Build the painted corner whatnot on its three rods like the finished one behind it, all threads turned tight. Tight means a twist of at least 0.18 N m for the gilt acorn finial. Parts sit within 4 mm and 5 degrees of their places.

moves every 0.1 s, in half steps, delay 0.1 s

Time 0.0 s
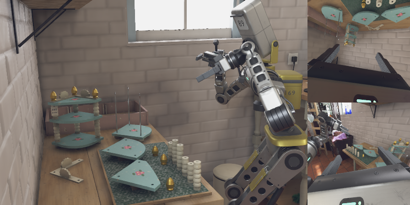C513 R571547672455507411413474542110e609610746 L546553570415550517476491403110e607577513

hold
R500496500 L500496500
R500484500e500484500 L500484500e500484500
R500468500e502468501 L500468500e500468500
R500454500e497454501 L500454500e500454500
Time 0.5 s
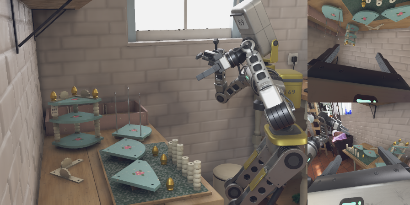C513 R571543672455507411413474542110e609606747 L546549570415550517476491403110e607573513

R500448500e492448504 L500448500e501446498
R500450500e495450503 L500450500e501450498
R500456500e500456500 L500456500e500456500
R500460500e503460499 L500460500e500460500
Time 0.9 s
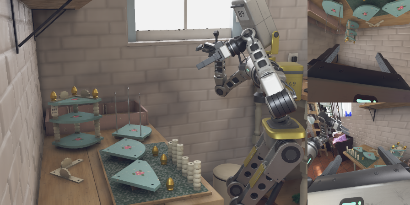C513 R571533672455507411413474542110e608595747 L546538570415550517476491403110e607562512

R500460500e503460499 L500460500e500460500
R500458500e501460498 L500458500e500460500
R500464500e506466496 L500464500e499466502
R500480500e510480495 L500478500e499482504
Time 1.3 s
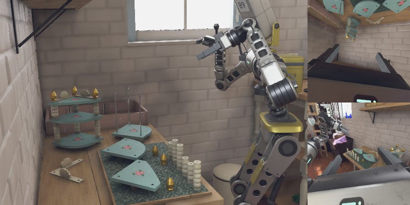C513 R571524672455507411413474542110e609587747 L546529570415550517476491403110e607554513

L500494500
hold
hold
hold
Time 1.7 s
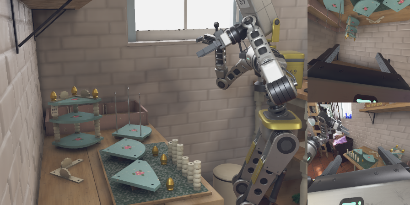C513 R571524672455507411413474542110e610586746 L546529570415550517476491403110e607554513

hold
B501500496
B503500483
B505500465
B507500450
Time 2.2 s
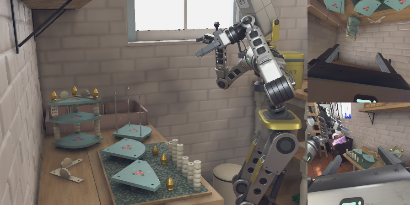C513 R572523676450507414416474547110e614586748 L541529575416550521471491405110e599553515

L499500504 B508499444
R500498502 B508499448
B506500460
L500500498 B504500478
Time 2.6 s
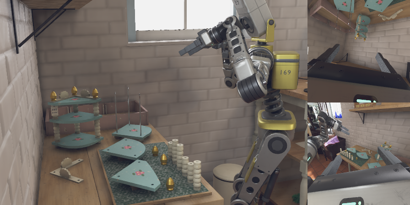C513 R575523687439507421423474558110e628586752 L530529591420550533458491410110e578553524

R500500496
L500498496
L502498498
hold
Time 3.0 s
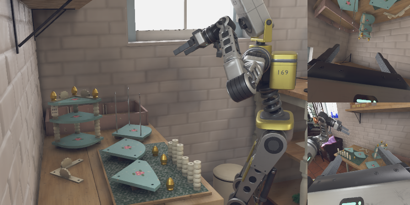C513 R575523688437507423424474560110e629586752 L529528593420550534456491411110e576553525

hold
R498500502 L498502500500500498500
R488498503500496498500 L494516497503496492500
R471496507500490496500 L489534495506492483493
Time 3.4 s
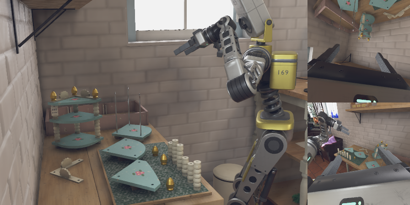C513 R575523688437507422424474559110e628585752 L529529593421551534456492410110e577554525

R442498513503484490500 L483560490510484469500
R419502523506480487500 L480582486513476457493
R404514527508484485500 L482608480516468447500
R400526529510490483500 L487624476519462440493
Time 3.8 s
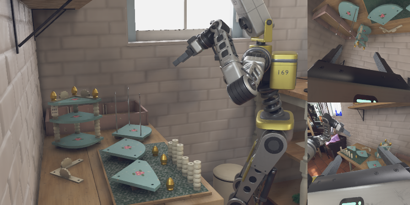C513 R561523692448514416415479549110e617580752 L525544591432567529470510405096e577558525

R398534529510496481500e445470488 L497632475517456440500
R398540529512500481500 L507632477515452441492
R400548529514502481500 L519632478513448443500e524530501
R402552531514506483500 L526630481512444445493e531514493
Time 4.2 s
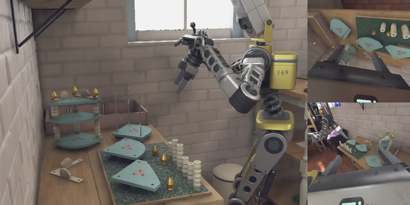C513 R539531698454527415411487544110e606573750 L525572586459589520511527404081e582566526

R404554531514510483500 L534626482510442449500e533514494
R404558531514512481500 L540620482509438453493e534526500
R404560531514514481500 L544614487507434458500e536540506
R406562531514516481500 L545608491506432462493e539546511
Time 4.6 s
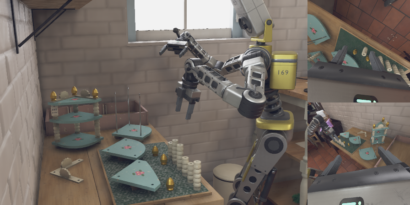C513 R518543704454542421412494548110e597566746 L533599582487598515561520423067e589572526

R410560530514516483500 L545600495508430469500
R418556527514516485500 L542590499507426475493
R439542521511514489500 L534580500508424481500
R460528516507510493500 L526570501508424485493
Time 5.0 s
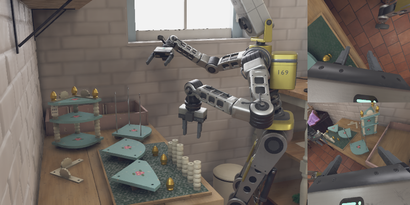C513 R500555710453555431417500556110e589558740 L542621581500598518594506467053e601583530

R481514508 L516556502509424491500
L504544500512422499497
R500500500502502500500 L490532497513422506500
R500500500 L481522492515424510500e563542549
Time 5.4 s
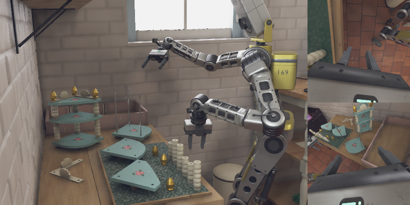C513 R496558711452557433419500558110e588557739 L545632581492597525597502525043e615592537

L472510483517426514500e560540555
L467498474516426518500e556536559
L460484465518428522500
L457474457519430528500
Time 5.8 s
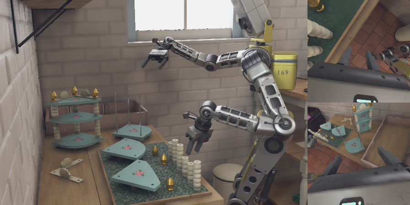C513 R496558711452558434419500559110e588557739 L538634577467591525568505573043e627600549

L456464445518432532500
L461454435516434534500
L469448434514444534500
L477450439512454532500
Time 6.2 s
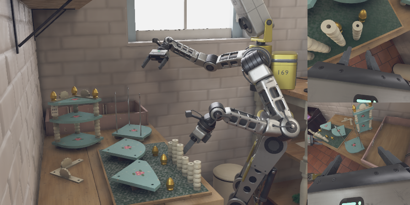C513 R496558711452558434419500559110e588557739 L529625564437577512523504597043e634605563

L485460454507466525500
L491472469504478517500
L496486483503490508500
hold
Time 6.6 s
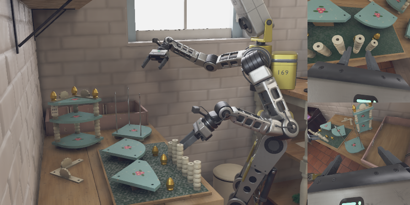C513 R496558711452558434419500559110e588557739 L527617555424565501501500600043e635607569

L500500500
hold
hold
L488504501
L476510501
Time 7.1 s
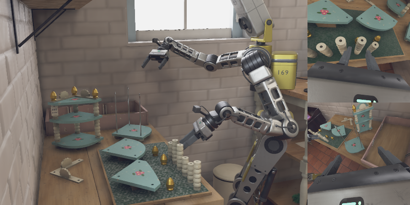C513 R497558711452558434419500559110e588557739 L526617555424565501501500600043e634607568

L462516500
L456518499e459516505
L462516500e463514508
L472512501e473508503
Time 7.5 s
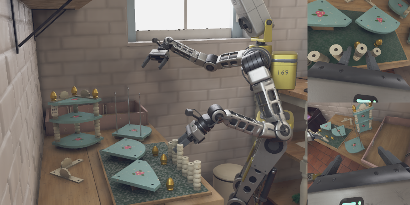C513 R496558711452558434419500559110e588557739 L517621555424565501501500600043e626610569

L484506500e488504499
Le496502500
hold
L500500500500500502490
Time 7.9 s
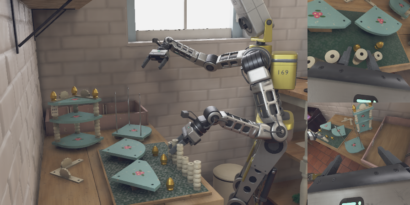C513 R496558711452558434419500559110e588557739 L515622555424565501501500600043e624610569

hold
hold
hold
L500500500500498500480
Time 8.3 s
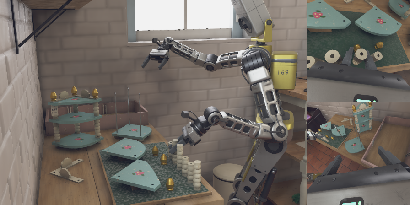C513 R496558711452558434419500559110e588557739 L515622555423564501501500600033e624610569

hold
hold
hold
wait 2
L502484500
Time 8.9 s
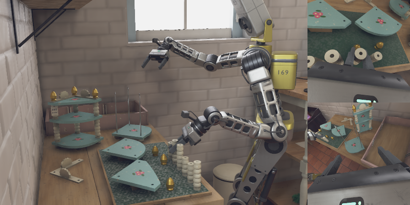C513 R496558711452558434419500559110e588557739 L515622555423564500500500600023e624610569

L500466500
L498440502500502498500
L489420509
L469416529500504500500
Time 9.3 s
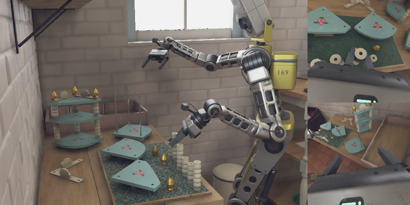C513 R496558711452558434419500559110e588557739 L514610556424564501501500600023e619610564

L446420546500506500500
L429422560500508500500
L420422567500510500500
L417420573500512500500
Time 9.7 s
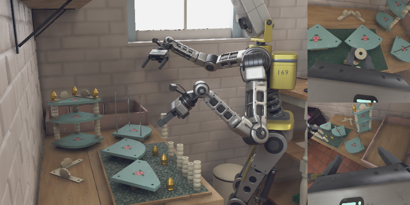C513 R496558711452558434419500559110e588557739 L500593568424565505506500600023e594607559

L415420573500512500500
L415420573500510502500e373450518
L417418573502510502500
L417420575502510500500
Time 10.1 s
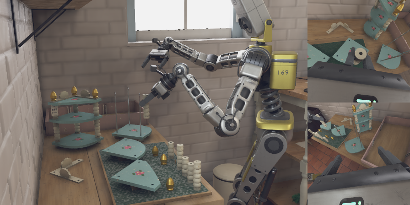C513 R496558711452558434419500559110e588557739 L482575583424565510514500599023e566596561

L417422577502510500500
L418426583
L420428587500504502500
L421434594
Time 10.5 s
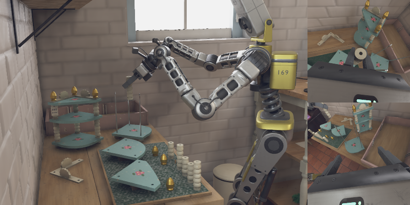C513 R496558711452558434419500559110e588557739 L464559600425565513517500598023e546580573

L426442600502500502500
L437460610502492502500
L449480613500484502500
L465502613500476502500
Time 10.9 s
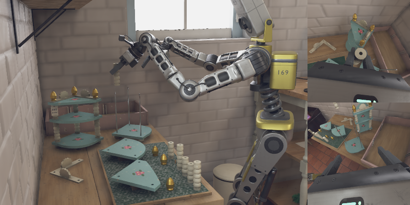C513 R496558711452558434419500559110e588557739 L451550621424565508511501599023e537565591

L480522606502472502500
L490540587502476502500
L495548564500484500500
L496546534500492500500
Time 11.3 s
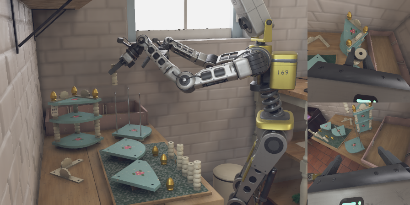C513 R496558711452558434419500559110e588557739 L447557639423564494493500600023e537562607

L498538514
L500524504
hold
hold
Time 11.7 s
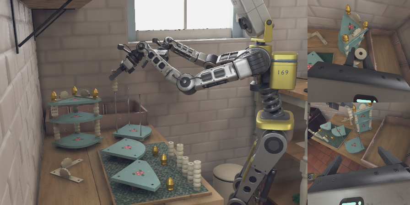C513 R496558711452558434419500559110e588557739 L447562641423564494492500600023e538565608

hold
L500500500500498500500
hold
hold
hold
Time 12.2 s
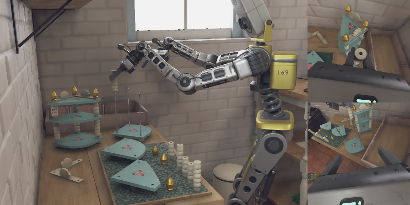C513 R496558711452558434419500559110e588557739 L447562641423564493491500600023e538564608

hold
L500504500500500498500
L500510498
L500512500
L500510500
L500510500
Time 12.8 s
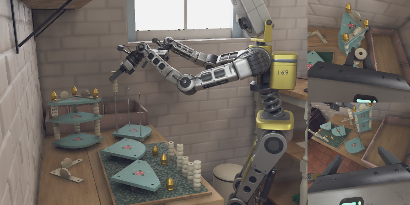C513 R496558711452558434419500559110e588557739 L447564641424565493491500600023e539565608

L500510500
L500508500
L500506500
hold
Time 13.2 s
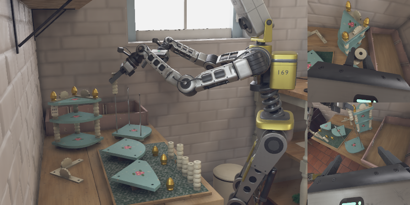C513 R496558711452558434419500559110e588557739 L447566641424564493491500600023e539566607

hold
hold
L500512500
L500530500
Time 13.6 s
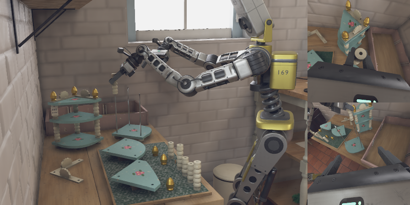C513 R496558711452558434419500559110e588557739 L447567641424564493491500600023e539567607

L500562500
L498602498
L496636498
L498610500
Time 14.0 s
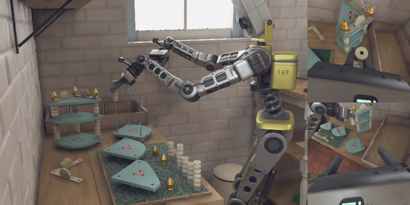C513 R496559711452558434419500559110e588557739 L447584641424565493491500600023e543575605

L504604500
L500606500
L500604502
L500592500
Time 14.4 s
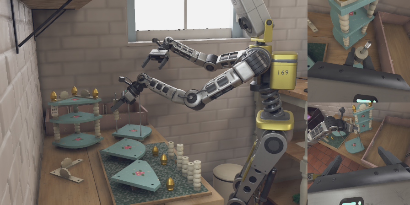C513 R496558711452558434419500559110e588557739 L447607641424565493491500600023e547583605

L502566500
L502542500
L500520502
L500504500500500500521
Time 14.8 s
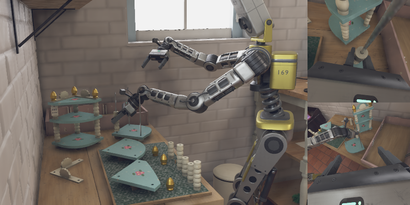C513 R496558711452558434419500559110e588557739 L447617641424564493491500600023e549586605

L500498500
hold
hold
hold
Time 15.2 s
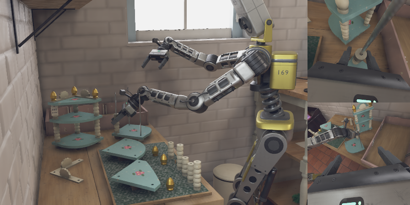C513 R496558711452558434419500559110e588557739 L447617641424564493491500600044e549586605

hold
hold
L514496502
L532488504
L558470507
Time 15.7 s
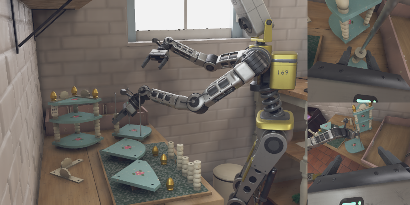C513 R496558711452558434419500559110e588557739 L450616642424564493491500600044e551588604

L575448511e525534475
L577422515e514518483
L568402518
L543398511498498496500
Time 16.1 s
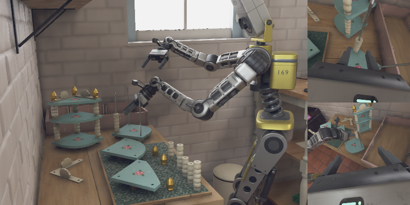C513 R496558711452558434419500559110e588557739 L466600645424564493491500600044e554593601

L514408498499494494500
L480424480501490492500
L460442463501490490500
L460460441501490492500
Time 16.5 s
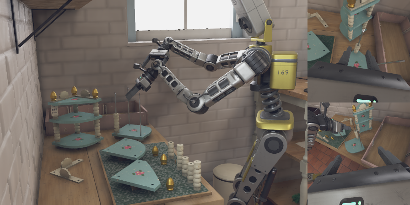C513 R496558711452558434419500559110e588557739 L464583641428569489485501599044e548584604

L477478419501492494500
L502494396503496494500
L522504378
L535510371500500498500
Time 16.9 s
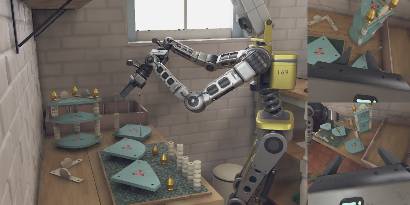C513 R496558711452558434419500559110e588557739 L464581616431572487482500598044e547585593

L543516372e537536402
L549518375
L552520377500502498500
L554522379
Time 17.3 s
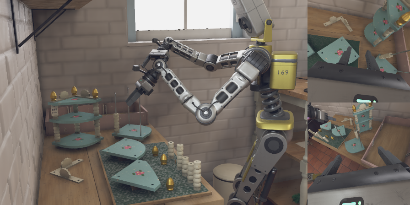C513 R496558711452558434419500559110e588557739 L474585592432572488483500599044e558593572

L558524380500502500500
L562526382500504500500
L566528385500504502500
L571530389498504502500
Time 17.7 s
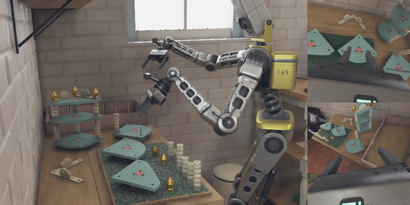C513 R496558711452558434419500559110e588557739 L487590567431572491486500599044e576598555

L576530396498504502500
L585534405500504502500
L594540416500506504500
L606544440499508506500
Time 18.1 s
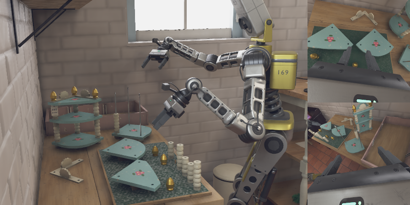C513 R496558711452558434419500559110e588557739 L505597546429570494491500600044e602603550

L615546463499510506500e640520544
L611544482499510508500
L597544493499508508500
L563548497499506506500
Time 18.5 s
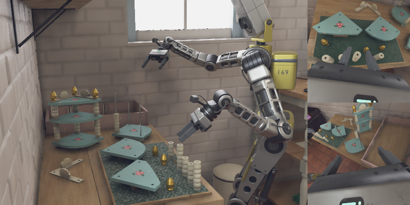C513 R496558711452558434419500559110e588557739 L529607541424566499498500600044e631605561

L526550499500504502500
L498544500500502500500
L486532500500502500500
L488518503
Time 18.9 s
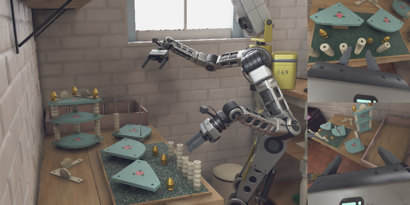C513 R496558711452558434419500559110e588557739 L531616541423564501501500600044e635605566

hold
hold
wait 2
L490504499
L478510499
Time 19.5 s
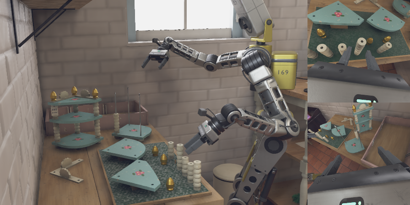C513 R496558711452558434419500559110e588557739 L530616541424564501501500600044e634606566

L464518500
L458520501
L462518502
L472514501
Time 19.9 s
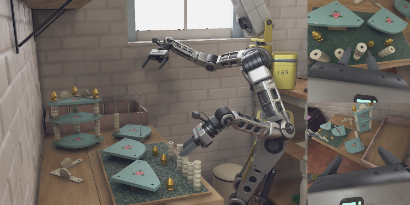C513 R496558711452558434419500559110e588557739 L522620542424565501501500600044e627608565

L486508498
L496502500
hold
L500500500500500500490
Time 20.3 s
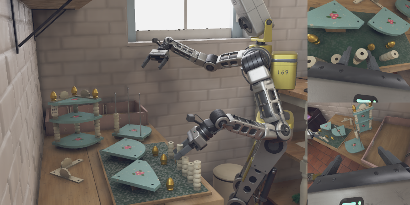C513 R496558711452558434419500559110e588557739 L519622541424564501501500600044e626608565

hold
hold
hold
L500500500500500500480
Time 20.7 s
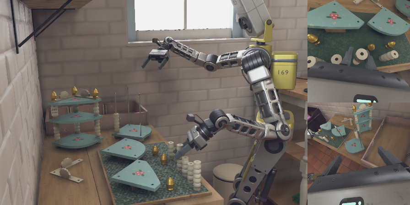C513 R496558711452558434419500559110e588557739 L519622541424564501501500600034e626608565

hold
hold
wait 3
L500486498
L500466500
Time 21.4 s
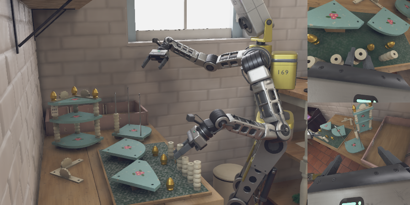C513 R496558711452558434419500559110e588557739 L519622542424564501501499600023e626608565

L496440502e480498482
L489422509e465498474
L469426527500502500500
L444438548500506500500
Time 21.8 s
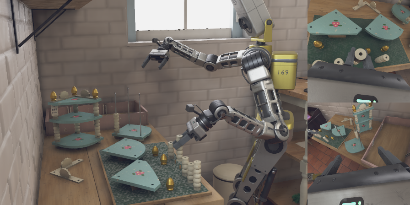C513 R496558711452558434419500559110e588557739 L517608543424564500501500600023e618607559

L424442566500508500500
L413442577500510500500
L406440580500510500500
L406440580500510500500
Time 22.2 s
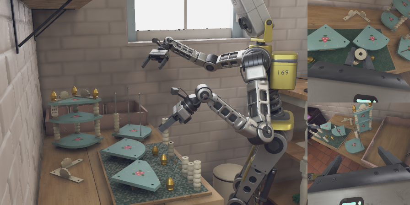C513 R496558711452558434419500559110e588557739 L501595557424565505507500600023e595604554

L408440582502510502500e380466508
L412442587502508502500e385464523
L417442593500508500500e389458534
L422444598500508500500
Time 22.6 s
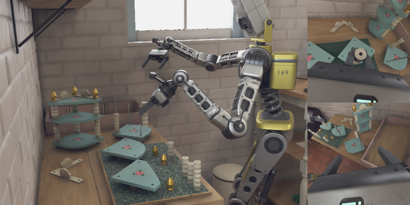C513 R496558711452558434419500559110e588557739 L481583575424565509513500599023e570596557

L429446607502508500500
L438452616502508500500
L448454621
L459456626502506502500
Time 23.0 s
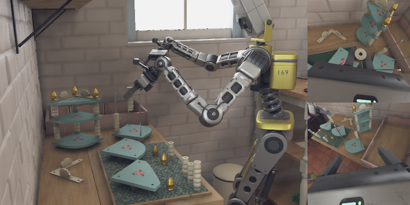C513 R496558711452558434419500559110e588557739 L466571598425565513517500599023e551586571

L471460632
L478466636
L488470638
L496472636
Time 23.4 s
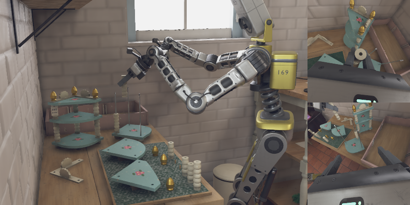C513 R496558711452558434419500559110e588557739 L460563626425564514519500598023e542578590

L501474635
L503474633500500500500
L504476627
L503480617
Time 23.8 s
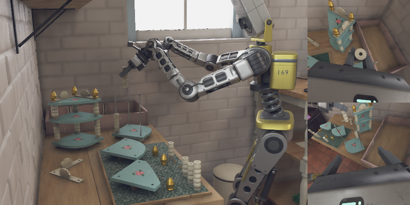C513 R496558711452558434419500559110e588557739 L460557655425565514518500598023e540567610

L502498591
L501518563
L500532532
L501532512
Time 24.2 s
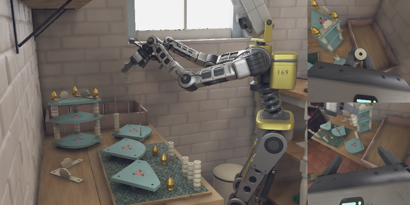C513 R496558711452558434419500559110e588557739 L461558672425564514519500598023e542563620

L500522502
hold
hold
hold
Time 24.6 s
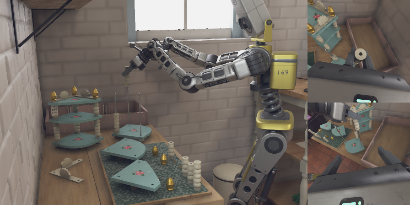C513 R496558711452558434419500559110e588557739 L461562673425564514519500598023e543565619

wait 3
L500502500
L500506500500498498500
L500510500
L500510502
L500510502
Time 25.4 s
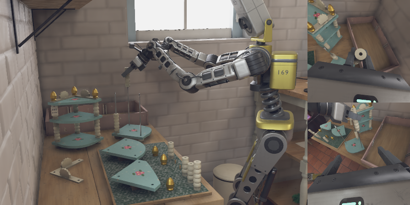C513 R496558711452558434419500559110e588557739 L460563673425565514518500598023e543566620

L500510500
L500510500
L500508500
L500506500
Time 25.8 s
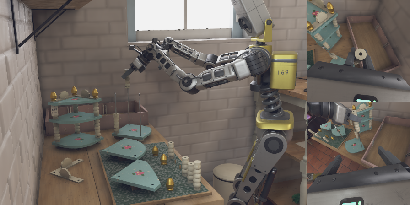C513 R496558711452558434419500559110e588557739 L460566673425565514518500598023e543567619

hold
hold
hold
L500512500
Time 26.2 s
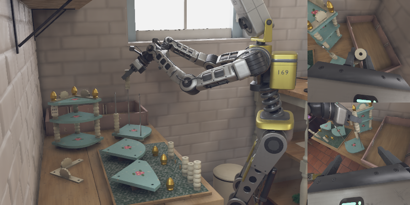C513 R496558711452558434419500559110e588557739 L460566673425565514518500598023e543567619

L500532500
L500560500
L500584498
L500598498
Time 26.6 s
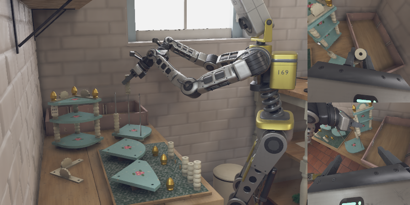C513 R496558711452558434419500559110e588557739 L460578673425565514518500598023e546574618

L500604500
L502606500
L502606500
L500602500
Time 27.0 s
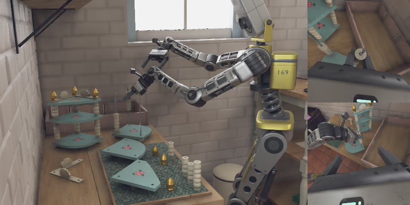C513 R496558711452558434419500559110e588557739 L461601673425565514518500598023e551583615

L500592500
L502566500
L502542500
L500520500
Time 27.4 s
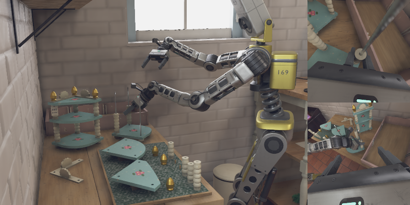C513 R496558711452558434419500559110e588557739 L461616673425565514518500598023e553587615

L500506500498500500520
hold
hold
hold
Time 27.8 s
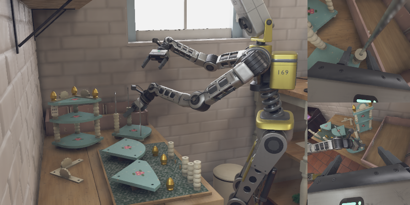C513 R496558711452558434419500559110e588557739 L461617673425565513518501598043e553587616

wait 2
L515496496
L531490491e511524473
L557482476
L577472459502500502500
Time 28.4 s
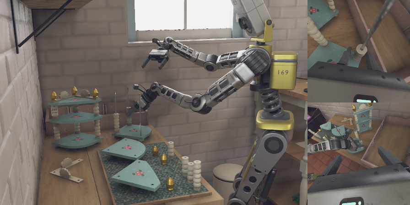C513 R496558711452558434419500559110e588557739 L467614671425565513518501598043e556592610

L584466431502498504500
L581464409501496506500
L574464396501496506500
L569462389499496506500e542528400
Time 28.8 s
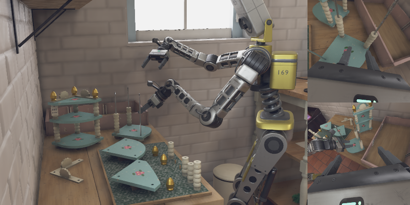C513 R496558711452558434419500559110e588557739 L485607653422562513517500599043e566603592

L560460384499496506500e536514397
L548458379499494506500
L534456375500492504500
L525454372500492502500
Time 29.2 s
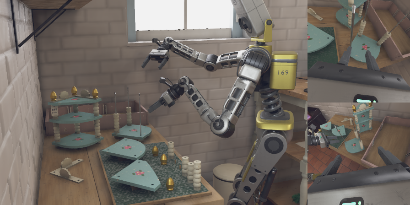C513 R496558711452557434419500559110e588557739 L496598628420559510513500599043e574605571

L513452369500490502500
L505452368500490502500
L499452369500490502500
L497454369500488500500
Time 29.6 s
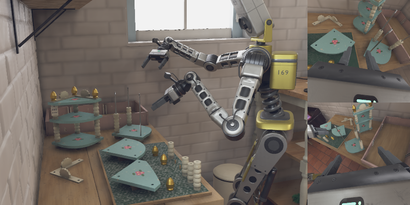C513 R496558711452557434419500559110e588557739 L498588600418558505507500600043e581599552

L499460367500488500500
L505468366500488500500
L517480365500488500500
L529490366500486498500
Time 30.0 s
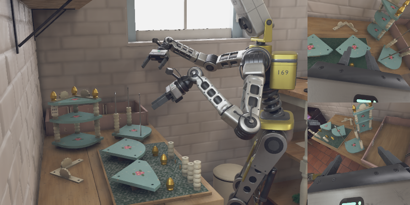C513 R496558711452558434419500559110e588557739 L500581571418558499499500600043e592594541

L543506370498486498500
L555518373498486498500
L564532381500486498500
L571542389500486496500
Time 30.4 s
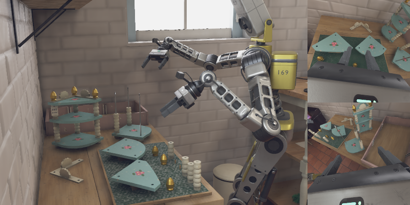C513 R496558711452558434419500559110e588557739 L511584544420559492490500599043e611597542

L578552398500486496500
L583558405500488496500
L587562409500488496500
L585562411498488496500
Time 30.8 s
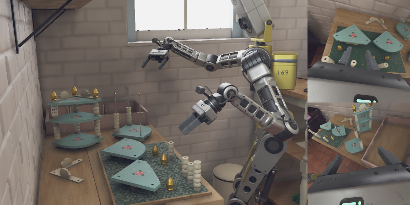C513 R496558711452558434419500559110e588557739 L529596523423562485481500598043e630599551

L580560415500488496500
L571558422500490496500
L545558437500492496500
L516556451
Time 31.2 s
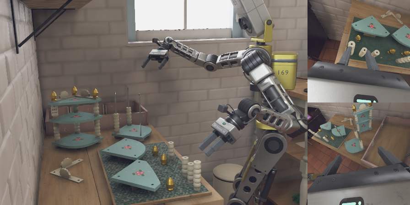C513 R497558711452558434419500559110e588557739 L544610505426564480474500596043e640598556

L491546471
L483532486
L488516497
L496504500500498500500
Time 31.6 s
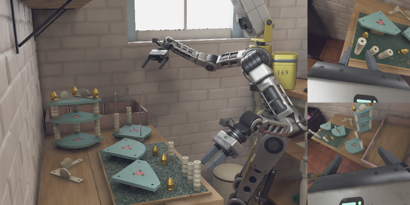C513 R496558711452558434419500559110e588557739 L541616502426564480474500596043e638599556

hold
hold
hold
L488506497
L476512495
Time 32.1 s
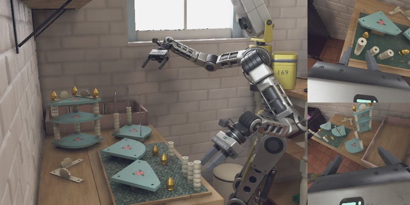C513 R496558711452558434419500559110e588557739 L541616502426564479473500596043e637600556

L465516492
L459518489
L461518489
L471514493
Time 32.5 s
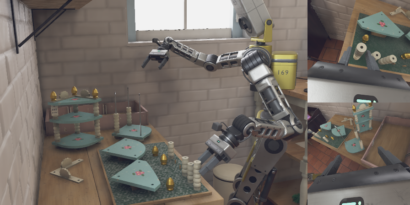C513 R496558711452558434419500559110e588557739 L533620500426564479473500596043e630601553

L486508496
L496502500
hold
L500500500500500500490
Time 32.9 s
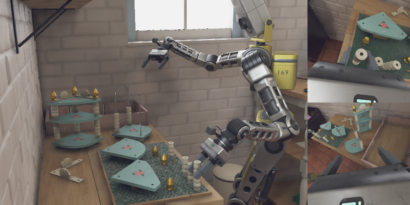C513 R496558711452558434419500559110e588557739 L530622500426564479473500596043e629601552

hold
hold
hold
L500498500500500500480
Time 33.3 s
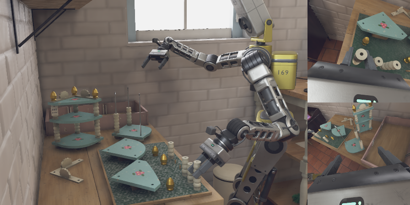C513 R496558711452558434419500559110e588557739 L531622500426564479473500596033e629601552

hold
L500500500
hold
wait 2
L500486500
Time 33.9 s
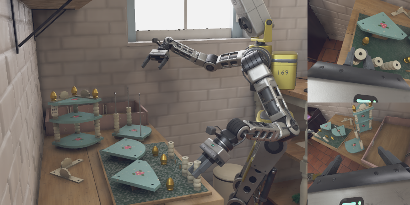C513 R496558711452558434419500559110e588557739 L531622500426564479473500596024e629601552

L500468500
L498446502
L491434507
L472444519500502498500
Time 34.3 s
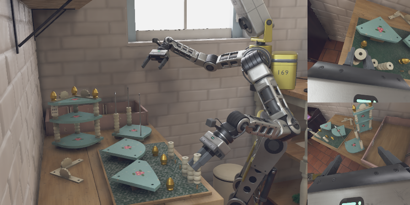C513 R496558711452558434419500559110e588557739 L530611500426564479473500596024e628599549

L452464533
L434478551500504500500
L426484564500506502500
L428476584500510502500
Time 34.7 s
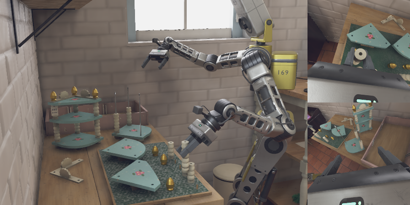C513 R496558711452558434419500559110e588557739 L517605510426564481475500597024e619599545

L436464601500512500500
L445456612500514500500
L450452617500516500500
L454450618500518500500
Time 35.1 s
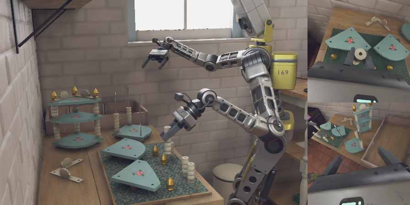C513 R496558711452558434419500559110e588557739 L504596534424564488485501599024e608598544

L458450618500518500500
L462448620502518500500
L466446621502518500500e418480497
L466446619500518500500e411474502
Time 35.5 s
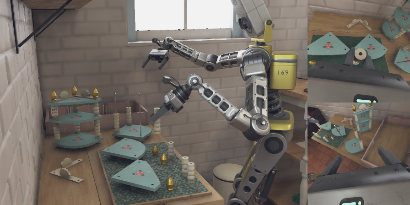C513 R496558711452558434419500559110e588557739 L496585560423564498498500600024e592594542

L466446619500518500500
L468446621502518500500
L470446621502518500500
L470446621500518500500
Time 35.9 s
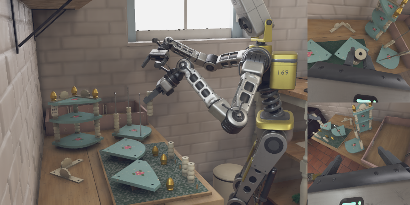C513 R496558711452558434419500559110e588557739 L489574586424564507510501599024e571586545

L468446621500520500500e404472567
L468446621502520500500
L470446621502518500500
L473448614502516500500
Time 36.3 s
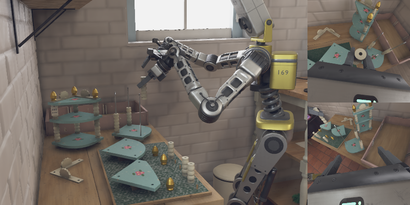C513 R496558711452558434419500559110e588557739 L482562611426565517523501597024e551579561

L474458600500516500500
L481482574500512500500
L488506551502508502500
L493524527
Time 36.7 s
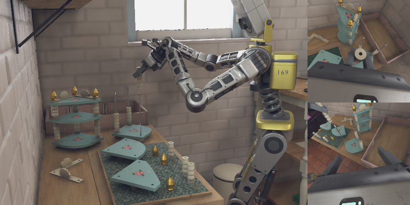C513 R496558711452558434419500559110e588557739 L478558628427564524531501595024e544575574

L497530510500502500500
L500520502
hold
hold
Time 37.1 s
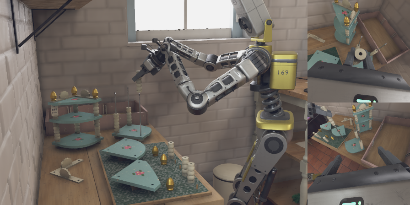C513 R496558711452558434419500559110e588557739 L478562630427564524532501595024e545578573

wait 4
L500502500
L500506500
L500510500
L500510500
L500510500
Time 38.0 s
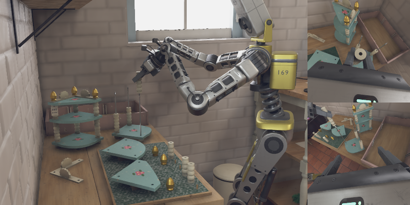C513 R496558711452558434419500559110e588557739 L478563630427564524532501595024e546579573

L500510500
L500510500
L500510500
L500508500
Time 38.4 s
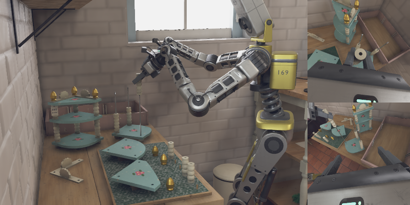C513 R496558711452558434419500559110e588557739 L478565630427564524532501595024e546580572

hold
hold
hold
L500512500
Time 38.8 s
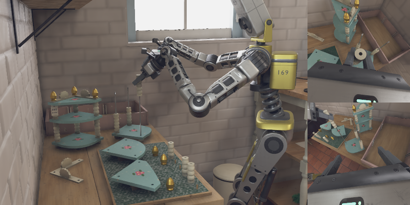C513 R496558711452558434419500559110e588557739 L478566630427564524532501595024e547580572

L500530500
L500560498
L500582498
L500598500
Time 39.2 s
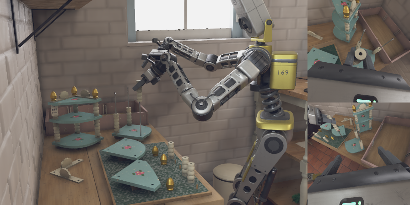C513 R496558711452558434419500559110e588557739 L478578630427564524532500595024e552586570

L500604500
L500608500
L500606500
L500602500
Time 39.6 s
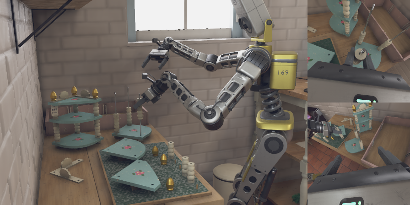C513 R496558711452558434419500559110e588557739 L478601630427564524532501595024e561594566

L500592498
L502568498
L502542500
L500520500
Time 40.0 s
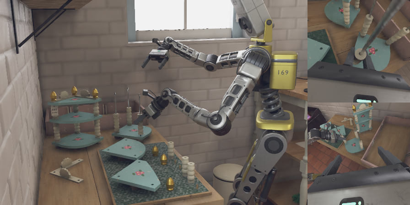C513 R496558711452558434419500559110e588557739 L478616629427564524532501595024e567598566

L500506500500500500519
L500500500
hold
hold
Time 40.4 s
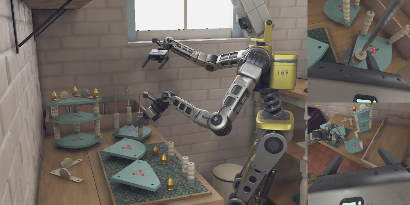C513 R496558711452558434419500559110e588557739 L478617629427564524532501595043e567599566

hold
hold
L515494496
L531492490
L555496478496504502500
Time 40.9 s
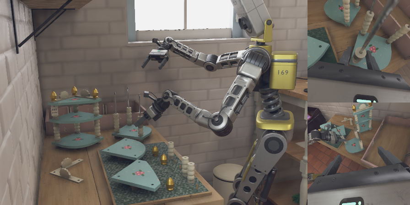C513 R496558711452558434419500559110e588557739 L481616628427564524532501595043e569599564

L572506470490512503500
L571532464481520504500
L561554461473528507500e541472426
L551556456462532512500
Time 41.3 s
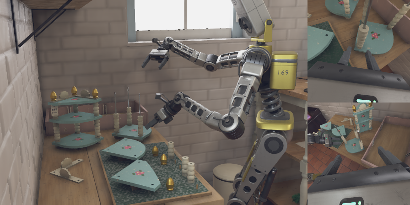C513 R496558711452558434419500559110e588557739 L497623620429565526547518586043e578596550

L544542449454532517500
L533520443448528518500
L523502440446522518500
L511490439442516517500
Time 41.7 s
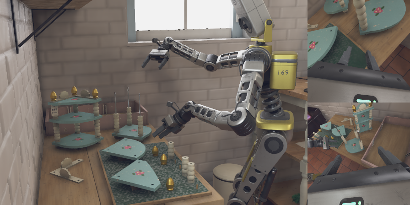C513 R496558711452558434419500559110e588557739 L504627607424563515557555561043e582587538

L503482438440510515500
L493474439440504511500
L483470442441498509500
L472468448447492506500
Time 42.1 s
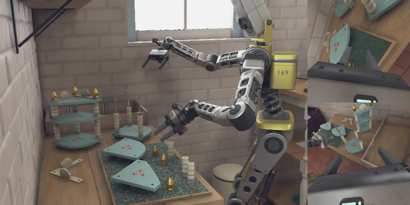C513 R496558711452558434419500559110e588557739 L502622596419558493553578533043e579582536

L467472458456488501500
L464490466468490500500
L461512473478492499500
L466526482
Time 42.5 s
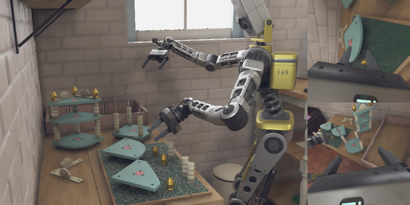C513 R496558711452558434419500559110e588557739 L494620588420553472551585515043e574585541

L473524489496498500500
L487516494
hold
hold
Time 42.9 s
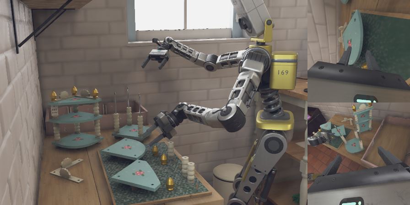C513 R496558711452558434419500559110e588557739 L491623587420553471551585514043e573586543

hold
hold
L492506497
L485512492
L475518491
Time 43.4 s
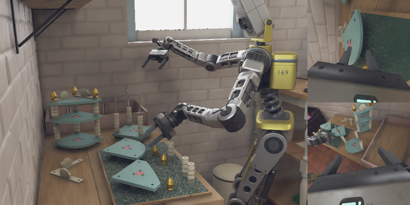C513 R496558711452558434419500559110e588557739 L489624586421553470551585514043e573586543

L469520488
L469516490
L471510491
L475506491
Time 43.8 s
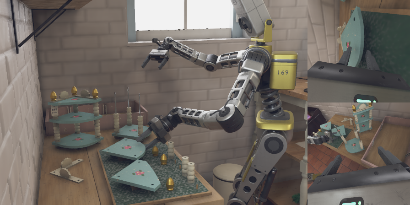C513 R496558711452558434419500559110e588557739 L482628584421553471551585514043e571587545

L481504492
L490502497
hold
hold
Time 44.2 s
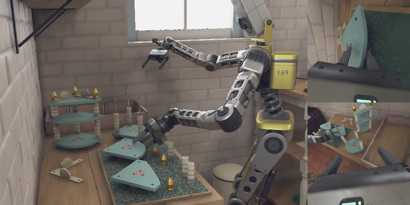C513 R496558711452558434419500559110e588557739 L480628582421553471551585514043e571587545

L500500500500500500483
hold
hold
hold
L500502500500500500494
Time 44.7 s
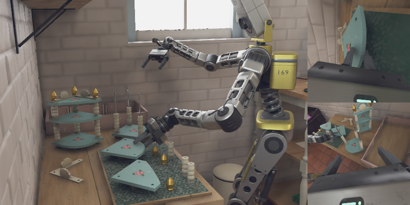C513 R497558711452558434419500559110e588557739 L480628582420552471551585514029e571587545

L500500500500500502500
L500500500498500504492
L498496500497500508500
L500496500497500508490
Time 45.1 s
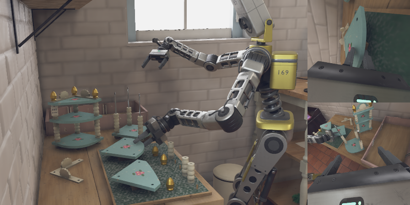C513 R497558711452558434419500559110e588557739 L480626582417548470546588513024e572588545

L498492500497502510500
L498496500495502507490
L498494500495500507500
L500494500497500510491
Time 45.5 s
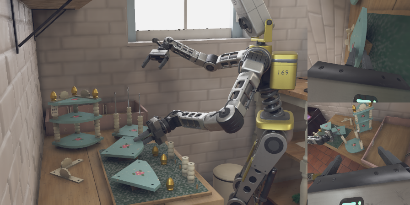C513 R497558711452558434419500559110e588557739 L479623582413538469537592510017e572588545

L500478500497500512500
L504468500497500512493
L504460500497500512494
L502460500497500512494
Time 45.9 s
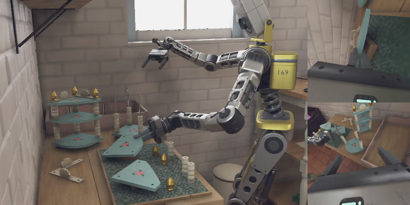C513 R496558711452558434419500559110e588557739 L479618582410528468527596508012e573588545

L500476500497500506494
L500490500
hold
L500498500500500502500
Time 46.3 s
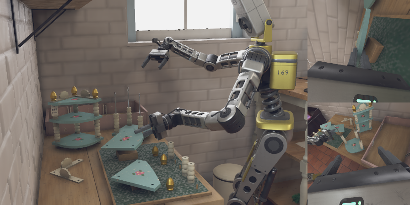C513 R496558711452558434419500559110e588557739 L479614582409525468524597506012e573588544

hold
hold
L504486502500500502500
L507468505e493488493
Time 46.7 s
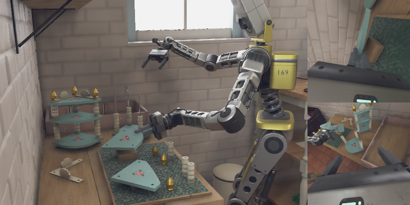C513 R496558711452558434419500559110e588557739 L480613583409524468523597507012e573587544

L509438513497498506500e487484494
L505416525497496508500
L496406538497494506500
L484406549497494506500
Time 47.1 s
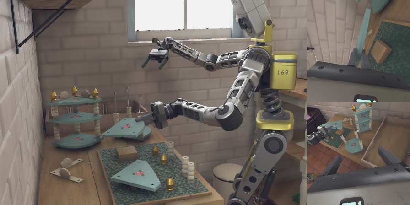C513 R496558711452558434419500559110e588557739 L481597587409521465520598506012e569586546

L478406556499492506500
L477410560499492506500
L478414566497492506500
L480422572497494506500
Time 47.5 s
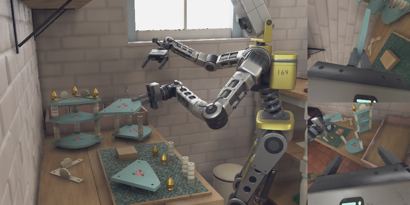C513 R496558711452558434419500559110e588557739 L476577600410517459516599506012e557588561

L484432583497494508500
L492444592497496510500
L501460601497498510500e465484593
L508476606495500507500
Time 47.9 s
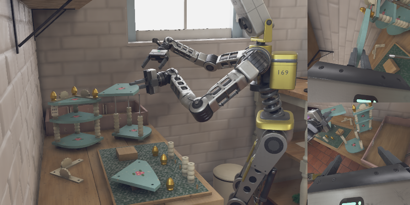C513 R496558711452558434419500559110e588557739 L474565623411510455509599504012e548585582

L514492608495502509500
L518504609497504510500
L520508607497504508500
L520512603497504508500
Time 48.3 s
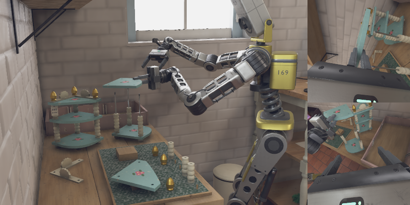C513 R496558711452558434419500559110e588557739 L477565643410504456504600502012e547584602

L517524584497504508500
L511538560497504506500
L507542531
L503536512
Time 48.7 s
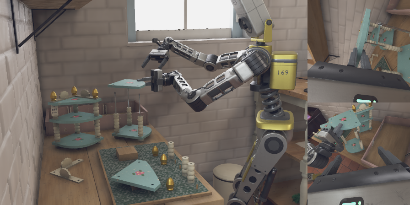C513 R496558711452558434419500559110e588557739 L480572657409500458500600500012e550585612

L500520504
hold
hold
hold
hold
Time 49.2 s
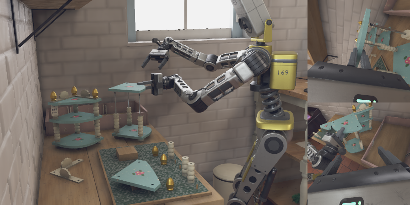C513 R496558711452558434419500559110e588557739 L480575657409500458500600500012e551586612

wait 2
L502500498500498502500
L504502498
L506504501498498502500
L508506501
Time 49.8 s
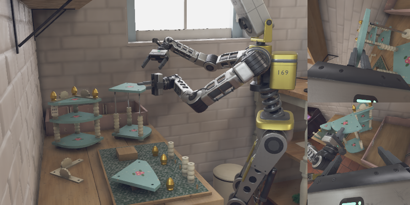C513 R496558711452558434419500559110e588557739 L481575657410500457500600500012e551586613

L506508499
L502508498500500502500
L500510500
L500510500
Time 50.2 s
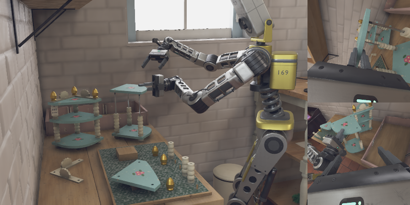C513 R496558711452558434419500559110e588557739 L481577657410499457499600499012e552587613

L500510500
L500506500
L500504500
hold
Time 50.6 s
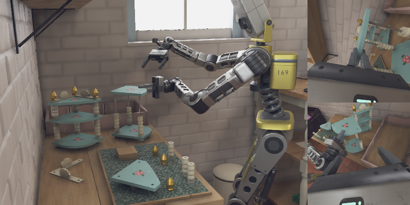C513 R496558711452558434419500559110e588557739 L481579657410499457499600499012e553587613

hold
hold
L500512500
L500528500
L502554500e510510501
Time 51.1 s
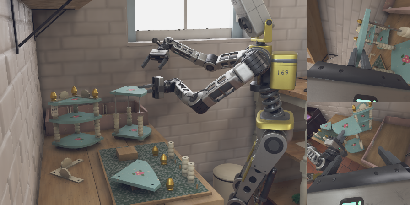C513 R496558711452558434419500559110e588557739 L481580657410498457498600499012e553588613

L502584500e517516506
L500596500e523520511
L502584502e520516514
L502562500
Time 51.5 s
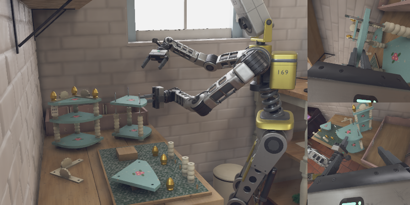C513 R496558711452558434419500559110e588557739 L481597657410499457499600500012e557591614

L500538500
L500518500
L500506500500500500522
hold
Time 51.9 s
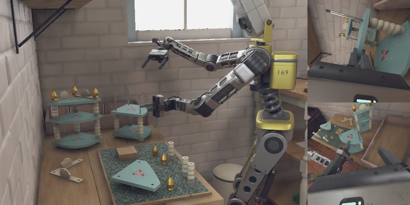C513 R496558711452558434419500559110e588557739 L481604657410499457499600500012e559592616

hold
hold
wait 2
L513500506
L531498514
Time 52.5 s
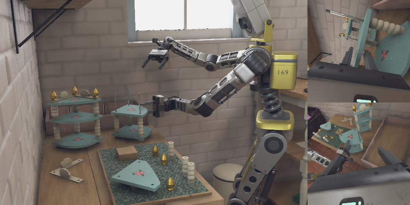C513 R496558711452558434419500559110e588557739 L481604657410499457499600500034e559592616

L552500518502500498500
L567506512507498495503
L566518485515496492500
L555528456523496489503e532542451
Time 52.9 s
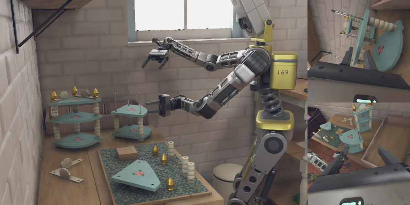C513 R496558711452558434419500559110e588557739 L493605660410503457501600503037e563597614

L549542423534494482500e558560430
L546546399545490479500e576564416
L533532385550490482500e565548403
L517514383556494484503
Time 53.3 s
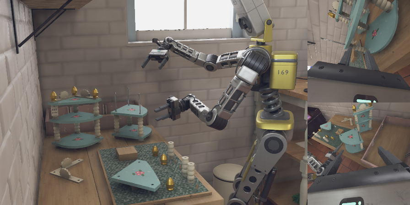C513 R496558711452557434419500559110e588557739 L504614642414528456514594532040e577609596

L503494386558494485500
L493478386558494485500
L484466390558494483500
L480460389556492482500
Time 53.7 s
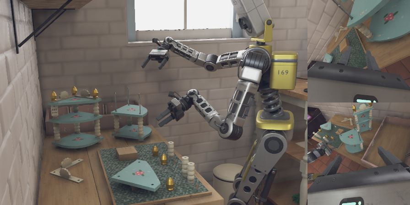C513 R496558711452557434419500559110e588557739 L504612617421554471523569568043e584610575

L487462386555490480500
L501470383553490478500
L525486384547492479500
L547506391540494482500
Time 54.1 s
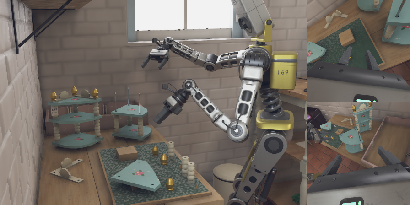C513 R496558711452558434419500559110e588557739 L503604592432573493525533591043e590608563

L567530405534496488500
L582546419527500493500
L582550433519502494500
L571548446515502496500
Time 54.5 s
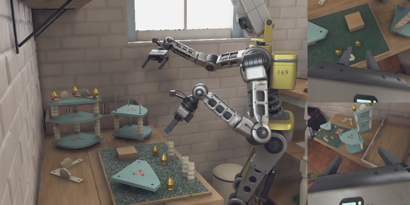C513 R496558711452558434419500559110e588557739 L518612573439578510527508596043e615607558

L540552464512502497500
L512554481508500497500
L493544493
L484532502
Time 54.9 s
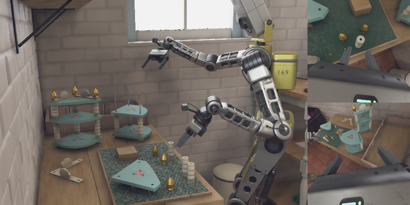C513 R496558711452558434419500559110e588557739 L525622566441579517528500596043e625606560

L488516503
hold
L500500500
hold
hold
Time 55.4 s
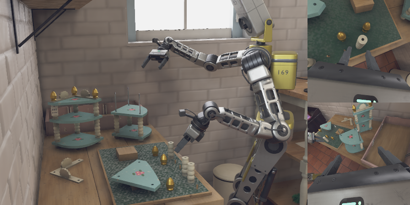C513 R496558711452558434419500559110e588557739 L523625567441579517528500596043e624607561

L488504503e487506507
L475510507
L465516510
L458520511
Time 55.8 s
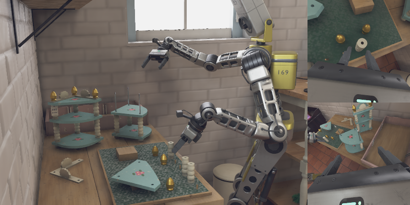C513 R496558711452558434419500559110e588557739 L519627568441579517528500596043e619608562

L462518512
L471512507
L485506504
L496502502
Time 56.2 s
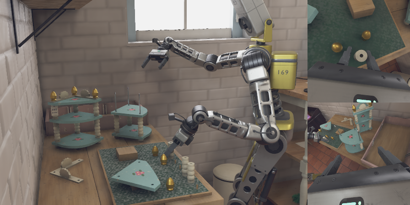C513 R496558711452558434419500559110e588557739 L512630570441579517528500596043e614609562

hold
L500500500500502500490
hold
L500500500500500500500
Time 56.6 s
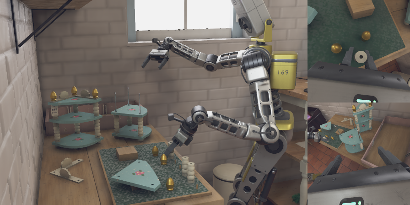C513 R496558711452558434419500559110e588557739 L512630570441579517528500596033e614609562

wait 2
L500500500500500500480
hold
L500500498
hold
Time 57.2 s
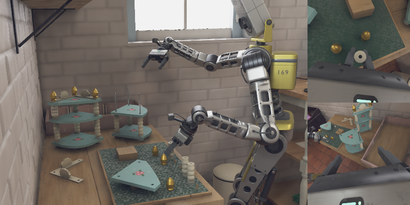C513 R496558711452558434419500559110e588557739 L512630570441579517528500596023e614609562

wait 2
L500486498
L500468498
L496440502
L489422507500504500500
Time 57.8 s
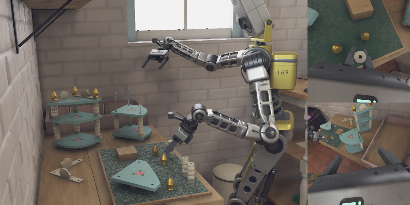C513 R496558711452558434419500559110e588557739 L513626570441579517528500596023e611609560

L473422523500510500500
L451430541500516500500
L431434559500522500500e390480491
L420432569502526500500e377470502
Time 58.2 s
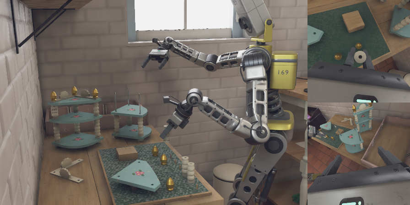C513 R496558711452558434419500559110e588557739 L505609576443579522536500593023e593605556

L415432575502526500500e376462512
L413436579500524500500e381454523
L412444585500518502500e389454538
L412450587502512502500e399454553
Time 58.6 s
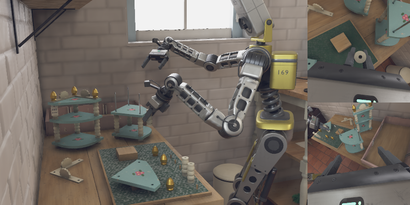C513 R496558711452558434419500559110e588557739 L486595592448579532552500585023e566595561

L413458593502502500500e412454568
L414460597502494500500e420452579
L422452598500484502500
L429442596500478502500
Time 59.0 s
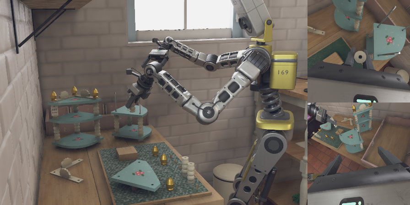C513 R496558711452558434419500559110e588557739 L468586612448579532552499585023e548584577

L437432595502472502500
L443428594502468502500
L450432585500470502500
L457442574500474500500
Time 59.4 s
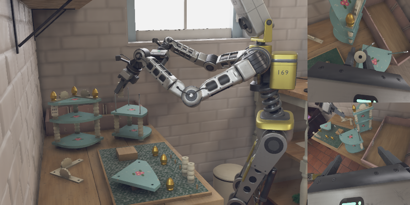C513 R496558711452558434419500559110e588557739 L454571631442579520533500594023e538568596

L469472557500480500500
L479500540502486502500
L489522523502492502500
L495528509
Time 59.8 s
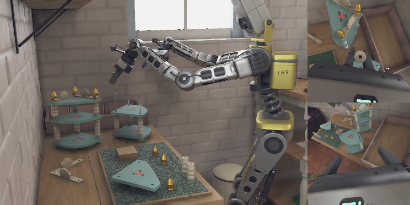C513 R496558711452558434419500559110e588557739 L448567641440579512520500598023e536560605

L500522504
hold
hold
hold
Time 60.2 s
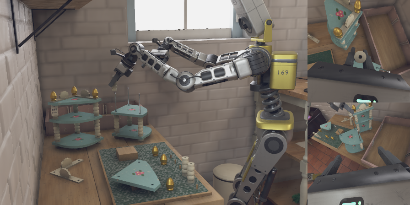C513 R496558711452558434419500559110e588557739 L448570642439579512519500598023e537562605

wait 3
L500502502
L500506502498500498500
L500508502
L500508502
L502510502
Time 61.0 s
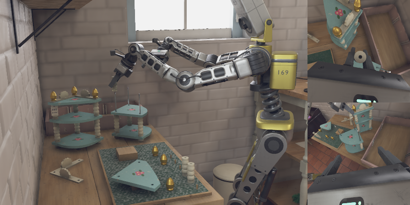C513 R496558711452558434419500559110e588557739 L448571642440579512519500598023e537561605

L502510500
L500508500
L498510500
L500510500
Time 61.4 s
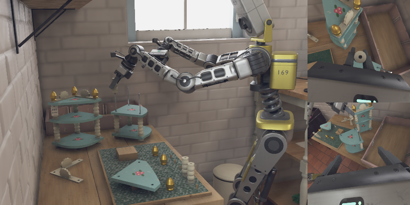C513 R496558711452558434419500559110e588557739 L448574642440579512519500598023e537563605

L500508500
hold
L500502498
hold
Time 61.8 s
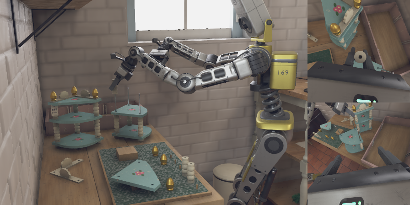C513 R496558711452558434419500559110e588557739 L448575642440579512519500598023e538564605

hold
hold
L500512500
L500526500
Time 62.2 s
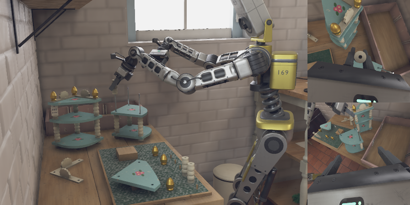C513 R496558711452558434419500559110e588557739 L448576642440579512519500598023e538564605

L500548500
L500568500
L500578500
L500574500
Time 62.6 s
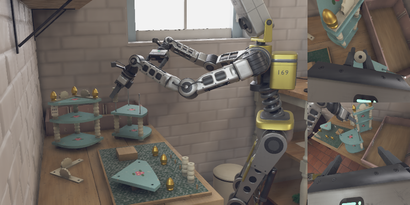C513 R496558711452558434419500559110e588557739 L448589642440579512519500598023e540571604

L500556500
L500536500
L500516500
L500504500500500500520
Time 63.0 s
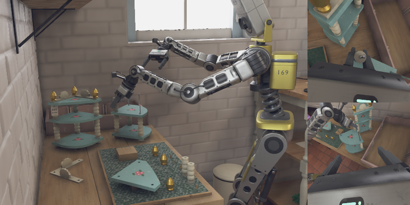C513 R496558711452558434419500559110e588557739 L448597642440579512519500598023e542575603

hold
hold
hold
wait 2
L514496498
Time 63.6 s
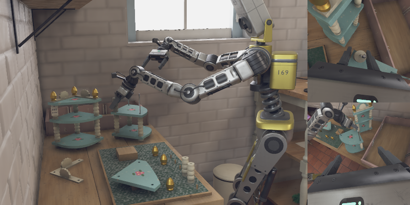C513 R496558711452558434419500559110e588557739 L448598642440579512519500598043e542575603

L529490491
L543484475500498500500
L549478457500496500500
L532480429500494502500
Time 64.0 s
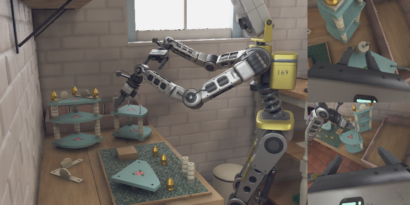C513 R496558711452558434419500559110e588557739 L456594637440579511518500598043e545582597

L509480404500494504500
L491482382500492504500
L483480371502490504500
L481480367502490504500
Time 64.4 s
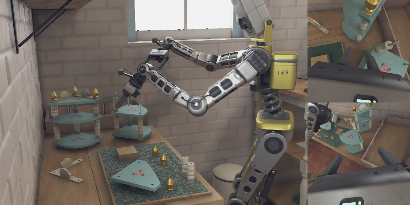C513 R496558711452558434419500559110e588557739 L456590613437577507512500599043e547584583

L485482367500490504500
L497486367499488506500
L515494367500486504500
L539504374500484502500
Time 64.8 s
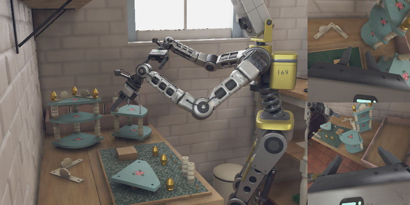C513 R496558711452558434419500559110e588557739 L456587585434575502504500600043e551585569

L558514382500482502500
L576524396500482500500
L591530408500482500500
L603538423500482498500
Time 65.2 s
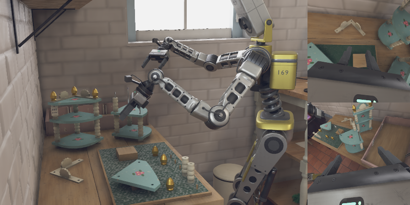C513 R496558711452558434419500559110e588557739 L471591561433574494491500600043e567592554

L610542434500482496500
L615546445500484496500
L618548453500484496500
L622550456501484494500
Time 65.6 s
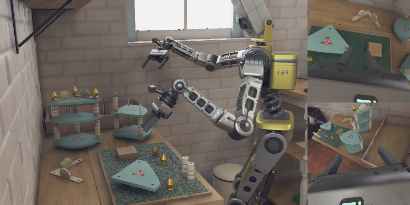C513 R496558711452558434419500559110e588557739 L496600549436575486479500598043e590600550

L622552458501482494500
L621552460503482494500
L619550459503484494500
L613548461500486496500
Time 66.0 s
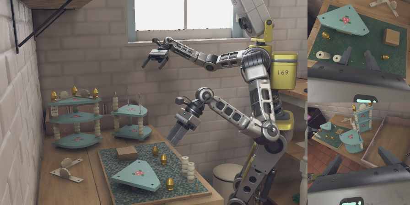C513 R496558711452558434419500559110e588557739 L522610540440578480468500595043e616605554

L599548463500486496500
L564550469500488496500
L527550473500492498500
L500544480
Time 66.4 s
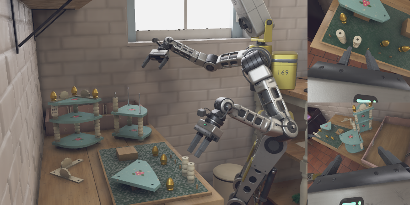C513 R496558711452558434419500559110e588557739 L536621533443579475460500592043e632605562

L489532487
L491516495
hold
L498500500
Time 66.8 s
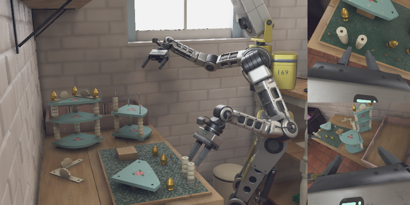C513 R496558711452558434419500559110e588557739 L535625531444579475460501592043e632605562

hold
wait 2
L490504497
L477510491
L466518484
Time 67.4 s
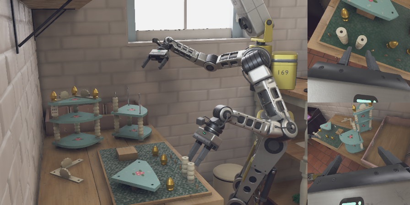C513 R497558711452558434419500559110e588557739 L533626530444579475460500592043e629606562

L462522482
L464518484
L473514489
L487508494
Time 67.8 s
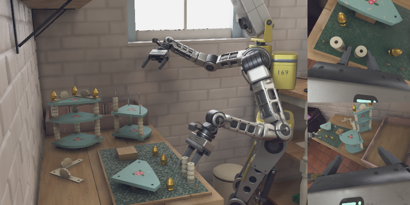C513 R496558711452558434419500559110e588557739 L525630527444579475460500592043e622607559

L496502498
hold
L500500500502500500490
hold
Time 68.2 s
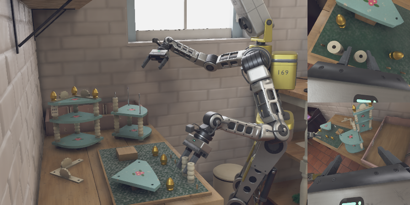C513 R496558711452558434419500559110e588557739 L524630526444579475460500592038e622607559

L500500500500500500500
hold
hold
L500500500500500500480
hold
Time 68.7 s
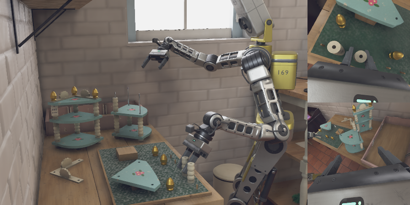C513 R496558711452558434419500559110e588557739 L524630526444579475460500592024e622607559

hold
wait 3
L500484500
L500466502
L498444504
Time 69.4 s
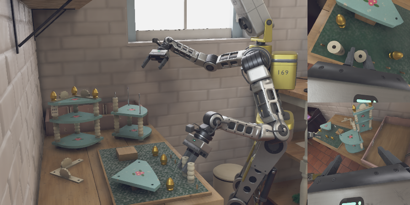C513 R496558711452558434419500559110e588557739 L524628526444579475460500592024e621606558

L491428509500502500500
L475434527500508500500
L456450549500516500500
L435458573500522500500
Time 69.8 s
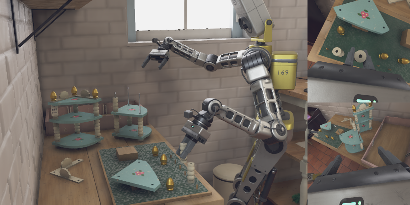C513 R496558711452558434419500559110e588557739 L520615531443579477464500593024e614605553

L421458592500526500500
L416458599500528500500
L414458599502528500500
L414458599502530500500
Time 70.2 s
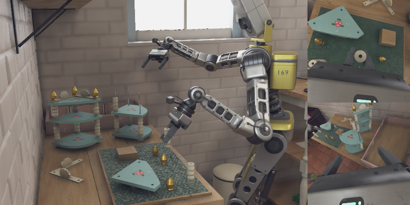C513 R496558711452558434419500559110e588557739 L501604553439579490484500599024e594601550

L416456601502530500500
L418456603500528500500
L420456604500528500500
L421456606502526502500
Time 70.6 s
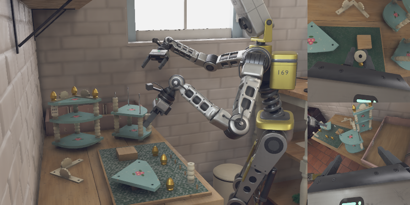C513 R496558711452558434419500559110e588557739 L486596572439579501503501600024e572594553

L425456608502524502500
L433456613502522500500
L438456618502520500500
L446456623502518502500
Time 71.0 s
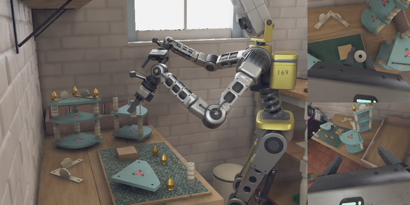C513 R496558711452558434419500559110e588557739 L470587595440580512519500598024e553586566

L453456626502514502500
L463458627502510500500
L471458630
L485460631
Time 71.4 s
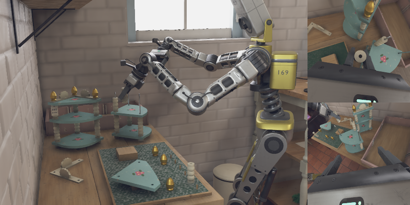C513 R496558711452558434419500559110e588557739 L461578621442579517528500596024e542576585

L495460630500498502500
L503462629500494502500
L508462628500492500500
L508466622502492500500
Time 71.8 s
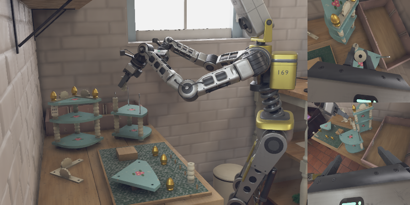C513 R496558711452558434419500559110e588557739 L460569649441579515525500597024e538565606

L508472610502492500500
L507492583500494500500
L504512557
L501528530500498500500
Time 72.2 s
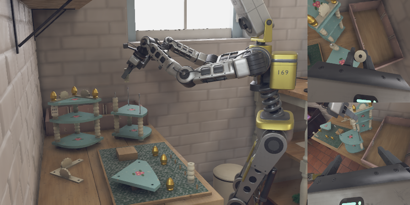C513 R496558711452558434419500559110e588557739 L462566671440579512520500598024e540556620

L501530512
L500520502
L500508500
hold
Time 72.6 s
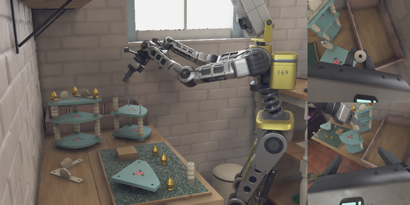C513 R496558711452558434419500559110e588557739 L462570673440579511519500598024e541558621

hold
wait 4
L502504500
L502508500
L502512500
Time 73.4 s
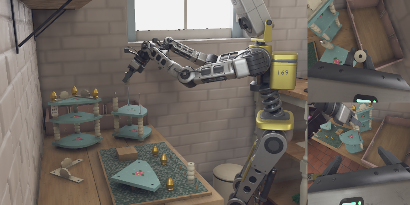C513 R496558711452558434419500559110e588557739 L462571673440579512519500598024e541559621

L500512500
L500512500
L500510500
L500508500
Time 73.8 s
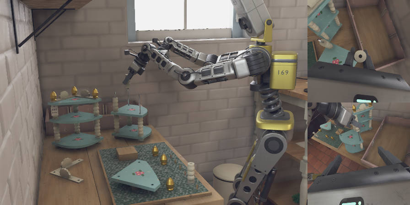C513 R496558711452558434419500559110e588557739 L462574673440579511519500598024e541560620

L500506500
hold
hold
hold
L500510500
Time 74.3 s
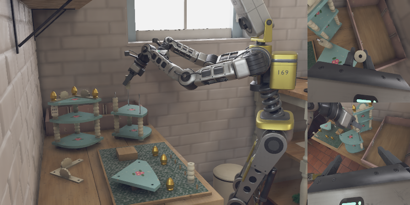C513 R496558711452558434419500559110e588557739 L462574673440579511519500598024e542561620

L500524500
L500550500
L500570498
L500578498
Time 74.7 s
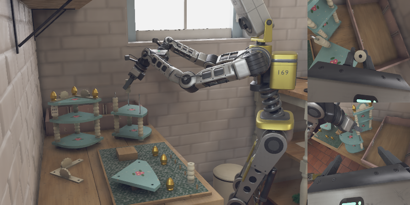C513 R496558711452558434419500559110e588557739 L462584673440579512519500598024e543567619

L500574500
L500556500
L500534500
L500514500
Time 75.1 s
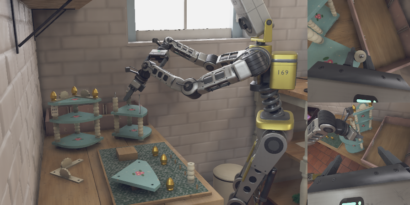C513 R496558711452558434419500559110e588557739 L462596673440579512519500598024e545572618

L500504500500500500519
hold
hold
L500500500
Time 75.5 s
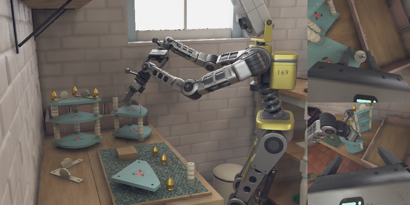C513 R496558711452558434419500559110e588557739 L462597673440579512519500598043e545572618

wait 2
L514496498
L529490491
L543484475
L545476457500498500500
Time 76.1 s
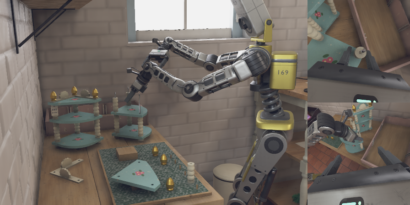C513 R496558711452558434419500559110e588557739 L466596671440579512519500598043e546577615

L522472428500494500500
L495470405500492498500
L477470385500492496500
L468466376500490498500
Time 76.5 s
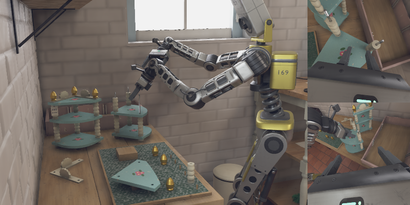C513 R496558711452558434419500559110e588557739 L469589655440579510515500599043e546582603

L466464371498490498500
L466466371498490498500
L469468370500490498500e488480430
L475470368500488498500
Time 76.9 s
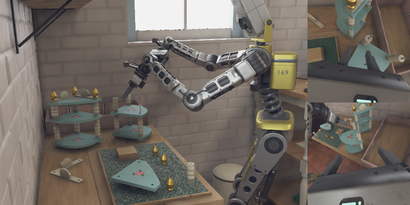C513 R496558711452558434419500559110e588557739 L461581623441581505507500600043e543579588

L487478366500486498500
L503488366500486498500
L521500366500484500500
L539510370498482500500
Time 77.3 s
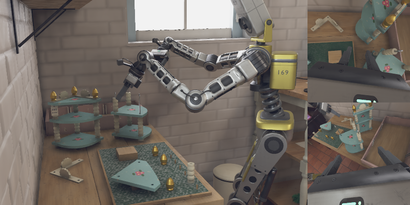C513 R496558711452558434419500559110e588557739 L461578598441581500498499600043e546579572

L556520378498482500500
L567528387500482500500
L579538394500482500500
L588544403500482500500
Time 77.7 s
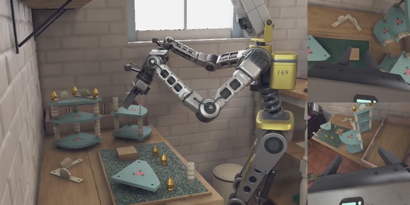C513 R496558711452558434419500559110e588557739 L474583572442581492485499599043e560586556

L596548414500482500500
L600552419498482500500
L603556425498482500500
L605558429500482500500
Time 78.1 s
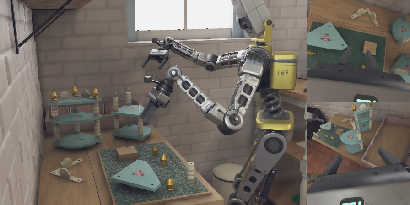C513 R496558711452558434419500559110e588557739 L494593553442580484473500596043e583596547

L607558430500480500500
L607558430500480500500
L607560430498482500500
L607560430498482500500
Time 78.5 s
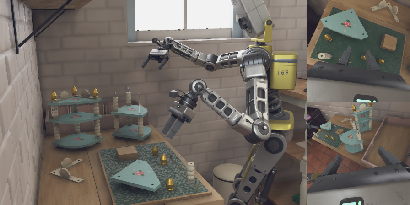C513 R496558711452558434419500559110e588557739 L517605538444580476460499592043e610603551

L602556433500482502500
L592554438500484502500
L561556445498488500500
L527556455498492500500
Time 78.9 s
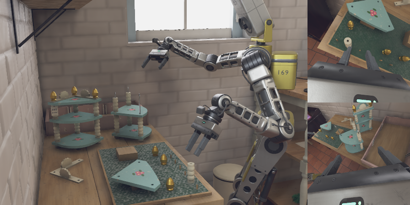C513 R497558711452557434419500559110e588557739 L538617524447579469450499587043e631604560

L501546470500496500500
L490532483
L489516493
hold
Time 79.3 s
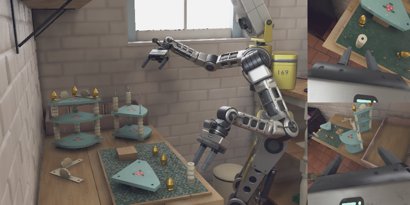C513 R496558711452558434419500559110e588557739 L538625518447579468448500585043e631605561

hold
hold
hold
L491504493
L479510488
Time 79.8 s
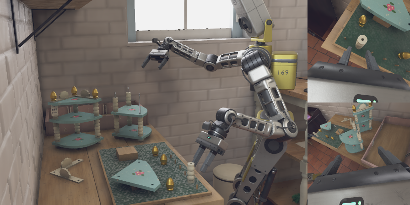C513 R496558711452558434419500559110e588557739 L537626518447579468448500585043e630605560

L468516480
L462518478
L466516480
L476512485
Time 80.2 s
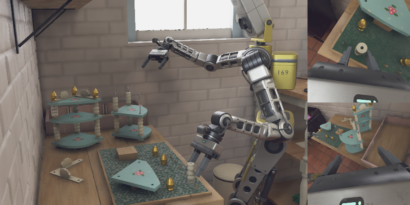C513 R496558711452558434419500559110e588557739 L531629514447579468448500585043e623606557

L487506492
L496502498
hold
L502500500500500500490
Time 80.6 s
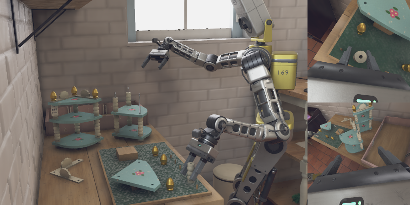C513 R496558711452558434419500559110e588557739 L528630512447579468448500585043e621606557

hold
L500500500
hold
L500500500500500500480
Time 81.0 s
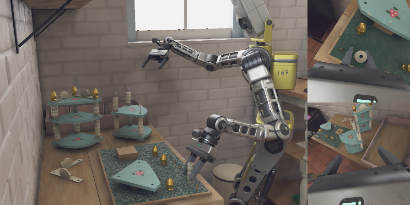C513 R496558711452558434419500559110e588557739 L528630512447579468448500585023e622606557

hold
hold
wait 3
L500484500
L500466502
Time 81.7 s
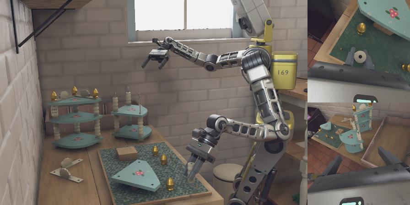C513 R496558711452558434419500559110e588557739 L528630512447579468448500585023e621605556

L497440506
L492424513500506500500
L480430536500516500500
L467444563500526500500
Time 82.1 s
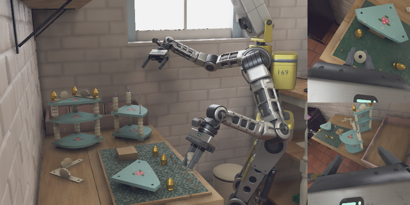C513 R496558711452558434419500559110e588557739 L527617515446579470451500587023e618603551

L452450589500536500500
L443448608500546500500
L440446618500550500500
L440444622502550500500
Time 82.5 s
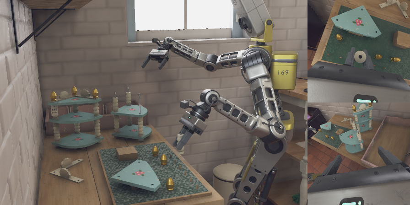C513 R496558711452558434419500559110e588557739 L517605535440579486477500597023e609600546

L440444622502546500500
L442446622502544500500
L446446623502542500500
L448444621502538500500
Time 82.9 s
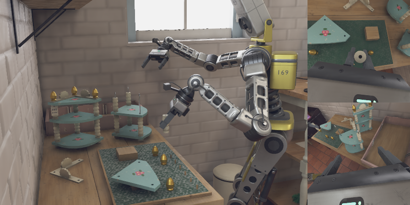C513 R496558711452558434419500559110e588557739 L504594561439579507511500599023e590593541

L450442621502534502500
L452444623502530502500
L454444624502528500500e395460540
L454442624502526500500e396468563
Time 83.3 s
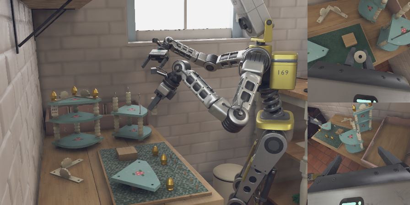C513 R496558711452558434419500559110e588557739 L493580590443579522537500593023e568583544

L455442626502522502500e400470579
L458444624502520502500e409468590
L460446618502520500500
L463452609502518500500
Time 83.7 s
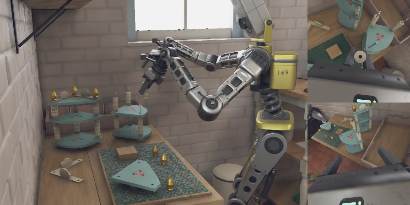C513 R496558711452558434419500559110e588557739 L484569616448579531551500586023e548576562

L470476583502512502500
L479502558502510502500
L488522533
L496530514500502500500
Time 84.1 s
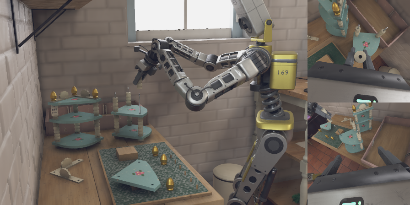C513 R496558711452558434419500559110e588557739 L479567629450579535557500582023e543574572

L500522504
hold
hold
hold
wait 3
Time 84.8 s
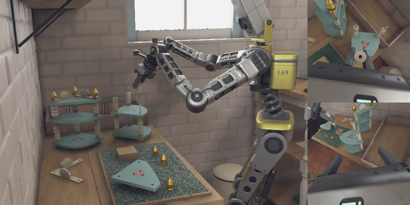C513 R496558711452558434419500559110e588557739 L479570630450579535557500582023e544575572

L500502500
L502504502
L502506502
L502508502
L500510502
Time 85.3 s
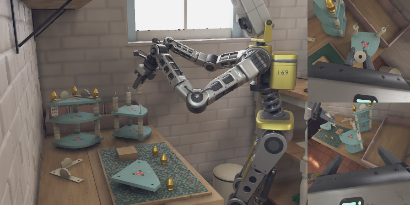C513 R496558711452558434419500559110e588557739 L479571630450579536557500582023e544576572

L500510500
L500510500
L500508500
L500508500
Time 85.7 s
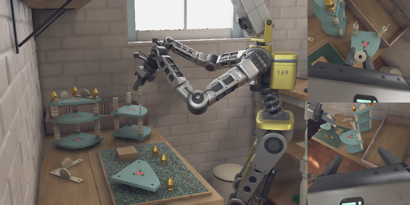C513 R496558711452558434419500559110e588557739 L479573630450579535557500582023e545577571

L500508500
hold
L500502500
hold
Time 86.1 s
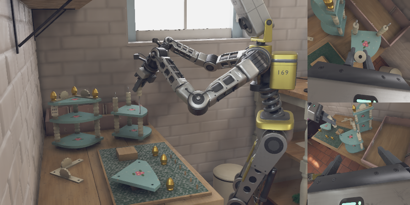C513 R496558711452558434419500559110e588557739 L479575630450579535558500582023e545578571

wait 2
L500510500
L500524500
L500548498
L500568498
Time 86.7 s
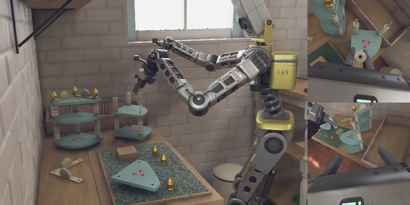C513 R496558711452558434419500559110e588557739 L479578630450579536558500582023e547580570

L500578500
L500576500
L500556500
L500534498
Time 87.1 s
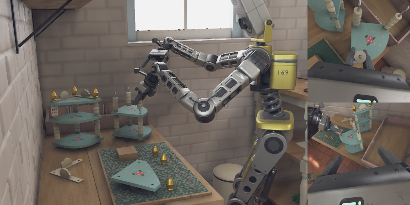C513 R496558711452558434419500559110e588557739 L479594630450579536558500582023e553587568

L502516500
L500506500500500500520
L500500500
hold
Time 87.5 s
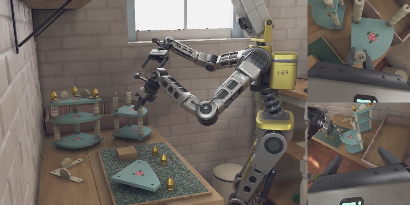C513 R496558711452558434419500559110e588557739 L479597630450579536558500582040e554587567

hold
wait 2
L511496491
L524490481
L541482458498504502500
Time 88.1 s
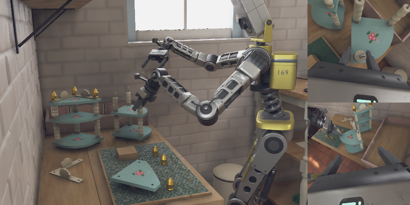C513 R496558711452558434419500559110e588557739 L481597629450579536558500582043e555588565

L549480437493510505500
L540480412485520510500
L524482394476530513500
L514482381472536517500
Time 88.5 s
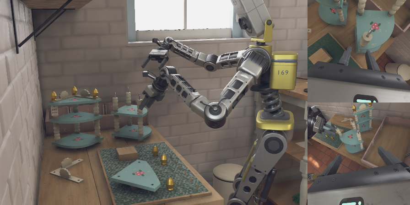C513 R496558711452557434419500559110e588557739 L489593614449579535566510575043e564583547

L511482372470540519500e563442407
L511486370469538521500e572448420
L513492373469536523500e577470440
L514506375469530525500e582508467
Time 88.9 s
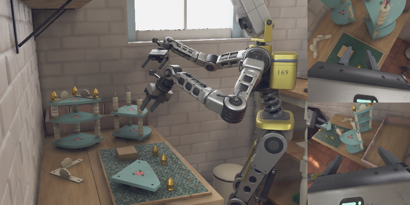C513 R496558711452557434419500559110e588557739 L492589583446578532581537545043e579573530

L517522371469522527500
L523540372471510529500
L526554376470500531500
L530570383468490533500
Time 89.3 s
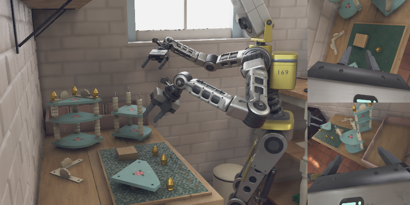C513 R496558711452558434419500559110e588557739 L496594560435572524576559528043e600583530

L533578389468482533500
L533576403471480529500
L528570417471480523500
L509566437476484515500
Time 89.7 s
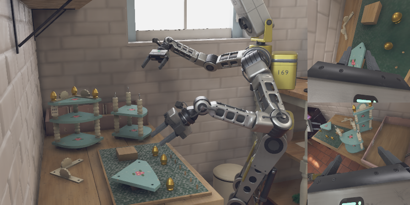C513 R496558711452558434419500559110e588557739 L503610537419558501557580519043e619593539

L489564456485488508500
L478550477491494505500
L479534490
L486518496
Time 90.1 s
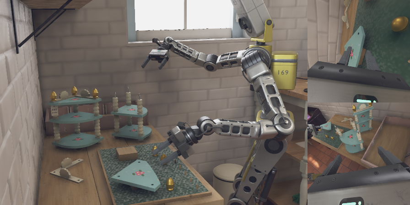C513 R496558711452558434419500559110e588557739 L500621529415552489551585514043e618597543

hold
hold
hold
hold
L492506499
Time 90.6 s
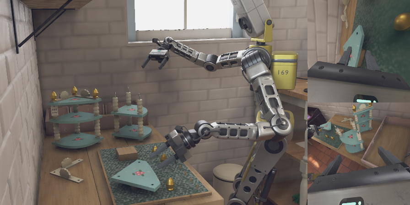C513 R496558711452558434419500559110e588557739 L499623529416552489551585514043e617597543

L484512498
L474518497
L468520496
L466516494
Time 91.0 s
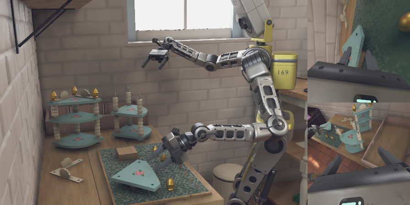C513 R496558711452558434419500559110e588557739 L494626528416552489551585514043e612598543

L468510494
L474506497
L480504498e479504506
hold
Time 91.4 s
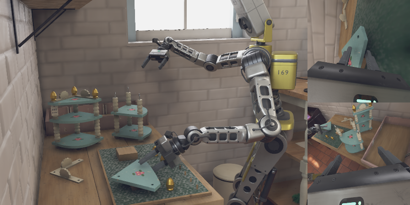C513 R496558711452558434419500559110e588557739 L488628527416552489551585514043e606598543

hold
hold
L500500500500500500483
hold
hold
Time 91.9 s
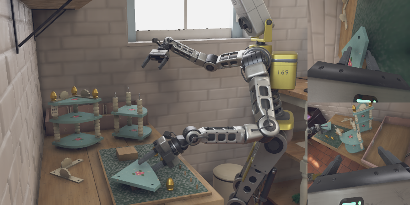C513 R496558711452558434419500559110e588557739 L488628527416553489551585514028e606598544

hold
L500500500500500502496
L498496500500500504500
L498496500499500506494
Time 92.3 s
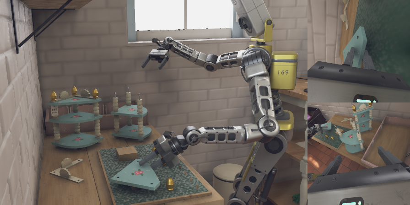C513 R497558711452558434419500559110e588557739 L488627527414551489549586514025e606599544

L498492500497500510500
L500496500497500512494
L498490498497500512500
L498492498497500512493
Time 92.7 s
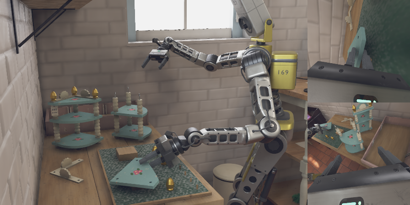C513 R497558711452558434419500559110e588557739 L487625527410542488541590512018e608600545

L498488500497500512500
L502484500497500512493
L502466500496500516500
L502458500496498516494
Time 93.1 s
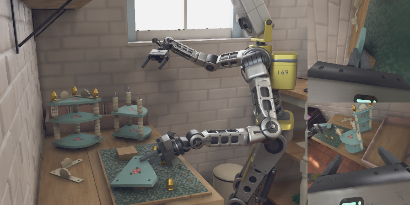C513 R496558711452558434419500559110e588557739 L487622527407533487532594509012e610601547

L500454500496500514494
L502468500497500510494
hold
L500496500
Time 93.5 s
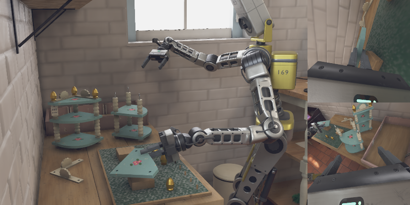C513 R496558711452558434419500559110e588557739 L488614527404525486524597507011e612601547

hold
hold
L504484500500500502500
L508464503498500504500
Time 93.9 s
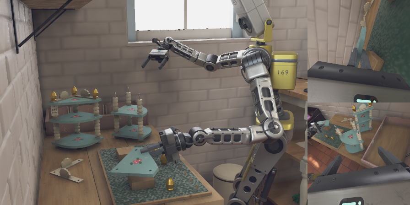C513 R496558711452558434419500559110e588557739 L488613527404524486523597507011e612601547

L509434509498504504500
L506408519497506506500e506490485
L494388534499512506500e489484477
L480380548500516504500
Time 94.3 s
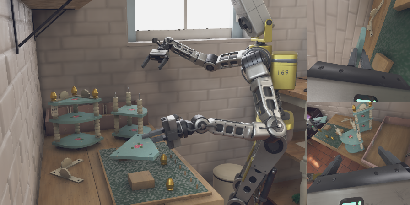C513 R496558711452558434419500559110e588557739 L489595531403521490520598505011e612599544

L471376557498520504500
L469378561498520504500
L468384569500518504500
L469392581500518504500
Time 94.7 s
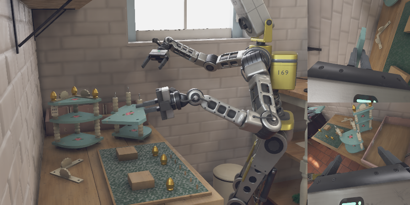C513 R496558711452558434419500559110e588557739 L482568544402519503519598502011e601590535

L469406595500516504500e425468489
L470420605499512506500
L470438617499508508500
L472456624499506506500
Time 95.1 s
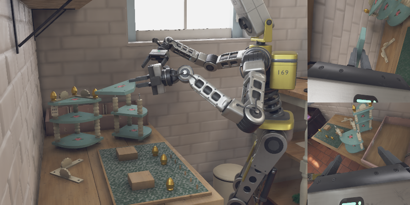C513 R496558711452558434419500559110e588557739 L475551567402515512515599500011e584583534

L475472628501502506500e414500547
L477484630501500506500e415520573
L479494634499498508500e421532594
L481500635499496508500e429532609
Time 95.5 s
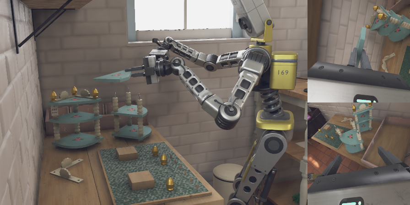C513 R496558711452558434419500559110e588557739 L470547595401511512511599500011e565586549

L485506635499494506500e442534620
L489512634499492506500e455530626
L493522630499488506500e469526627
L496530626499484506500e483520627
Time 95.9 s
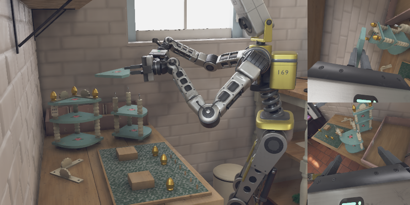C513 R496558711452558434419500559110e588557739 L467550623400507505507600501011e555592576

L500538621499480506500e496514624
L507544618499476508500e506506621
L509550614497474506500e511498618
L510552608497476506500e512488610
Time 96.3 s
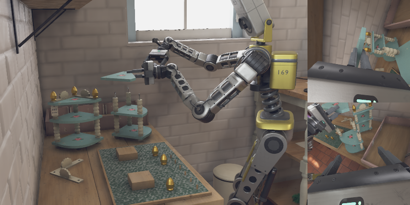C513 R496558711452558434419500559110e588557739 L468560649401503487503600501011e556593603

L511554584497482506500e513486584
L508556557498486504500e514490556
L503552529
L501540510
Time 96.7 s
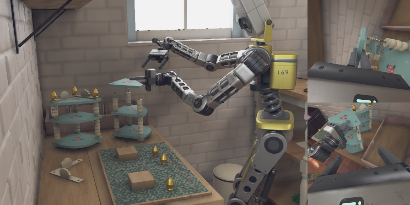C513 R496558711452558434419500559110e588557739 L470571663403500476500600500011e558591616

L500522500
hold
hold
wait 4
L502500500
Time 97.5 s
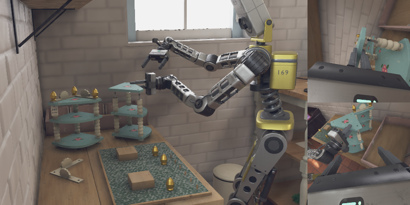C513 R496558711452558434419500559110e588557739 L470574663403500477500600500011e559592616

L504502500
L506504503
L508506503
L508508503
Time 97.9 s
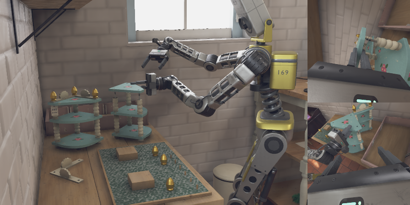C513 R496558711452558434419500559110e588557739 L471575664403500477500600500011e560593616

L504508500
L502510500
L500512500
L500510500
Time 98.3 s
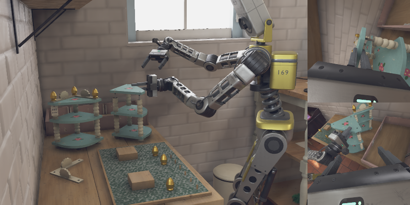C513 R496558711452558434419500559110e588557739 L472577664403500477500600500011e560594616

L500508500
hold
hold
hold
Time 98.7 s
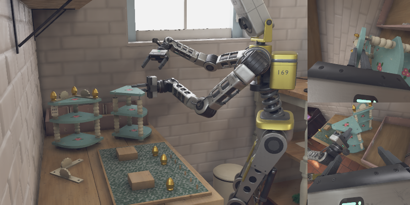C513 R496558711452558434419500559110e588557739 L472579664403500477500600500011e560594616

L500510498
L500520498
L500526500
L500530498
hold
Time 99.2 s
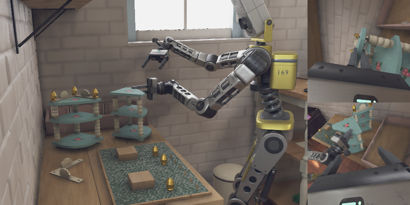C513 R497558711452558434419500559110e588557739 L472581664403497477498600497012e561595615

L498518498507500493522
hold
L500508500
hold
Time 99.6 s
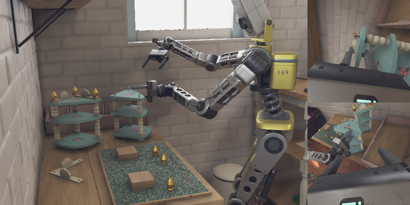C513 R496558711452558434419500559110e588557739 L471584663403499477499600498034e561595615

hold
hold
R514496502500500498500 L514500504
R534490506502498496500 L533500508502500500500
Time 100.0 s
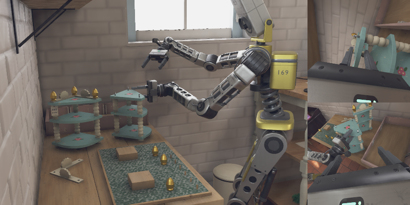C513 R497558711452558434419500559110e589557740 L473584664403500477500600500034e562595615

R561482513507494495500 L561502509502504502500
R585474516509492495500 L580510505506508503504
R598466519509490495500 L578530487511518505500
R602460522507488495500 L568548468519528508505
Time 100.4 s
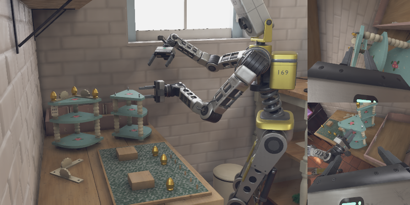C513 R511554714456562435417500556110e597559748 L486586665402500482499600504038e570603608

R598452525502484496500e537496532 L562568449527538507500e548542363
R594446527498480500500e533490530 L563580441534544504500e548524340
R585440528494478503500e540472537 L556582436539544492500
R575436529489478505500e544460539 L542576432542538481503
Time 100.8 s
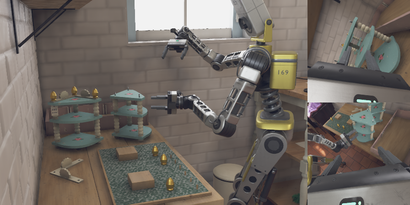C513 R532543720465563431411500545110e605556756 L500601654401498510500597525043e581609577

R554448524489482505500e529468525 L530568433542532469500
R530466516492488503500e520480514 L522564434541528462500
R513484506 L516560433537522456500
R504494502498498500500 L510554433534516450500
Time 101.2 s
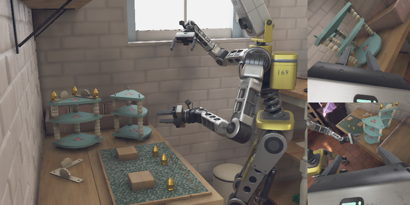C513 R542533724471558424406499535110e610551760 L506616639407514535531581550046e586601552

L501536436530508447500
L491514441526504445500e462414429
L480484449520498446500e436396440
L471460456514492449500e433392456
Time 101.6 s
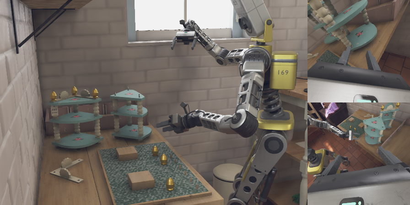C513 R542533724472557423406500535110e610551760 L506621626421540546561550562046e579582536

L466442464510488451500
R500502500 L461426469505484454500
L457412475503482458500
L452400480503480460500
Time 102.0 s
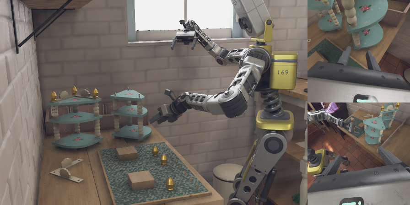C513 R542533724472557423406500535110e610551760 L498607618434562541566523571046e568565533

L449388486500480462500
L449384492498480464500
L450382494498480468500
L454390497497480473500
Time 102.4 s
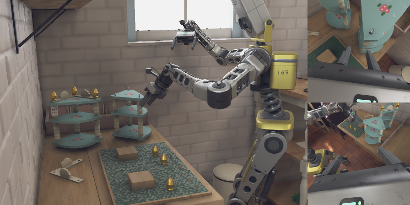C513 R542533724471558423406500535110e610551760 L486583615447579532559506581046e554561544

L460404497496484479500e438456563
L472434499498488486500
L484460498499492492500
L492482499498496496500
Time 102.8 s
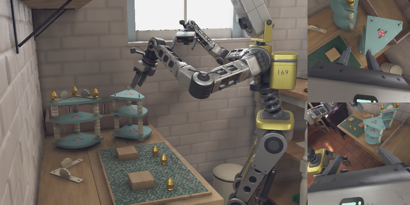C513 R542533724471558423406500535110e610551760 L479565615456586526550500586046e544554554

hold
hold
hold
hold
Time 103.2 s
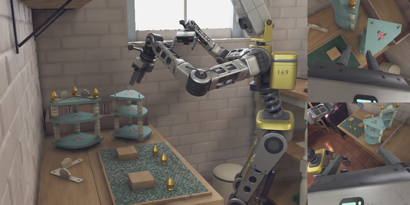C513 R542533724471557423406500535110e610551760 L478564614457587525549500587046e543554555

hold
Le503482488
Le506462479
Le509460477
Le508462481
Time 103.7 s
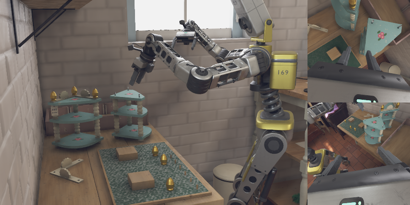C513 R542533724472557423406500535110e610551760 L478564614457587524549500587046e544548552

Le508462483
Le508464485
Re502500500 Le508464487
Le509464489
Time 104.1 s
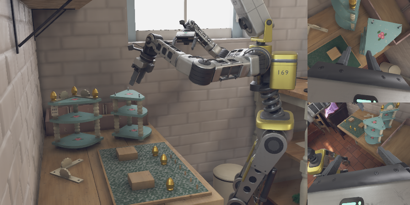C513 R542533724472557423406500535110e610551760 L478564614457587525549500587046e546540549

Le509464491
Le509464493
Le506466497
Le509468495
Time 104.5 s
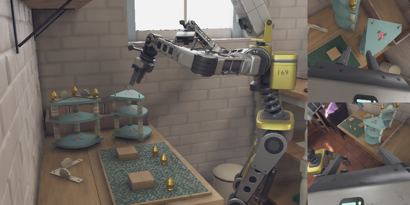C513 R542533724471557423406500535110e610551760 L478564614457587525549500587046e548532547

Le508466497
Le508462501
Le508468501
hold
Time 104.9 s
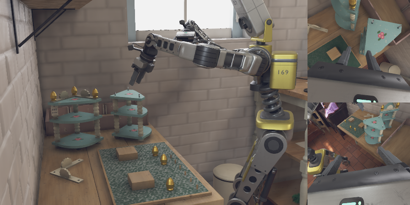C513 R542533724471557423406500535110e610551760 L478564614457587525549500587046e550525547

hold
hold
B500500502
B500500511
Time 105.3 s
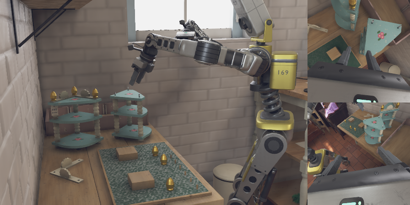C513 R542533724472557423406500535110e610551760 L478564614457587525549500587046e550524547

B500500524
R498500498 B500500538
L501500496 B500500550
R498500498 L501500496 B500500560
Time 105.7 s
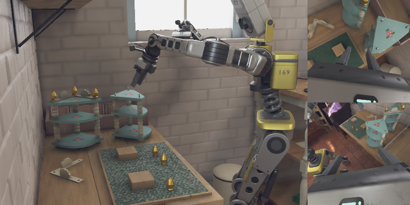C513 R533533713480557421403500525110e597551756 L482564597454587520540500592046e560524538

B500500567
L501500498 B500500572
B500500574
R501498498 B500500573
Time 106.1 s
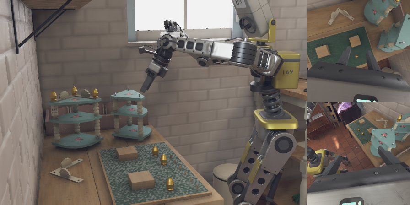C513 R520533689497558418400500503110e573551745 L494564565451587510519500598046e583525524

B500500569
R500500500 B500500563
B500500554
L499500502 B500500543
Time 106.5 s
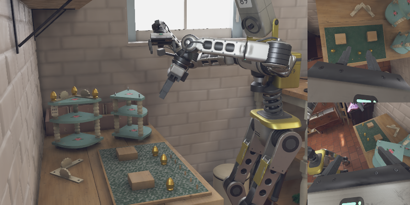C513 R513533665513558419401500484110e554551730 L511564538450587500500500600046e607525515

R500500503 B500500530
L498500503 B500500516
R501500506 B503500504
L497500503 B513500499
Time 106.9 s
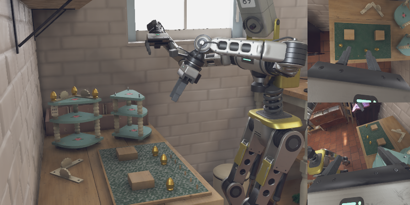C513 R511533658518558420402500478110e549551725 L517564531450587497494500600046e613524514

B527500499
B541500500
B551500500
B558500500
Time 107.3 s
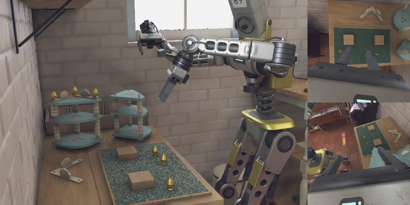C513 R493533655517558420402500479110e534551722 L498564528450587497494500600046e597524510

L500500500 B561500501
B560500501
B555500500
B547500500
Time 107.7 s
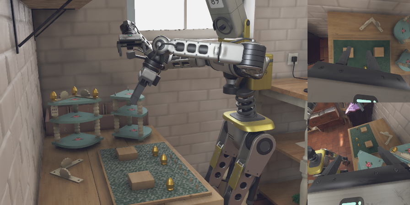C513 R468533649518558420402500479110e508551717 L473564522450587497494500600046e572524505

B536500500
B523500500
B509500499
B501500492
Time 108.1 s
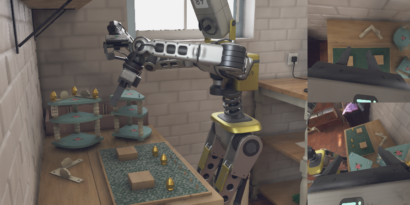C513 R459533647518557420402500479110e497551714 L464564520450587497494500600046e561524503

B498500479
L499500502 B499500464
R498502503 L496500505 B500500451
L498500503 B501500440
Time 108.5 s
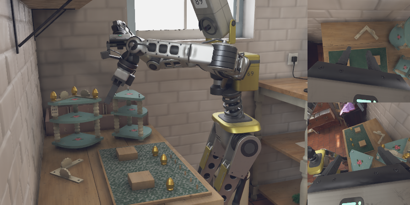C513 R463533660509558419401500488110e507551723 L455564533450587502504500600046e549524506

B501500432
L499500502 B501500428
B500500428
B500500431
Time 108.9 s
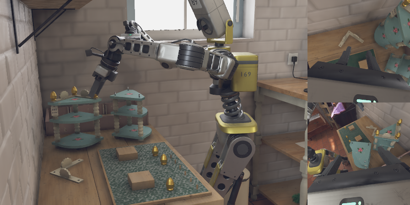C513 R472533686492557419400500510110e529551738 L438564564452587513525500597046e524524517

R502500501 B500500437
B500500446
L501500498 B500500458
R499500498 B500500472
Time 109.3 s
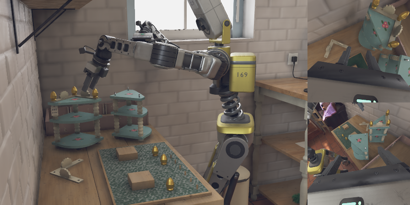C513 R483533704479557421403500526110e548551746 L429564589455587520541500591046e506524529

L501500496 B500500487
R497500495 L501500494
L501500496
hold
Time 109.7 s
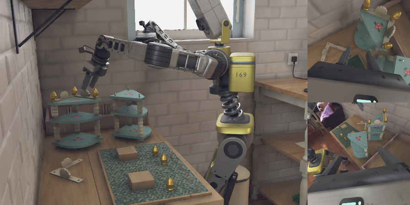C513 R485533706477557421404500528110e550551747 L429564592455587521543500590046e505524530

hold
L500500500
R500506500e500506500 L500506500e500506500
R500520500e500520500 L500520500e500520500
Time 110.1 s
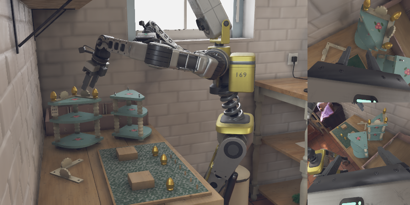C513 R485534706477557421404500528110e550551747 L429564592455587522543500590046e505525530

R500536500e500536500 L500536500e500536500
R500548500e502546500 L500548500e500544500
R500552500e504548501 L500552500e500546498
R500546500e504542501 L500546500e500542498
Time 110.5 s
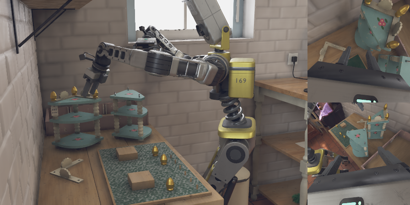C513 R485545706477557421404500528110e551561747 L429575592455587522543500590046e505534530

R500536500e500536500 L500536500e500536500
R500536500e500536500 L500536500e500536500
R500536500e500536500 L500536500e500536500
R500534500e500534500 L500534500e500536500
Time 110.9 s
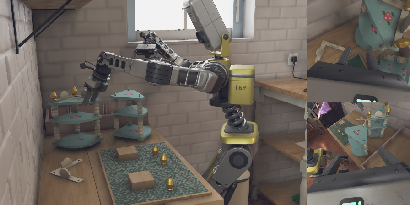C513 R485552706477557421404500528110e551569747 L429582592455587522543500590046e505542530

R500534500e500534500 L500534500e500534500
R500528500e498532500 L500528498e500532500
R500516500e494522499 L500516500e502524502
hold
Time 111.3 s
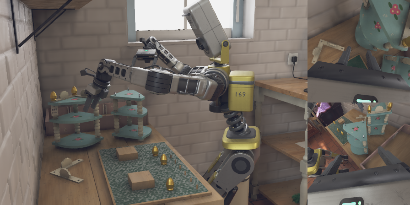C513 R485557706477557421404500528110e550575747 L429588592455587522543500590046e505548530

L500498500
hold
hold
hold
E511512
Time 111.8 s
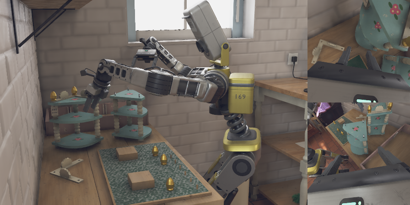C513 R485557706477557421404500528110e550575747 L429588592455587522543500590046e505548530

E530533
E545550
E544548
hold
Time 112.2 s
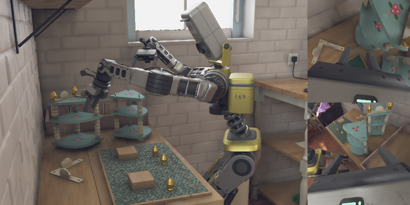C513 R485557706477557421404500528110e550575747 L429588592455587522543500590046e505548530

hold
hold
hold
hold
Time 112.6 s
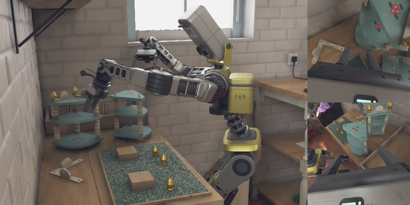C513 R485557706477557421404500528110e550575747 L429588592455587522543500590046e505548530

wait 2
L494508489500502500500
L486516475501504503496
L475530455503506503500
R500500500 L465540437502508505497
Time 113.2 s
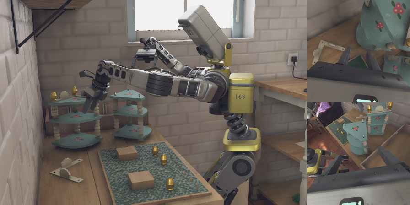C513 R485557706477557421404500528110e550575747 L427590589455586523545500589042e506551528

L461548424502510505500
L462550418504512506497
L465550415503512508500e516522481
L468550412503510508497
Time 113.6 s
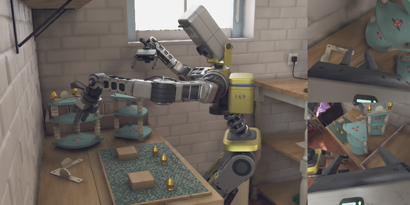C513 R485557706477557421404500528110e550575747 L419600572453584529552499586036e509557523

L474548410505508509500
L483548407505506509500
L497542406504504510500
L509538407506502511500
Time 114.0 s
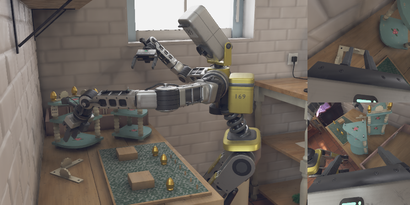C513 R485557706477557421404500528110e550575747 L414611552450580535557500582033e513563520

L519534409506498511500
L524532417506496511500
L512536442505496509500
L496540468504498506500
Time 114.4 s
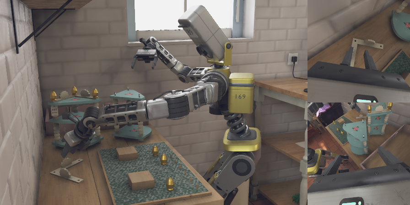C513 R485557706477557421404500528110e550575747 L418618534443573538555500583033e520567514

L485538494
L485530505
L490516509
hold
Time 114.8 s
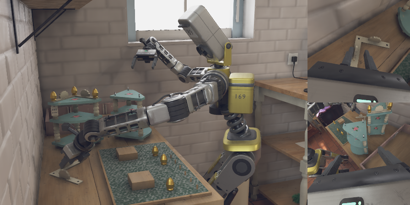C513 R485557706477557421404500528110e550575747 L415626532442572538555500583033e517569517

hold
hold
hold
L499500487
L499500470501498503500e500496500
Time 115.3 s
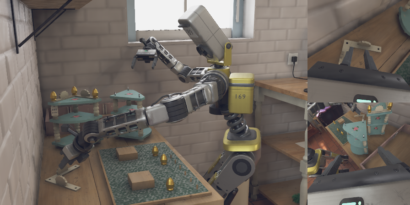C513 R485557706477557421404500528110e550575747 L415626532442572538555500583033e517569517

L501500449
L503498432500498500500
L504500441499498497500
L503498460
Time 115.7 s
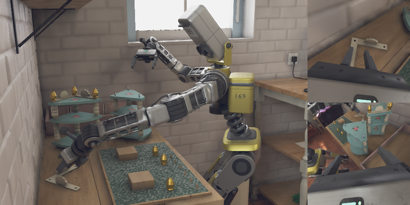C513 R485557706477557421404500528110e550575747 L416626520441572538554500584033e516570518

L503498482
L502500494500498500500
hold
hold
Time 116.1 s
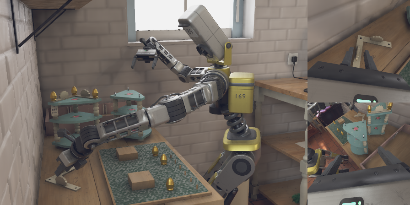C513 R485557706477557421404500528110e550575747 L416625517441572537553500585033e516570518

hold
L495510502
L489520506
L485532511
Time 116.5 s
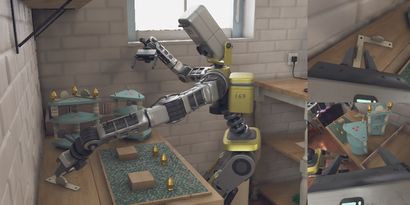C513 R485557706477557421404500528110e550575747 L415627518441572537553500585033e514571519

L482538512
L483534510
L488526508
L494514504
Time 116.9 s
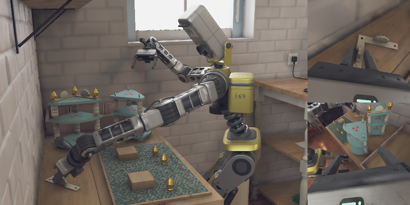C513 R485557706477558421404500528110e550575747 L412634520441572537553500585033e509575524

hold
hold
L500500500500500500483
hold
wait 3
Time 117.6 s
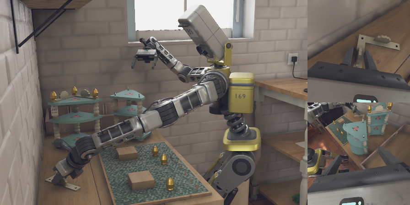C513 R485557706477557421404500528110e550575747 L411635520441572537553500585033e509576524

hold
hold
hold
L500500500500500500484
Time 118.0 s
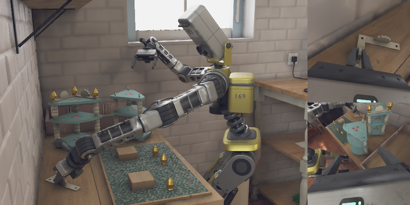C513 R485557706477557421404500528110e550575747 L411635520441572537553500585016e509576524

hold
hold
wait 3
L500484500
L501464503
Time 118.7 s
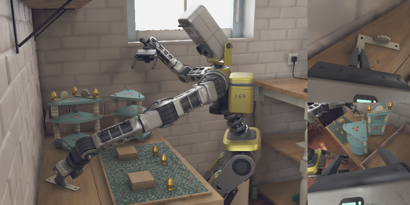C513 R485557706477558421404500528110e550575747 L411634520441572537553500585007e509575524

L508434512
L517414528500502500500
L530408555500506500500
L542414579500508500500
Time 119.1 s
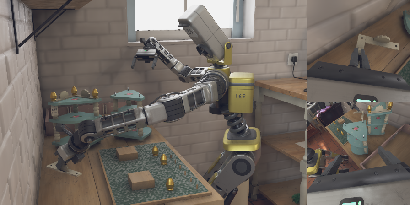C513 R485557706477557421404500528110e550575747 L415618526442572537554500584007e518567516

L549418593500510500500
L553418599503510499500
L554418601503510499500
L556418602500510500500
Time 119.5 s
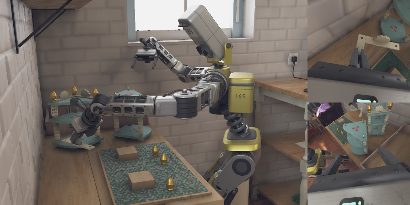C513 R485557706477557421404500528110e550575747 L426600547444572541559500580007e528564511

L555420604500510500500
L555424606501508498500
L554428608
L553432609
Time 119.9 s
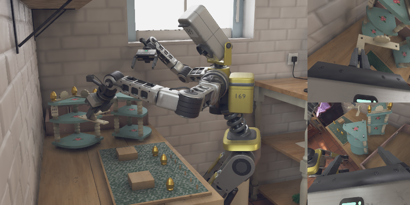C513 R485557706477557421404500528110e550575747 L438583569446572543563501577007e528563511

L553438611
L551444615502498501500
L550452619502492501500
L547460620501488498500e435460549
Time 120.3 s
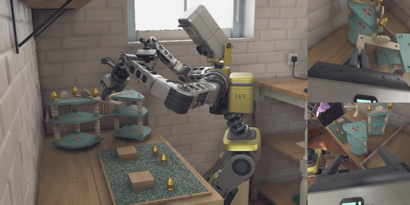C513 R485557706477558422404500528110e550575747 L449571594444572542561501579007e518558516

L545470624501484498500e427452565
L543478625500482500500e424446582
L543484620503480499500
L539488612503480499500
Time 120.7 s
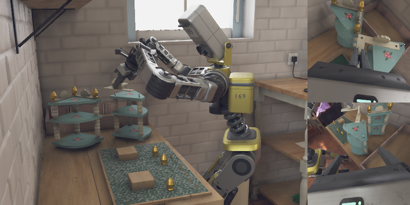C513 R485557706477558422404500528110e550575747 L458565620440572534550501586007e502547533

L531504590502484501500
L521520562500488500500
L513532533
L506534513
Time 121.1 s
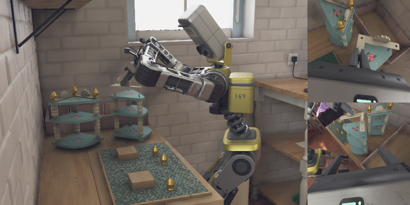C513 R485557706477558421404500528110e550575747 L464570635437572529542501591007e495543548

L501522503
L500508500
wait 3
L500500500
hold
hold
L500502500500498500500
L500504500
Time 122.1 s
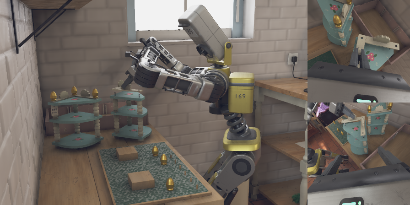C513 R485557706477557421404500528110e550575747 L464572635437572529542500591007e494544548

L500508500500498500500
L501508498502498501500
L501510498502498501500
L500510500
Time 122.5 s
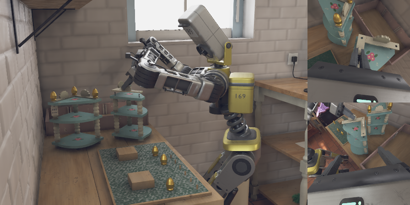C513 R485557706477557421404500528110e550575747 L464573635436572528541500591007e494545548

L500510500e502496501
L500510500
L500508500
L500508500
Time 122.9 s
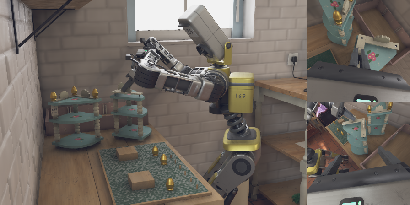C513 R485557706477557421404500528110e550575747 L464576635436572528540500592007e494545548

hold
hold
hold
L502504501
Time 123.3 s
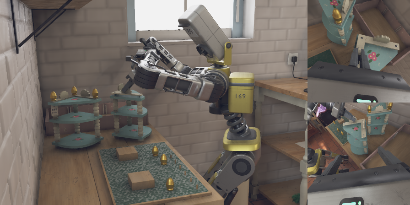C513 R485557706477557421404500528110e550575747 L464576635436572528540500591007e494545548

L502510501
L500512500
L500510500
hold
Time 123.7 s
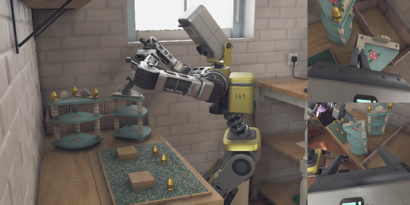C513 R485557706477557421404500528110e550575747 L464578635436572528540500591007e494546548

L500502500500500500525
hold
hold
hold
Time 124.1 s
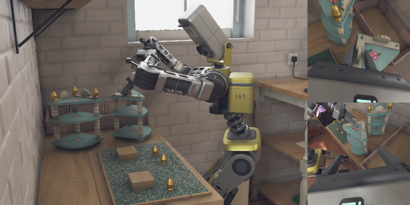C513 R485557706477557421404500528110e550575747 L464579635436572528540500591032e494546548

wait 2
L505488498
L511476494
L512462485499500497500
L503456475498502495505
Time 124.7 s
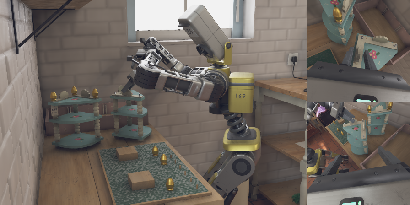C513 R485557706477557421404500528110e550575747 L466574634437572528540500591032e495544547

L480468464496504494500
L457484457495504491505
L436500449494506487500
L426510443494506487500
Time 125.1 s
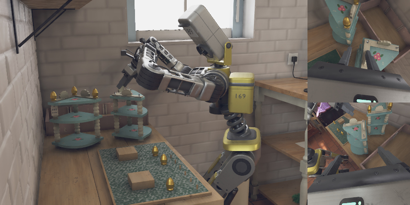C513 R485557706477557421404500528110e550575747 L458570625443577527544500590042e498546540

L424518437494504487500e513518473
L427522434494502489504e511516477
L430526431495502491500e510516480
L435532431495500491500
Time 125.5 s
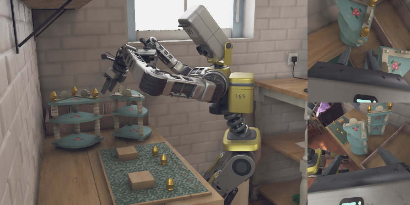C513 R485557706477557421404500528110e550575747 L442574610451583526546500589046e500550535

L440530433495500491500
L448528441496500494500
L462522455497500497500
L477514471
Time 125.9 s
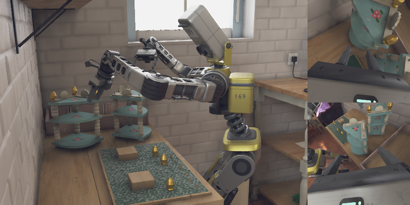C513 R485557706477558422404500528110e550575747 L431580598455586523546500589046e501553533

L490506487
L497502497500498500500
L500500500
hold
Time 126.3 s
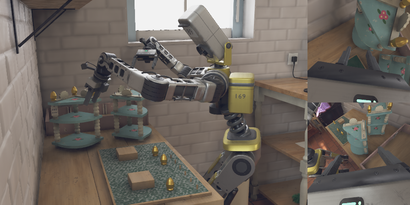C513 R485557706477557421404500528110e550575747 L429581596455587523545500589046e501554533

hold
Le494512504
Le491526505
Le488538508
Le487540512
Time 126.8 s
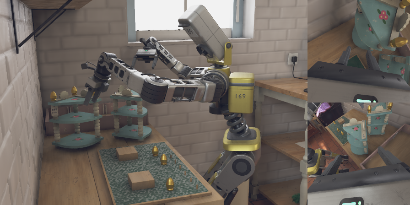C513 R485557706477557421404500528110e550575747 L429581596455587523545500589046e499559534

Le486538514
Re498500499 Le488538515
Re500498500 Le485550522
Le487550523
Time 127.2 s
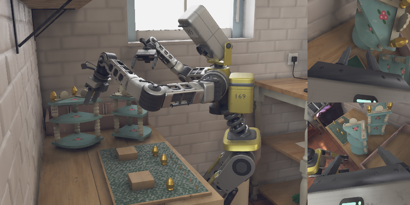C513 R485557706477557421404500528110e550575747 L429581596455587523545500589046e497567537

Le489540522
Le487538527
Le487540532
Le489542534
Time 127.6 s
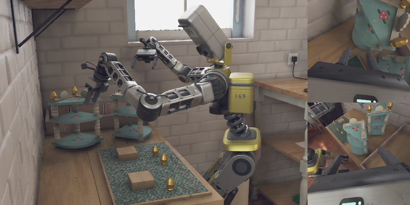C513 R485557706477557421404500528110e550575747 L429581596455587523545500589046e495576542

Le489540539
Le490540541
Le491532539
hold
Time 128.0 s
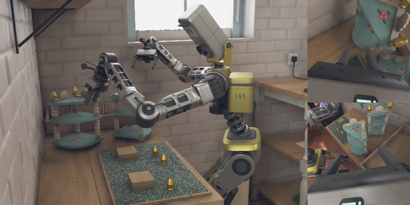C513 R485557706477557421404500528110e550575747 L429581596455586523546500589046e493585551

hold
L499500497
hold
hold
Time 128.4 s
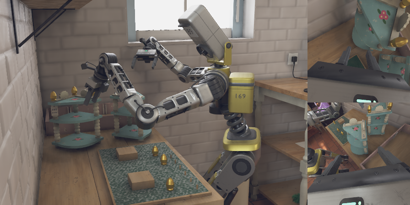C513 R485557706477557421404500528110e550575747 L429581596455586523545500589046e493585551

hold
R500502500 L500496500
Re504498501 L500488500e498492506
Re506494502 L502482501e498484506
Re507492503 L502478501e499478502
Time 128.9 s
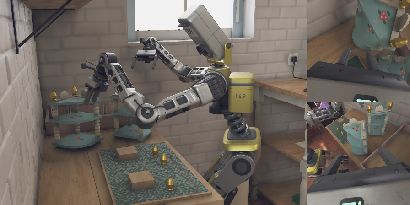C513 R485557706477557421404500528110e551574747 L429579596455586523545500589046e492583552

Re510490502 L500474500e500472500
Re512488503 L500470500e500466500
Re514484503 L500466500e500464500
Re516484504 L500462500e500462500
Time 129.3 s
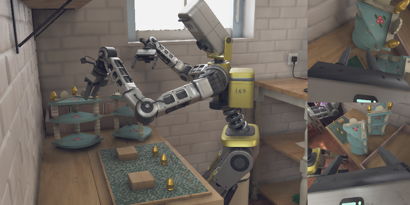C513 R485557706477557421404500528110e553572747 L429573596455587523545500589046e492577552

Re514482503 L500460500e499458502
Re514482501 L500458500e499458502
Re516480502 L500458500e499456502
Re516478502 L500458500e500456500
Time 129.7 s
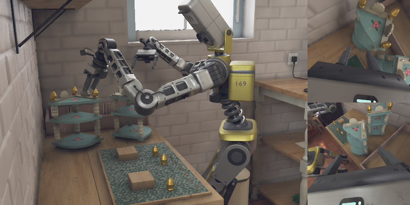C513 R485557706477557421404500528110e556567748 L429564596455587523545500589046e492568552

Re514478501 L500460500e500458500
Re513478501 L500462500e500460500
Re513480501 L500464500e500462500
Re511482500 L500468500e500466500
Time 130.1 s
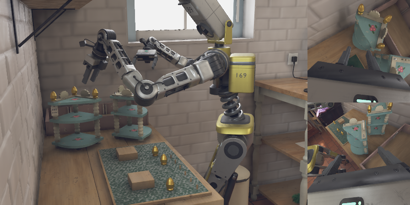C513 R485557706477557421404500528110e559563748 L429554596455587523545500589046e492559552

Re509484499 L500474500e500472500
R500498500e507486499 L500478500e500476500
Re504490500 L500482500e499482502
L500488500e499490502
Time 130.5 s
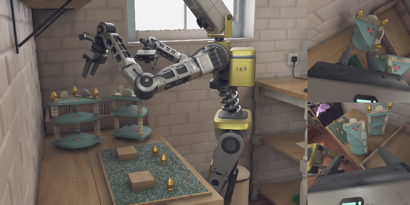C513 R485557706477557421404500528110e561560748 L429550596455586523545500589046e492554552

Le500496500
hold
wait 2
R501498503 B500500501
R500498504 L501500496 B499500504
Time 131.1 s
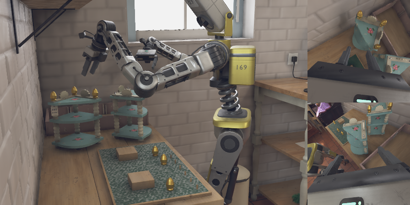C513 R485557706477557421404500528110e561560748 L429549596455586523545500589046e493553552

R499500508500502500500 L502500490500498500500 B497500509
R498500510 L503500482 B496500513
R501498513500504500500 L505498478500496500500 B495500516
R501498518500506500500 L503500482 B494500519
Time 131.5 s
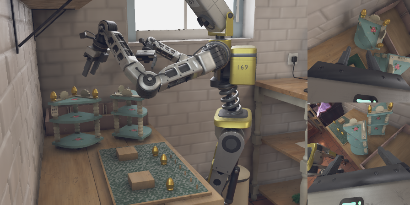C513 R483557705478557421404500526110e559559747 L432549588454586521542500591046e498554546

R503500523500506500500 L504500486500498500500 B493500520
R504500526500506500500 L504498491500498500500 B494500519
R507500528500506500500 B495500518
R507500526500506500500 L498500504 B495500516
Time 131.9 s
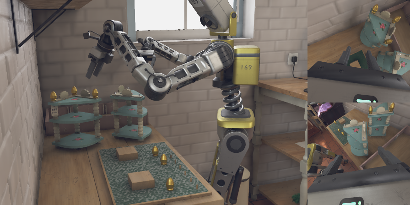C513 R482557703479557421403500525110e558559746 L438549576453586517534500594046e506554539

R508500524500506500500 L495500509500502500500 B496500512
R511500522500506500500 L497500514 B498500507
R510500519 L494500520500504500500
R508502514500504500500 L491500520
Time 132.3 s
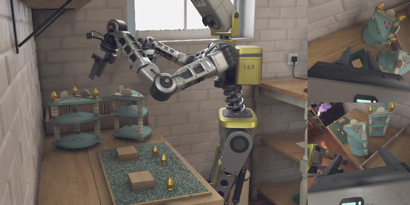C513 R483557704478557421404500526110e560558747 L441549573453586516532500595046e508554538

R508500511 L493500517498504499500
R505498507500502500500 L498500508
R504500502 L500500504
L499500502
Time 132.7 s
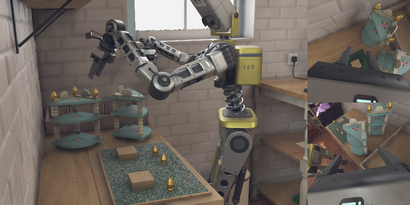C513 R484557706477557422404500528110e562558748 L439549576453587517535500594046e507553540

R500500500
hold
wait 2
E492504
E474511
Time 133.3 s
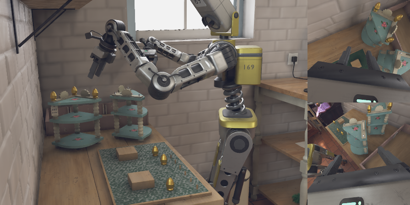C513 R485557706477557422404500528110e562558748 L439549576453587517535500594046e507553540

E458517
E458517
hold
hold
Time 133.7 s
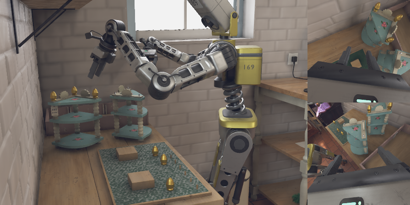C513 R485557706477557422404500528110e562558748 L439549576453587517535500594046e507553540

hold
hold
hold
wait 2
L510504495501504503500e513502479
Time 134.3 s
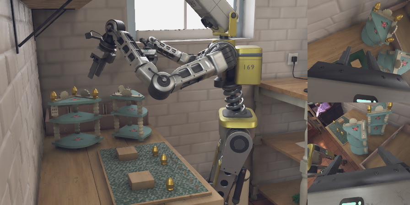C513 R485557706477557421404500528110e562558748 L439549576453587517535500594046e507553540

L523510487503510505500e530504453
L545520473505518510500e555516428
L562530466506526513500e578530416
L569534464508528513500
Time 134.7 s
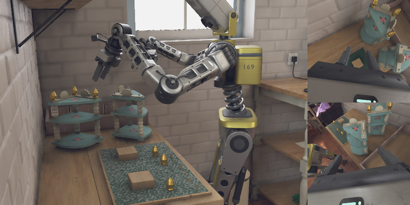C513 R484557706477557421404500528110e562558748 L448553571450583526546500589046e518557526

L571536464508528513500
L569536468509528511500
L566538473508526509500e593534461
L564542477508524509500e585552486
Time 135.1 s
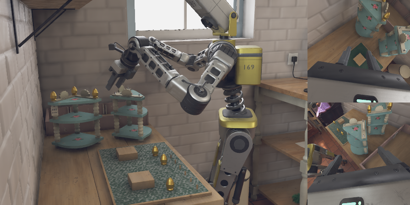C513 R485557706477557421404500528110e562558748 L463560565450576541563500577046e540563513

L568552478508524509500e585566503
L575560476508524507500e591576517
L578570479507524504500e591580532
L578578488505522504500
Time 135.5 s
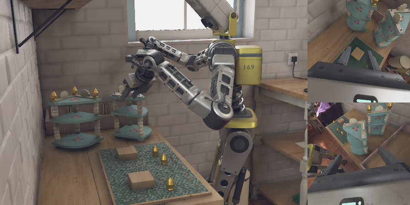C513 R485557706477557421404500528110e562558748 L479572560454570554576501564046e559578516

L571586500502518501500
L565592509501514498500
L558596517499510497500
L551598523496508494500
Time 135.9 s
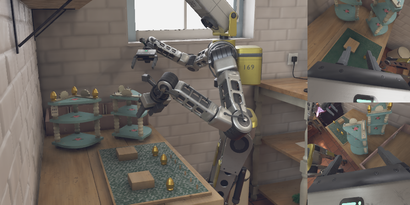C513 R485557706477557421404500528110e562558748 L493591562459569560583501556046e578589525

L548598528496506494500
L545596530495506496500
L533592534495504496500
L517586537497504497500
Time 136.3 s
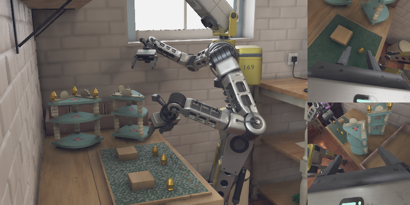C513 R485557706477557422404500528110e562558748 L502612568464572559585500552046e591592534

L503566535e511516531
L494542525498500499500
L494520513
L497506503
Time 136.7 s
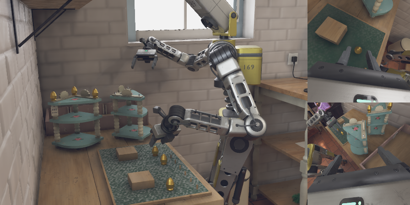C513 R485557706477557422404500528110e562558748 L502622574465573559586500551046e592595538

hold
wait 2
L497508503
L494518511
L491530516
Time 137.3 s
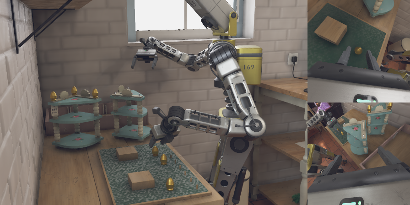C513 R485557706477557422404500528110e562558748 L501624575465573558586500551046e591595539

L489538520
L491534516
L494524513
L496512507
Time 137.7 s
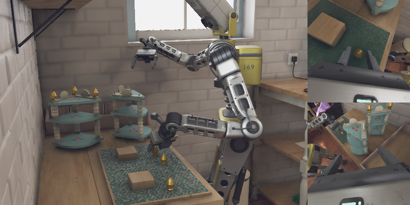C513 R485557706477557422404500528110e562558748 L499631578465573559586500551046e590597541

hold
hold
L501500498500500500490
hold
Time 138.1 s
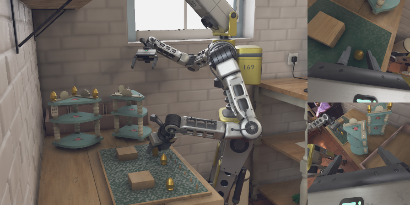C513 R485557706477557422404500528110e562558748 L499632579465573558586500551041e590597542

hold
L500500500500500500480
hold
hold
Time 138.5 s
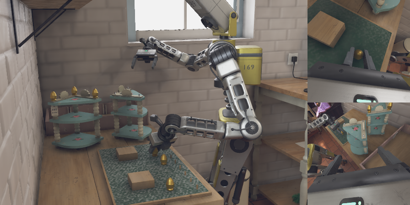C513 R485557706477557422404500528110e562558748 L499632579465573558586500551027e590597542

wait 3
L500484500
L499464502
L496434511500504500500e478500489
L488408523500510500500e456502481
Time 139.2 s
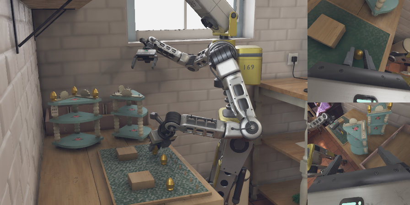C513 R485557706477557422404500528110e562558748 L499626579465573559586500551027e588597540

L479394544500518500500e418502475
L471390564502524501500e383500478
L465390573502528501500e359494487
L464390577500530500500e348484502
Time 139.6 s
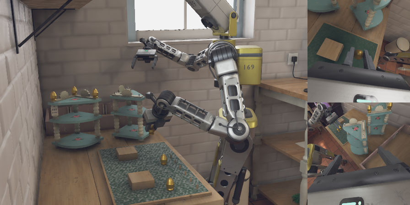C513 R485557706477557422404500528110e562558748 L494603590474573563592500538027e565597536

L464392579500528500500
L462394582502524501500e351452518
L460402588502516501500e362442524
L460410596e376438537
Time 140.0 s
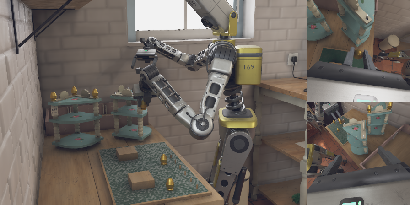C513 R484557706477558422404500528110e562558748 L486581607487574566598500520027e532587540

L459422606502494501500
L456436616502482501500
L457454625502470501500
L457470629501458503500
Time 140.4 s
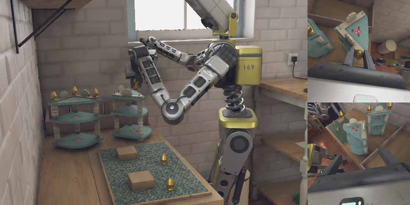C513 R485557706477558422404500528110e562558748 L477566630482574565596500527027e513577557

L459484632503446503500
L461494630504440501500e482482625
L464500623502440501500
L468504610501446503500
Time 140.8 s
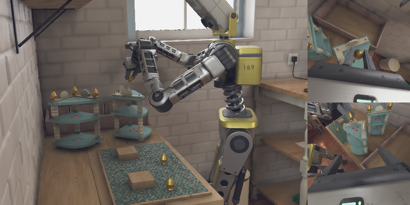C513 R485557706477558422404500528110e562558748 L467563661456574550575500566027e507572582

L478516581501460503500
L486530554504474501500
L493536529504486501500
L496536511502494501500
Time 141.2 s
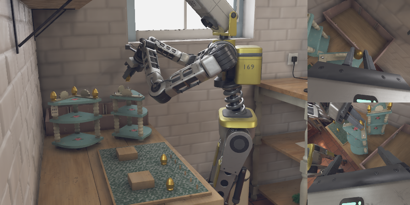C513 R485557706477557422404500528110e562558748 L464568673445573540559500580027e509570594

L499522504500498500500
L500508500
hold
hold
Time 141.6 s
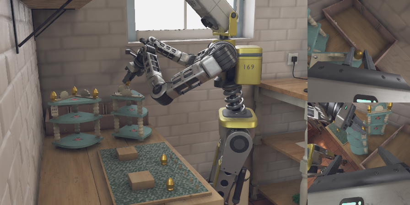C513 R485557706477557421404500528110e562558748 L464571674444573539558500581027e510572594

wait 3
L500502500
L502504501
L502508501
L502510501
L500510500
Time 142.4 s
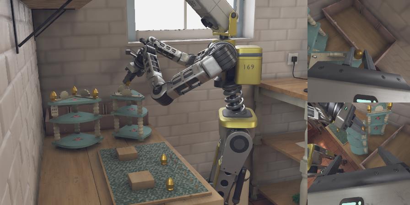C513 R485557706477557421404500528110e562558748 L464573674444573540558500581027e510573594

L500510500
L501510498
L501510498
L498510499
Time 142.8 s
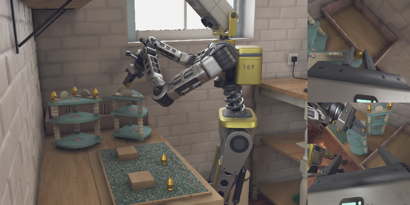C513 R485557706477557422404500528110e562558748 L464575673444573540558500581027e511574593

L500508500
L500504500
hold
hold
L500500500
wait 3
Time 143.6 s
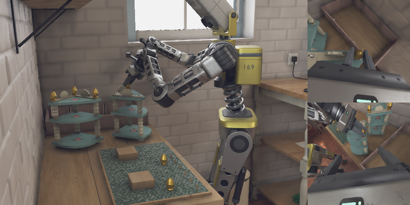C513 R485557706477557421404500528110e562558748 L464576674444573539558501581027e511574593

L500500500500500500519
hold
hold
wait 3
L506488496
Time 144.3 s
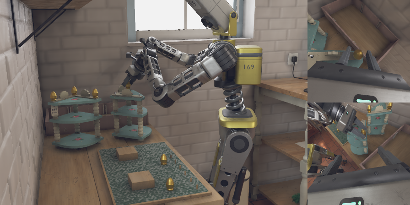C513 R485557706477557422404500528110e562558748 L464576674444573539558501581046e511574593

L513474487
L514452471501506503500
L511436453504512506500
L497436432508520507500
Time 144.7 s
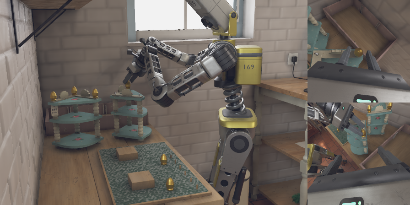C513 R485557706477557421404500528110e562558748 L466568669444572542561501579046e509573589

L482446414510526509500
L482464395511528512500
L492480384510526509500
L505498375508520507500
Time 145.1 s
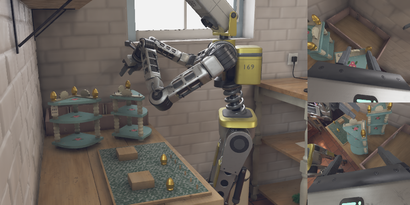C513 R484557706477557421404500528110e562558748 L464558649449564557574500567046e510576568

L517510371507516504500
L526522370503512503500
L530528371502510501500
L531534373502508501500
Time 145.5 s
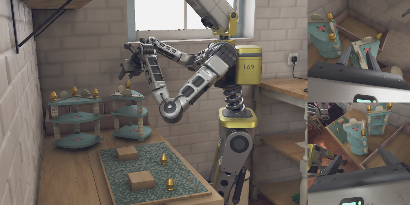C513 R485557706477557421404500528110e562558748 L468560621453560565582501558046e523582543

L533538374500506500500e604516408
L537540373500504500500e614514424
L539544374501504498500e616512441
L541546377499504497500e614512462
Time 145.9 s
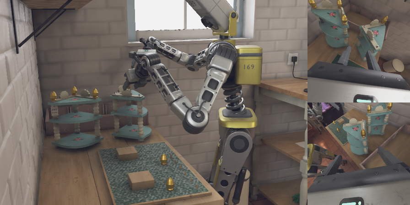C513 R485557706477557421404500528110e562558748 L476568594456559568584501554046e547585526

L541550377e607514481
L544556380e602518498
L549562383497498497500e596518509
L557570390496494494500e593516518
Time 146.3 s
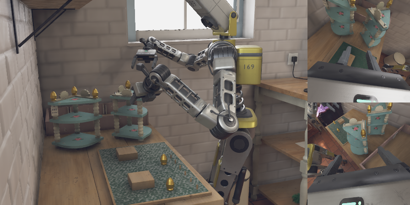C513 R485557706477557421404500528110e562558748 L485578568458560568585501552046e569588524

L564580401494492494500
L569592424492486491500
L574600449490480491500
L578604473489476488500
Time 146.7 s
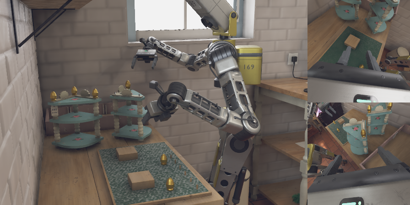C513 R484557706477557421404500528110e562558748 L501598549454565560580500560046e590591532

L574602493487476487500
L548594507490482491500
L522582516494488494500
L500562519497492495500
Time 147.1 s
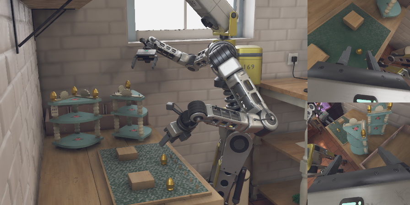C513 R485557706477557421404500528110e562558748 L512618549451572549571500570046e606592546

L491538516499496497500
L491518510
hold
hold
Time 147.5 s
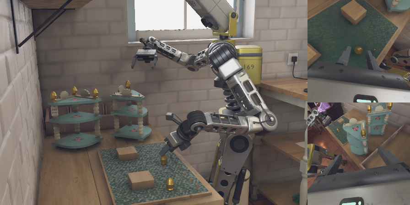C513 R484557706477557422404500528110e562558748 L511623552451573548570500572046e605593548

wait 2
L497508503e496506507
L493518508e492510512
L487528513
L484534516
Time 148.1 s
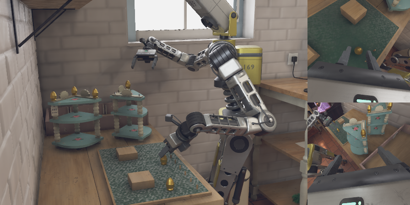C513 R485557706477557422404500528110e562558748 L509626553451573548570500571046e604595550

L487532513
L491522510
L494512504
hold
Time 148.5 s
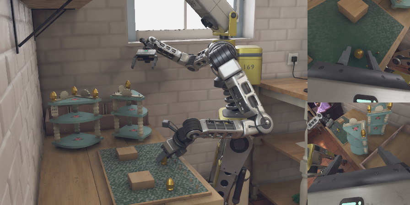C513 R485557706477557422404500528110e562558748 L507631555451573548570500572046e602596552

L500500500
L500498500500500500491
hold
hold
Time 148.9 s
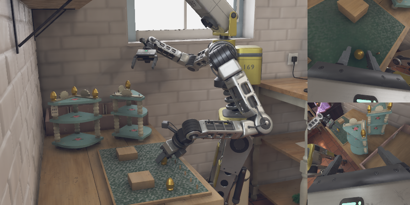C513 R485557706477557422404500528110e562558748 L507631555451573548570500572037e602596552

hold
L500500500500500500480
hold
hold
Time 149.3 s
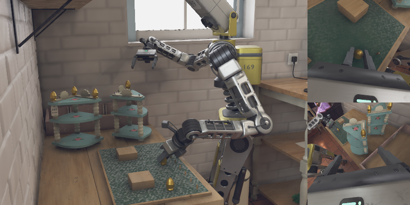C513 R485557706477557421404500528110e562558748 L507631555451573548570500572028e602596552

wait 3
L500486500
L497466501
L489436509500502500500
L475412519500506500500
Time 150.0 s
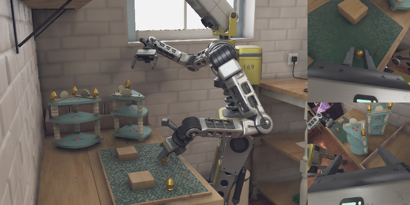C513 R485557706477557421404500528110e562558748 L506626556451573548570500572028e601596549

L451402534500510500500e428510457
L431404549500512500500e393514454
L420406558500514500500e371508451
L419406560502514501500e359496456
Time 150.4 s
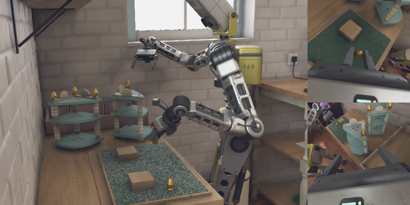C513 R485557706477557422404500528110e562558748 L493603566456573551576500565028e580598539

L422404563502514501500e354484469
L428404567502512501500e356472482
L438402574502510501500e363458487
L450402580502508501500e373444488
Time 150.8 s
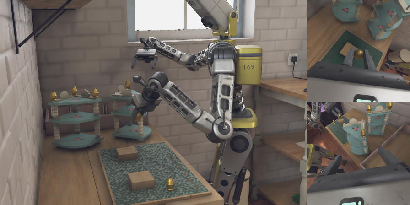C513 R484557706477558422404500528110e562558748 L479585578460573555581499559028e549592534

L470406591501506503500e387440499
L489412604501502503500e399442513
L506430616502494501500e410452531
L518452624502486501500e419462547
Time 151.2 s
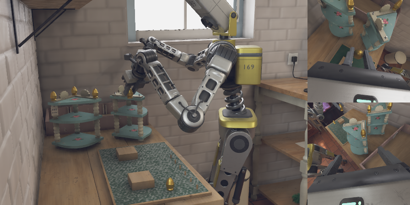C513 R485557706477558422404500528110e562558748 L473566598461574555582500557028e526579536

L526480625502480501500
L531500618502476501500e448492574
L526520593504480501500e470496551
L519536563502486501500e492508531
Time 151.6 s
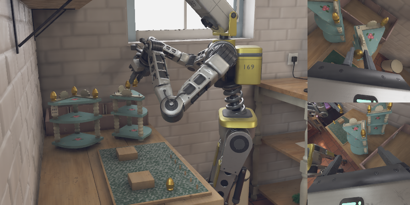C513 R484557706477557422404500528110e562558748 L479563623453573549572500569028e515576549

L510542533
L506536513502498501500
L501520503
L500506500
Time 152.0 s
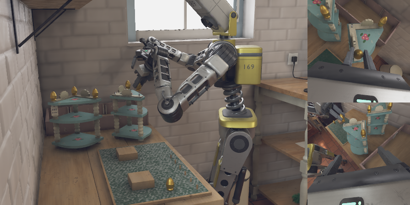C513 R485557706477557422404500528110e562558748 L481571629450573547569500573028e517579550

hold
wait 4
L500502500
L502506501498500499500
L502508501
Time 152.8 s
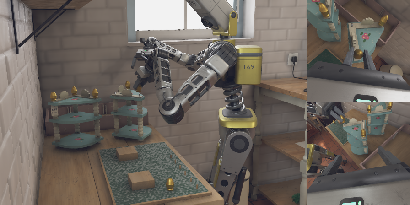C513 R485557706477557422404500528110e562558748 L481572630450573547569500573028e517579550

L502508501
L500510500
L501510498
L501510498
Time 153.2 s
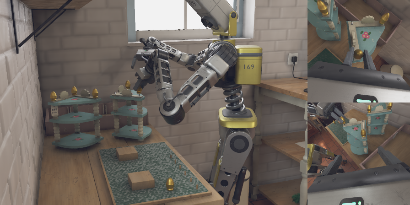C513 R485557706477557422404500528110e562558748 L481574630450573547569500573028e518580550

L500512500
L499510502
L500506500
L500504500
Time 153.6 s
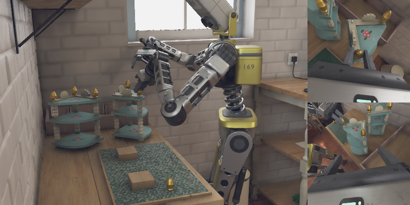C513 R485557706477557422404500528110e562558748 L481576629450573547569500573028e519581549

hold
L500500500
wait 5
L499500502501500498518
hold
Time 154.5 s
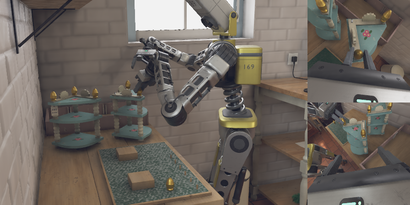C513 R485557706477557422404500528110e562558748 L481576630450573547569500573042e519581549

hold
hold
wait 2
L504488493
L509474486
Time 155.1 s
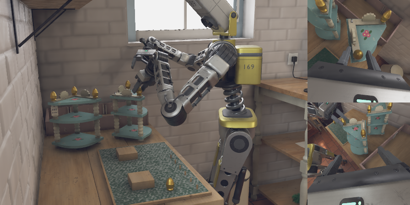C513 R484557706477557421404500528110e562558748 L481575629451573547569500573046e519581549

L513458466500498500500
L510448444498496499500e488462460
L496458417498492499500e505452428
L482472395499490497500e531460407
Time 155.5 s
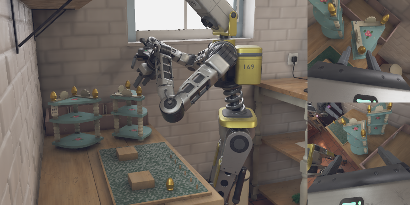C513 R485557706477557421404500528110e562558748 L483565618449574545566500575046e518574540

L472484379499488497500e555470404
L468486374497488497500
L469490370497486497500
L472494369497484497500
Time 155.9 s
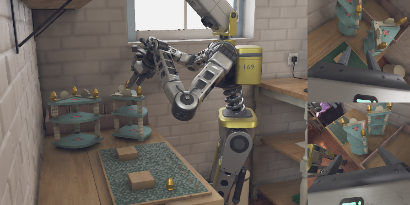C513 R485557706477557421404500528110e562558748 L476562591447576539559500581046e532567520

L481502367499482497500e585480442
L489510366499478497500e587502461
L500520365497474497500e580526482
L510530367497472497500
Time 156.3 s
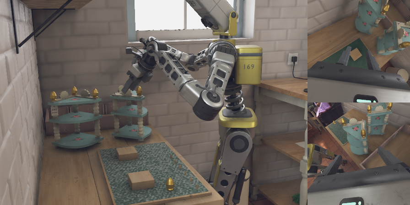C513 R485557706477557421404500528110e562558748 L474564562444577530546499589046e550567511

L520540370497468497500
L529548373497464497500
L538556378497462495500
L545562382499462496500
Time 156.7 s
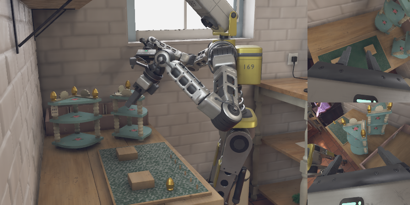C513 R485557706477557421404500528110e562558748 L480573535440579515524500597046e565578515

L552566387499460496500
L558570393499458496500
L567578404499456496500
L575584419499454496500
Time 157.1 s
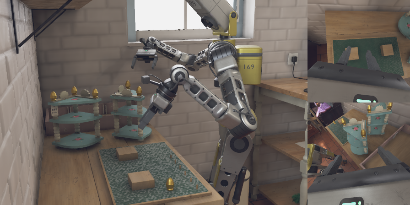C513 R485557706477557421404500528110e562558748 L492587512440580497495499600046e581587525

L583588445499454497500
L589590472499454497500
L587586493501458498500
L577580504500464500500
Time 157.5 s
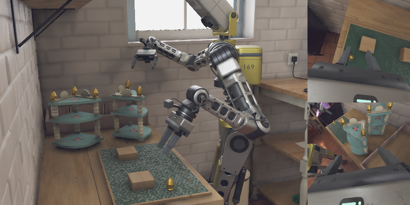C513 R485557706477557421404500528110e562558748 L510606504445581478463500593046e599594544

L546574500500472500500
L515566494501482498500
L495550490501492498500
L487532489500496500500
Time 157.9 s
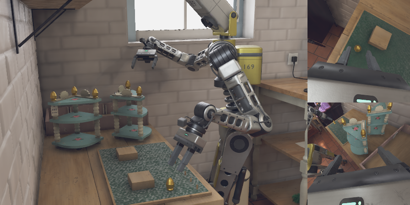C513 R484557706477557422404500528110e562558748 L516620503449581470450500586046e602597555

L489516494
hold
L500500500
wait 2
L496510499
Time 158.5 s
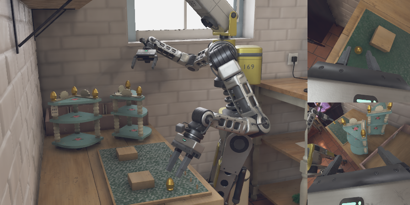C513 R485557706477557422404500528110e562558748 L515622502449581470449500586046e601598555

L491520495
L485532493
L482540490
L486536491
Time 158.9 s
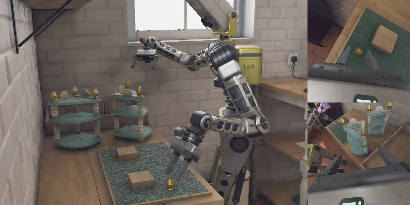C513 R485557706477557422404500528110e562558748 L512627501449581470449500586046e599599556

L489526494
L495514496
hold
hold
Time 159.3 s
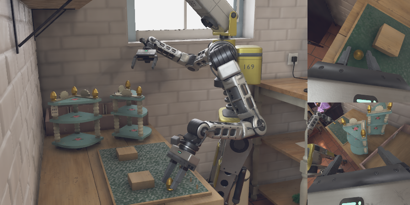C513 R485557706477557422404500528110e562558748 L510632500449581470449500586046e598599556

L500498500500500500491
hold
L500500500
hold
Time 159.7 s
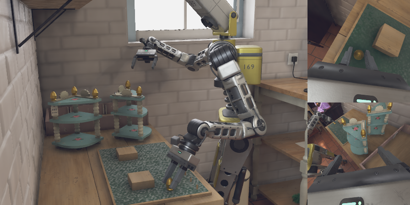C513 R485557706477557422404500528110e562558748 L510632500449581470449500586037e598599556

L502500501500500500480
hold
L500500500
hold
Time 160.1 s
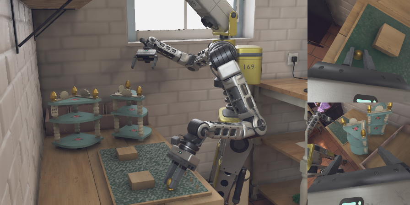C513 R485557706477557422404500528110e562558748 L510632500449581470449500586028e598599556

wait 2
L500484500
L497466501500502500500
L492446504500508500500
L485432508500518500500
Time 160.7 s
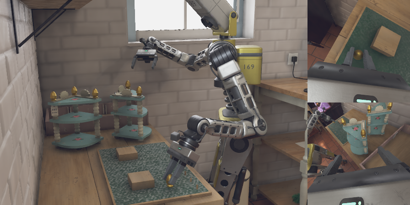C513 R485557706477557421404500528110e562558748 L510625500449581471451500587028e598599553

L472440514500530500500
L460456520500542500500e484484446
L452464531500552500500
L446460543500556500500
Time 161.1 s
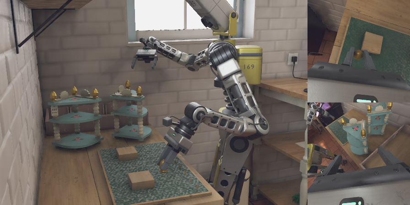C513 R485557706477557421404500528110e562558748 L502614505443581487479500598028e595595541

L439452570500556500500
L433444594502552501500
L433440606502546501500
L436438612500542500500
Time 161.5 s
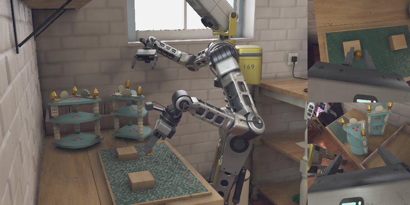C513 R485557706477557422404500528110e562558748 L488603523442581510517500598028e584590529

L439440615500536500500
L441440615502534501500
L443442614502532501500e397476479
L443442614502528501500e390472489
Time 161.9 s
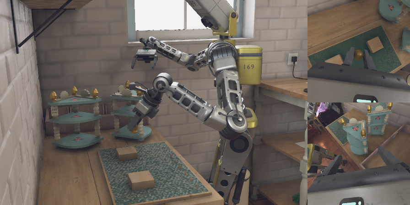C513 R485557706477558422404500528110e562558748 L476590548447581524542500591028e564585522

L443442616502526501500e384468500
L444442618502526501500e381468518
L446444619502524501500e380474538
L447446622502524501500e384478559
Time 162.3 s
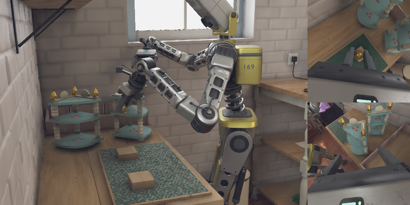C513 R485557706477558422404500528110e562558748 L464578573453582534559500581028e538578525

L450448625502522501500e392480572
L452448625501518503500e400476585
L456454627501514503500
L461458630502510501500
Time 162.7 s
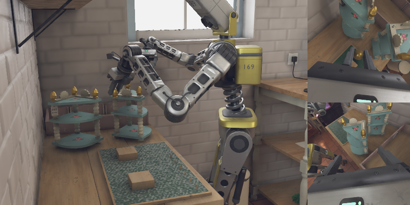C513 R484557706477558422404500528110e562558748 L454568599458581540569500572028e516573542

L471468634502502501500
L478478636502494501500
L490492632502484501500
L500504622502478501500
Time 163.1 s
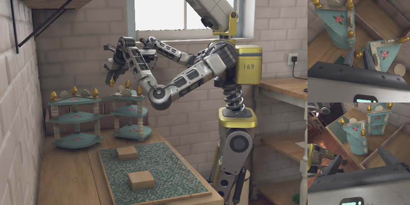C513 R484557706477558422404500528110e562558748 L449563627457582539567500574028e505567563

L504520598501480503500
L503532566501486503500
L501538534502492501500
L500536513
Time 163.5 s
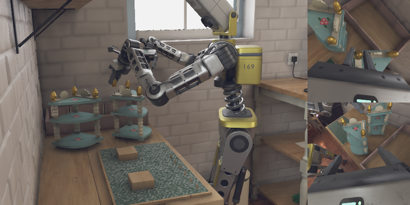C513 R485557706477557422404500528110e562558748 L450569642452581534558500582028e505569574

L501522504
hold
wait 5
L500502500
L502506501
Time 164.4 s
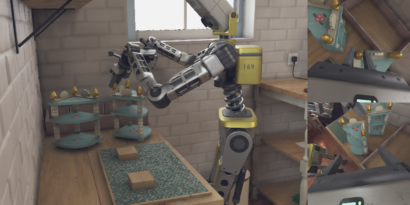C513 R485557706477557421404500528110e562558748 L450572643452581534558500582028e506570574

L502508501
L500508500
L500510500498500499500
L500510500
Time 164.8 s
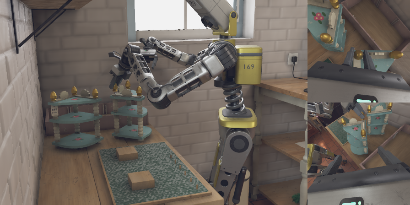C513 R485557706477557422404500528110e562558748 L450573643452581534558500582028e506571574

L500510500
L500510500
L500508500
L500506500
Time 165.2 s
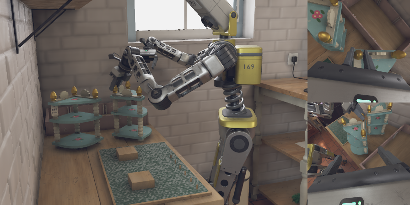C513 R485557706477557422404500528110e562558748 L450576643452581533558500582028e507572574

L500506500
hold
hold
L500504500501500498518
hold
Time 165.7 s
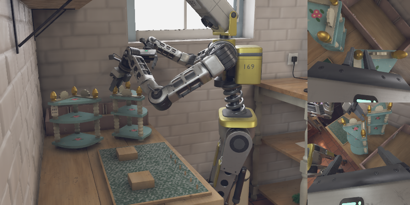C513 R485557706477557422404500528110e562558748 L450576643452581534558501582028e507572573

hold
hold
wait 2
Le495492490
L499498502e485472470
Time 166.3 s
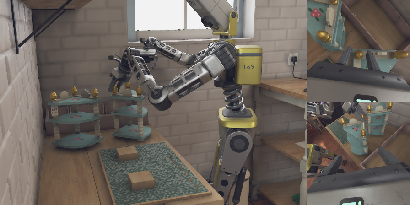C513 R485557706477557422404500528110e562558748 L450577643453581534558500582046e507572573

L500498500e476454456
Le477446455
Le480446458
Le481440462
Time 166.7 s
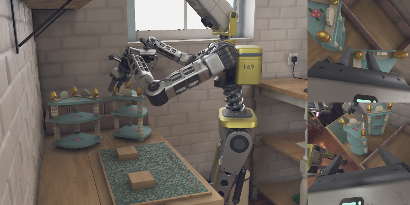C513 R484557706477557421404500528110e562558748 L450576643452581534558500582046e502561564

Le483436467
Le486434472
L502500501e489434477
Le491436482
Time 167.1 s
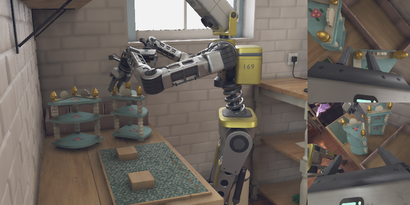C513 R485557706477557422404500528110e562558748 L450576643452581533558500582046e499547558

Le494434487
Le496434492
Re504494501 Le499432496
Le500448500
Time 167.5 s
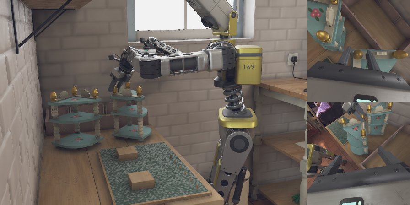C513 R484557706477557421404500528110e562557748 L450576643453581534558500582046e498532556

hold
hold
hold
L500500500
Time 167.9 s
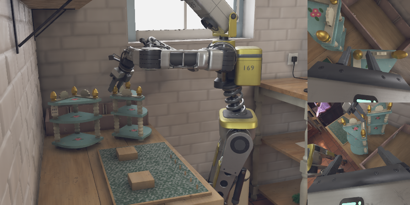C513 R485557706477557421404500528110e562558749 L450576643453581534558500582046e498530556

R500502500500500500496
R496502494502504501500 L503488497
R492504485503510499490 L511472493500498500500
R487508470505520497500 L515458488504490495500
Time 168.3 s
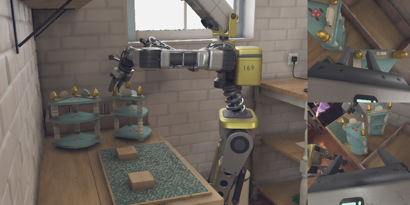C513 R484557705475558422405500530096e562558749 L451575643453581534558500582046e498528555

R482510460508530496489 L515454488506480487500
R478512453508536496500 L507466492512462477500
R476512450508538496489 L500484500517444468500
R475512449508538494500 L492498504519430462500e492494537
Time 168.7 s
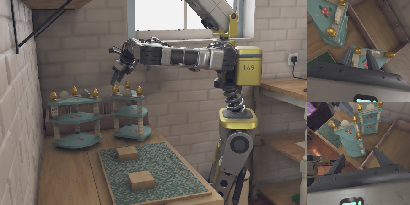C513 R480560696460563433414500551075e563559749 L453567640456585530538488592046e498526557

R475512449508538494489 L490502505519420460500
R476514450508538494500 L489502507519414460500
R478514451507538492489 L492504506517412461500e494496549
R478512451507538492500 L492502504513412462500e496494551
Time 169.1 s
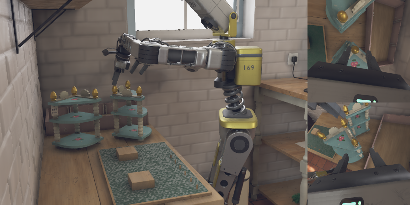C513 R475563685447569451432500573053e557559746 L451567642468593519474472592046e497525567

R480512453504536493494 L495500503510410463500
R478516457504532495500 L499500502507408466500
R478524465504526495500 L504498499502408467500
R475534473501516496500 L507494498499414470500e505486548
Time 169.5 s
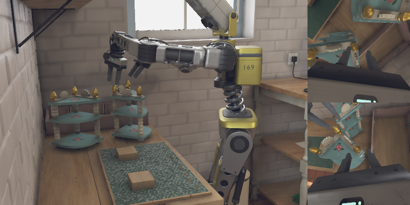C513 R470566675440573467452500588046e546560738 L450567642485598509416482551046e496524578

R473544480501508498500 L507494498494422475500
R475542486 L505502497493438483500
R480532491 L503514499495458490500
R489518494 L501536498497478495500
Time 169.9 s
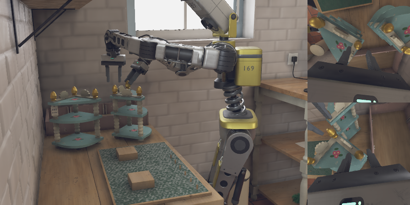C513 R464574671440574471457500590046e543564734 L452567642499600501400499502046e497523586

R496506499 L500552500
L500550500
R500500500 L501538498
L500522500
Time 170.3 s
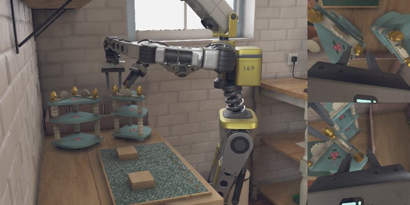C513 R463576671440574471457500590046e543565734 L452576642500600500400500496046e497529585

hold
hold
L500500500
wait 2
R500500500500500500490 L501500496498500499491
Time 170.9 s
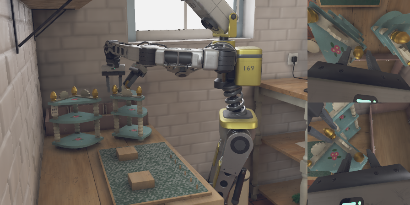C513 R463576671440574471457500590046e543565734 L452578642500600500400500496046e497529585

R500500500500500500472 L504500495498500499473
hold
hold
hold
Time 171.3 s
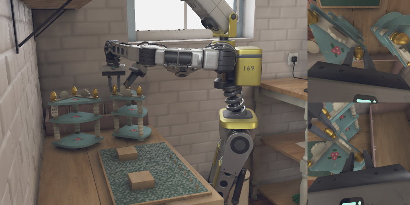C513 R463576671440574471457500590027e543565734 L452578641500600500400500496028e497529585

L501500498500504500500
L501500498500526500500
L501500498500554500500
L501500498500582500500e501492496
L501500498500602500500
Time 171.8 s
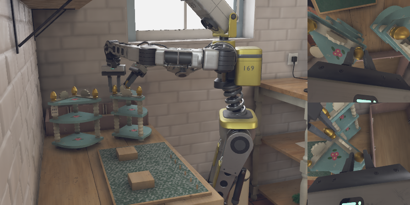C513 R463576671440574471457500590027e543565734 L452578641500600500403500523028e497529584

L501500498500610500500
L500500500500610500500
L500500500500610500500
L500500500500610500500e500498500
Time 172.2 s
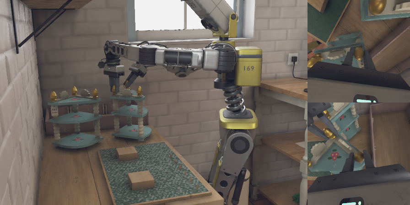C513 R463576671439574471457500590027e543565734 L452578641500600500449500586028e497530585

L500500500502610501500
L501500498502610501500
L501500498500610500500
L501500498500610500500e500494500
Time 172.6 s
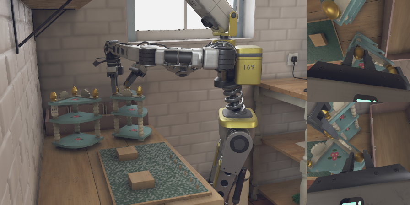C513 R463576671439574471457500590027e543564734 L452578641500600500528500596028e496530584

L500500500500610500500
L501500498500610500500
L501500498500610500500
L501500498500610500500
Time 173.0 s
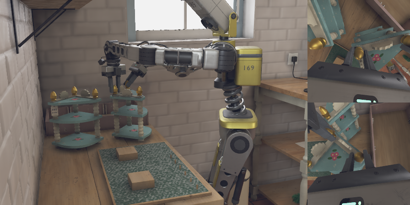C513 R463576671439574471457500590027e543564734 L452578641500600500589500545028e496530584

L501500498499610502500
L501500498499610502500e498494499
L500500500500610500500
L500500500500610500500
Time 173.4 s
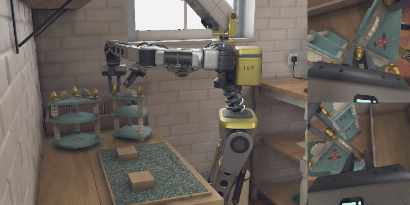C513 R463576671439574471457500590027e543564734 L452579641500600500594500465028e496529584

L500500500499612502500
L500500500502612501500
L500500500502610501500e498496499
L500500500502610501500
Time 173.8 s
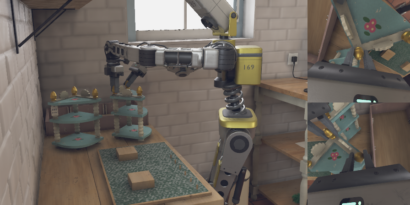C513 R463576671439574471457500590027e543564734 L452579641501600500538500408028e496530584

L500500500499610502500
L500500500500606500500
L500500500502592501500
L500500500500572500500e500492500
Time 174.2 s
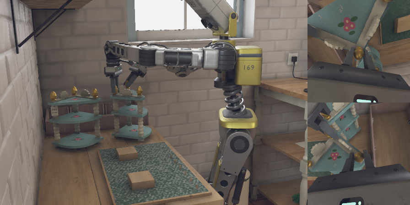C513 R463576671439574471457500590027e543564734 L452579641500600500461500408028e496530584

L500500500500540500500
L500500500500514500500
hold
hold
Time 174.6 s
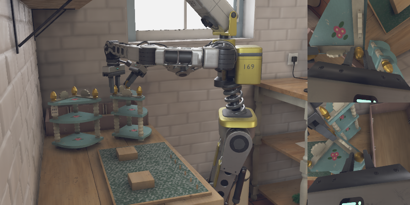C513 R463576671439574471457500590027e544564734 L452579641500600500439500421028e496529584

L500500500500500500510
L500500500500500500509
hold
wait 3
L500500500500496500500
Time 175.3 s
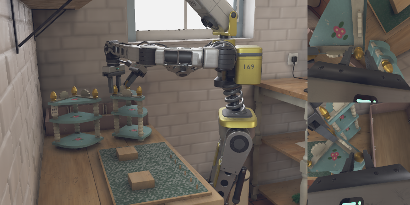C513 R463576671439574471457500590027e544564734 L452579641500600500439500421037e496529584

L500500500500472500500
L500500500500444500500
L500500500500416500500
L500500500500398500500
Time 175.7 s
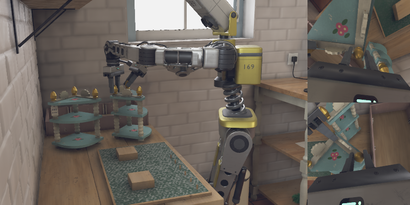C513 R463576671439574471457500590027e544564734 L452579641500600500464500407037e496530584

L502500501500390500500e497496501
L501500503500388500500
L499500502500388500500
L500500500501388498500
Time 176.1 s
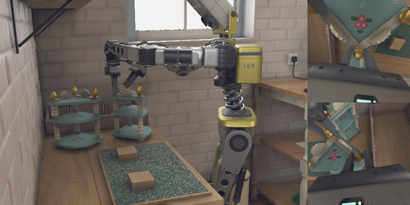C513 R463576671439574471457500590027e544563734 L452579641500600500544500410037e496530584

L500500500500388500500e500496500
L500500500500388500500
L500498500500388500500
L500498500501388498500
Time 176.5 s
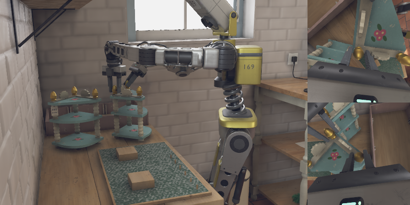C513 R463576671439574471457500590027e544564734 L452578641500600500596501472037e496529584

L500502500501390498500e500494500
L500502500498390499500
L500500500498388499500
L501500503501388498500
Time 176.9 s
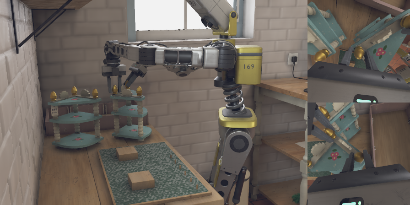C513 R463576671439574471457500590027e544564734 L452579641500600500586500551037e496529584

L500500500500388500500
L500500500500388500500
L500500500500388500500e501496496
L500500500500388500500
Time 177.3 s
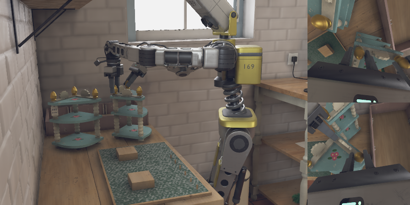C513 R463576671439574471457500590027e544564734 L452579641500600500520500598037e496530584

L499498502500388500500
L500500500501388498500
L500500500501388498500e501498498
L500500500500388500500
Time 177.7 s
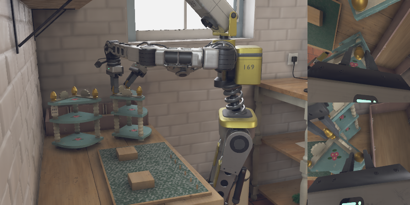C513 R463576671439574471457500590027e544564734 L452579641500600500432500574037e496530584

L499500502500388500500
L502502501500392500500
L500500500500406500500e501494498
L500498500500428500500
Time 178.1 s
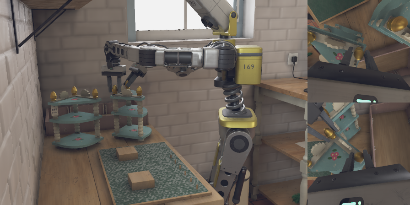C513 R463576671439574471457500590027e543564734 L452579641500600500401500513037e496529584

L500498500500460500500
L499500502500486500500
hold
hold
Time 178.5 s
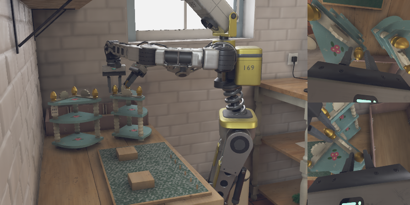C513 R463576671439574471457500590027e543564734 L452579641500600500401500487037e496529584

L500500500500500500478
hold
hold
hold
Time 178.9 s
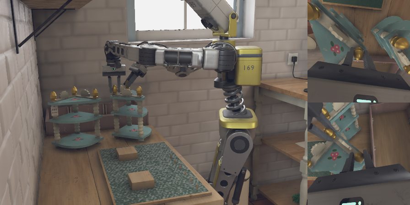C513 R463576671439574471457500590027e543564734 L452579641500600500401500487028e496529584

L500500500500506500500
L500500500500528500500
L500500500500556500500
L500500500500584500500
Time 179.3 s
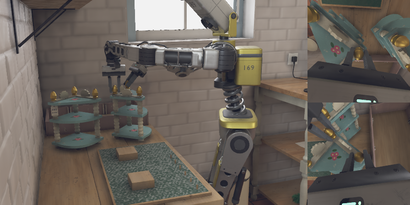C513 R463576671439574471457500590027e543564734 L452579641500600500400500508028e496530584

L502500501500602500500
L502500501500610500500e499496502
L502500501500612500500
L502500501500612500500
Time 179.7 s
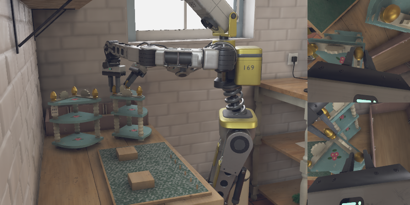C513 R463576671439574471457500590027e543564734 L452579641500600500428500569028e496529584

L502500501500612500500
L502500501502614501500e499498497
L500500500502614501500
L500500500500612500500
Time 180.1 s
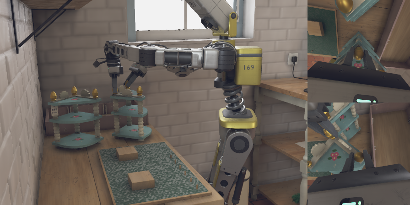C513 R463576671439574471457500590027e543564734 L452579641500600500503500600028e496530584

L500500500500612500500
L501500498500612500500e501494496
L501500498500612500500
L501498498500612500500
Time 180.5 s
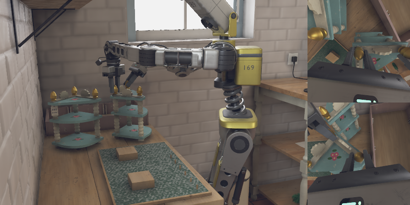C513 R463576671439574471457500590027e543564734 L452579641500600500576500565028e496529584

L501498498500612500500
L501498498502612501500
L501498498502612501500e499494496
L499498497499612502500
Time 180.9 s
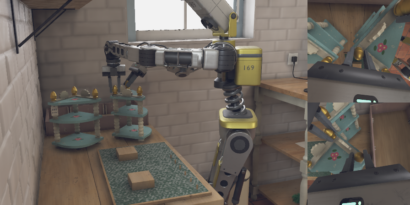C513 R463576671439574471457500590027e543564734 L452579641501600501599500487028e496530584

L498498499499612502500
L498498499499612502500
L499498497501612503500
L498498499501612503500e499496497
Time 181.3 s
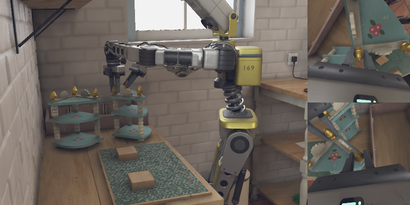C513 R463576671439574471457500590027e543564734 L453579641501600500557499418028e496530584

L498498499501612503500
L498498499501612503500
L498498499500610500500
L498498499500594500500e503494499
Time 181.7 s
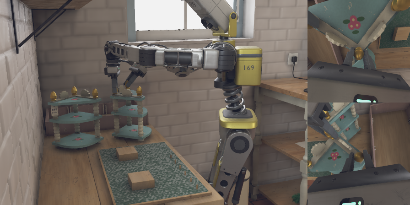C513 R463576671439574471457500590027e543564734 L452579641500600500478500403028e496530585

L500498500500572500500
L500498500500542500500
hold
hold
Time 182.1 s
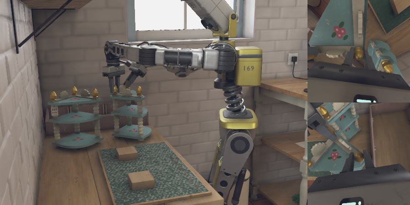C513 R463576671439574471457500590027e543565734 L452579641500600500438500422028e497530585

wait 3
L500496500
hold
hold
L501496498500500500510
L501496498500500500509
hold
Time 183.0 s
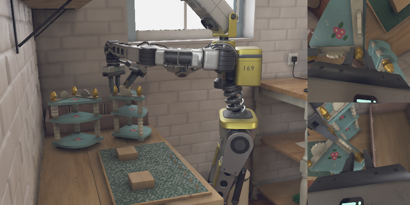C513 R463576671439574471457500590027e543565734 L452578641500600500438500422037e497529584

hold
L501502503500486500500
L501502503500458500500
L500500500500430500500
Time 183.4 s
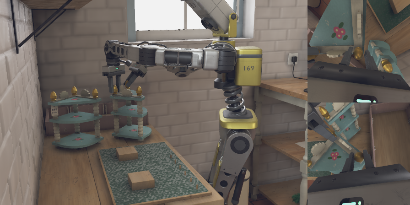C513 R463576671439574471457500590027e543565734 L452578641500600500444500417037e497529584

L500500500500406500500
L500500500500394500500e501494496
L500500500500388500500
L500500500500388500500
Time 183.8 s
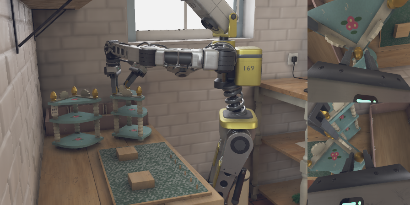C513 R463576671439574471457500590027e543565734 L452578641500600500511500401037e496529584

L500502500501388498500
L500500500501388498500
L500500500500388500500e497496501
L501500503498388499500
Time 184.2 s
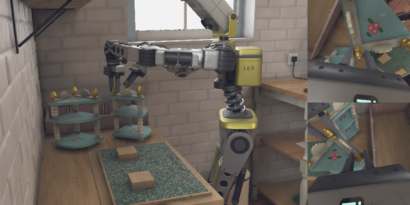C513 R463576671439574471457500590027e543564734 L452578641500600500581500442037e496530584

L502500501500388500500
L500500500500388500500
L498500499500388500500e499496502
L500500500501388498500
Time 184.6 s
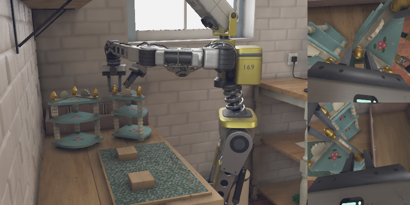C513 R463576671439574471457500590027e543564734 L452578641500600500598500521037e496530584

L502500501501388498500
L500500500500388500500
L499500502500390500500e499496502
L502500501501390498500
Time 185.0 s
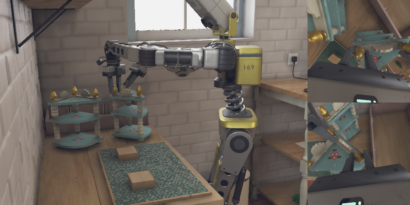C513 R463576671439574471457500590027e544564734 L452578641500600500550500587037e496530584

L500500500501388498500
L500500500500388500500
L500500500500388500500e501494498
L500500500500388500500
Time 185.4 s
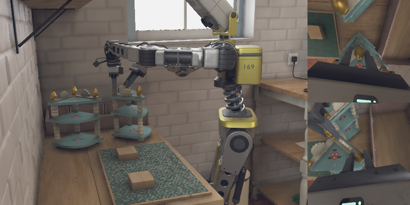C513 R463576671439574471457500590027e543564734 L452579641500600500460500592037e496529584

L500498500501388498500
L499498502501388498500
L500500500500388500500
L500500500500398500500e501494496
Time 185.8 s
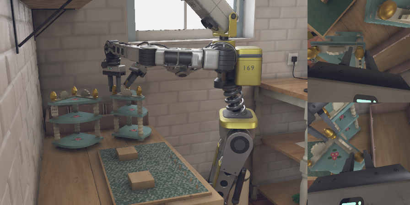C513 R463576671439574471457500590027e543564734 L452578641500600500409500542037e496530584

L500500500500416500500
L500500500500444500500
L500500500500474500500
L500500500
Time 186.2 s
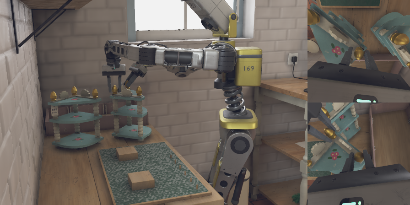C513 R463576671439574471457500590027e543565734 L452578641499600500401500489037e496529584

hold
hold
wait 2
L500502500
hold
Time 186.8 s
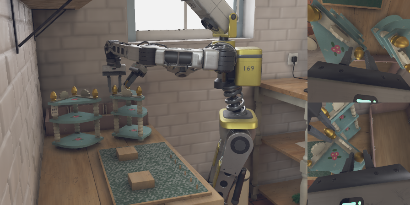C513 R463576671439574471457500590027e543565734 L452578641499600500401499489037e496529584

L500502500
hold
hold
L500500500500500500478
hold
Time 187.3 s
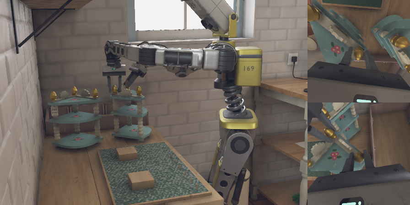C513 R463576671439574471457500590027e543565734 L452579641499600500401499489032e496529584

hold
hold
L501500503500504500500
L501500503500528500500
L501500503500556500500
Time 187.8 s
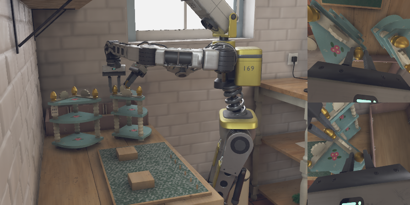C513 R463576671439574471457500590027e543565734 L452579641499600500400499492028e496529584

L502500501500584500500
L502500501500602500500
L502500501500610500500e501494498
L501502503500614500500
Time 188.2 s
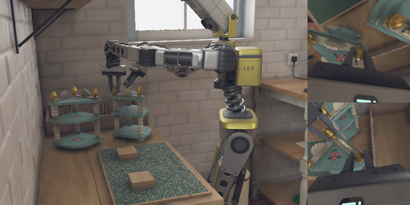C513 R463576671439574471457500590027e543565734 L452579641500600500415500553028e496529584

L501502503500614500500
L502502501500612500500
L502502501500612500500
L502502501500614500500e501494498
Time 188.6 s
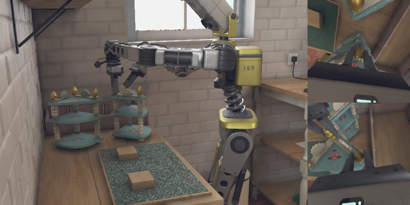C513 R463576671439574471457500590027e543564734 L452579641500600500483500598028e496530584

L502502501500614500500
L503500499500612500500
L503502499500612500500
L501502498500614500500
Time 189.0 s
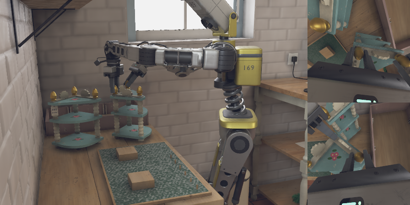C513 R463576671439574471457500590027e543564734 L452579641500600500561500579028e496530584

L501502498500614500500
L501502498500612500500e501494498
L501500498500610500500
L501500498499612502500
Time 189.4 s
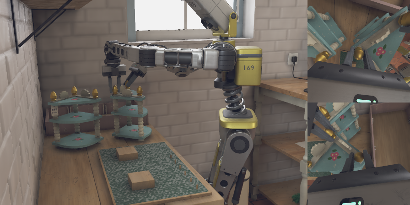C513 R463576671439574471457500590027e543564734 L452579641500600501600500507028e496529584

L499500497499612502500
L499500497499612502500
L499500497499612502500e501494498
L498500499499612502500
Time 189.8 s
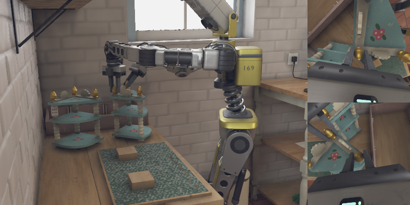C513 R463576671439574471457500590027e543565734 L453579641501600500572500431028e496530584

L498500499500612500500
L498500499502612501500
L498500499502612501500
L498500499502608501500e498496499
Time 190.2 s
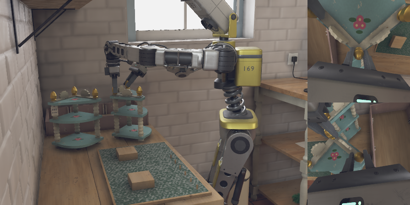C513 R463576671439574471457500590027e543565734 L453579641501600500497500400028e497530585

L498500499502592501500
L500502500502572501500
L500500500500542500500
hold
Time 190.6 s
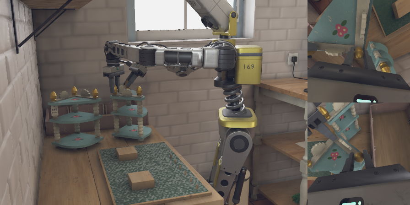C513 R463576671439574471457500590027e544564734 L452579641500600500440500420028e496530584

hold
hold
L500500500500500500510
L500500500500500500509
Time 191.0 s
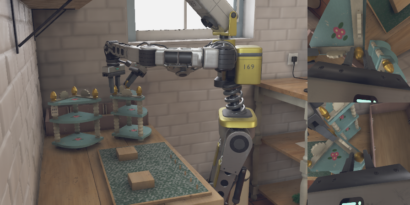C513 R463576671439574471457500590027e544564734 L452579641501600500438500422028e496530585

hold
hold
L500500500500484500500
L500500500500458500500
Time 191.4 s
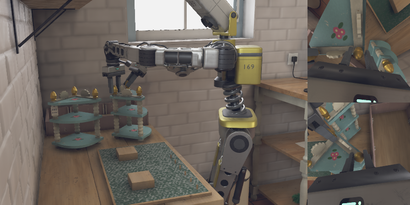C513 R463576671439574471457500590027e544564734 L452579641501600500441500419037e496530585

L502500501500430500500
L502500501500406500500e501494496
L500500500500394500500
L500500500498388499500
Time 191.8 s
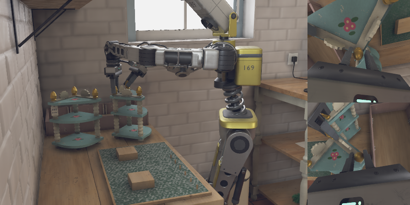C513 R463576671439574471457500590027e543565734 L452579641500600500501500400037e496530584

L499498502500388500500
L500500500500388500500
L500500500500388500500e497496501
L500502500499388497500
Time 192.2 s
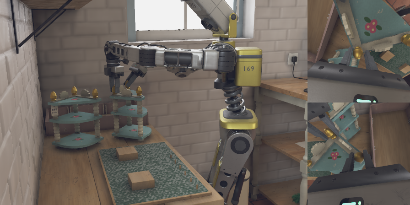C513 R463576671440574471457500590027e543564734 L452579641500600500575500434037e496530584

L500502500500388500500
L500502500500388500500
L500498500500388500500e500494500
L500500500501388498500
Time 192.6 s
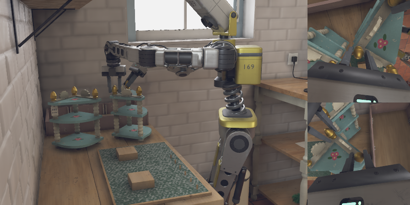C513 R463576671439574471457500590027e543564734 L452579641500600500599500511037e496530584

L500498500500388500500
L500500500500388500500
L502500501501390498500e500496500
L500500500501388498500
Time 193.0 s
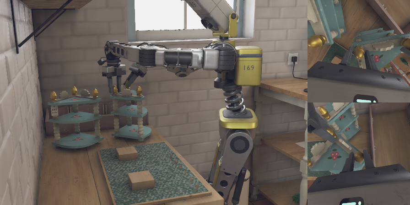C513 R463576671439574471457500590027e543565734 L452579641500600500559500581037e496530584

L498500499498388499500
L500500500500388500500
L502500501500388500500
L500500500501388498500e500496500
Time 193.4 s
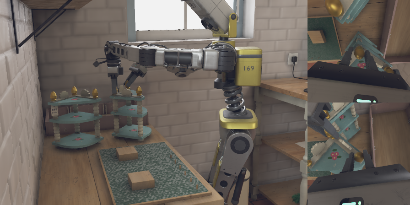C513 R463576671439574471457500590027e543565734 L452579641500600500480500598037e496530584

L500500500501388498500
L500500500500388500500
L500502500500388500500
L500500500500388500500e501494498
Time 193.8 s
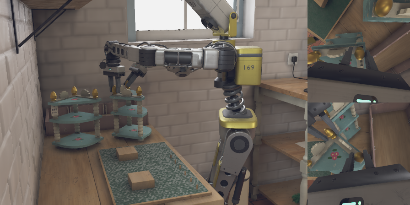C513 R463576671439574471457500590027e543564734 L452579641500600500414500551037e496530584

L500500500500398500500
L500498500500416500500
L500500500500444500500
L500500500500474500500
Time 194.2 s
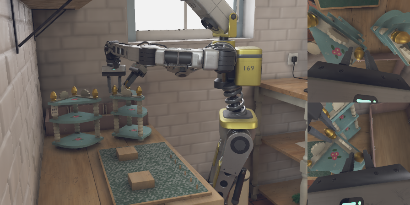C513 R463576671439574471457500590027e543565734 L452579641500600500400500491037e496529584

hold
hold
L500500500500502500478
hold
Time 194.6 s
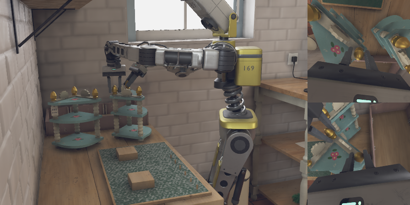C513 R463576671439574471457500590027e543565734 L452579641499600500401499488028e496529584

hold
hold
L502500501500504500500
L502500501500528500500
L502500501500556500500
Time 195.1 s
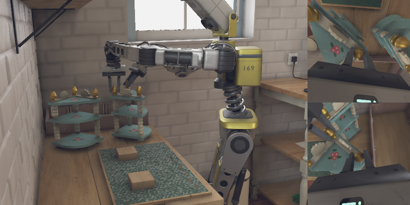C513 R463576671439574471457500590027e543565734 L452579641499600500400499497028e496530584

L501500503500584500500
L501500503500604500500e499498504
L502500501500612500500
L504500501500614500500
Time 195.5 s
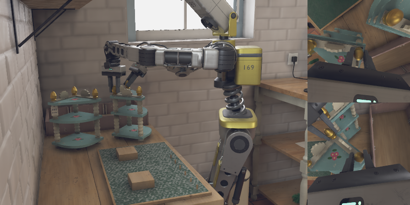C513 R464576671439574471457500590027e544564734 L452579641500600500422500562028e496529584

L504502501500614500500
L501502503500614500500e503498499
L501502503500614500500
L502502501500612500500
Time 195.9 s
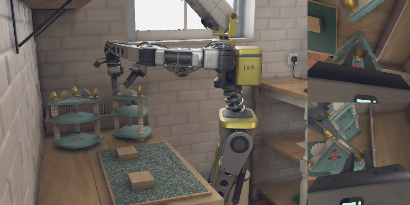C513 R463576671439574471457500590027e543565734 L452579641499600500494500600028e497530584

L502502501500612500500
L503502499500614500500e499496497
L503502499500614500500
L503502499500614500500
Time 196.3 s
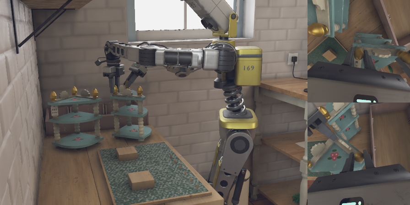C513 R463576671439574471457500590027e543564734 L452579641499600500570500572028e496529584

L501502498500612500500
L501502498498612499500
L501502498498612499500e501496503
L501502498499614502500
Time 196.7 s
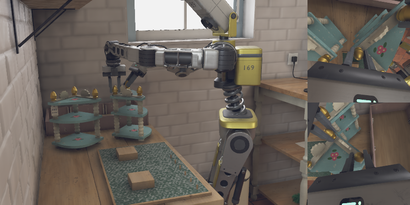C513 R463576671439574471457500590027e543564734 L452579641500600500600500497028e496530584

L499502497499612502500
L499500497500612500500
L499500497499612502500
L499500497499612502500e501494496
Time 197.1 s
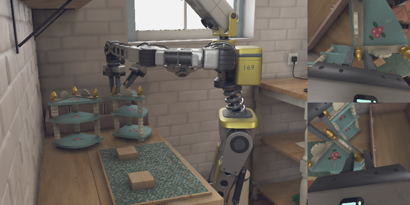C513 R463576671439574471457500590027e543564734 L453579641500600500564500423028e496531584

L499500497500612500500
L496500499502612501500
L496500499501612503500
L498500499501608503500e499494496
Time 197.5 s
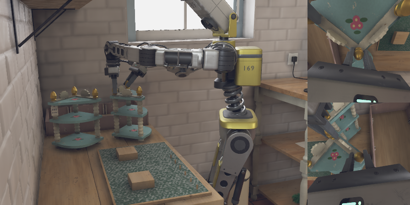C513 R463576671439574471457500590027e543565734 L453579641500600500486500401028e496530584

L498500499502592501500
L500500500500572500500
L500500500500542500500
hold
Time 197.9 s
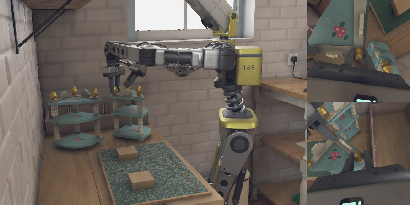C513 R463576671439574471457500590027e543564734 L452579641500600500438500421028e496530584

hold
hold
L499500502500500500510
L499500502500500500509
hold
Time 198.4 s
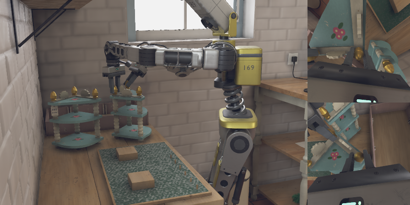C513 R463576671439574471457500590027e543564734 L452579641500600500437500422038e496530584

hold
L500500500500484500500
L500500500500458500500
L500500500500430500500
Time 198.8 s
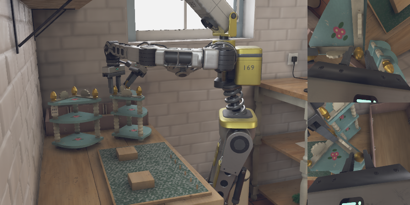C513 R463576671439574471457500590027e543564734 L452579641500600500449500414037e496530584

L500500500500406500500
L500500500500394500500e501494498
L500500500500390500500
L500500500500388500500
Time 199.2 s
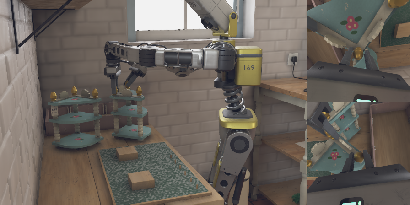C513 R463576671439574471457500590027e543565734 L452579641500600500511500401037e496530584

L499500502501388498500
L500500500499388497500
L502500501498388499500e499496504
L502500501500388500500
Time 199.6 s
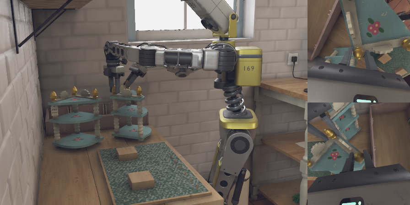C513 R463576671439574471457500590027e543564734 L452579641500600500581500441037e496530584

L500500500500388500500
L500502500500388500500
L499500502500388500500e499496504
L500500500501388498500
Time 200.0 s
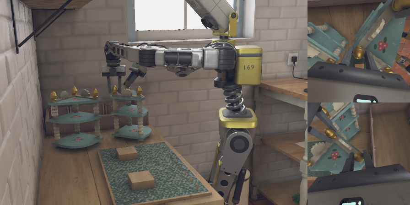C513 R463576671439574471457500590027e543564734 L452579641500600500598500521037e496530584

L500498500501388498500
L500500500500388500500
L499500502498388499500e504496501
L499500502501388498500
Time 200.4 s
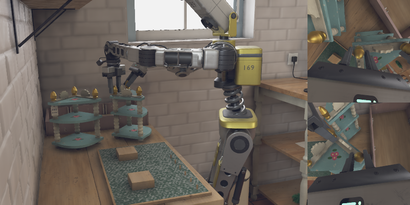C513 R463576671439574471457500590027e543565734 L452579641500600500550500586037e496530584

L500500500500388500500
L500500500500398500500
L500500500500416500500e501494498
L500500500500444500500
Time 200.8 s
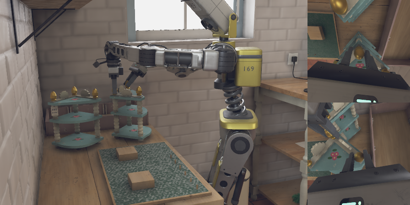C513 R463576671439574471457500590027e543565734 L452579641500600500475500597037e496530584

L500500500500474500500
hold
hold
L500500500500502500478
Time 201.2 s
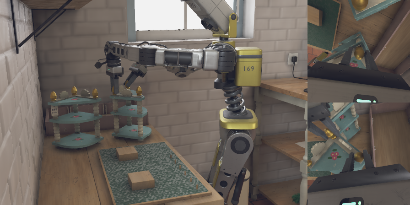C513 R463576671439574471457500590027e543565734 L452579641500600500458500591037e496529584

hold
L500500500
hold
L500500500500504500500
L500500500500528500500
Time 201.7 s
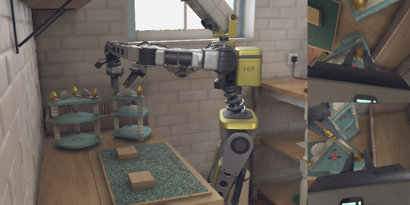C513 R463576671439574471457500590027e543565734 L452579641500600500459500591028e497529584

L500500500500556500500
L500500500500582500500
L500500500500602500500
L500500500500610500500e503496499
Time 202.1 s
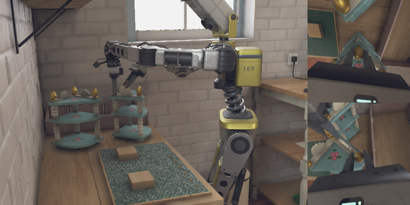C513 R463576671439574471457500590027e543565734 L452579641500600500505500600028e496530584

L500500500500612500500
L502500501499612502500
L502500501499612502500
L502500501500612500500e501496498
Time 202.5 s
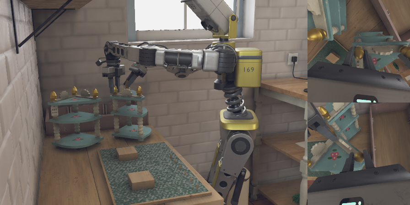C513 R463576671439574471457500590027e543565734 L452579641500600500583500555028e497530584

L500500500500612500500
L500500500500612500500
L502500501500612500500
L502500501500612500500
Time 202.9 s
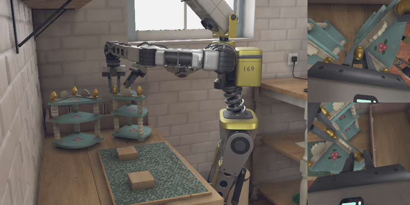C513 R463576671439574471457500590027e543565734 L452579641500600500599500486028e497530585

L502500501500612500500e500498500
L502500501502612501500
L502500501502612501500
L500500500500612500500
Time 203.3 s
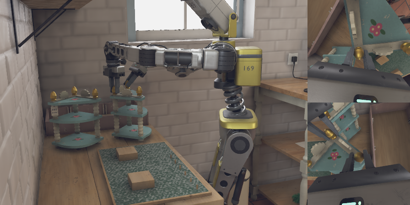C513 R463576671439574471457500590027e543565734 L452579641500600500557500418028e496531584

L500500500499614502500e499494502
L500498500499614502500
L503498499500610500500
L501498498500596500500
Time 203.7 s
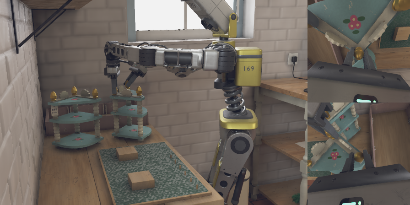C513 R464576671440574471457500590027e543565734 L452579641500600500478500402028e497530585

L501498498500576500500
L500500500500544500500
hold
hold
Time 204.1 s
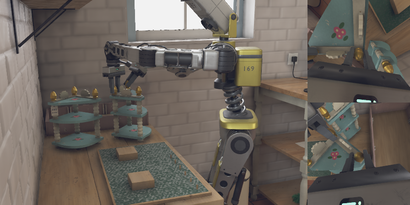C513 R464576671440574471457500590027e543565734 L452579641500600500438500422028e497531585

hold
L499500502502500501510
hold
hold
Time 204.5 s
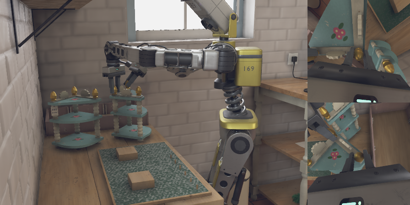C513 R464576671440574471457500590027e543565734 L452579641500600500437500422037e496531584

hold
L500500500500486500500
L500500500500464500500e501492498
L500500500500440500500
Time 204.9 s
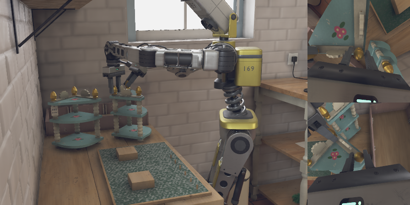C513 R464576671439574471457500590027e543565734 L452579641500600500453500412037e496530584

L498500499500420500500
L500500500501418498500
L500500500501428498500
L500500500500452500500
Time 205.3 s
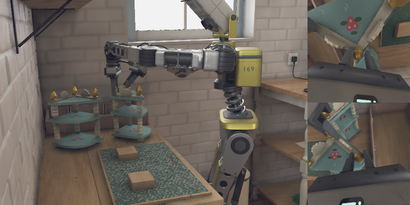C513 R464576671440574471457500590027e543565734 L452579641500600501502501400037e496531584

L500500500500478500500
hold
hold
L500500500500500500478
hold
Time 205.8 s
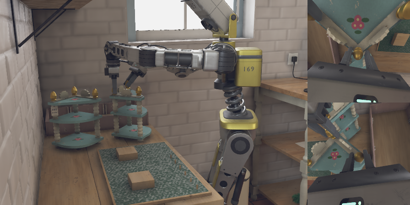C513 R464576671440574471457500590027e543565734 L452579641500600501511501401037e496531584

hold
hold
L501500498498504499500
L501500498498524499500
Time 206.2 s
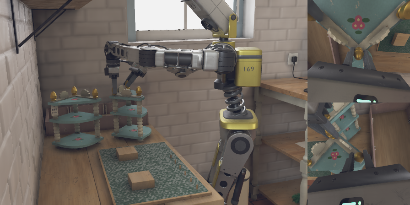C513 R463576671439574471457500590027e543565734 L452579641500600501511501401028e496531584

L501500498497548501500
L501500498499572502500e497494501
L501502498500588500500
L501502498500582500500
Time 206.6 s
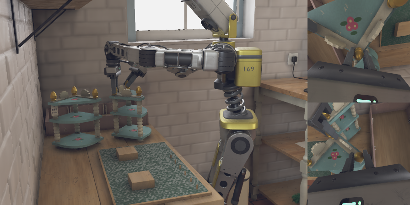C513 R464576671440574471457500590027e543565734 L452579641500600500473500404028e496530584

L501502498498564499500
L500502500498536499500
L499500502500514500500
hold
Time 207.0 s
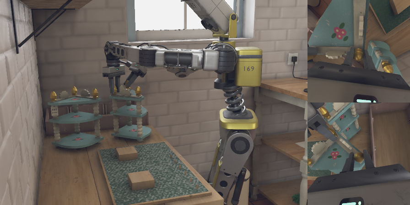C513 R464576671440574471457500590027e543565734 L452579641500600499438499421028e496531585

hold
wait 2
L499500502500500500510
hold
hold
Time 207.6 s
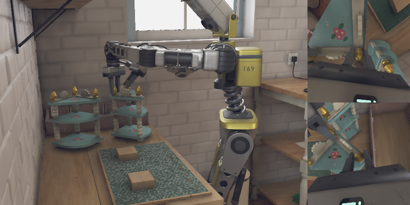C513 R464576671440574471457500590027e543565734 L452579641500600499438500422038e497531585

hold
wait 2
L500500500500484500500
L500500500500466500500
L500502500500450500500
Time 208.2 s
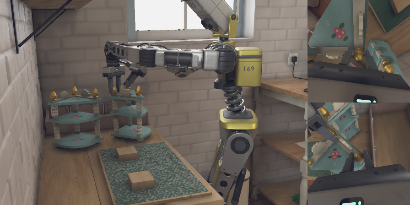C513 R464576671440574471457500590027e543565734 L452579641500600499444500417037e497531585

L500502500502444501500e500492494
L499500502502448501500
L499498502500460500500
L501500503501478498500
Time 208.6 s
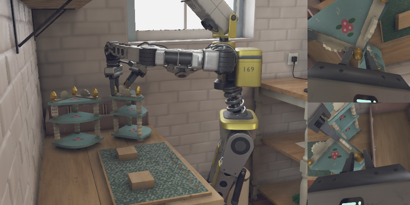C513 R464576671439574471457500590027e543565734 L452579641500600500479500402037e497530584

L502502501500492500500
hold
L500500500
L498500499500500500478
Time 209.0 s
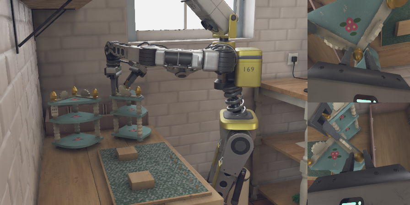C513 R464576671439574471457500590027e543565734 L452579641500600500486500401037e497530584

hold
hold
hold
L501500498500502500500
L501500498500516500500
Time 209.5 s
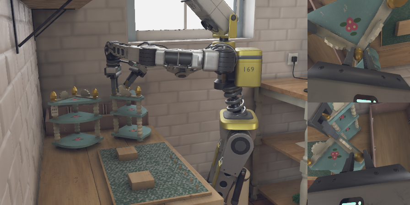C513 R463576671439574471457500590027e543565734 L452579641500600500485500401027e497530584

L499500497500534500500
L499500497498550499500
L501500498498560499500
L501500498500556500500
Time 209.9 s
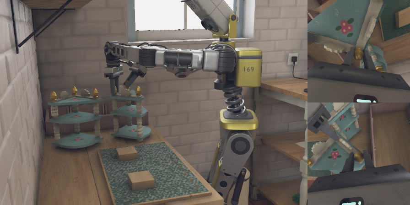C513 R463576671439574471457500590027e543565734 L452579641500600500451500413029e497530585

L501498498500544500500
L500498500500524500500
L500500500500508500500
hold
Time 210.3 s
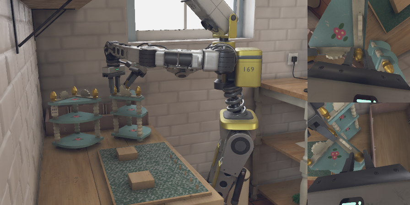C513 R463576671439574471457500590027e543565734 L452579641500600500438500422028e497531584

hold
R500500500500500500519 L499500502500500500519
hold
hold
hold
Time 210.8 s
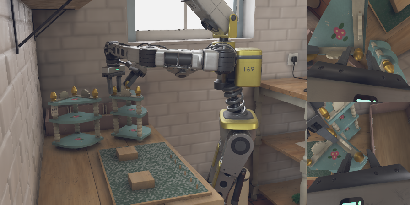C513 R463576671439574471457500590046e543565734 L452579641500600500438500422047e497531585

R504494501 L501490498
R509482505 L500476500
R515466507503498499500 L500458500
R520454509506494500500 L500440500500498500500
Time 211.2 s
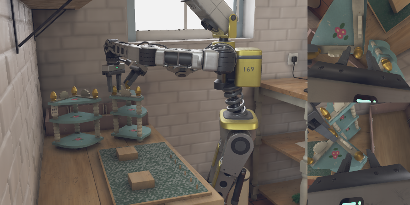C513 R465572672440575471456499590046e543563735 L452575641500600500438500422047e497528585

R520456509515484501500 L500440500500488500500
R515472505525470502500 L502462501500472500500e502474507
R508488503537456502500 L502486501500452500500e499484502
R506496500547442503500 L503498499500432500500
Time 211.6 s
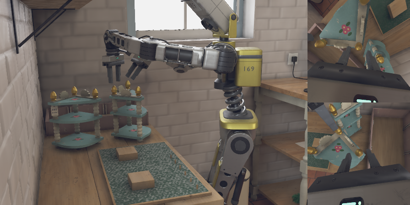C513 R469566673446580474435479573046e541556736 L453566641500600500461500408047e497523586

R507498498552432502500 L503502499500416500500
R507496498552426500500 L504502499500408500500
R506496500551424500500 L504502499498404499500
R506496500547422499500 L504504499499402497500e504496495
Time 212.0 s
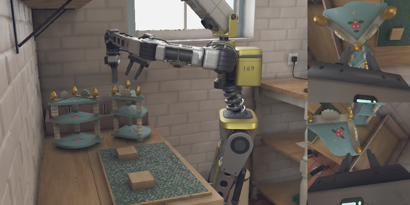C513 R470565673457588479411462524046e536548734 L453566641500600500520500402047e497524585

R504496499544420495500 L506504500501402498500
R503496499542418495500 L505502497500402500500
R503496499538416494500 L507500498500402500500
R501498498534416492500 L509500499500402500500
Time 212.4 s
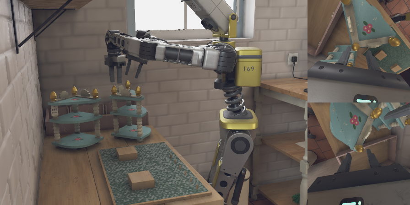C513 R471564673473595486419470450046e531542730 L455567641500600500585500448047e497524584

R498500499532414492500 L509502497500402500500e497496489
R494502498528414490500 L513502494498402499500e501494484
R491502497525412487500e478464470 L515500492500402500500e497496484
R486504498521412486500e479454468 L517500493500404500500e498498480
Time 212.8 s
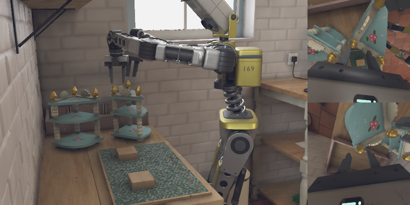C513 R470565672486599492458487410046e526535724 L457567640500600500600500509047e497523580

R484502499517416487500e482456467 L520500492501404498500e499496479
R485506499513424487500e480472464 L523500489501402498500
R488510498510440489500e487478470 L523498487500402500500
R492520499507460492500e492488480 L528498486500402500500
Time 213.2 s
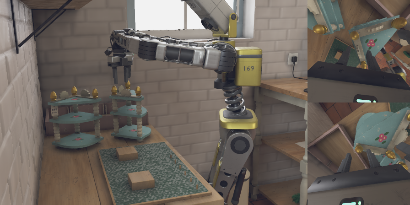C513 R467566672499600499511499401046e522528716 L462567637500600500569500572047e497522575

R496534501503476497500e494504492 L530498487500402500500
R498548499501490498500 L532498485501402498500
R500550500 L535496482501402498500
R502542501 L536496480501402498500
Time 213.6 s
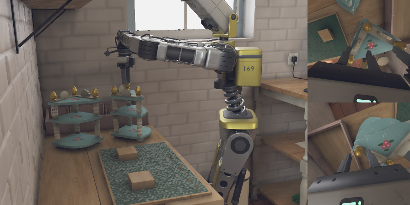C513 R466575672501600500521500402046e522531716 L469566634500600500503500600047e497521568

R500526500 L536496480500402500500e506488470
L538498481498402499500e507484471
L538498481499406497500e507488473
L533498483501412498500e507490473
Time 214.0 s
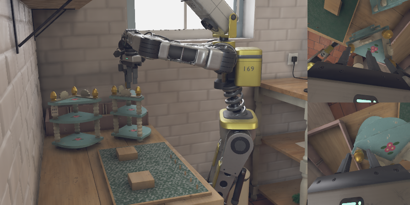C513 R466578672501600500521500402046e522533716 L477566630500600500437500578047e498519562

L526504485500426500500
L520512490500446500500
L513528494500468500500
L505546497500486500500
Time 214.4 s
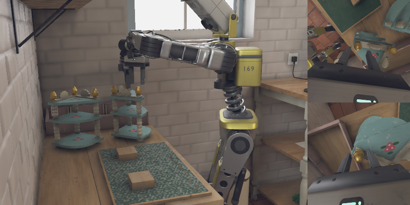C513 R466578672501600500521500402046e522533716 L481569627500600500411500545047e499519558

L500552500
L500544500
L500530500
hold
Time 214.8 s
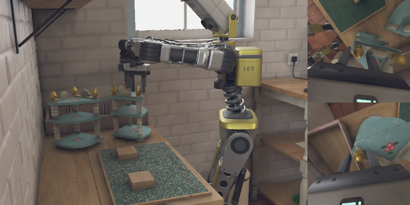C513 R466578672501600500521500402046e522533716 L482578627500600500410500544047e498524557

hold
hold
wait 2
R498500499500500500491 L499502497500500500491
R499502497500500500469 L499502496500500500469
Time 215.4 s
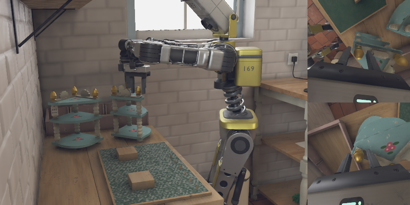C513 R466578672501600500521500402041e522533716 L481578627499600500410500544039e498524557

hold
hold
hold
R500502500500504500500 L501500498500504500500
R500502500500526500500 L501500498500528500500
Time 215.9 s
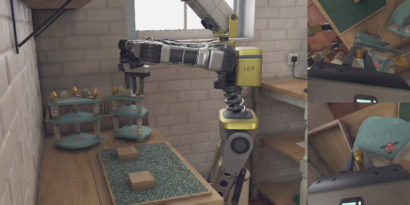C513 R466578672501600500520500402027e522533716 L481578627499600500410500545027e498524557

R500502500500554500500 L501500498500554500500
R498502499500582500500 L501500498500582500500e500500500
R498502499502600501500 L501500498500600500500
R500502500502608501500 L501500498500608500500
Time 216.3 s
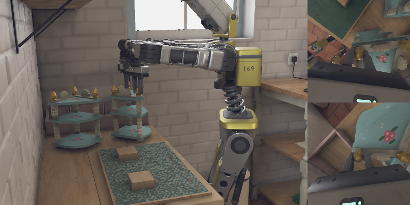C513 R466578672501600500466500406027e522533716 L481578627500600500447500585027e498525557

R500502500502608501500 L501500496500610500500
R500502500500610500500 L501500496500610500500e499502502
R500502500502610501500 L501502496500610500500
R500502500502610501500 L501502498500610500500
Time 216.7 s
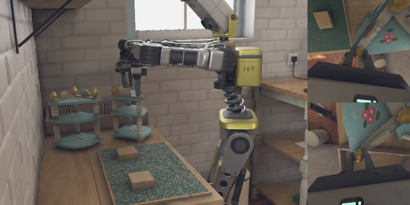C513 R466578672500600500408500460027e522533716 L481578627500600500525500597027e498526557

R500502500500608500500 L501502496500610500500
R500502500500608500500 L501502496499612502500e499502502
R500502500502610501500 L501502496499612502500
R500502500502610501500 L501502496498610499500
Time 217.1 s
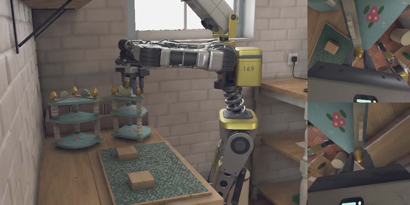C513 R466578672500600500408500539027e522534716 L481578627500600501588500548027e498527556

R500502500502610501500 L501502496498610499500
R499502502500608500500 L501502496497610501500e499500502
R499502502500608500500 L499502496497610501500
R499502502502610501500 L499502496497610501500
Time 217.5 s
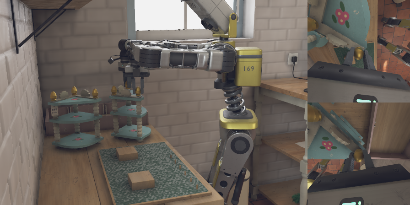C513 R466578672500600499474501597027e522534716 L482578627500600500592500461027e498528557

R497502501502610501500 L499502496500610500500
R497502501502610501500 L499502496500610500500
R497502501502610501500 L499502497499610502500e501500498
R499502502502608501500 L499502497499610502500
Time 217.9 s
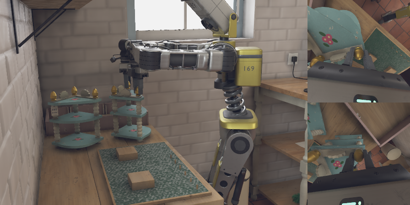C513 R466578671500600500544500590027e522534716 L482578627500600500544500410027e498530557

R499502502503608499500 L499502497499610502500
R497502501503610499500 L499502497500610500500
R497502501502610501500 L499502497500610500500e500498500
R497502501502610501500 L499502497500612500500
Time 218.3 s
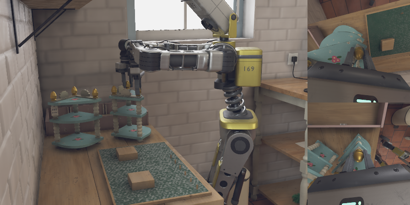C513 R466578671500600500595500530027e522535716 L482578627500600500465500406027e498530557

R499502502500606500500 L498502499500608500500
R499502502500592500500 L498502499500592500500
R499502502500570500500 L498502499500570500500
R499502502500540500500 L500502500500540500500
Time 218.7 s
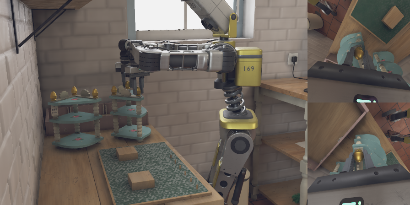C513 R466578671500600500593500464027e522535716 L482578627500600500414500449027e498531557

hold
hold
hold
R499502502500500500510 L500502500500500500510
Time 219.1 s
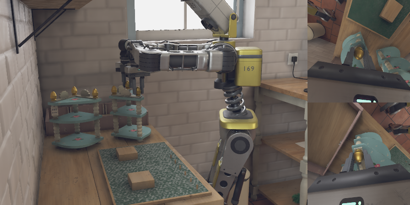C513 R466578671500600500591500459027e522535716 L482578627500600500411500454027e498532557

hold
hold
hold
R499498497500484500500 L500498500502486501500
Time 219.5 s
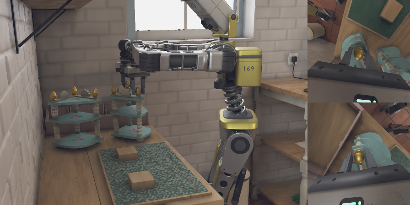C513 R466579672500600500591500460037e522536716 L482579627500600500412500453037e498532557

R498498499500458500500 L500498500500458500500e501492496
R500500500500430500500 L500500500500430500500
R500500500500406500500 L500500500500406500500
R500500500500392500500 L500500500500394500500
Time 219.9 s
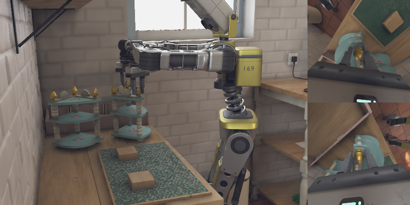C513 R466579672500600500600500505037e522535716 L482579627500600500442500418037e498531557

R500500500500388500500 L500500500500388500500e501496498
R500500500500388500500 L499500502500388500500
R500500500500388500500 L500500500500388500500
R500500500500388500500 L500500500500388500500e501494498
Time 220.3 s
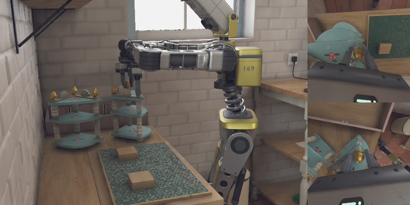C513 R466579672500600500563500577037e522534716 L482579627500600500521500402037e498531557

R500500500500388500500 L500500500500388500500
R500500500498388499500 L500500500500388500500
R500500500499388497500 L500500500501388498500e501496498
R499500502500390500500 L500500500501388498500
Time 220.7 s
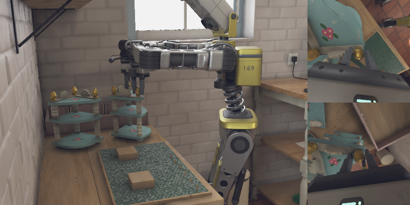C513 R466579672501600500485500599037e522534716 L482579627500600500587500450037e498529557

R500500500500390500500 L500500500500388500500
R500500500500388500500 L500502500500388500500e501490503
R500500500500388500500 L500500500500390500500
R500500500500388500500 L500498500500388500500
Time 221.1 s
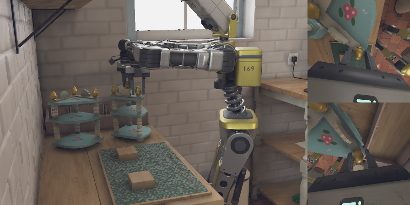C513 R466579672500600500412500547037e522534716 L481579627499600500592501540037e498528556

R500498500500388500500 L500498500501388498500
R500500500501388498500 L500500500501388498500
R499500502501388498500 L500500500500388500500e501492498
R500500500498388499500 L500500500500388500500
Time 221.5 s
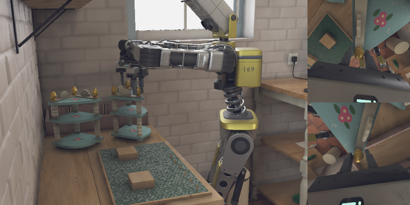C513 R466578672500600501403500476037e522533716 L482579627500600500541500591037e498527557

R500502500498388499500 L500500500500388500500
R500502500500388500500 L500502500501388498500e501494496
R498500499500388500500 L500500500501388498500
R500500500501388498500 L500500500500388500500
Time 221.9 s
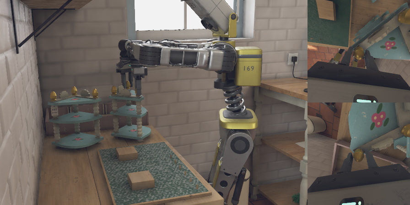C513 R465578672500600500452500412037e522533716 L482579627500600500460500592037e498526556

R500500500501388498500 L500500500500390500500e502490501
R500500500500398500500 L500500500500400500500
R500500500500416500500 L500500500500416500500
R500498500500444500500 L499500502500442500500
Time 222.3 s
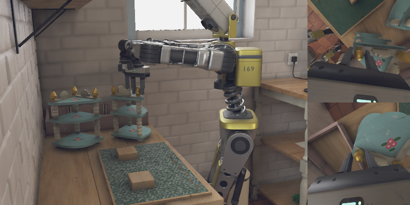C513 R466579672500600500524500403037e522533716 L482579627500600500409500541037e498524556

R500500500500474500500 L500500500500474500500
hold
hold
hold
R500500500500500500477 L500500500500500500478
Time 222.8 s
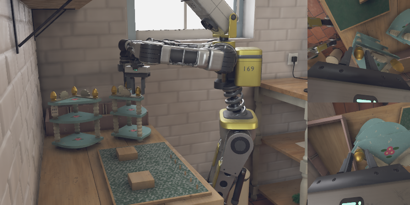C513 R465579672500600500535500406037e522533716 L482579627500600500405500531037e498524556

hold
L500500500
hold
R499500502500516500500 L500500500500514500500
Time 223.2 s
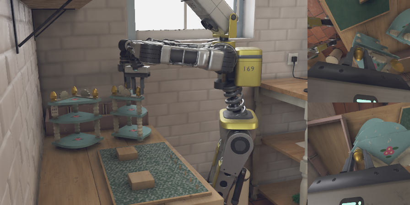C513 R466579672500600500536500407027e522533716 L482579627500600500405500531028e498524556

R499500502500542500500 L500500500500542500500
R499500502500572500500 L500500500500570500500e500500500
R499500502500596500500 L500498500500594500500
R499500502500608500500 L500498500500608500500
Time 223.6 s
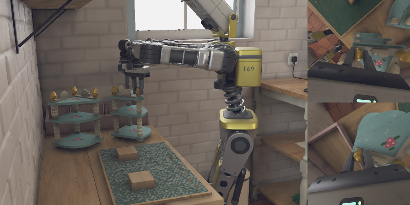C513 R466579672500600500488500401027e522533716 L481579627500600500430500571028e498525556

R499500502500612500500 L500498500500612500500
R499500502499614502500 L503498499499612502500e499500502
R499500502499614502500 L503498499499612502500
R499500502500614500500 L501498498500612500500
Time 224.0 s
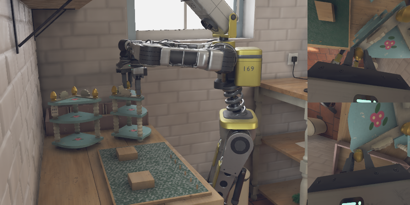C513 R466579672500600500419500441027e522533716 L481579627500600500505500600028e498526557

R499500502502614501500 L501498496500612500500
R499500502501614503500 L501498496500612500500e500500500
R499500502501614503500 L501498496499612502500
R497500503502614501500 L501498496499612502500
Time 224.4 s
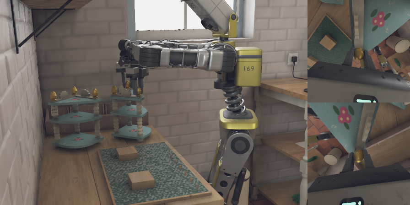C513 R466579671501600500402501520027e522534716 L481579627500600501577500564028e498527556

R497500503502614501500 L501498496499612502500
R499500504502616501500 L499498496497610501500
R499500504501616503500 L499498496497610501500e500498500
R498500506502614501500 L499498497497612501500
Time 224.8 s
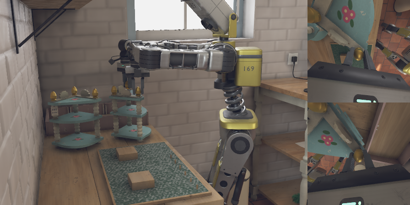C513 R466579671501600499450501586027e522534716 L482579627500600501599500486028e498529557

R496500505502614501500 L499498497499612502500
R499498504504614501500 L501498498499612502500
R499498504504614501500 L501500498499612502500e501500498
R499498504502614501500 L501500498499612502500
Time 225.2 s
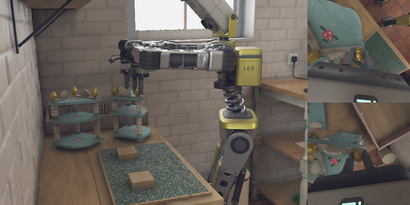C513 R466579671500600500530500595027e522534716 L482579627500600500556500417028e498530557

R499498504502614501500 L501498498499612502500
R499498504502614501500 L501498498500612500500
R499498504502614501500 L500498500500612500500e500500500
R501498504502614501500 L500498500500612500500
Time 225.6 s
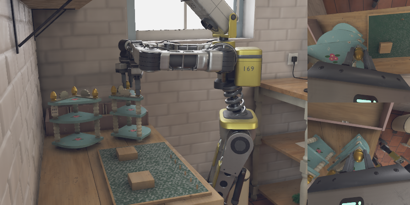C513 R466579671500600500591500542027e522535716 L481579627500600500477500403028e498531557

R501498503502614501500 L500498500500612500500
R499498502502604501500 L502498501500602500500
R500498500500586500500 L502498501502584501500e501500498
R500498500500556500500 L500498500501558503500
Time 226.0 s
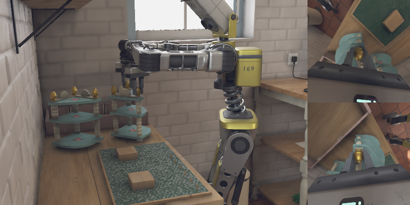C513 R466579672500600500595500468027e522535716 L482579627500600500417500444028e498532557

R500498500500526500500 L500498500500526500500
L500498500500506500500
hold
hold
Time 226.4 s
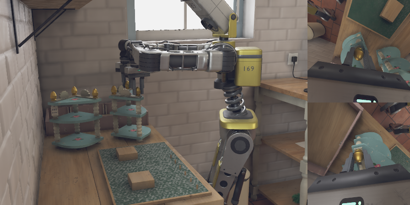C513 R466579672500600500591500458027e522536716 L481579627500600500411500454028e498531557

hold
hold
R503496499 L503496499
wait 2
R500496500 L500496500
hold
R500496500500500500510 L500496500500500500510
hold
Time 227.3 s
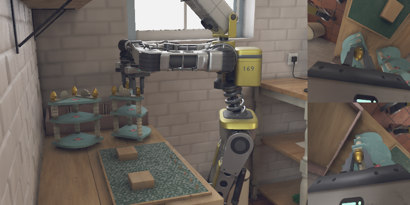C513 R466579672501600500591500458027e522535715 L482579627501600500411501454028e498531557

hold
hold
R500502500500494500500 L500502500500496500500
R500502500500472500500 L500502500500472500500
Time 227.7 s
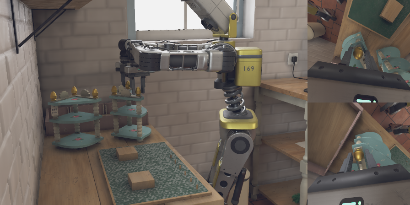C513 R466578672500600500591500459037e522535715 L482578627500600500412500453038e498531557

R500502500500444500500 L500500500500444500500
R500500500500418500500 L500500500500418500500e501496498
R500500500500400500500 L500500500500398500500
R500500500500390500500 L500500500500390500500
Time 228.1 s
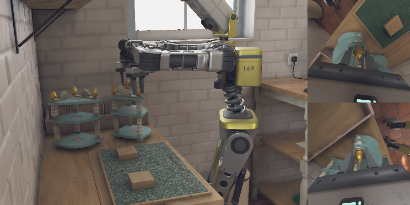C513 R466578672500600500599500514037e522535716 L482578627500600501451500413038e498531556

R500500500500388500500 L500500500500388500500e501494498
R500500500500388500500 L500500500499388497500
R500500500500388500500 L500500500501388498500
R500500500501388498500 L500500500500388500500e501494498
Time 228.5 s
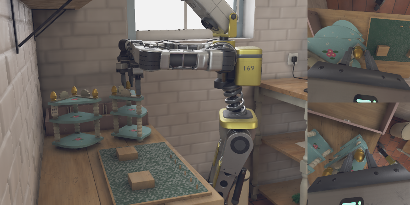C513 R466578672500600500556500583037e522534716 L482578627500600500532500405038e498530556

R500498500501388498500 L500500500500388500500
R500498500498388499500 L500498500500388500500
R500500500498388499500 L500500500501388498500e501490504
R500500500500388500500 L500500500501388498500
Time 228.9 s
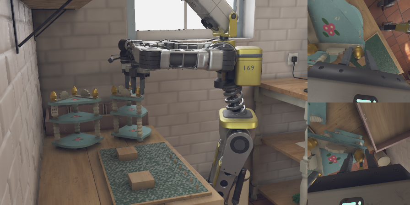C513 R466578672500600500476500597037e522534716 L482578627500600500592500460038e498529556

R500500500500388500500 L500500500500388500500
R500500500500388500500 L500498500498388499500
R500502500500388500500 L500500500499388497500
R500500500500388500500 L500500500501388498500e501492498
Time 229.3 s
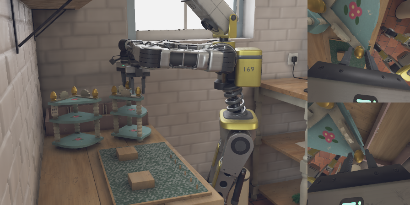C513 R466578672500600500412500547037e522534716 L481578627500600500591500541038e498528557

R500500500500388500500 L500502500500388500500
R500500500500388500500 L502500501500390500500
R500502500501388498500 L502500501500390500500
R500500500501388498500 L500500500500388500500e502488501
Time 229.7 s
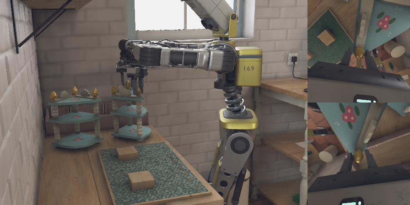C513 R466578672500600500406500467037e522533716 L482578627500600500532500595038e498527557

R500498500500388500500 L498500499500388500500
R500498500498388499500 L500498500500388500500
R500498500498388499500 L500500500500388500500
R500500500500388500500 L500500500500388500500
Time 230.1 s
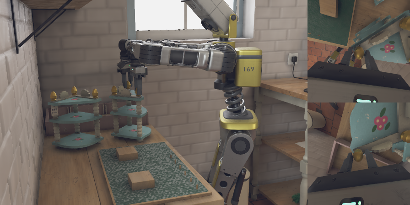C513 R466578672500600500461500408037e522533716 L482578627500600500451500587038e498525557

R500500500500392500500 L500500500500390500500e501492496
R500500500500408500500 L500500500500406500500
R500502500500428500500 L500500500500428500500
R500502500502458501500 L499500502502460501500
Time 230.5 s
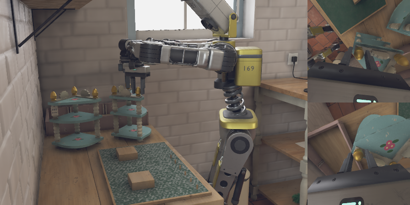C513 R466578672500600500529500404037e522533716 L482578627500600500407500536038e498524557

hold
L500500500500498500500
hold
hold
hold
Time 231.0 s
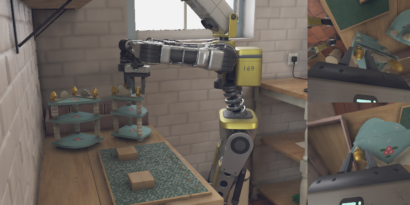C513 R466578672499600500534501406037e522533716 L482578627500600500405500530038e498524557

hold
R500502500 L500502500
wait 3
R500500500501500498478 L500500500500500500477
hold
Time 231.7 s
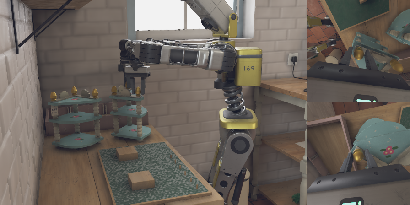C513 R466579672500600500534501406037e522533716 L482579627500600500405500530038e498524557

hold
hold
R500500500500514500500 L500500500500516500500
R500500500499542502500 L500500500500542500500
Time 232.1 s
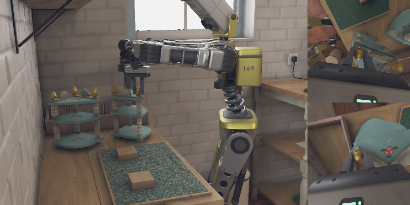C513 R466579672500600501533501406027e522533716 L482579627500600500405500531027e498524557

R500500500499570502500 L500500500500570500500e501500498
R500500500500594500500 L500500500500594500500
R500500500500606500500 L500500500500606500500
R501500498500610500500 L501500498500610500500e499502502
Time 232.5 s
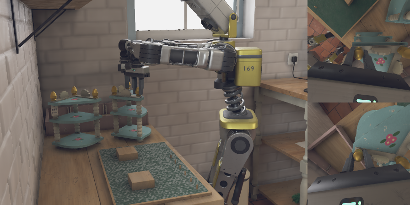C513 R466579672500600500477501403027e522533716 L481579627500600500437500578027e498526557

R501500498500612500500 L501500498500612500500
R501500498499612502500 L501500498500612500500
R499500497499612502500 L501500498500612500500
R498500499500612500500 L500500500500612500500e499502502
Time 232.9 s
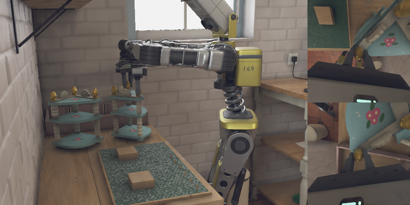C513 R466579672500600500413500451027e522533716 L481579627500600500514500599027e498527557

R500500500500612500500 L500500500500612500500
R500500500500612500500 L500500500499612502500
R500500500500612500500 L501500498500612500500
R500500500500612500500 L501500498500612500500e500500500
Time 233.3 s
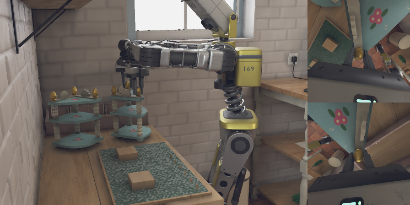C513 R466579672501600500405501531027e522534716 L482579627500600500583500556027e498528557

R499500502502612501500 L501500498500612500500
R497500501502612501500 L501500498500612500500
R497500501502612501500 L501500498500612500500
R499502504502612501500 L499500497500612500500e500500500
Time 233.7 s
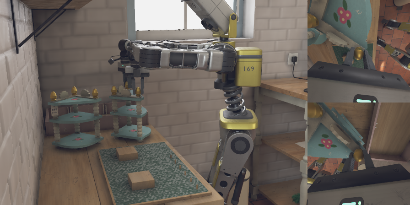C513 R466579671501600500459501591027e522534716 L482579627500600500597500476027e498529557

R499502504502612501500 L499500497499612502500
R499502504502612501500 L498500499499612502500
R499500504502612501500 L498500499500612500500
R499500504503612499500 L498500499502612501500e500500500
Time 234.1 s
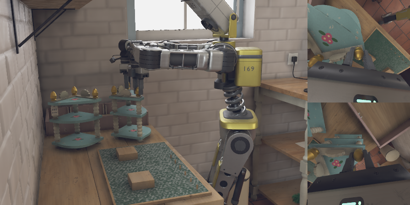C513 R466579671500600499549501587027e522535716 L482579627500600500538500408027e498530557

R498500506503612499500 L500500500502612501500
R498500506503612499500 L500500500502612501500
R498500506503614499500 L500500500500612500500
R500500506503614499500 L500500500500612500500e500502500
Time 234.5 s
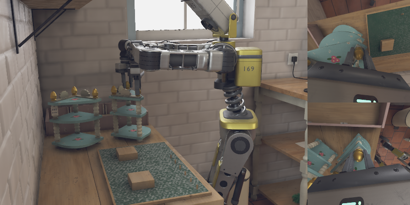C513 R466579671500600499594500533027e522535715 L482579627500600500467500406027e498531557

R501500504503602499500 L500500500502602501500
R501500504503584499500 L500500500500586500500
R501500504501558498500 L500500500500558500500
R501500504500526500500 L502500501500526500500
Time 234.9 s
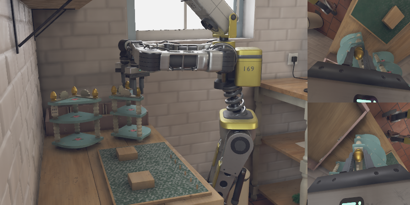C513 R466579671500600500592500462027e522536715 L481579627500600500413500451027e498532557

hold
hold
hold
R501500503501500498510 L500500500500500500510
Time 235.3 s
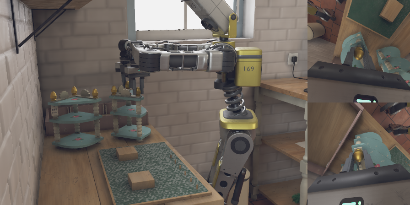C513 R466579671500600500591500459027e522536716 L481579627500600500411500454029e498532557

hold
R499500502
hold
R500500500500484500500 L500500500500484500500
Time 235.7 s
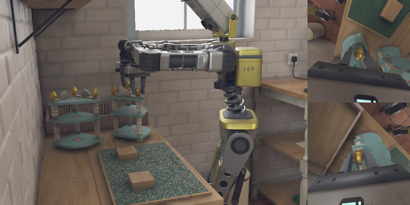C513 R466579672501600500591499459037e522536715 L481579627500600500411500454037e498532557

R500500500500458500500 L500500500500458500500
R500500500500430500500 L500500500500430500500e501494498
R500500500500406500500 L500500500500406500500
R500500500500394500500 L500500500500392500500
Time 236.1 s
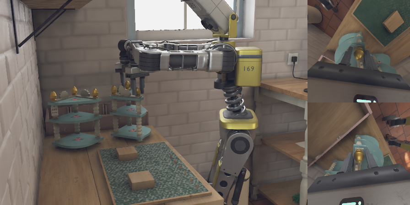C513 R466579672501600500599499516037e522535715 L481579627500600500451500413037e498531557

R500500500498390499500 L502500501500388500500e501494496
R500500500498388499500 L500500500500388500500
R499500502498388499500 L500500500500388500500
R500500500500388500500 L500500500501388498500
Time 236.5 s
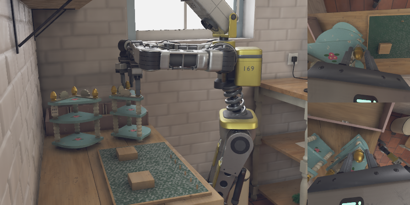C513 R466579672501600500563499578037e522535715 L482579627500600500522500402037e498530557

R500500500499388502500 L500500500501390498500e501494496
R500500500498388499500 L501500498500388500500
R501500503498388499500 L500500500500388500500
R500500500500388500500 L500500500500388500500e501496498
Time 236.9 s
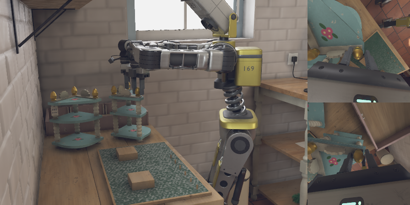C513 R466579672501600500485500599037e522534716 L482579627500600500587500450037e498530556

R500500500500388500500 L500500500501388498500
R500500500500388500500 L502500501501388498500
R500500500498388499500 L500500500500388500500e501490503
R500500500498388499500 L500500500498388499500
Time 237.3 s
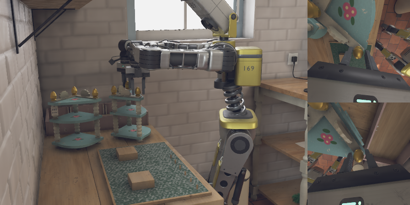C513 R466579672500600500417500555037e522534716 L482579627500600500595500531037e498528556

R500500500500388500500 L500498500499388497500
R500498500500388500500 L500498500501388498500
R500500500500388500500 L500500500500390500500e501490498
R500500500498388499500 L500502500500390500500
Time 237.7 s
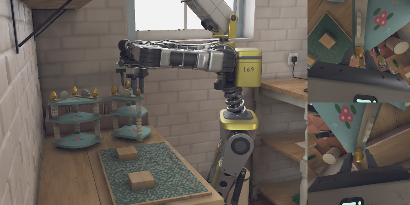C513 R466579672500600500403500475037e522534716 L482579627500600500541500591037e498527556

R500502500499388497500 L500500500500388500500
R500502500501388498500 L500502500500388500500
R500500500500388500500 L500500500500388500500e501488503
R500498500500388500500 L502500501501388498500
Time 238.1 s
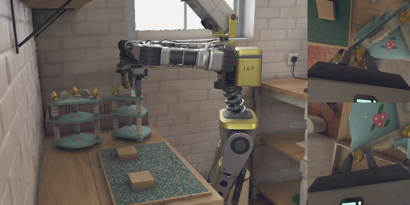C513 R466579672501600500453501412037e522533716 L482579627500600500460500592037e498526556

R500500500498390499500 L500498500501388498500
R500500500498400499500 L498500499500398500500
R500500500500416500500 L500500500500416500500
R500500500500442500500 L502500501500444500500
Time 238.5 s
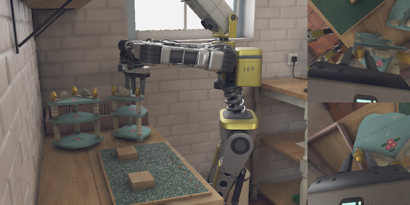C513 R466579672500600500525500403037e522533716 L482579627500600500409500541037e498525556

R500500500500474500500 L500500500500474500500
R500500500500494500500
L500500500
hold
R500500500500500500477 L500500500500500500478
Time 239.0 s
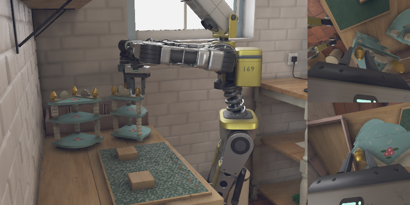C513 R466579672500600500536500407037e522533716 L482579627500600500405500530037e498525556

hold
hold
hold
R499500502500516500500 L500500500500516500500
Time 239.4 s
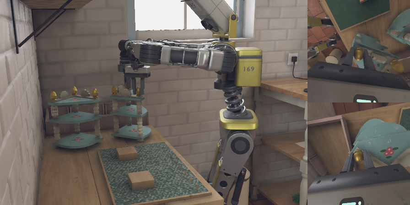C513 R466579672500600500536500407027e522533716 L482579627500600500405500530028e498525556

R499500502500542500500 L500500500500542500500e500496500
R499500502500572500500 L500500500500570500500
R499500502502596501500 L500500500500594500500
R499500502502608501500 L501498498500606500500
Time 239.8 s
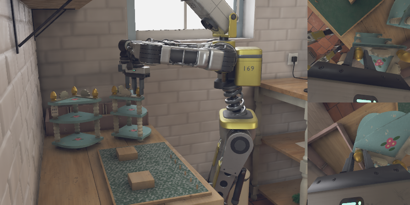C513 R466579672500600500489500401027e522533716 L482579627500600500429500571028e498525556

R499500502502612501500 L503498499500612500500e500502500
R499500504502614501500 L503498499499612502500
R499500504502616501500 L503498497499612502500
R499500504502616501500 L503498497500612500500
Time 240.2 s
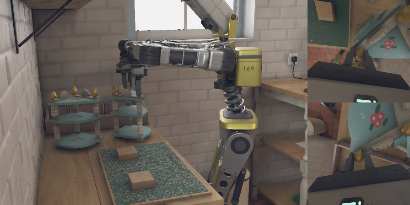C513 R466579671500600499419500441027e522534716 L482579627500600500504500600028e498527557

R501500504502614501500 L502498494500612500500e501502498
R501500504502614501500 L502498494500612500500
R498500506502614501500 L501498496500612500500
R498500506503614499500 L501498496498612499500
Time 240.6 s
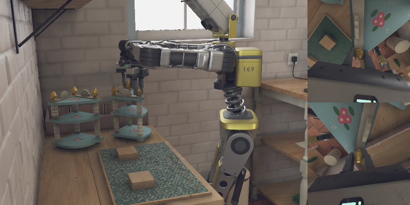C513 R466579671500600499402500520027e522534716 L482579627500600501577499564028e498528556

R498500506503614499500 L502498494497612501500e499498502
R498500506502616501500 L502500494497612501500
R498500506502616501500 L502500494499612502500
R498500506502614501500 L501500496499612502500
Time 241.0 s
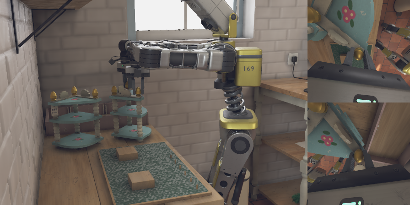C513 R466579671500600499449501586027e522534716 L482579627500600501599500486028e498529556

R498500506502614501500 L499500496497612501500e500500500
R498500506502614501500 L499500496497612501500
R498500506503614499500 L499500497499612502500
R498500506503614499500 L501500498499612502500
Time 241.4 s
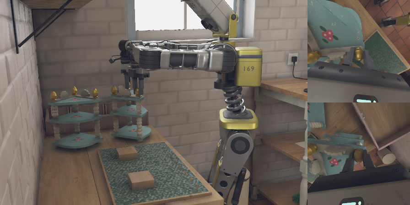C513 R466579671500600499529501596027e522535716 L482579627500600500556500417028e498530557

R499500504502616501500 L501500498499612502500e500500500
R499500504502616501500 L500500500500612500500
R499500504502614501500 L498500499500612500500
R499500504502614501500 L500500500500612500500
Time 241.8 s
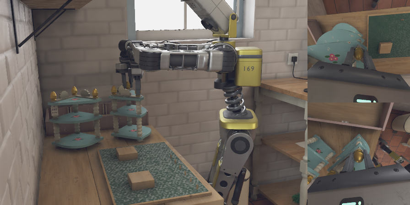C513 R466579671500600499591500542027e522535716 L482579626500600500477500403028e498531557

R499500502502614501500 L500500500500612500500e500500500
R499500502502604501500 L499500502500604500500
R499500502502584501500 L499500502502586501500
R500500500500556500500 L501498503502556501500
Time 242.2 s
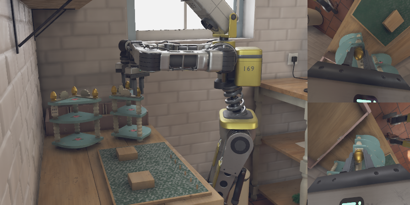C513 R466579672500600500595500469027e522536716 L482579626501600500417500444028e498532557

R500500500500526500500 L500498500500526500500
L500498500
hold
R500500500500500500500
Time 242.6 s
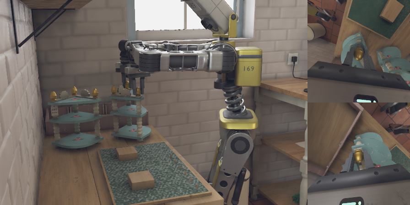C513 R466579672500600500591500458027e522536716 L482579627501600500411501454028e498532557

hold
hold
L500496500
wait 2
R500500500500500500510 L500496500499500502510
L500496500499500502509
L502498501500500500500
hold
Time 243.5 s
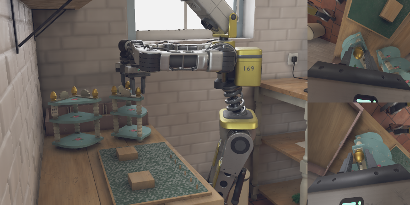C513 R466579672500600500591500458037e522536716 L482578627500600500411500454037e498532557

R500502500500486500500 L500502500500486500500
R501500498500462500500 L500502500500462500500
R500500500500436500500 L500500500500434500500e501492496
R500500500500412500500 L500500500500412500500
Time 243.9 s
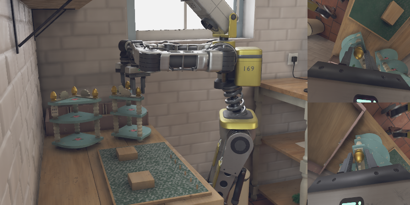C513 R466579672500600500597500476037e522536716 L482579627500600500421500438037e498531557

R500500500500400500500 L500500500500402500500
R500500500500398500500 L500500500500398500500
R500500500500398500500 L500500500500396500500e501494496
R500500500500396500500 L500500500500396500500
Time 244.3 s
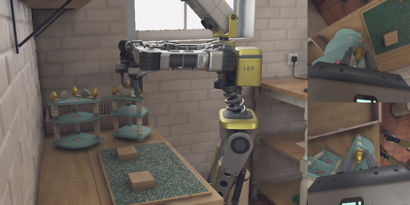C513 R466579672500600500588500547037e522535716 L482579627500600500483500401037e498530557

R500498500500396500500 L500500500500396500500
R500498500500396500500 L500500500501396498500
R500500500500396500500 L500500500501396498500e501494496
R500500500501396498500 L498500499500396500500
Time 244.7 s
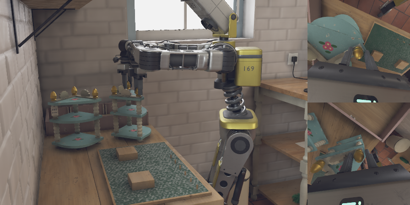C513 R466579672500600500530500595037e522535716 L482579627500600500557500418037e498530556

R500500500501396498500 L500500500500396500500
R500500500500396500500 L500500500500398500500
R500500500498398499500 L500500500501398498500e501494498
R500500500498398499500 L500500500501396498500
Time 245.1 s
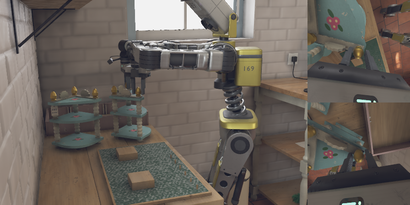C513 R466579672500600500455500589037e522534716 L482579627499600500598501480037e498529556

R500500500500396500500 L500500500500396500500
R500502500500396500500 L500500500500396500500e501490503
R500500500500396500500 L500500500500396500500
R500500500500396500500 L500498500500396500500
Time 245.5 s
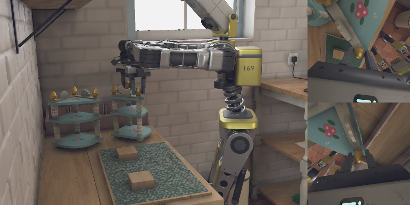C513 R466580672500600500406500533037e522534716 L482579627499600500584500555037e498527556

R500498500500396500500 L500498500501396498500
R500500500500396500500 L500500500501398498500
R500500500498406499500 L500500500500406500500e500492500
R500500500500422500500 L500500500500422500500
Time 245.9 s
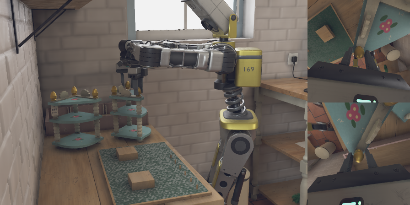C513 R466579672500600500409500458037e522534716 L482579627500600500523500597037e498527556

R500500500500448500500 L500500500500448500500
R500502500501476498500 L500502500500476500500
hold
hold
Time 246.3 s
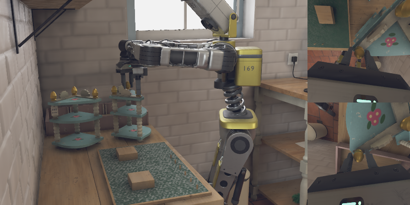C513 R466579672500600500427500432037e522533716 L482579627499600500491500600037e498526556

hold
R500500500500502500478 L500500500500500500478
hold
hold
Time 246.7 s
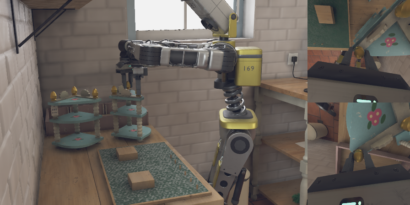C513 R466579672501600500427500432028e522533716 L482579627499600500491500600028e498526557

hold
R500500500500514500500 L501500498500514500500
R500500500499538502500 L501500498500538500500
R500500500499564502500 L501500498500566500500
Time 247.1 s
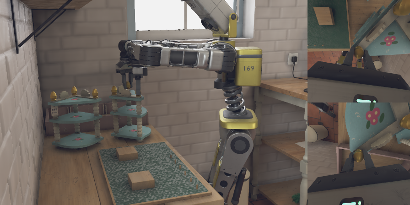C513 R466579672500600500418500442028e522533716 L482579627499600500504500600028e498527556

R498500499500586500500 L501502498500588500500e500500500
R498500499500600500500 L501502498500598500500
R500500500500604500500 L501502498500602500500
R500500500500604500500 L501502498498604499500
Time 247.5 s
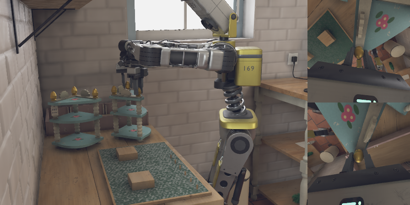C513 R466579672500600500400500508028e522534716 L482579627500600501567500574028e498528556

R500500500502604501500 L501502498498604499500
R500500500502604501500 L500502500499602502500e500502500
R500500500500604500500 L500502500499602502500
R498500499499604502500 L500502500500604500500
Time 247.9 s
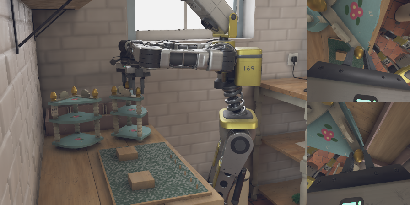C513 R466579672500600500434500576028e522534716 L482579627500600501600500507028e498529556

R497498501499604502500 L500502500500604500500
R497498501500604500500 L500504500500604500500e500500500
R499498502500604500500 L501504498499604502500
R499498502502604501500 L501504498499602502500
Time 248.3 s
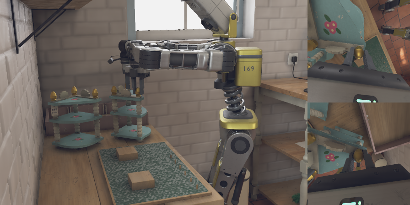C513 R466579671500600499506501600028e522535716 L482579627500600500576500435028e498529557

R499498502502604501500 L501504498500602500500
R499498502500604500500 L501504498500594500500
R499498502500604500500 L501504498500578500500e500500500
R499498502500604500500 L501504498500554500500
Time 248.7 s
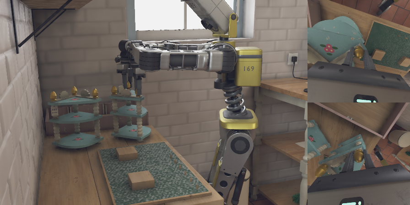C513 R466579672500600499574501568027e522535716 L482579627500600500519500402028e498530557

R500498500500604500500
R498500499500604500500 L503504499500506500500
R498500499500604500500
R499500497500596500500
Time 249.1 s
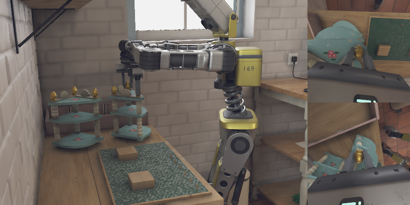C513 R466579672500600500600500498027e522536716 L481579627500600500508500400028e498530557

R499500497500580500500
R498500499500556500500
R498500499500528500500
hold
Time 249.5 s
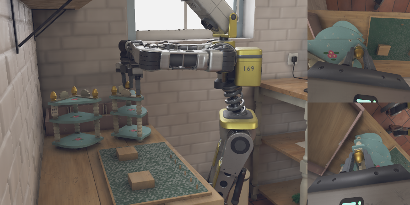C513 R466579672500600500591500458028e522536716 L481579627500600500508500400028e498530557

hold
L503504499500524500500
L503504499500552500500
L503506499500576500500
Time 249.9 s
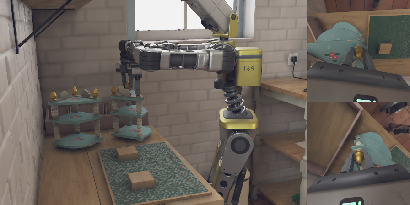C513 R466579672500600500591500458028e522536716 L482579627500600500490500400028e498531557

L501506498500590500500
L501506498500598500500e500500500
L501506498500596500500
L501506498500584500500
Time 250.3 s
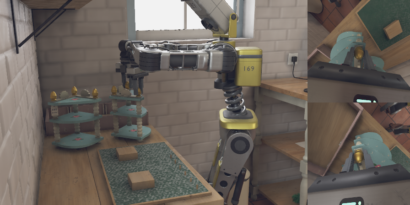C513 R466579672500600500591500458028e522536716 L482579627500600500430500429027e498531556

L501506498498566499500
L500506500498540499500
hold
hold
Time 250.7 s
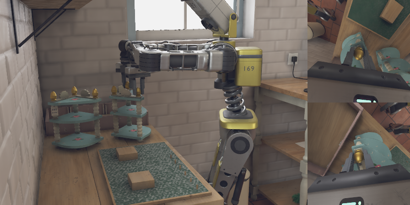C513 R466579672500600500591500458028e522536716 L482579627500600499411500454028e498532557

L500500500500500500500
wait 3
R498498499499500502522 L500502500502502501522
L500502500503502499500
R500488500 L500492500
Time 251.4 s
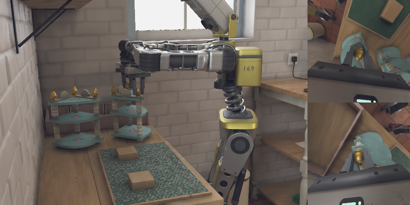C513 R466579672500600500591500458028e522536716 L482580627500600500411500454050e498532556

R500472500 L500476500
R502446501 L502450501
R505436504501498503500 L504434501501498503500
R510442508499492508500 L510440501506492508500
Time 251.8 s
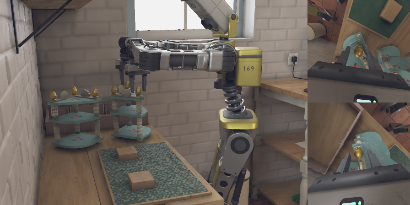C513 R466571672499600500591501458050e522531716 L482572627500600501411501454050e498528557

R516456514499486516504 L522456503510486514504
R522470522500480525500 L532470504514478521500
R530478529501474534503 L540478507519472525503
R537482533502468539500 L548480507527468528500
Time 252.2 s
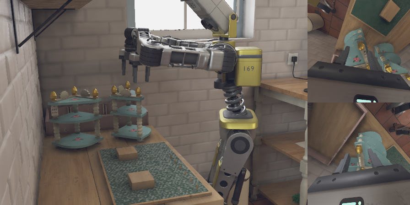C513 R471562676480598498594519472057e529530727 L489563628484598510420493440057e500524552

R539480534506466540500 L552480509529468528500e513482473
R537482529507472536500 L546480507527470526500
R530484525507476530503 L539484504525476521503
R520490517506484521500 L527490502519484513500
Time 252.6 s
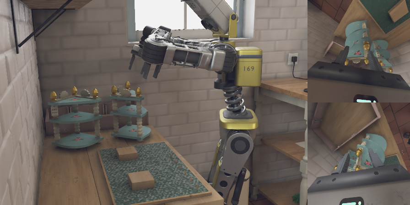C513 R478558682457590496590543492060e542532742 L498559629464590523434493425060e502521547

R511494510504490512500 L516494503510490508500
R505498504503496505500
L502500501500498500500
R500500500500500500500
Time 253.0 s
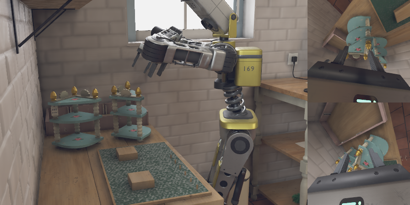C513 R480557684450586495586550499060e546532744 L501558630457587526440495420060e502521547

hold
hold
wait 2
L500502500
hold
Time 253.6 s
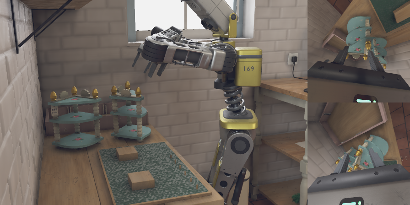C513 R480557684450586495586550499060e546532744 L501558629458587526440495420060e502521547

hold
hold
hold
hold
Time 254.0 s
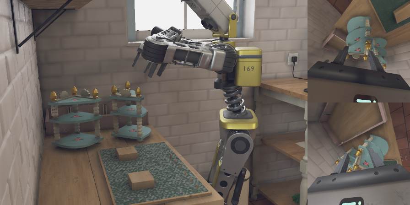C513 R480557684450586495586550499060e546532744 L501558629458587526440495420060e502521547

hold
hold
hold
hold
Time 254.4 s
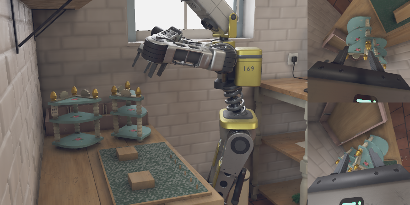C513 R480557684450586495586550499060e546532744 L501558629458587526440495420060e502521547

done
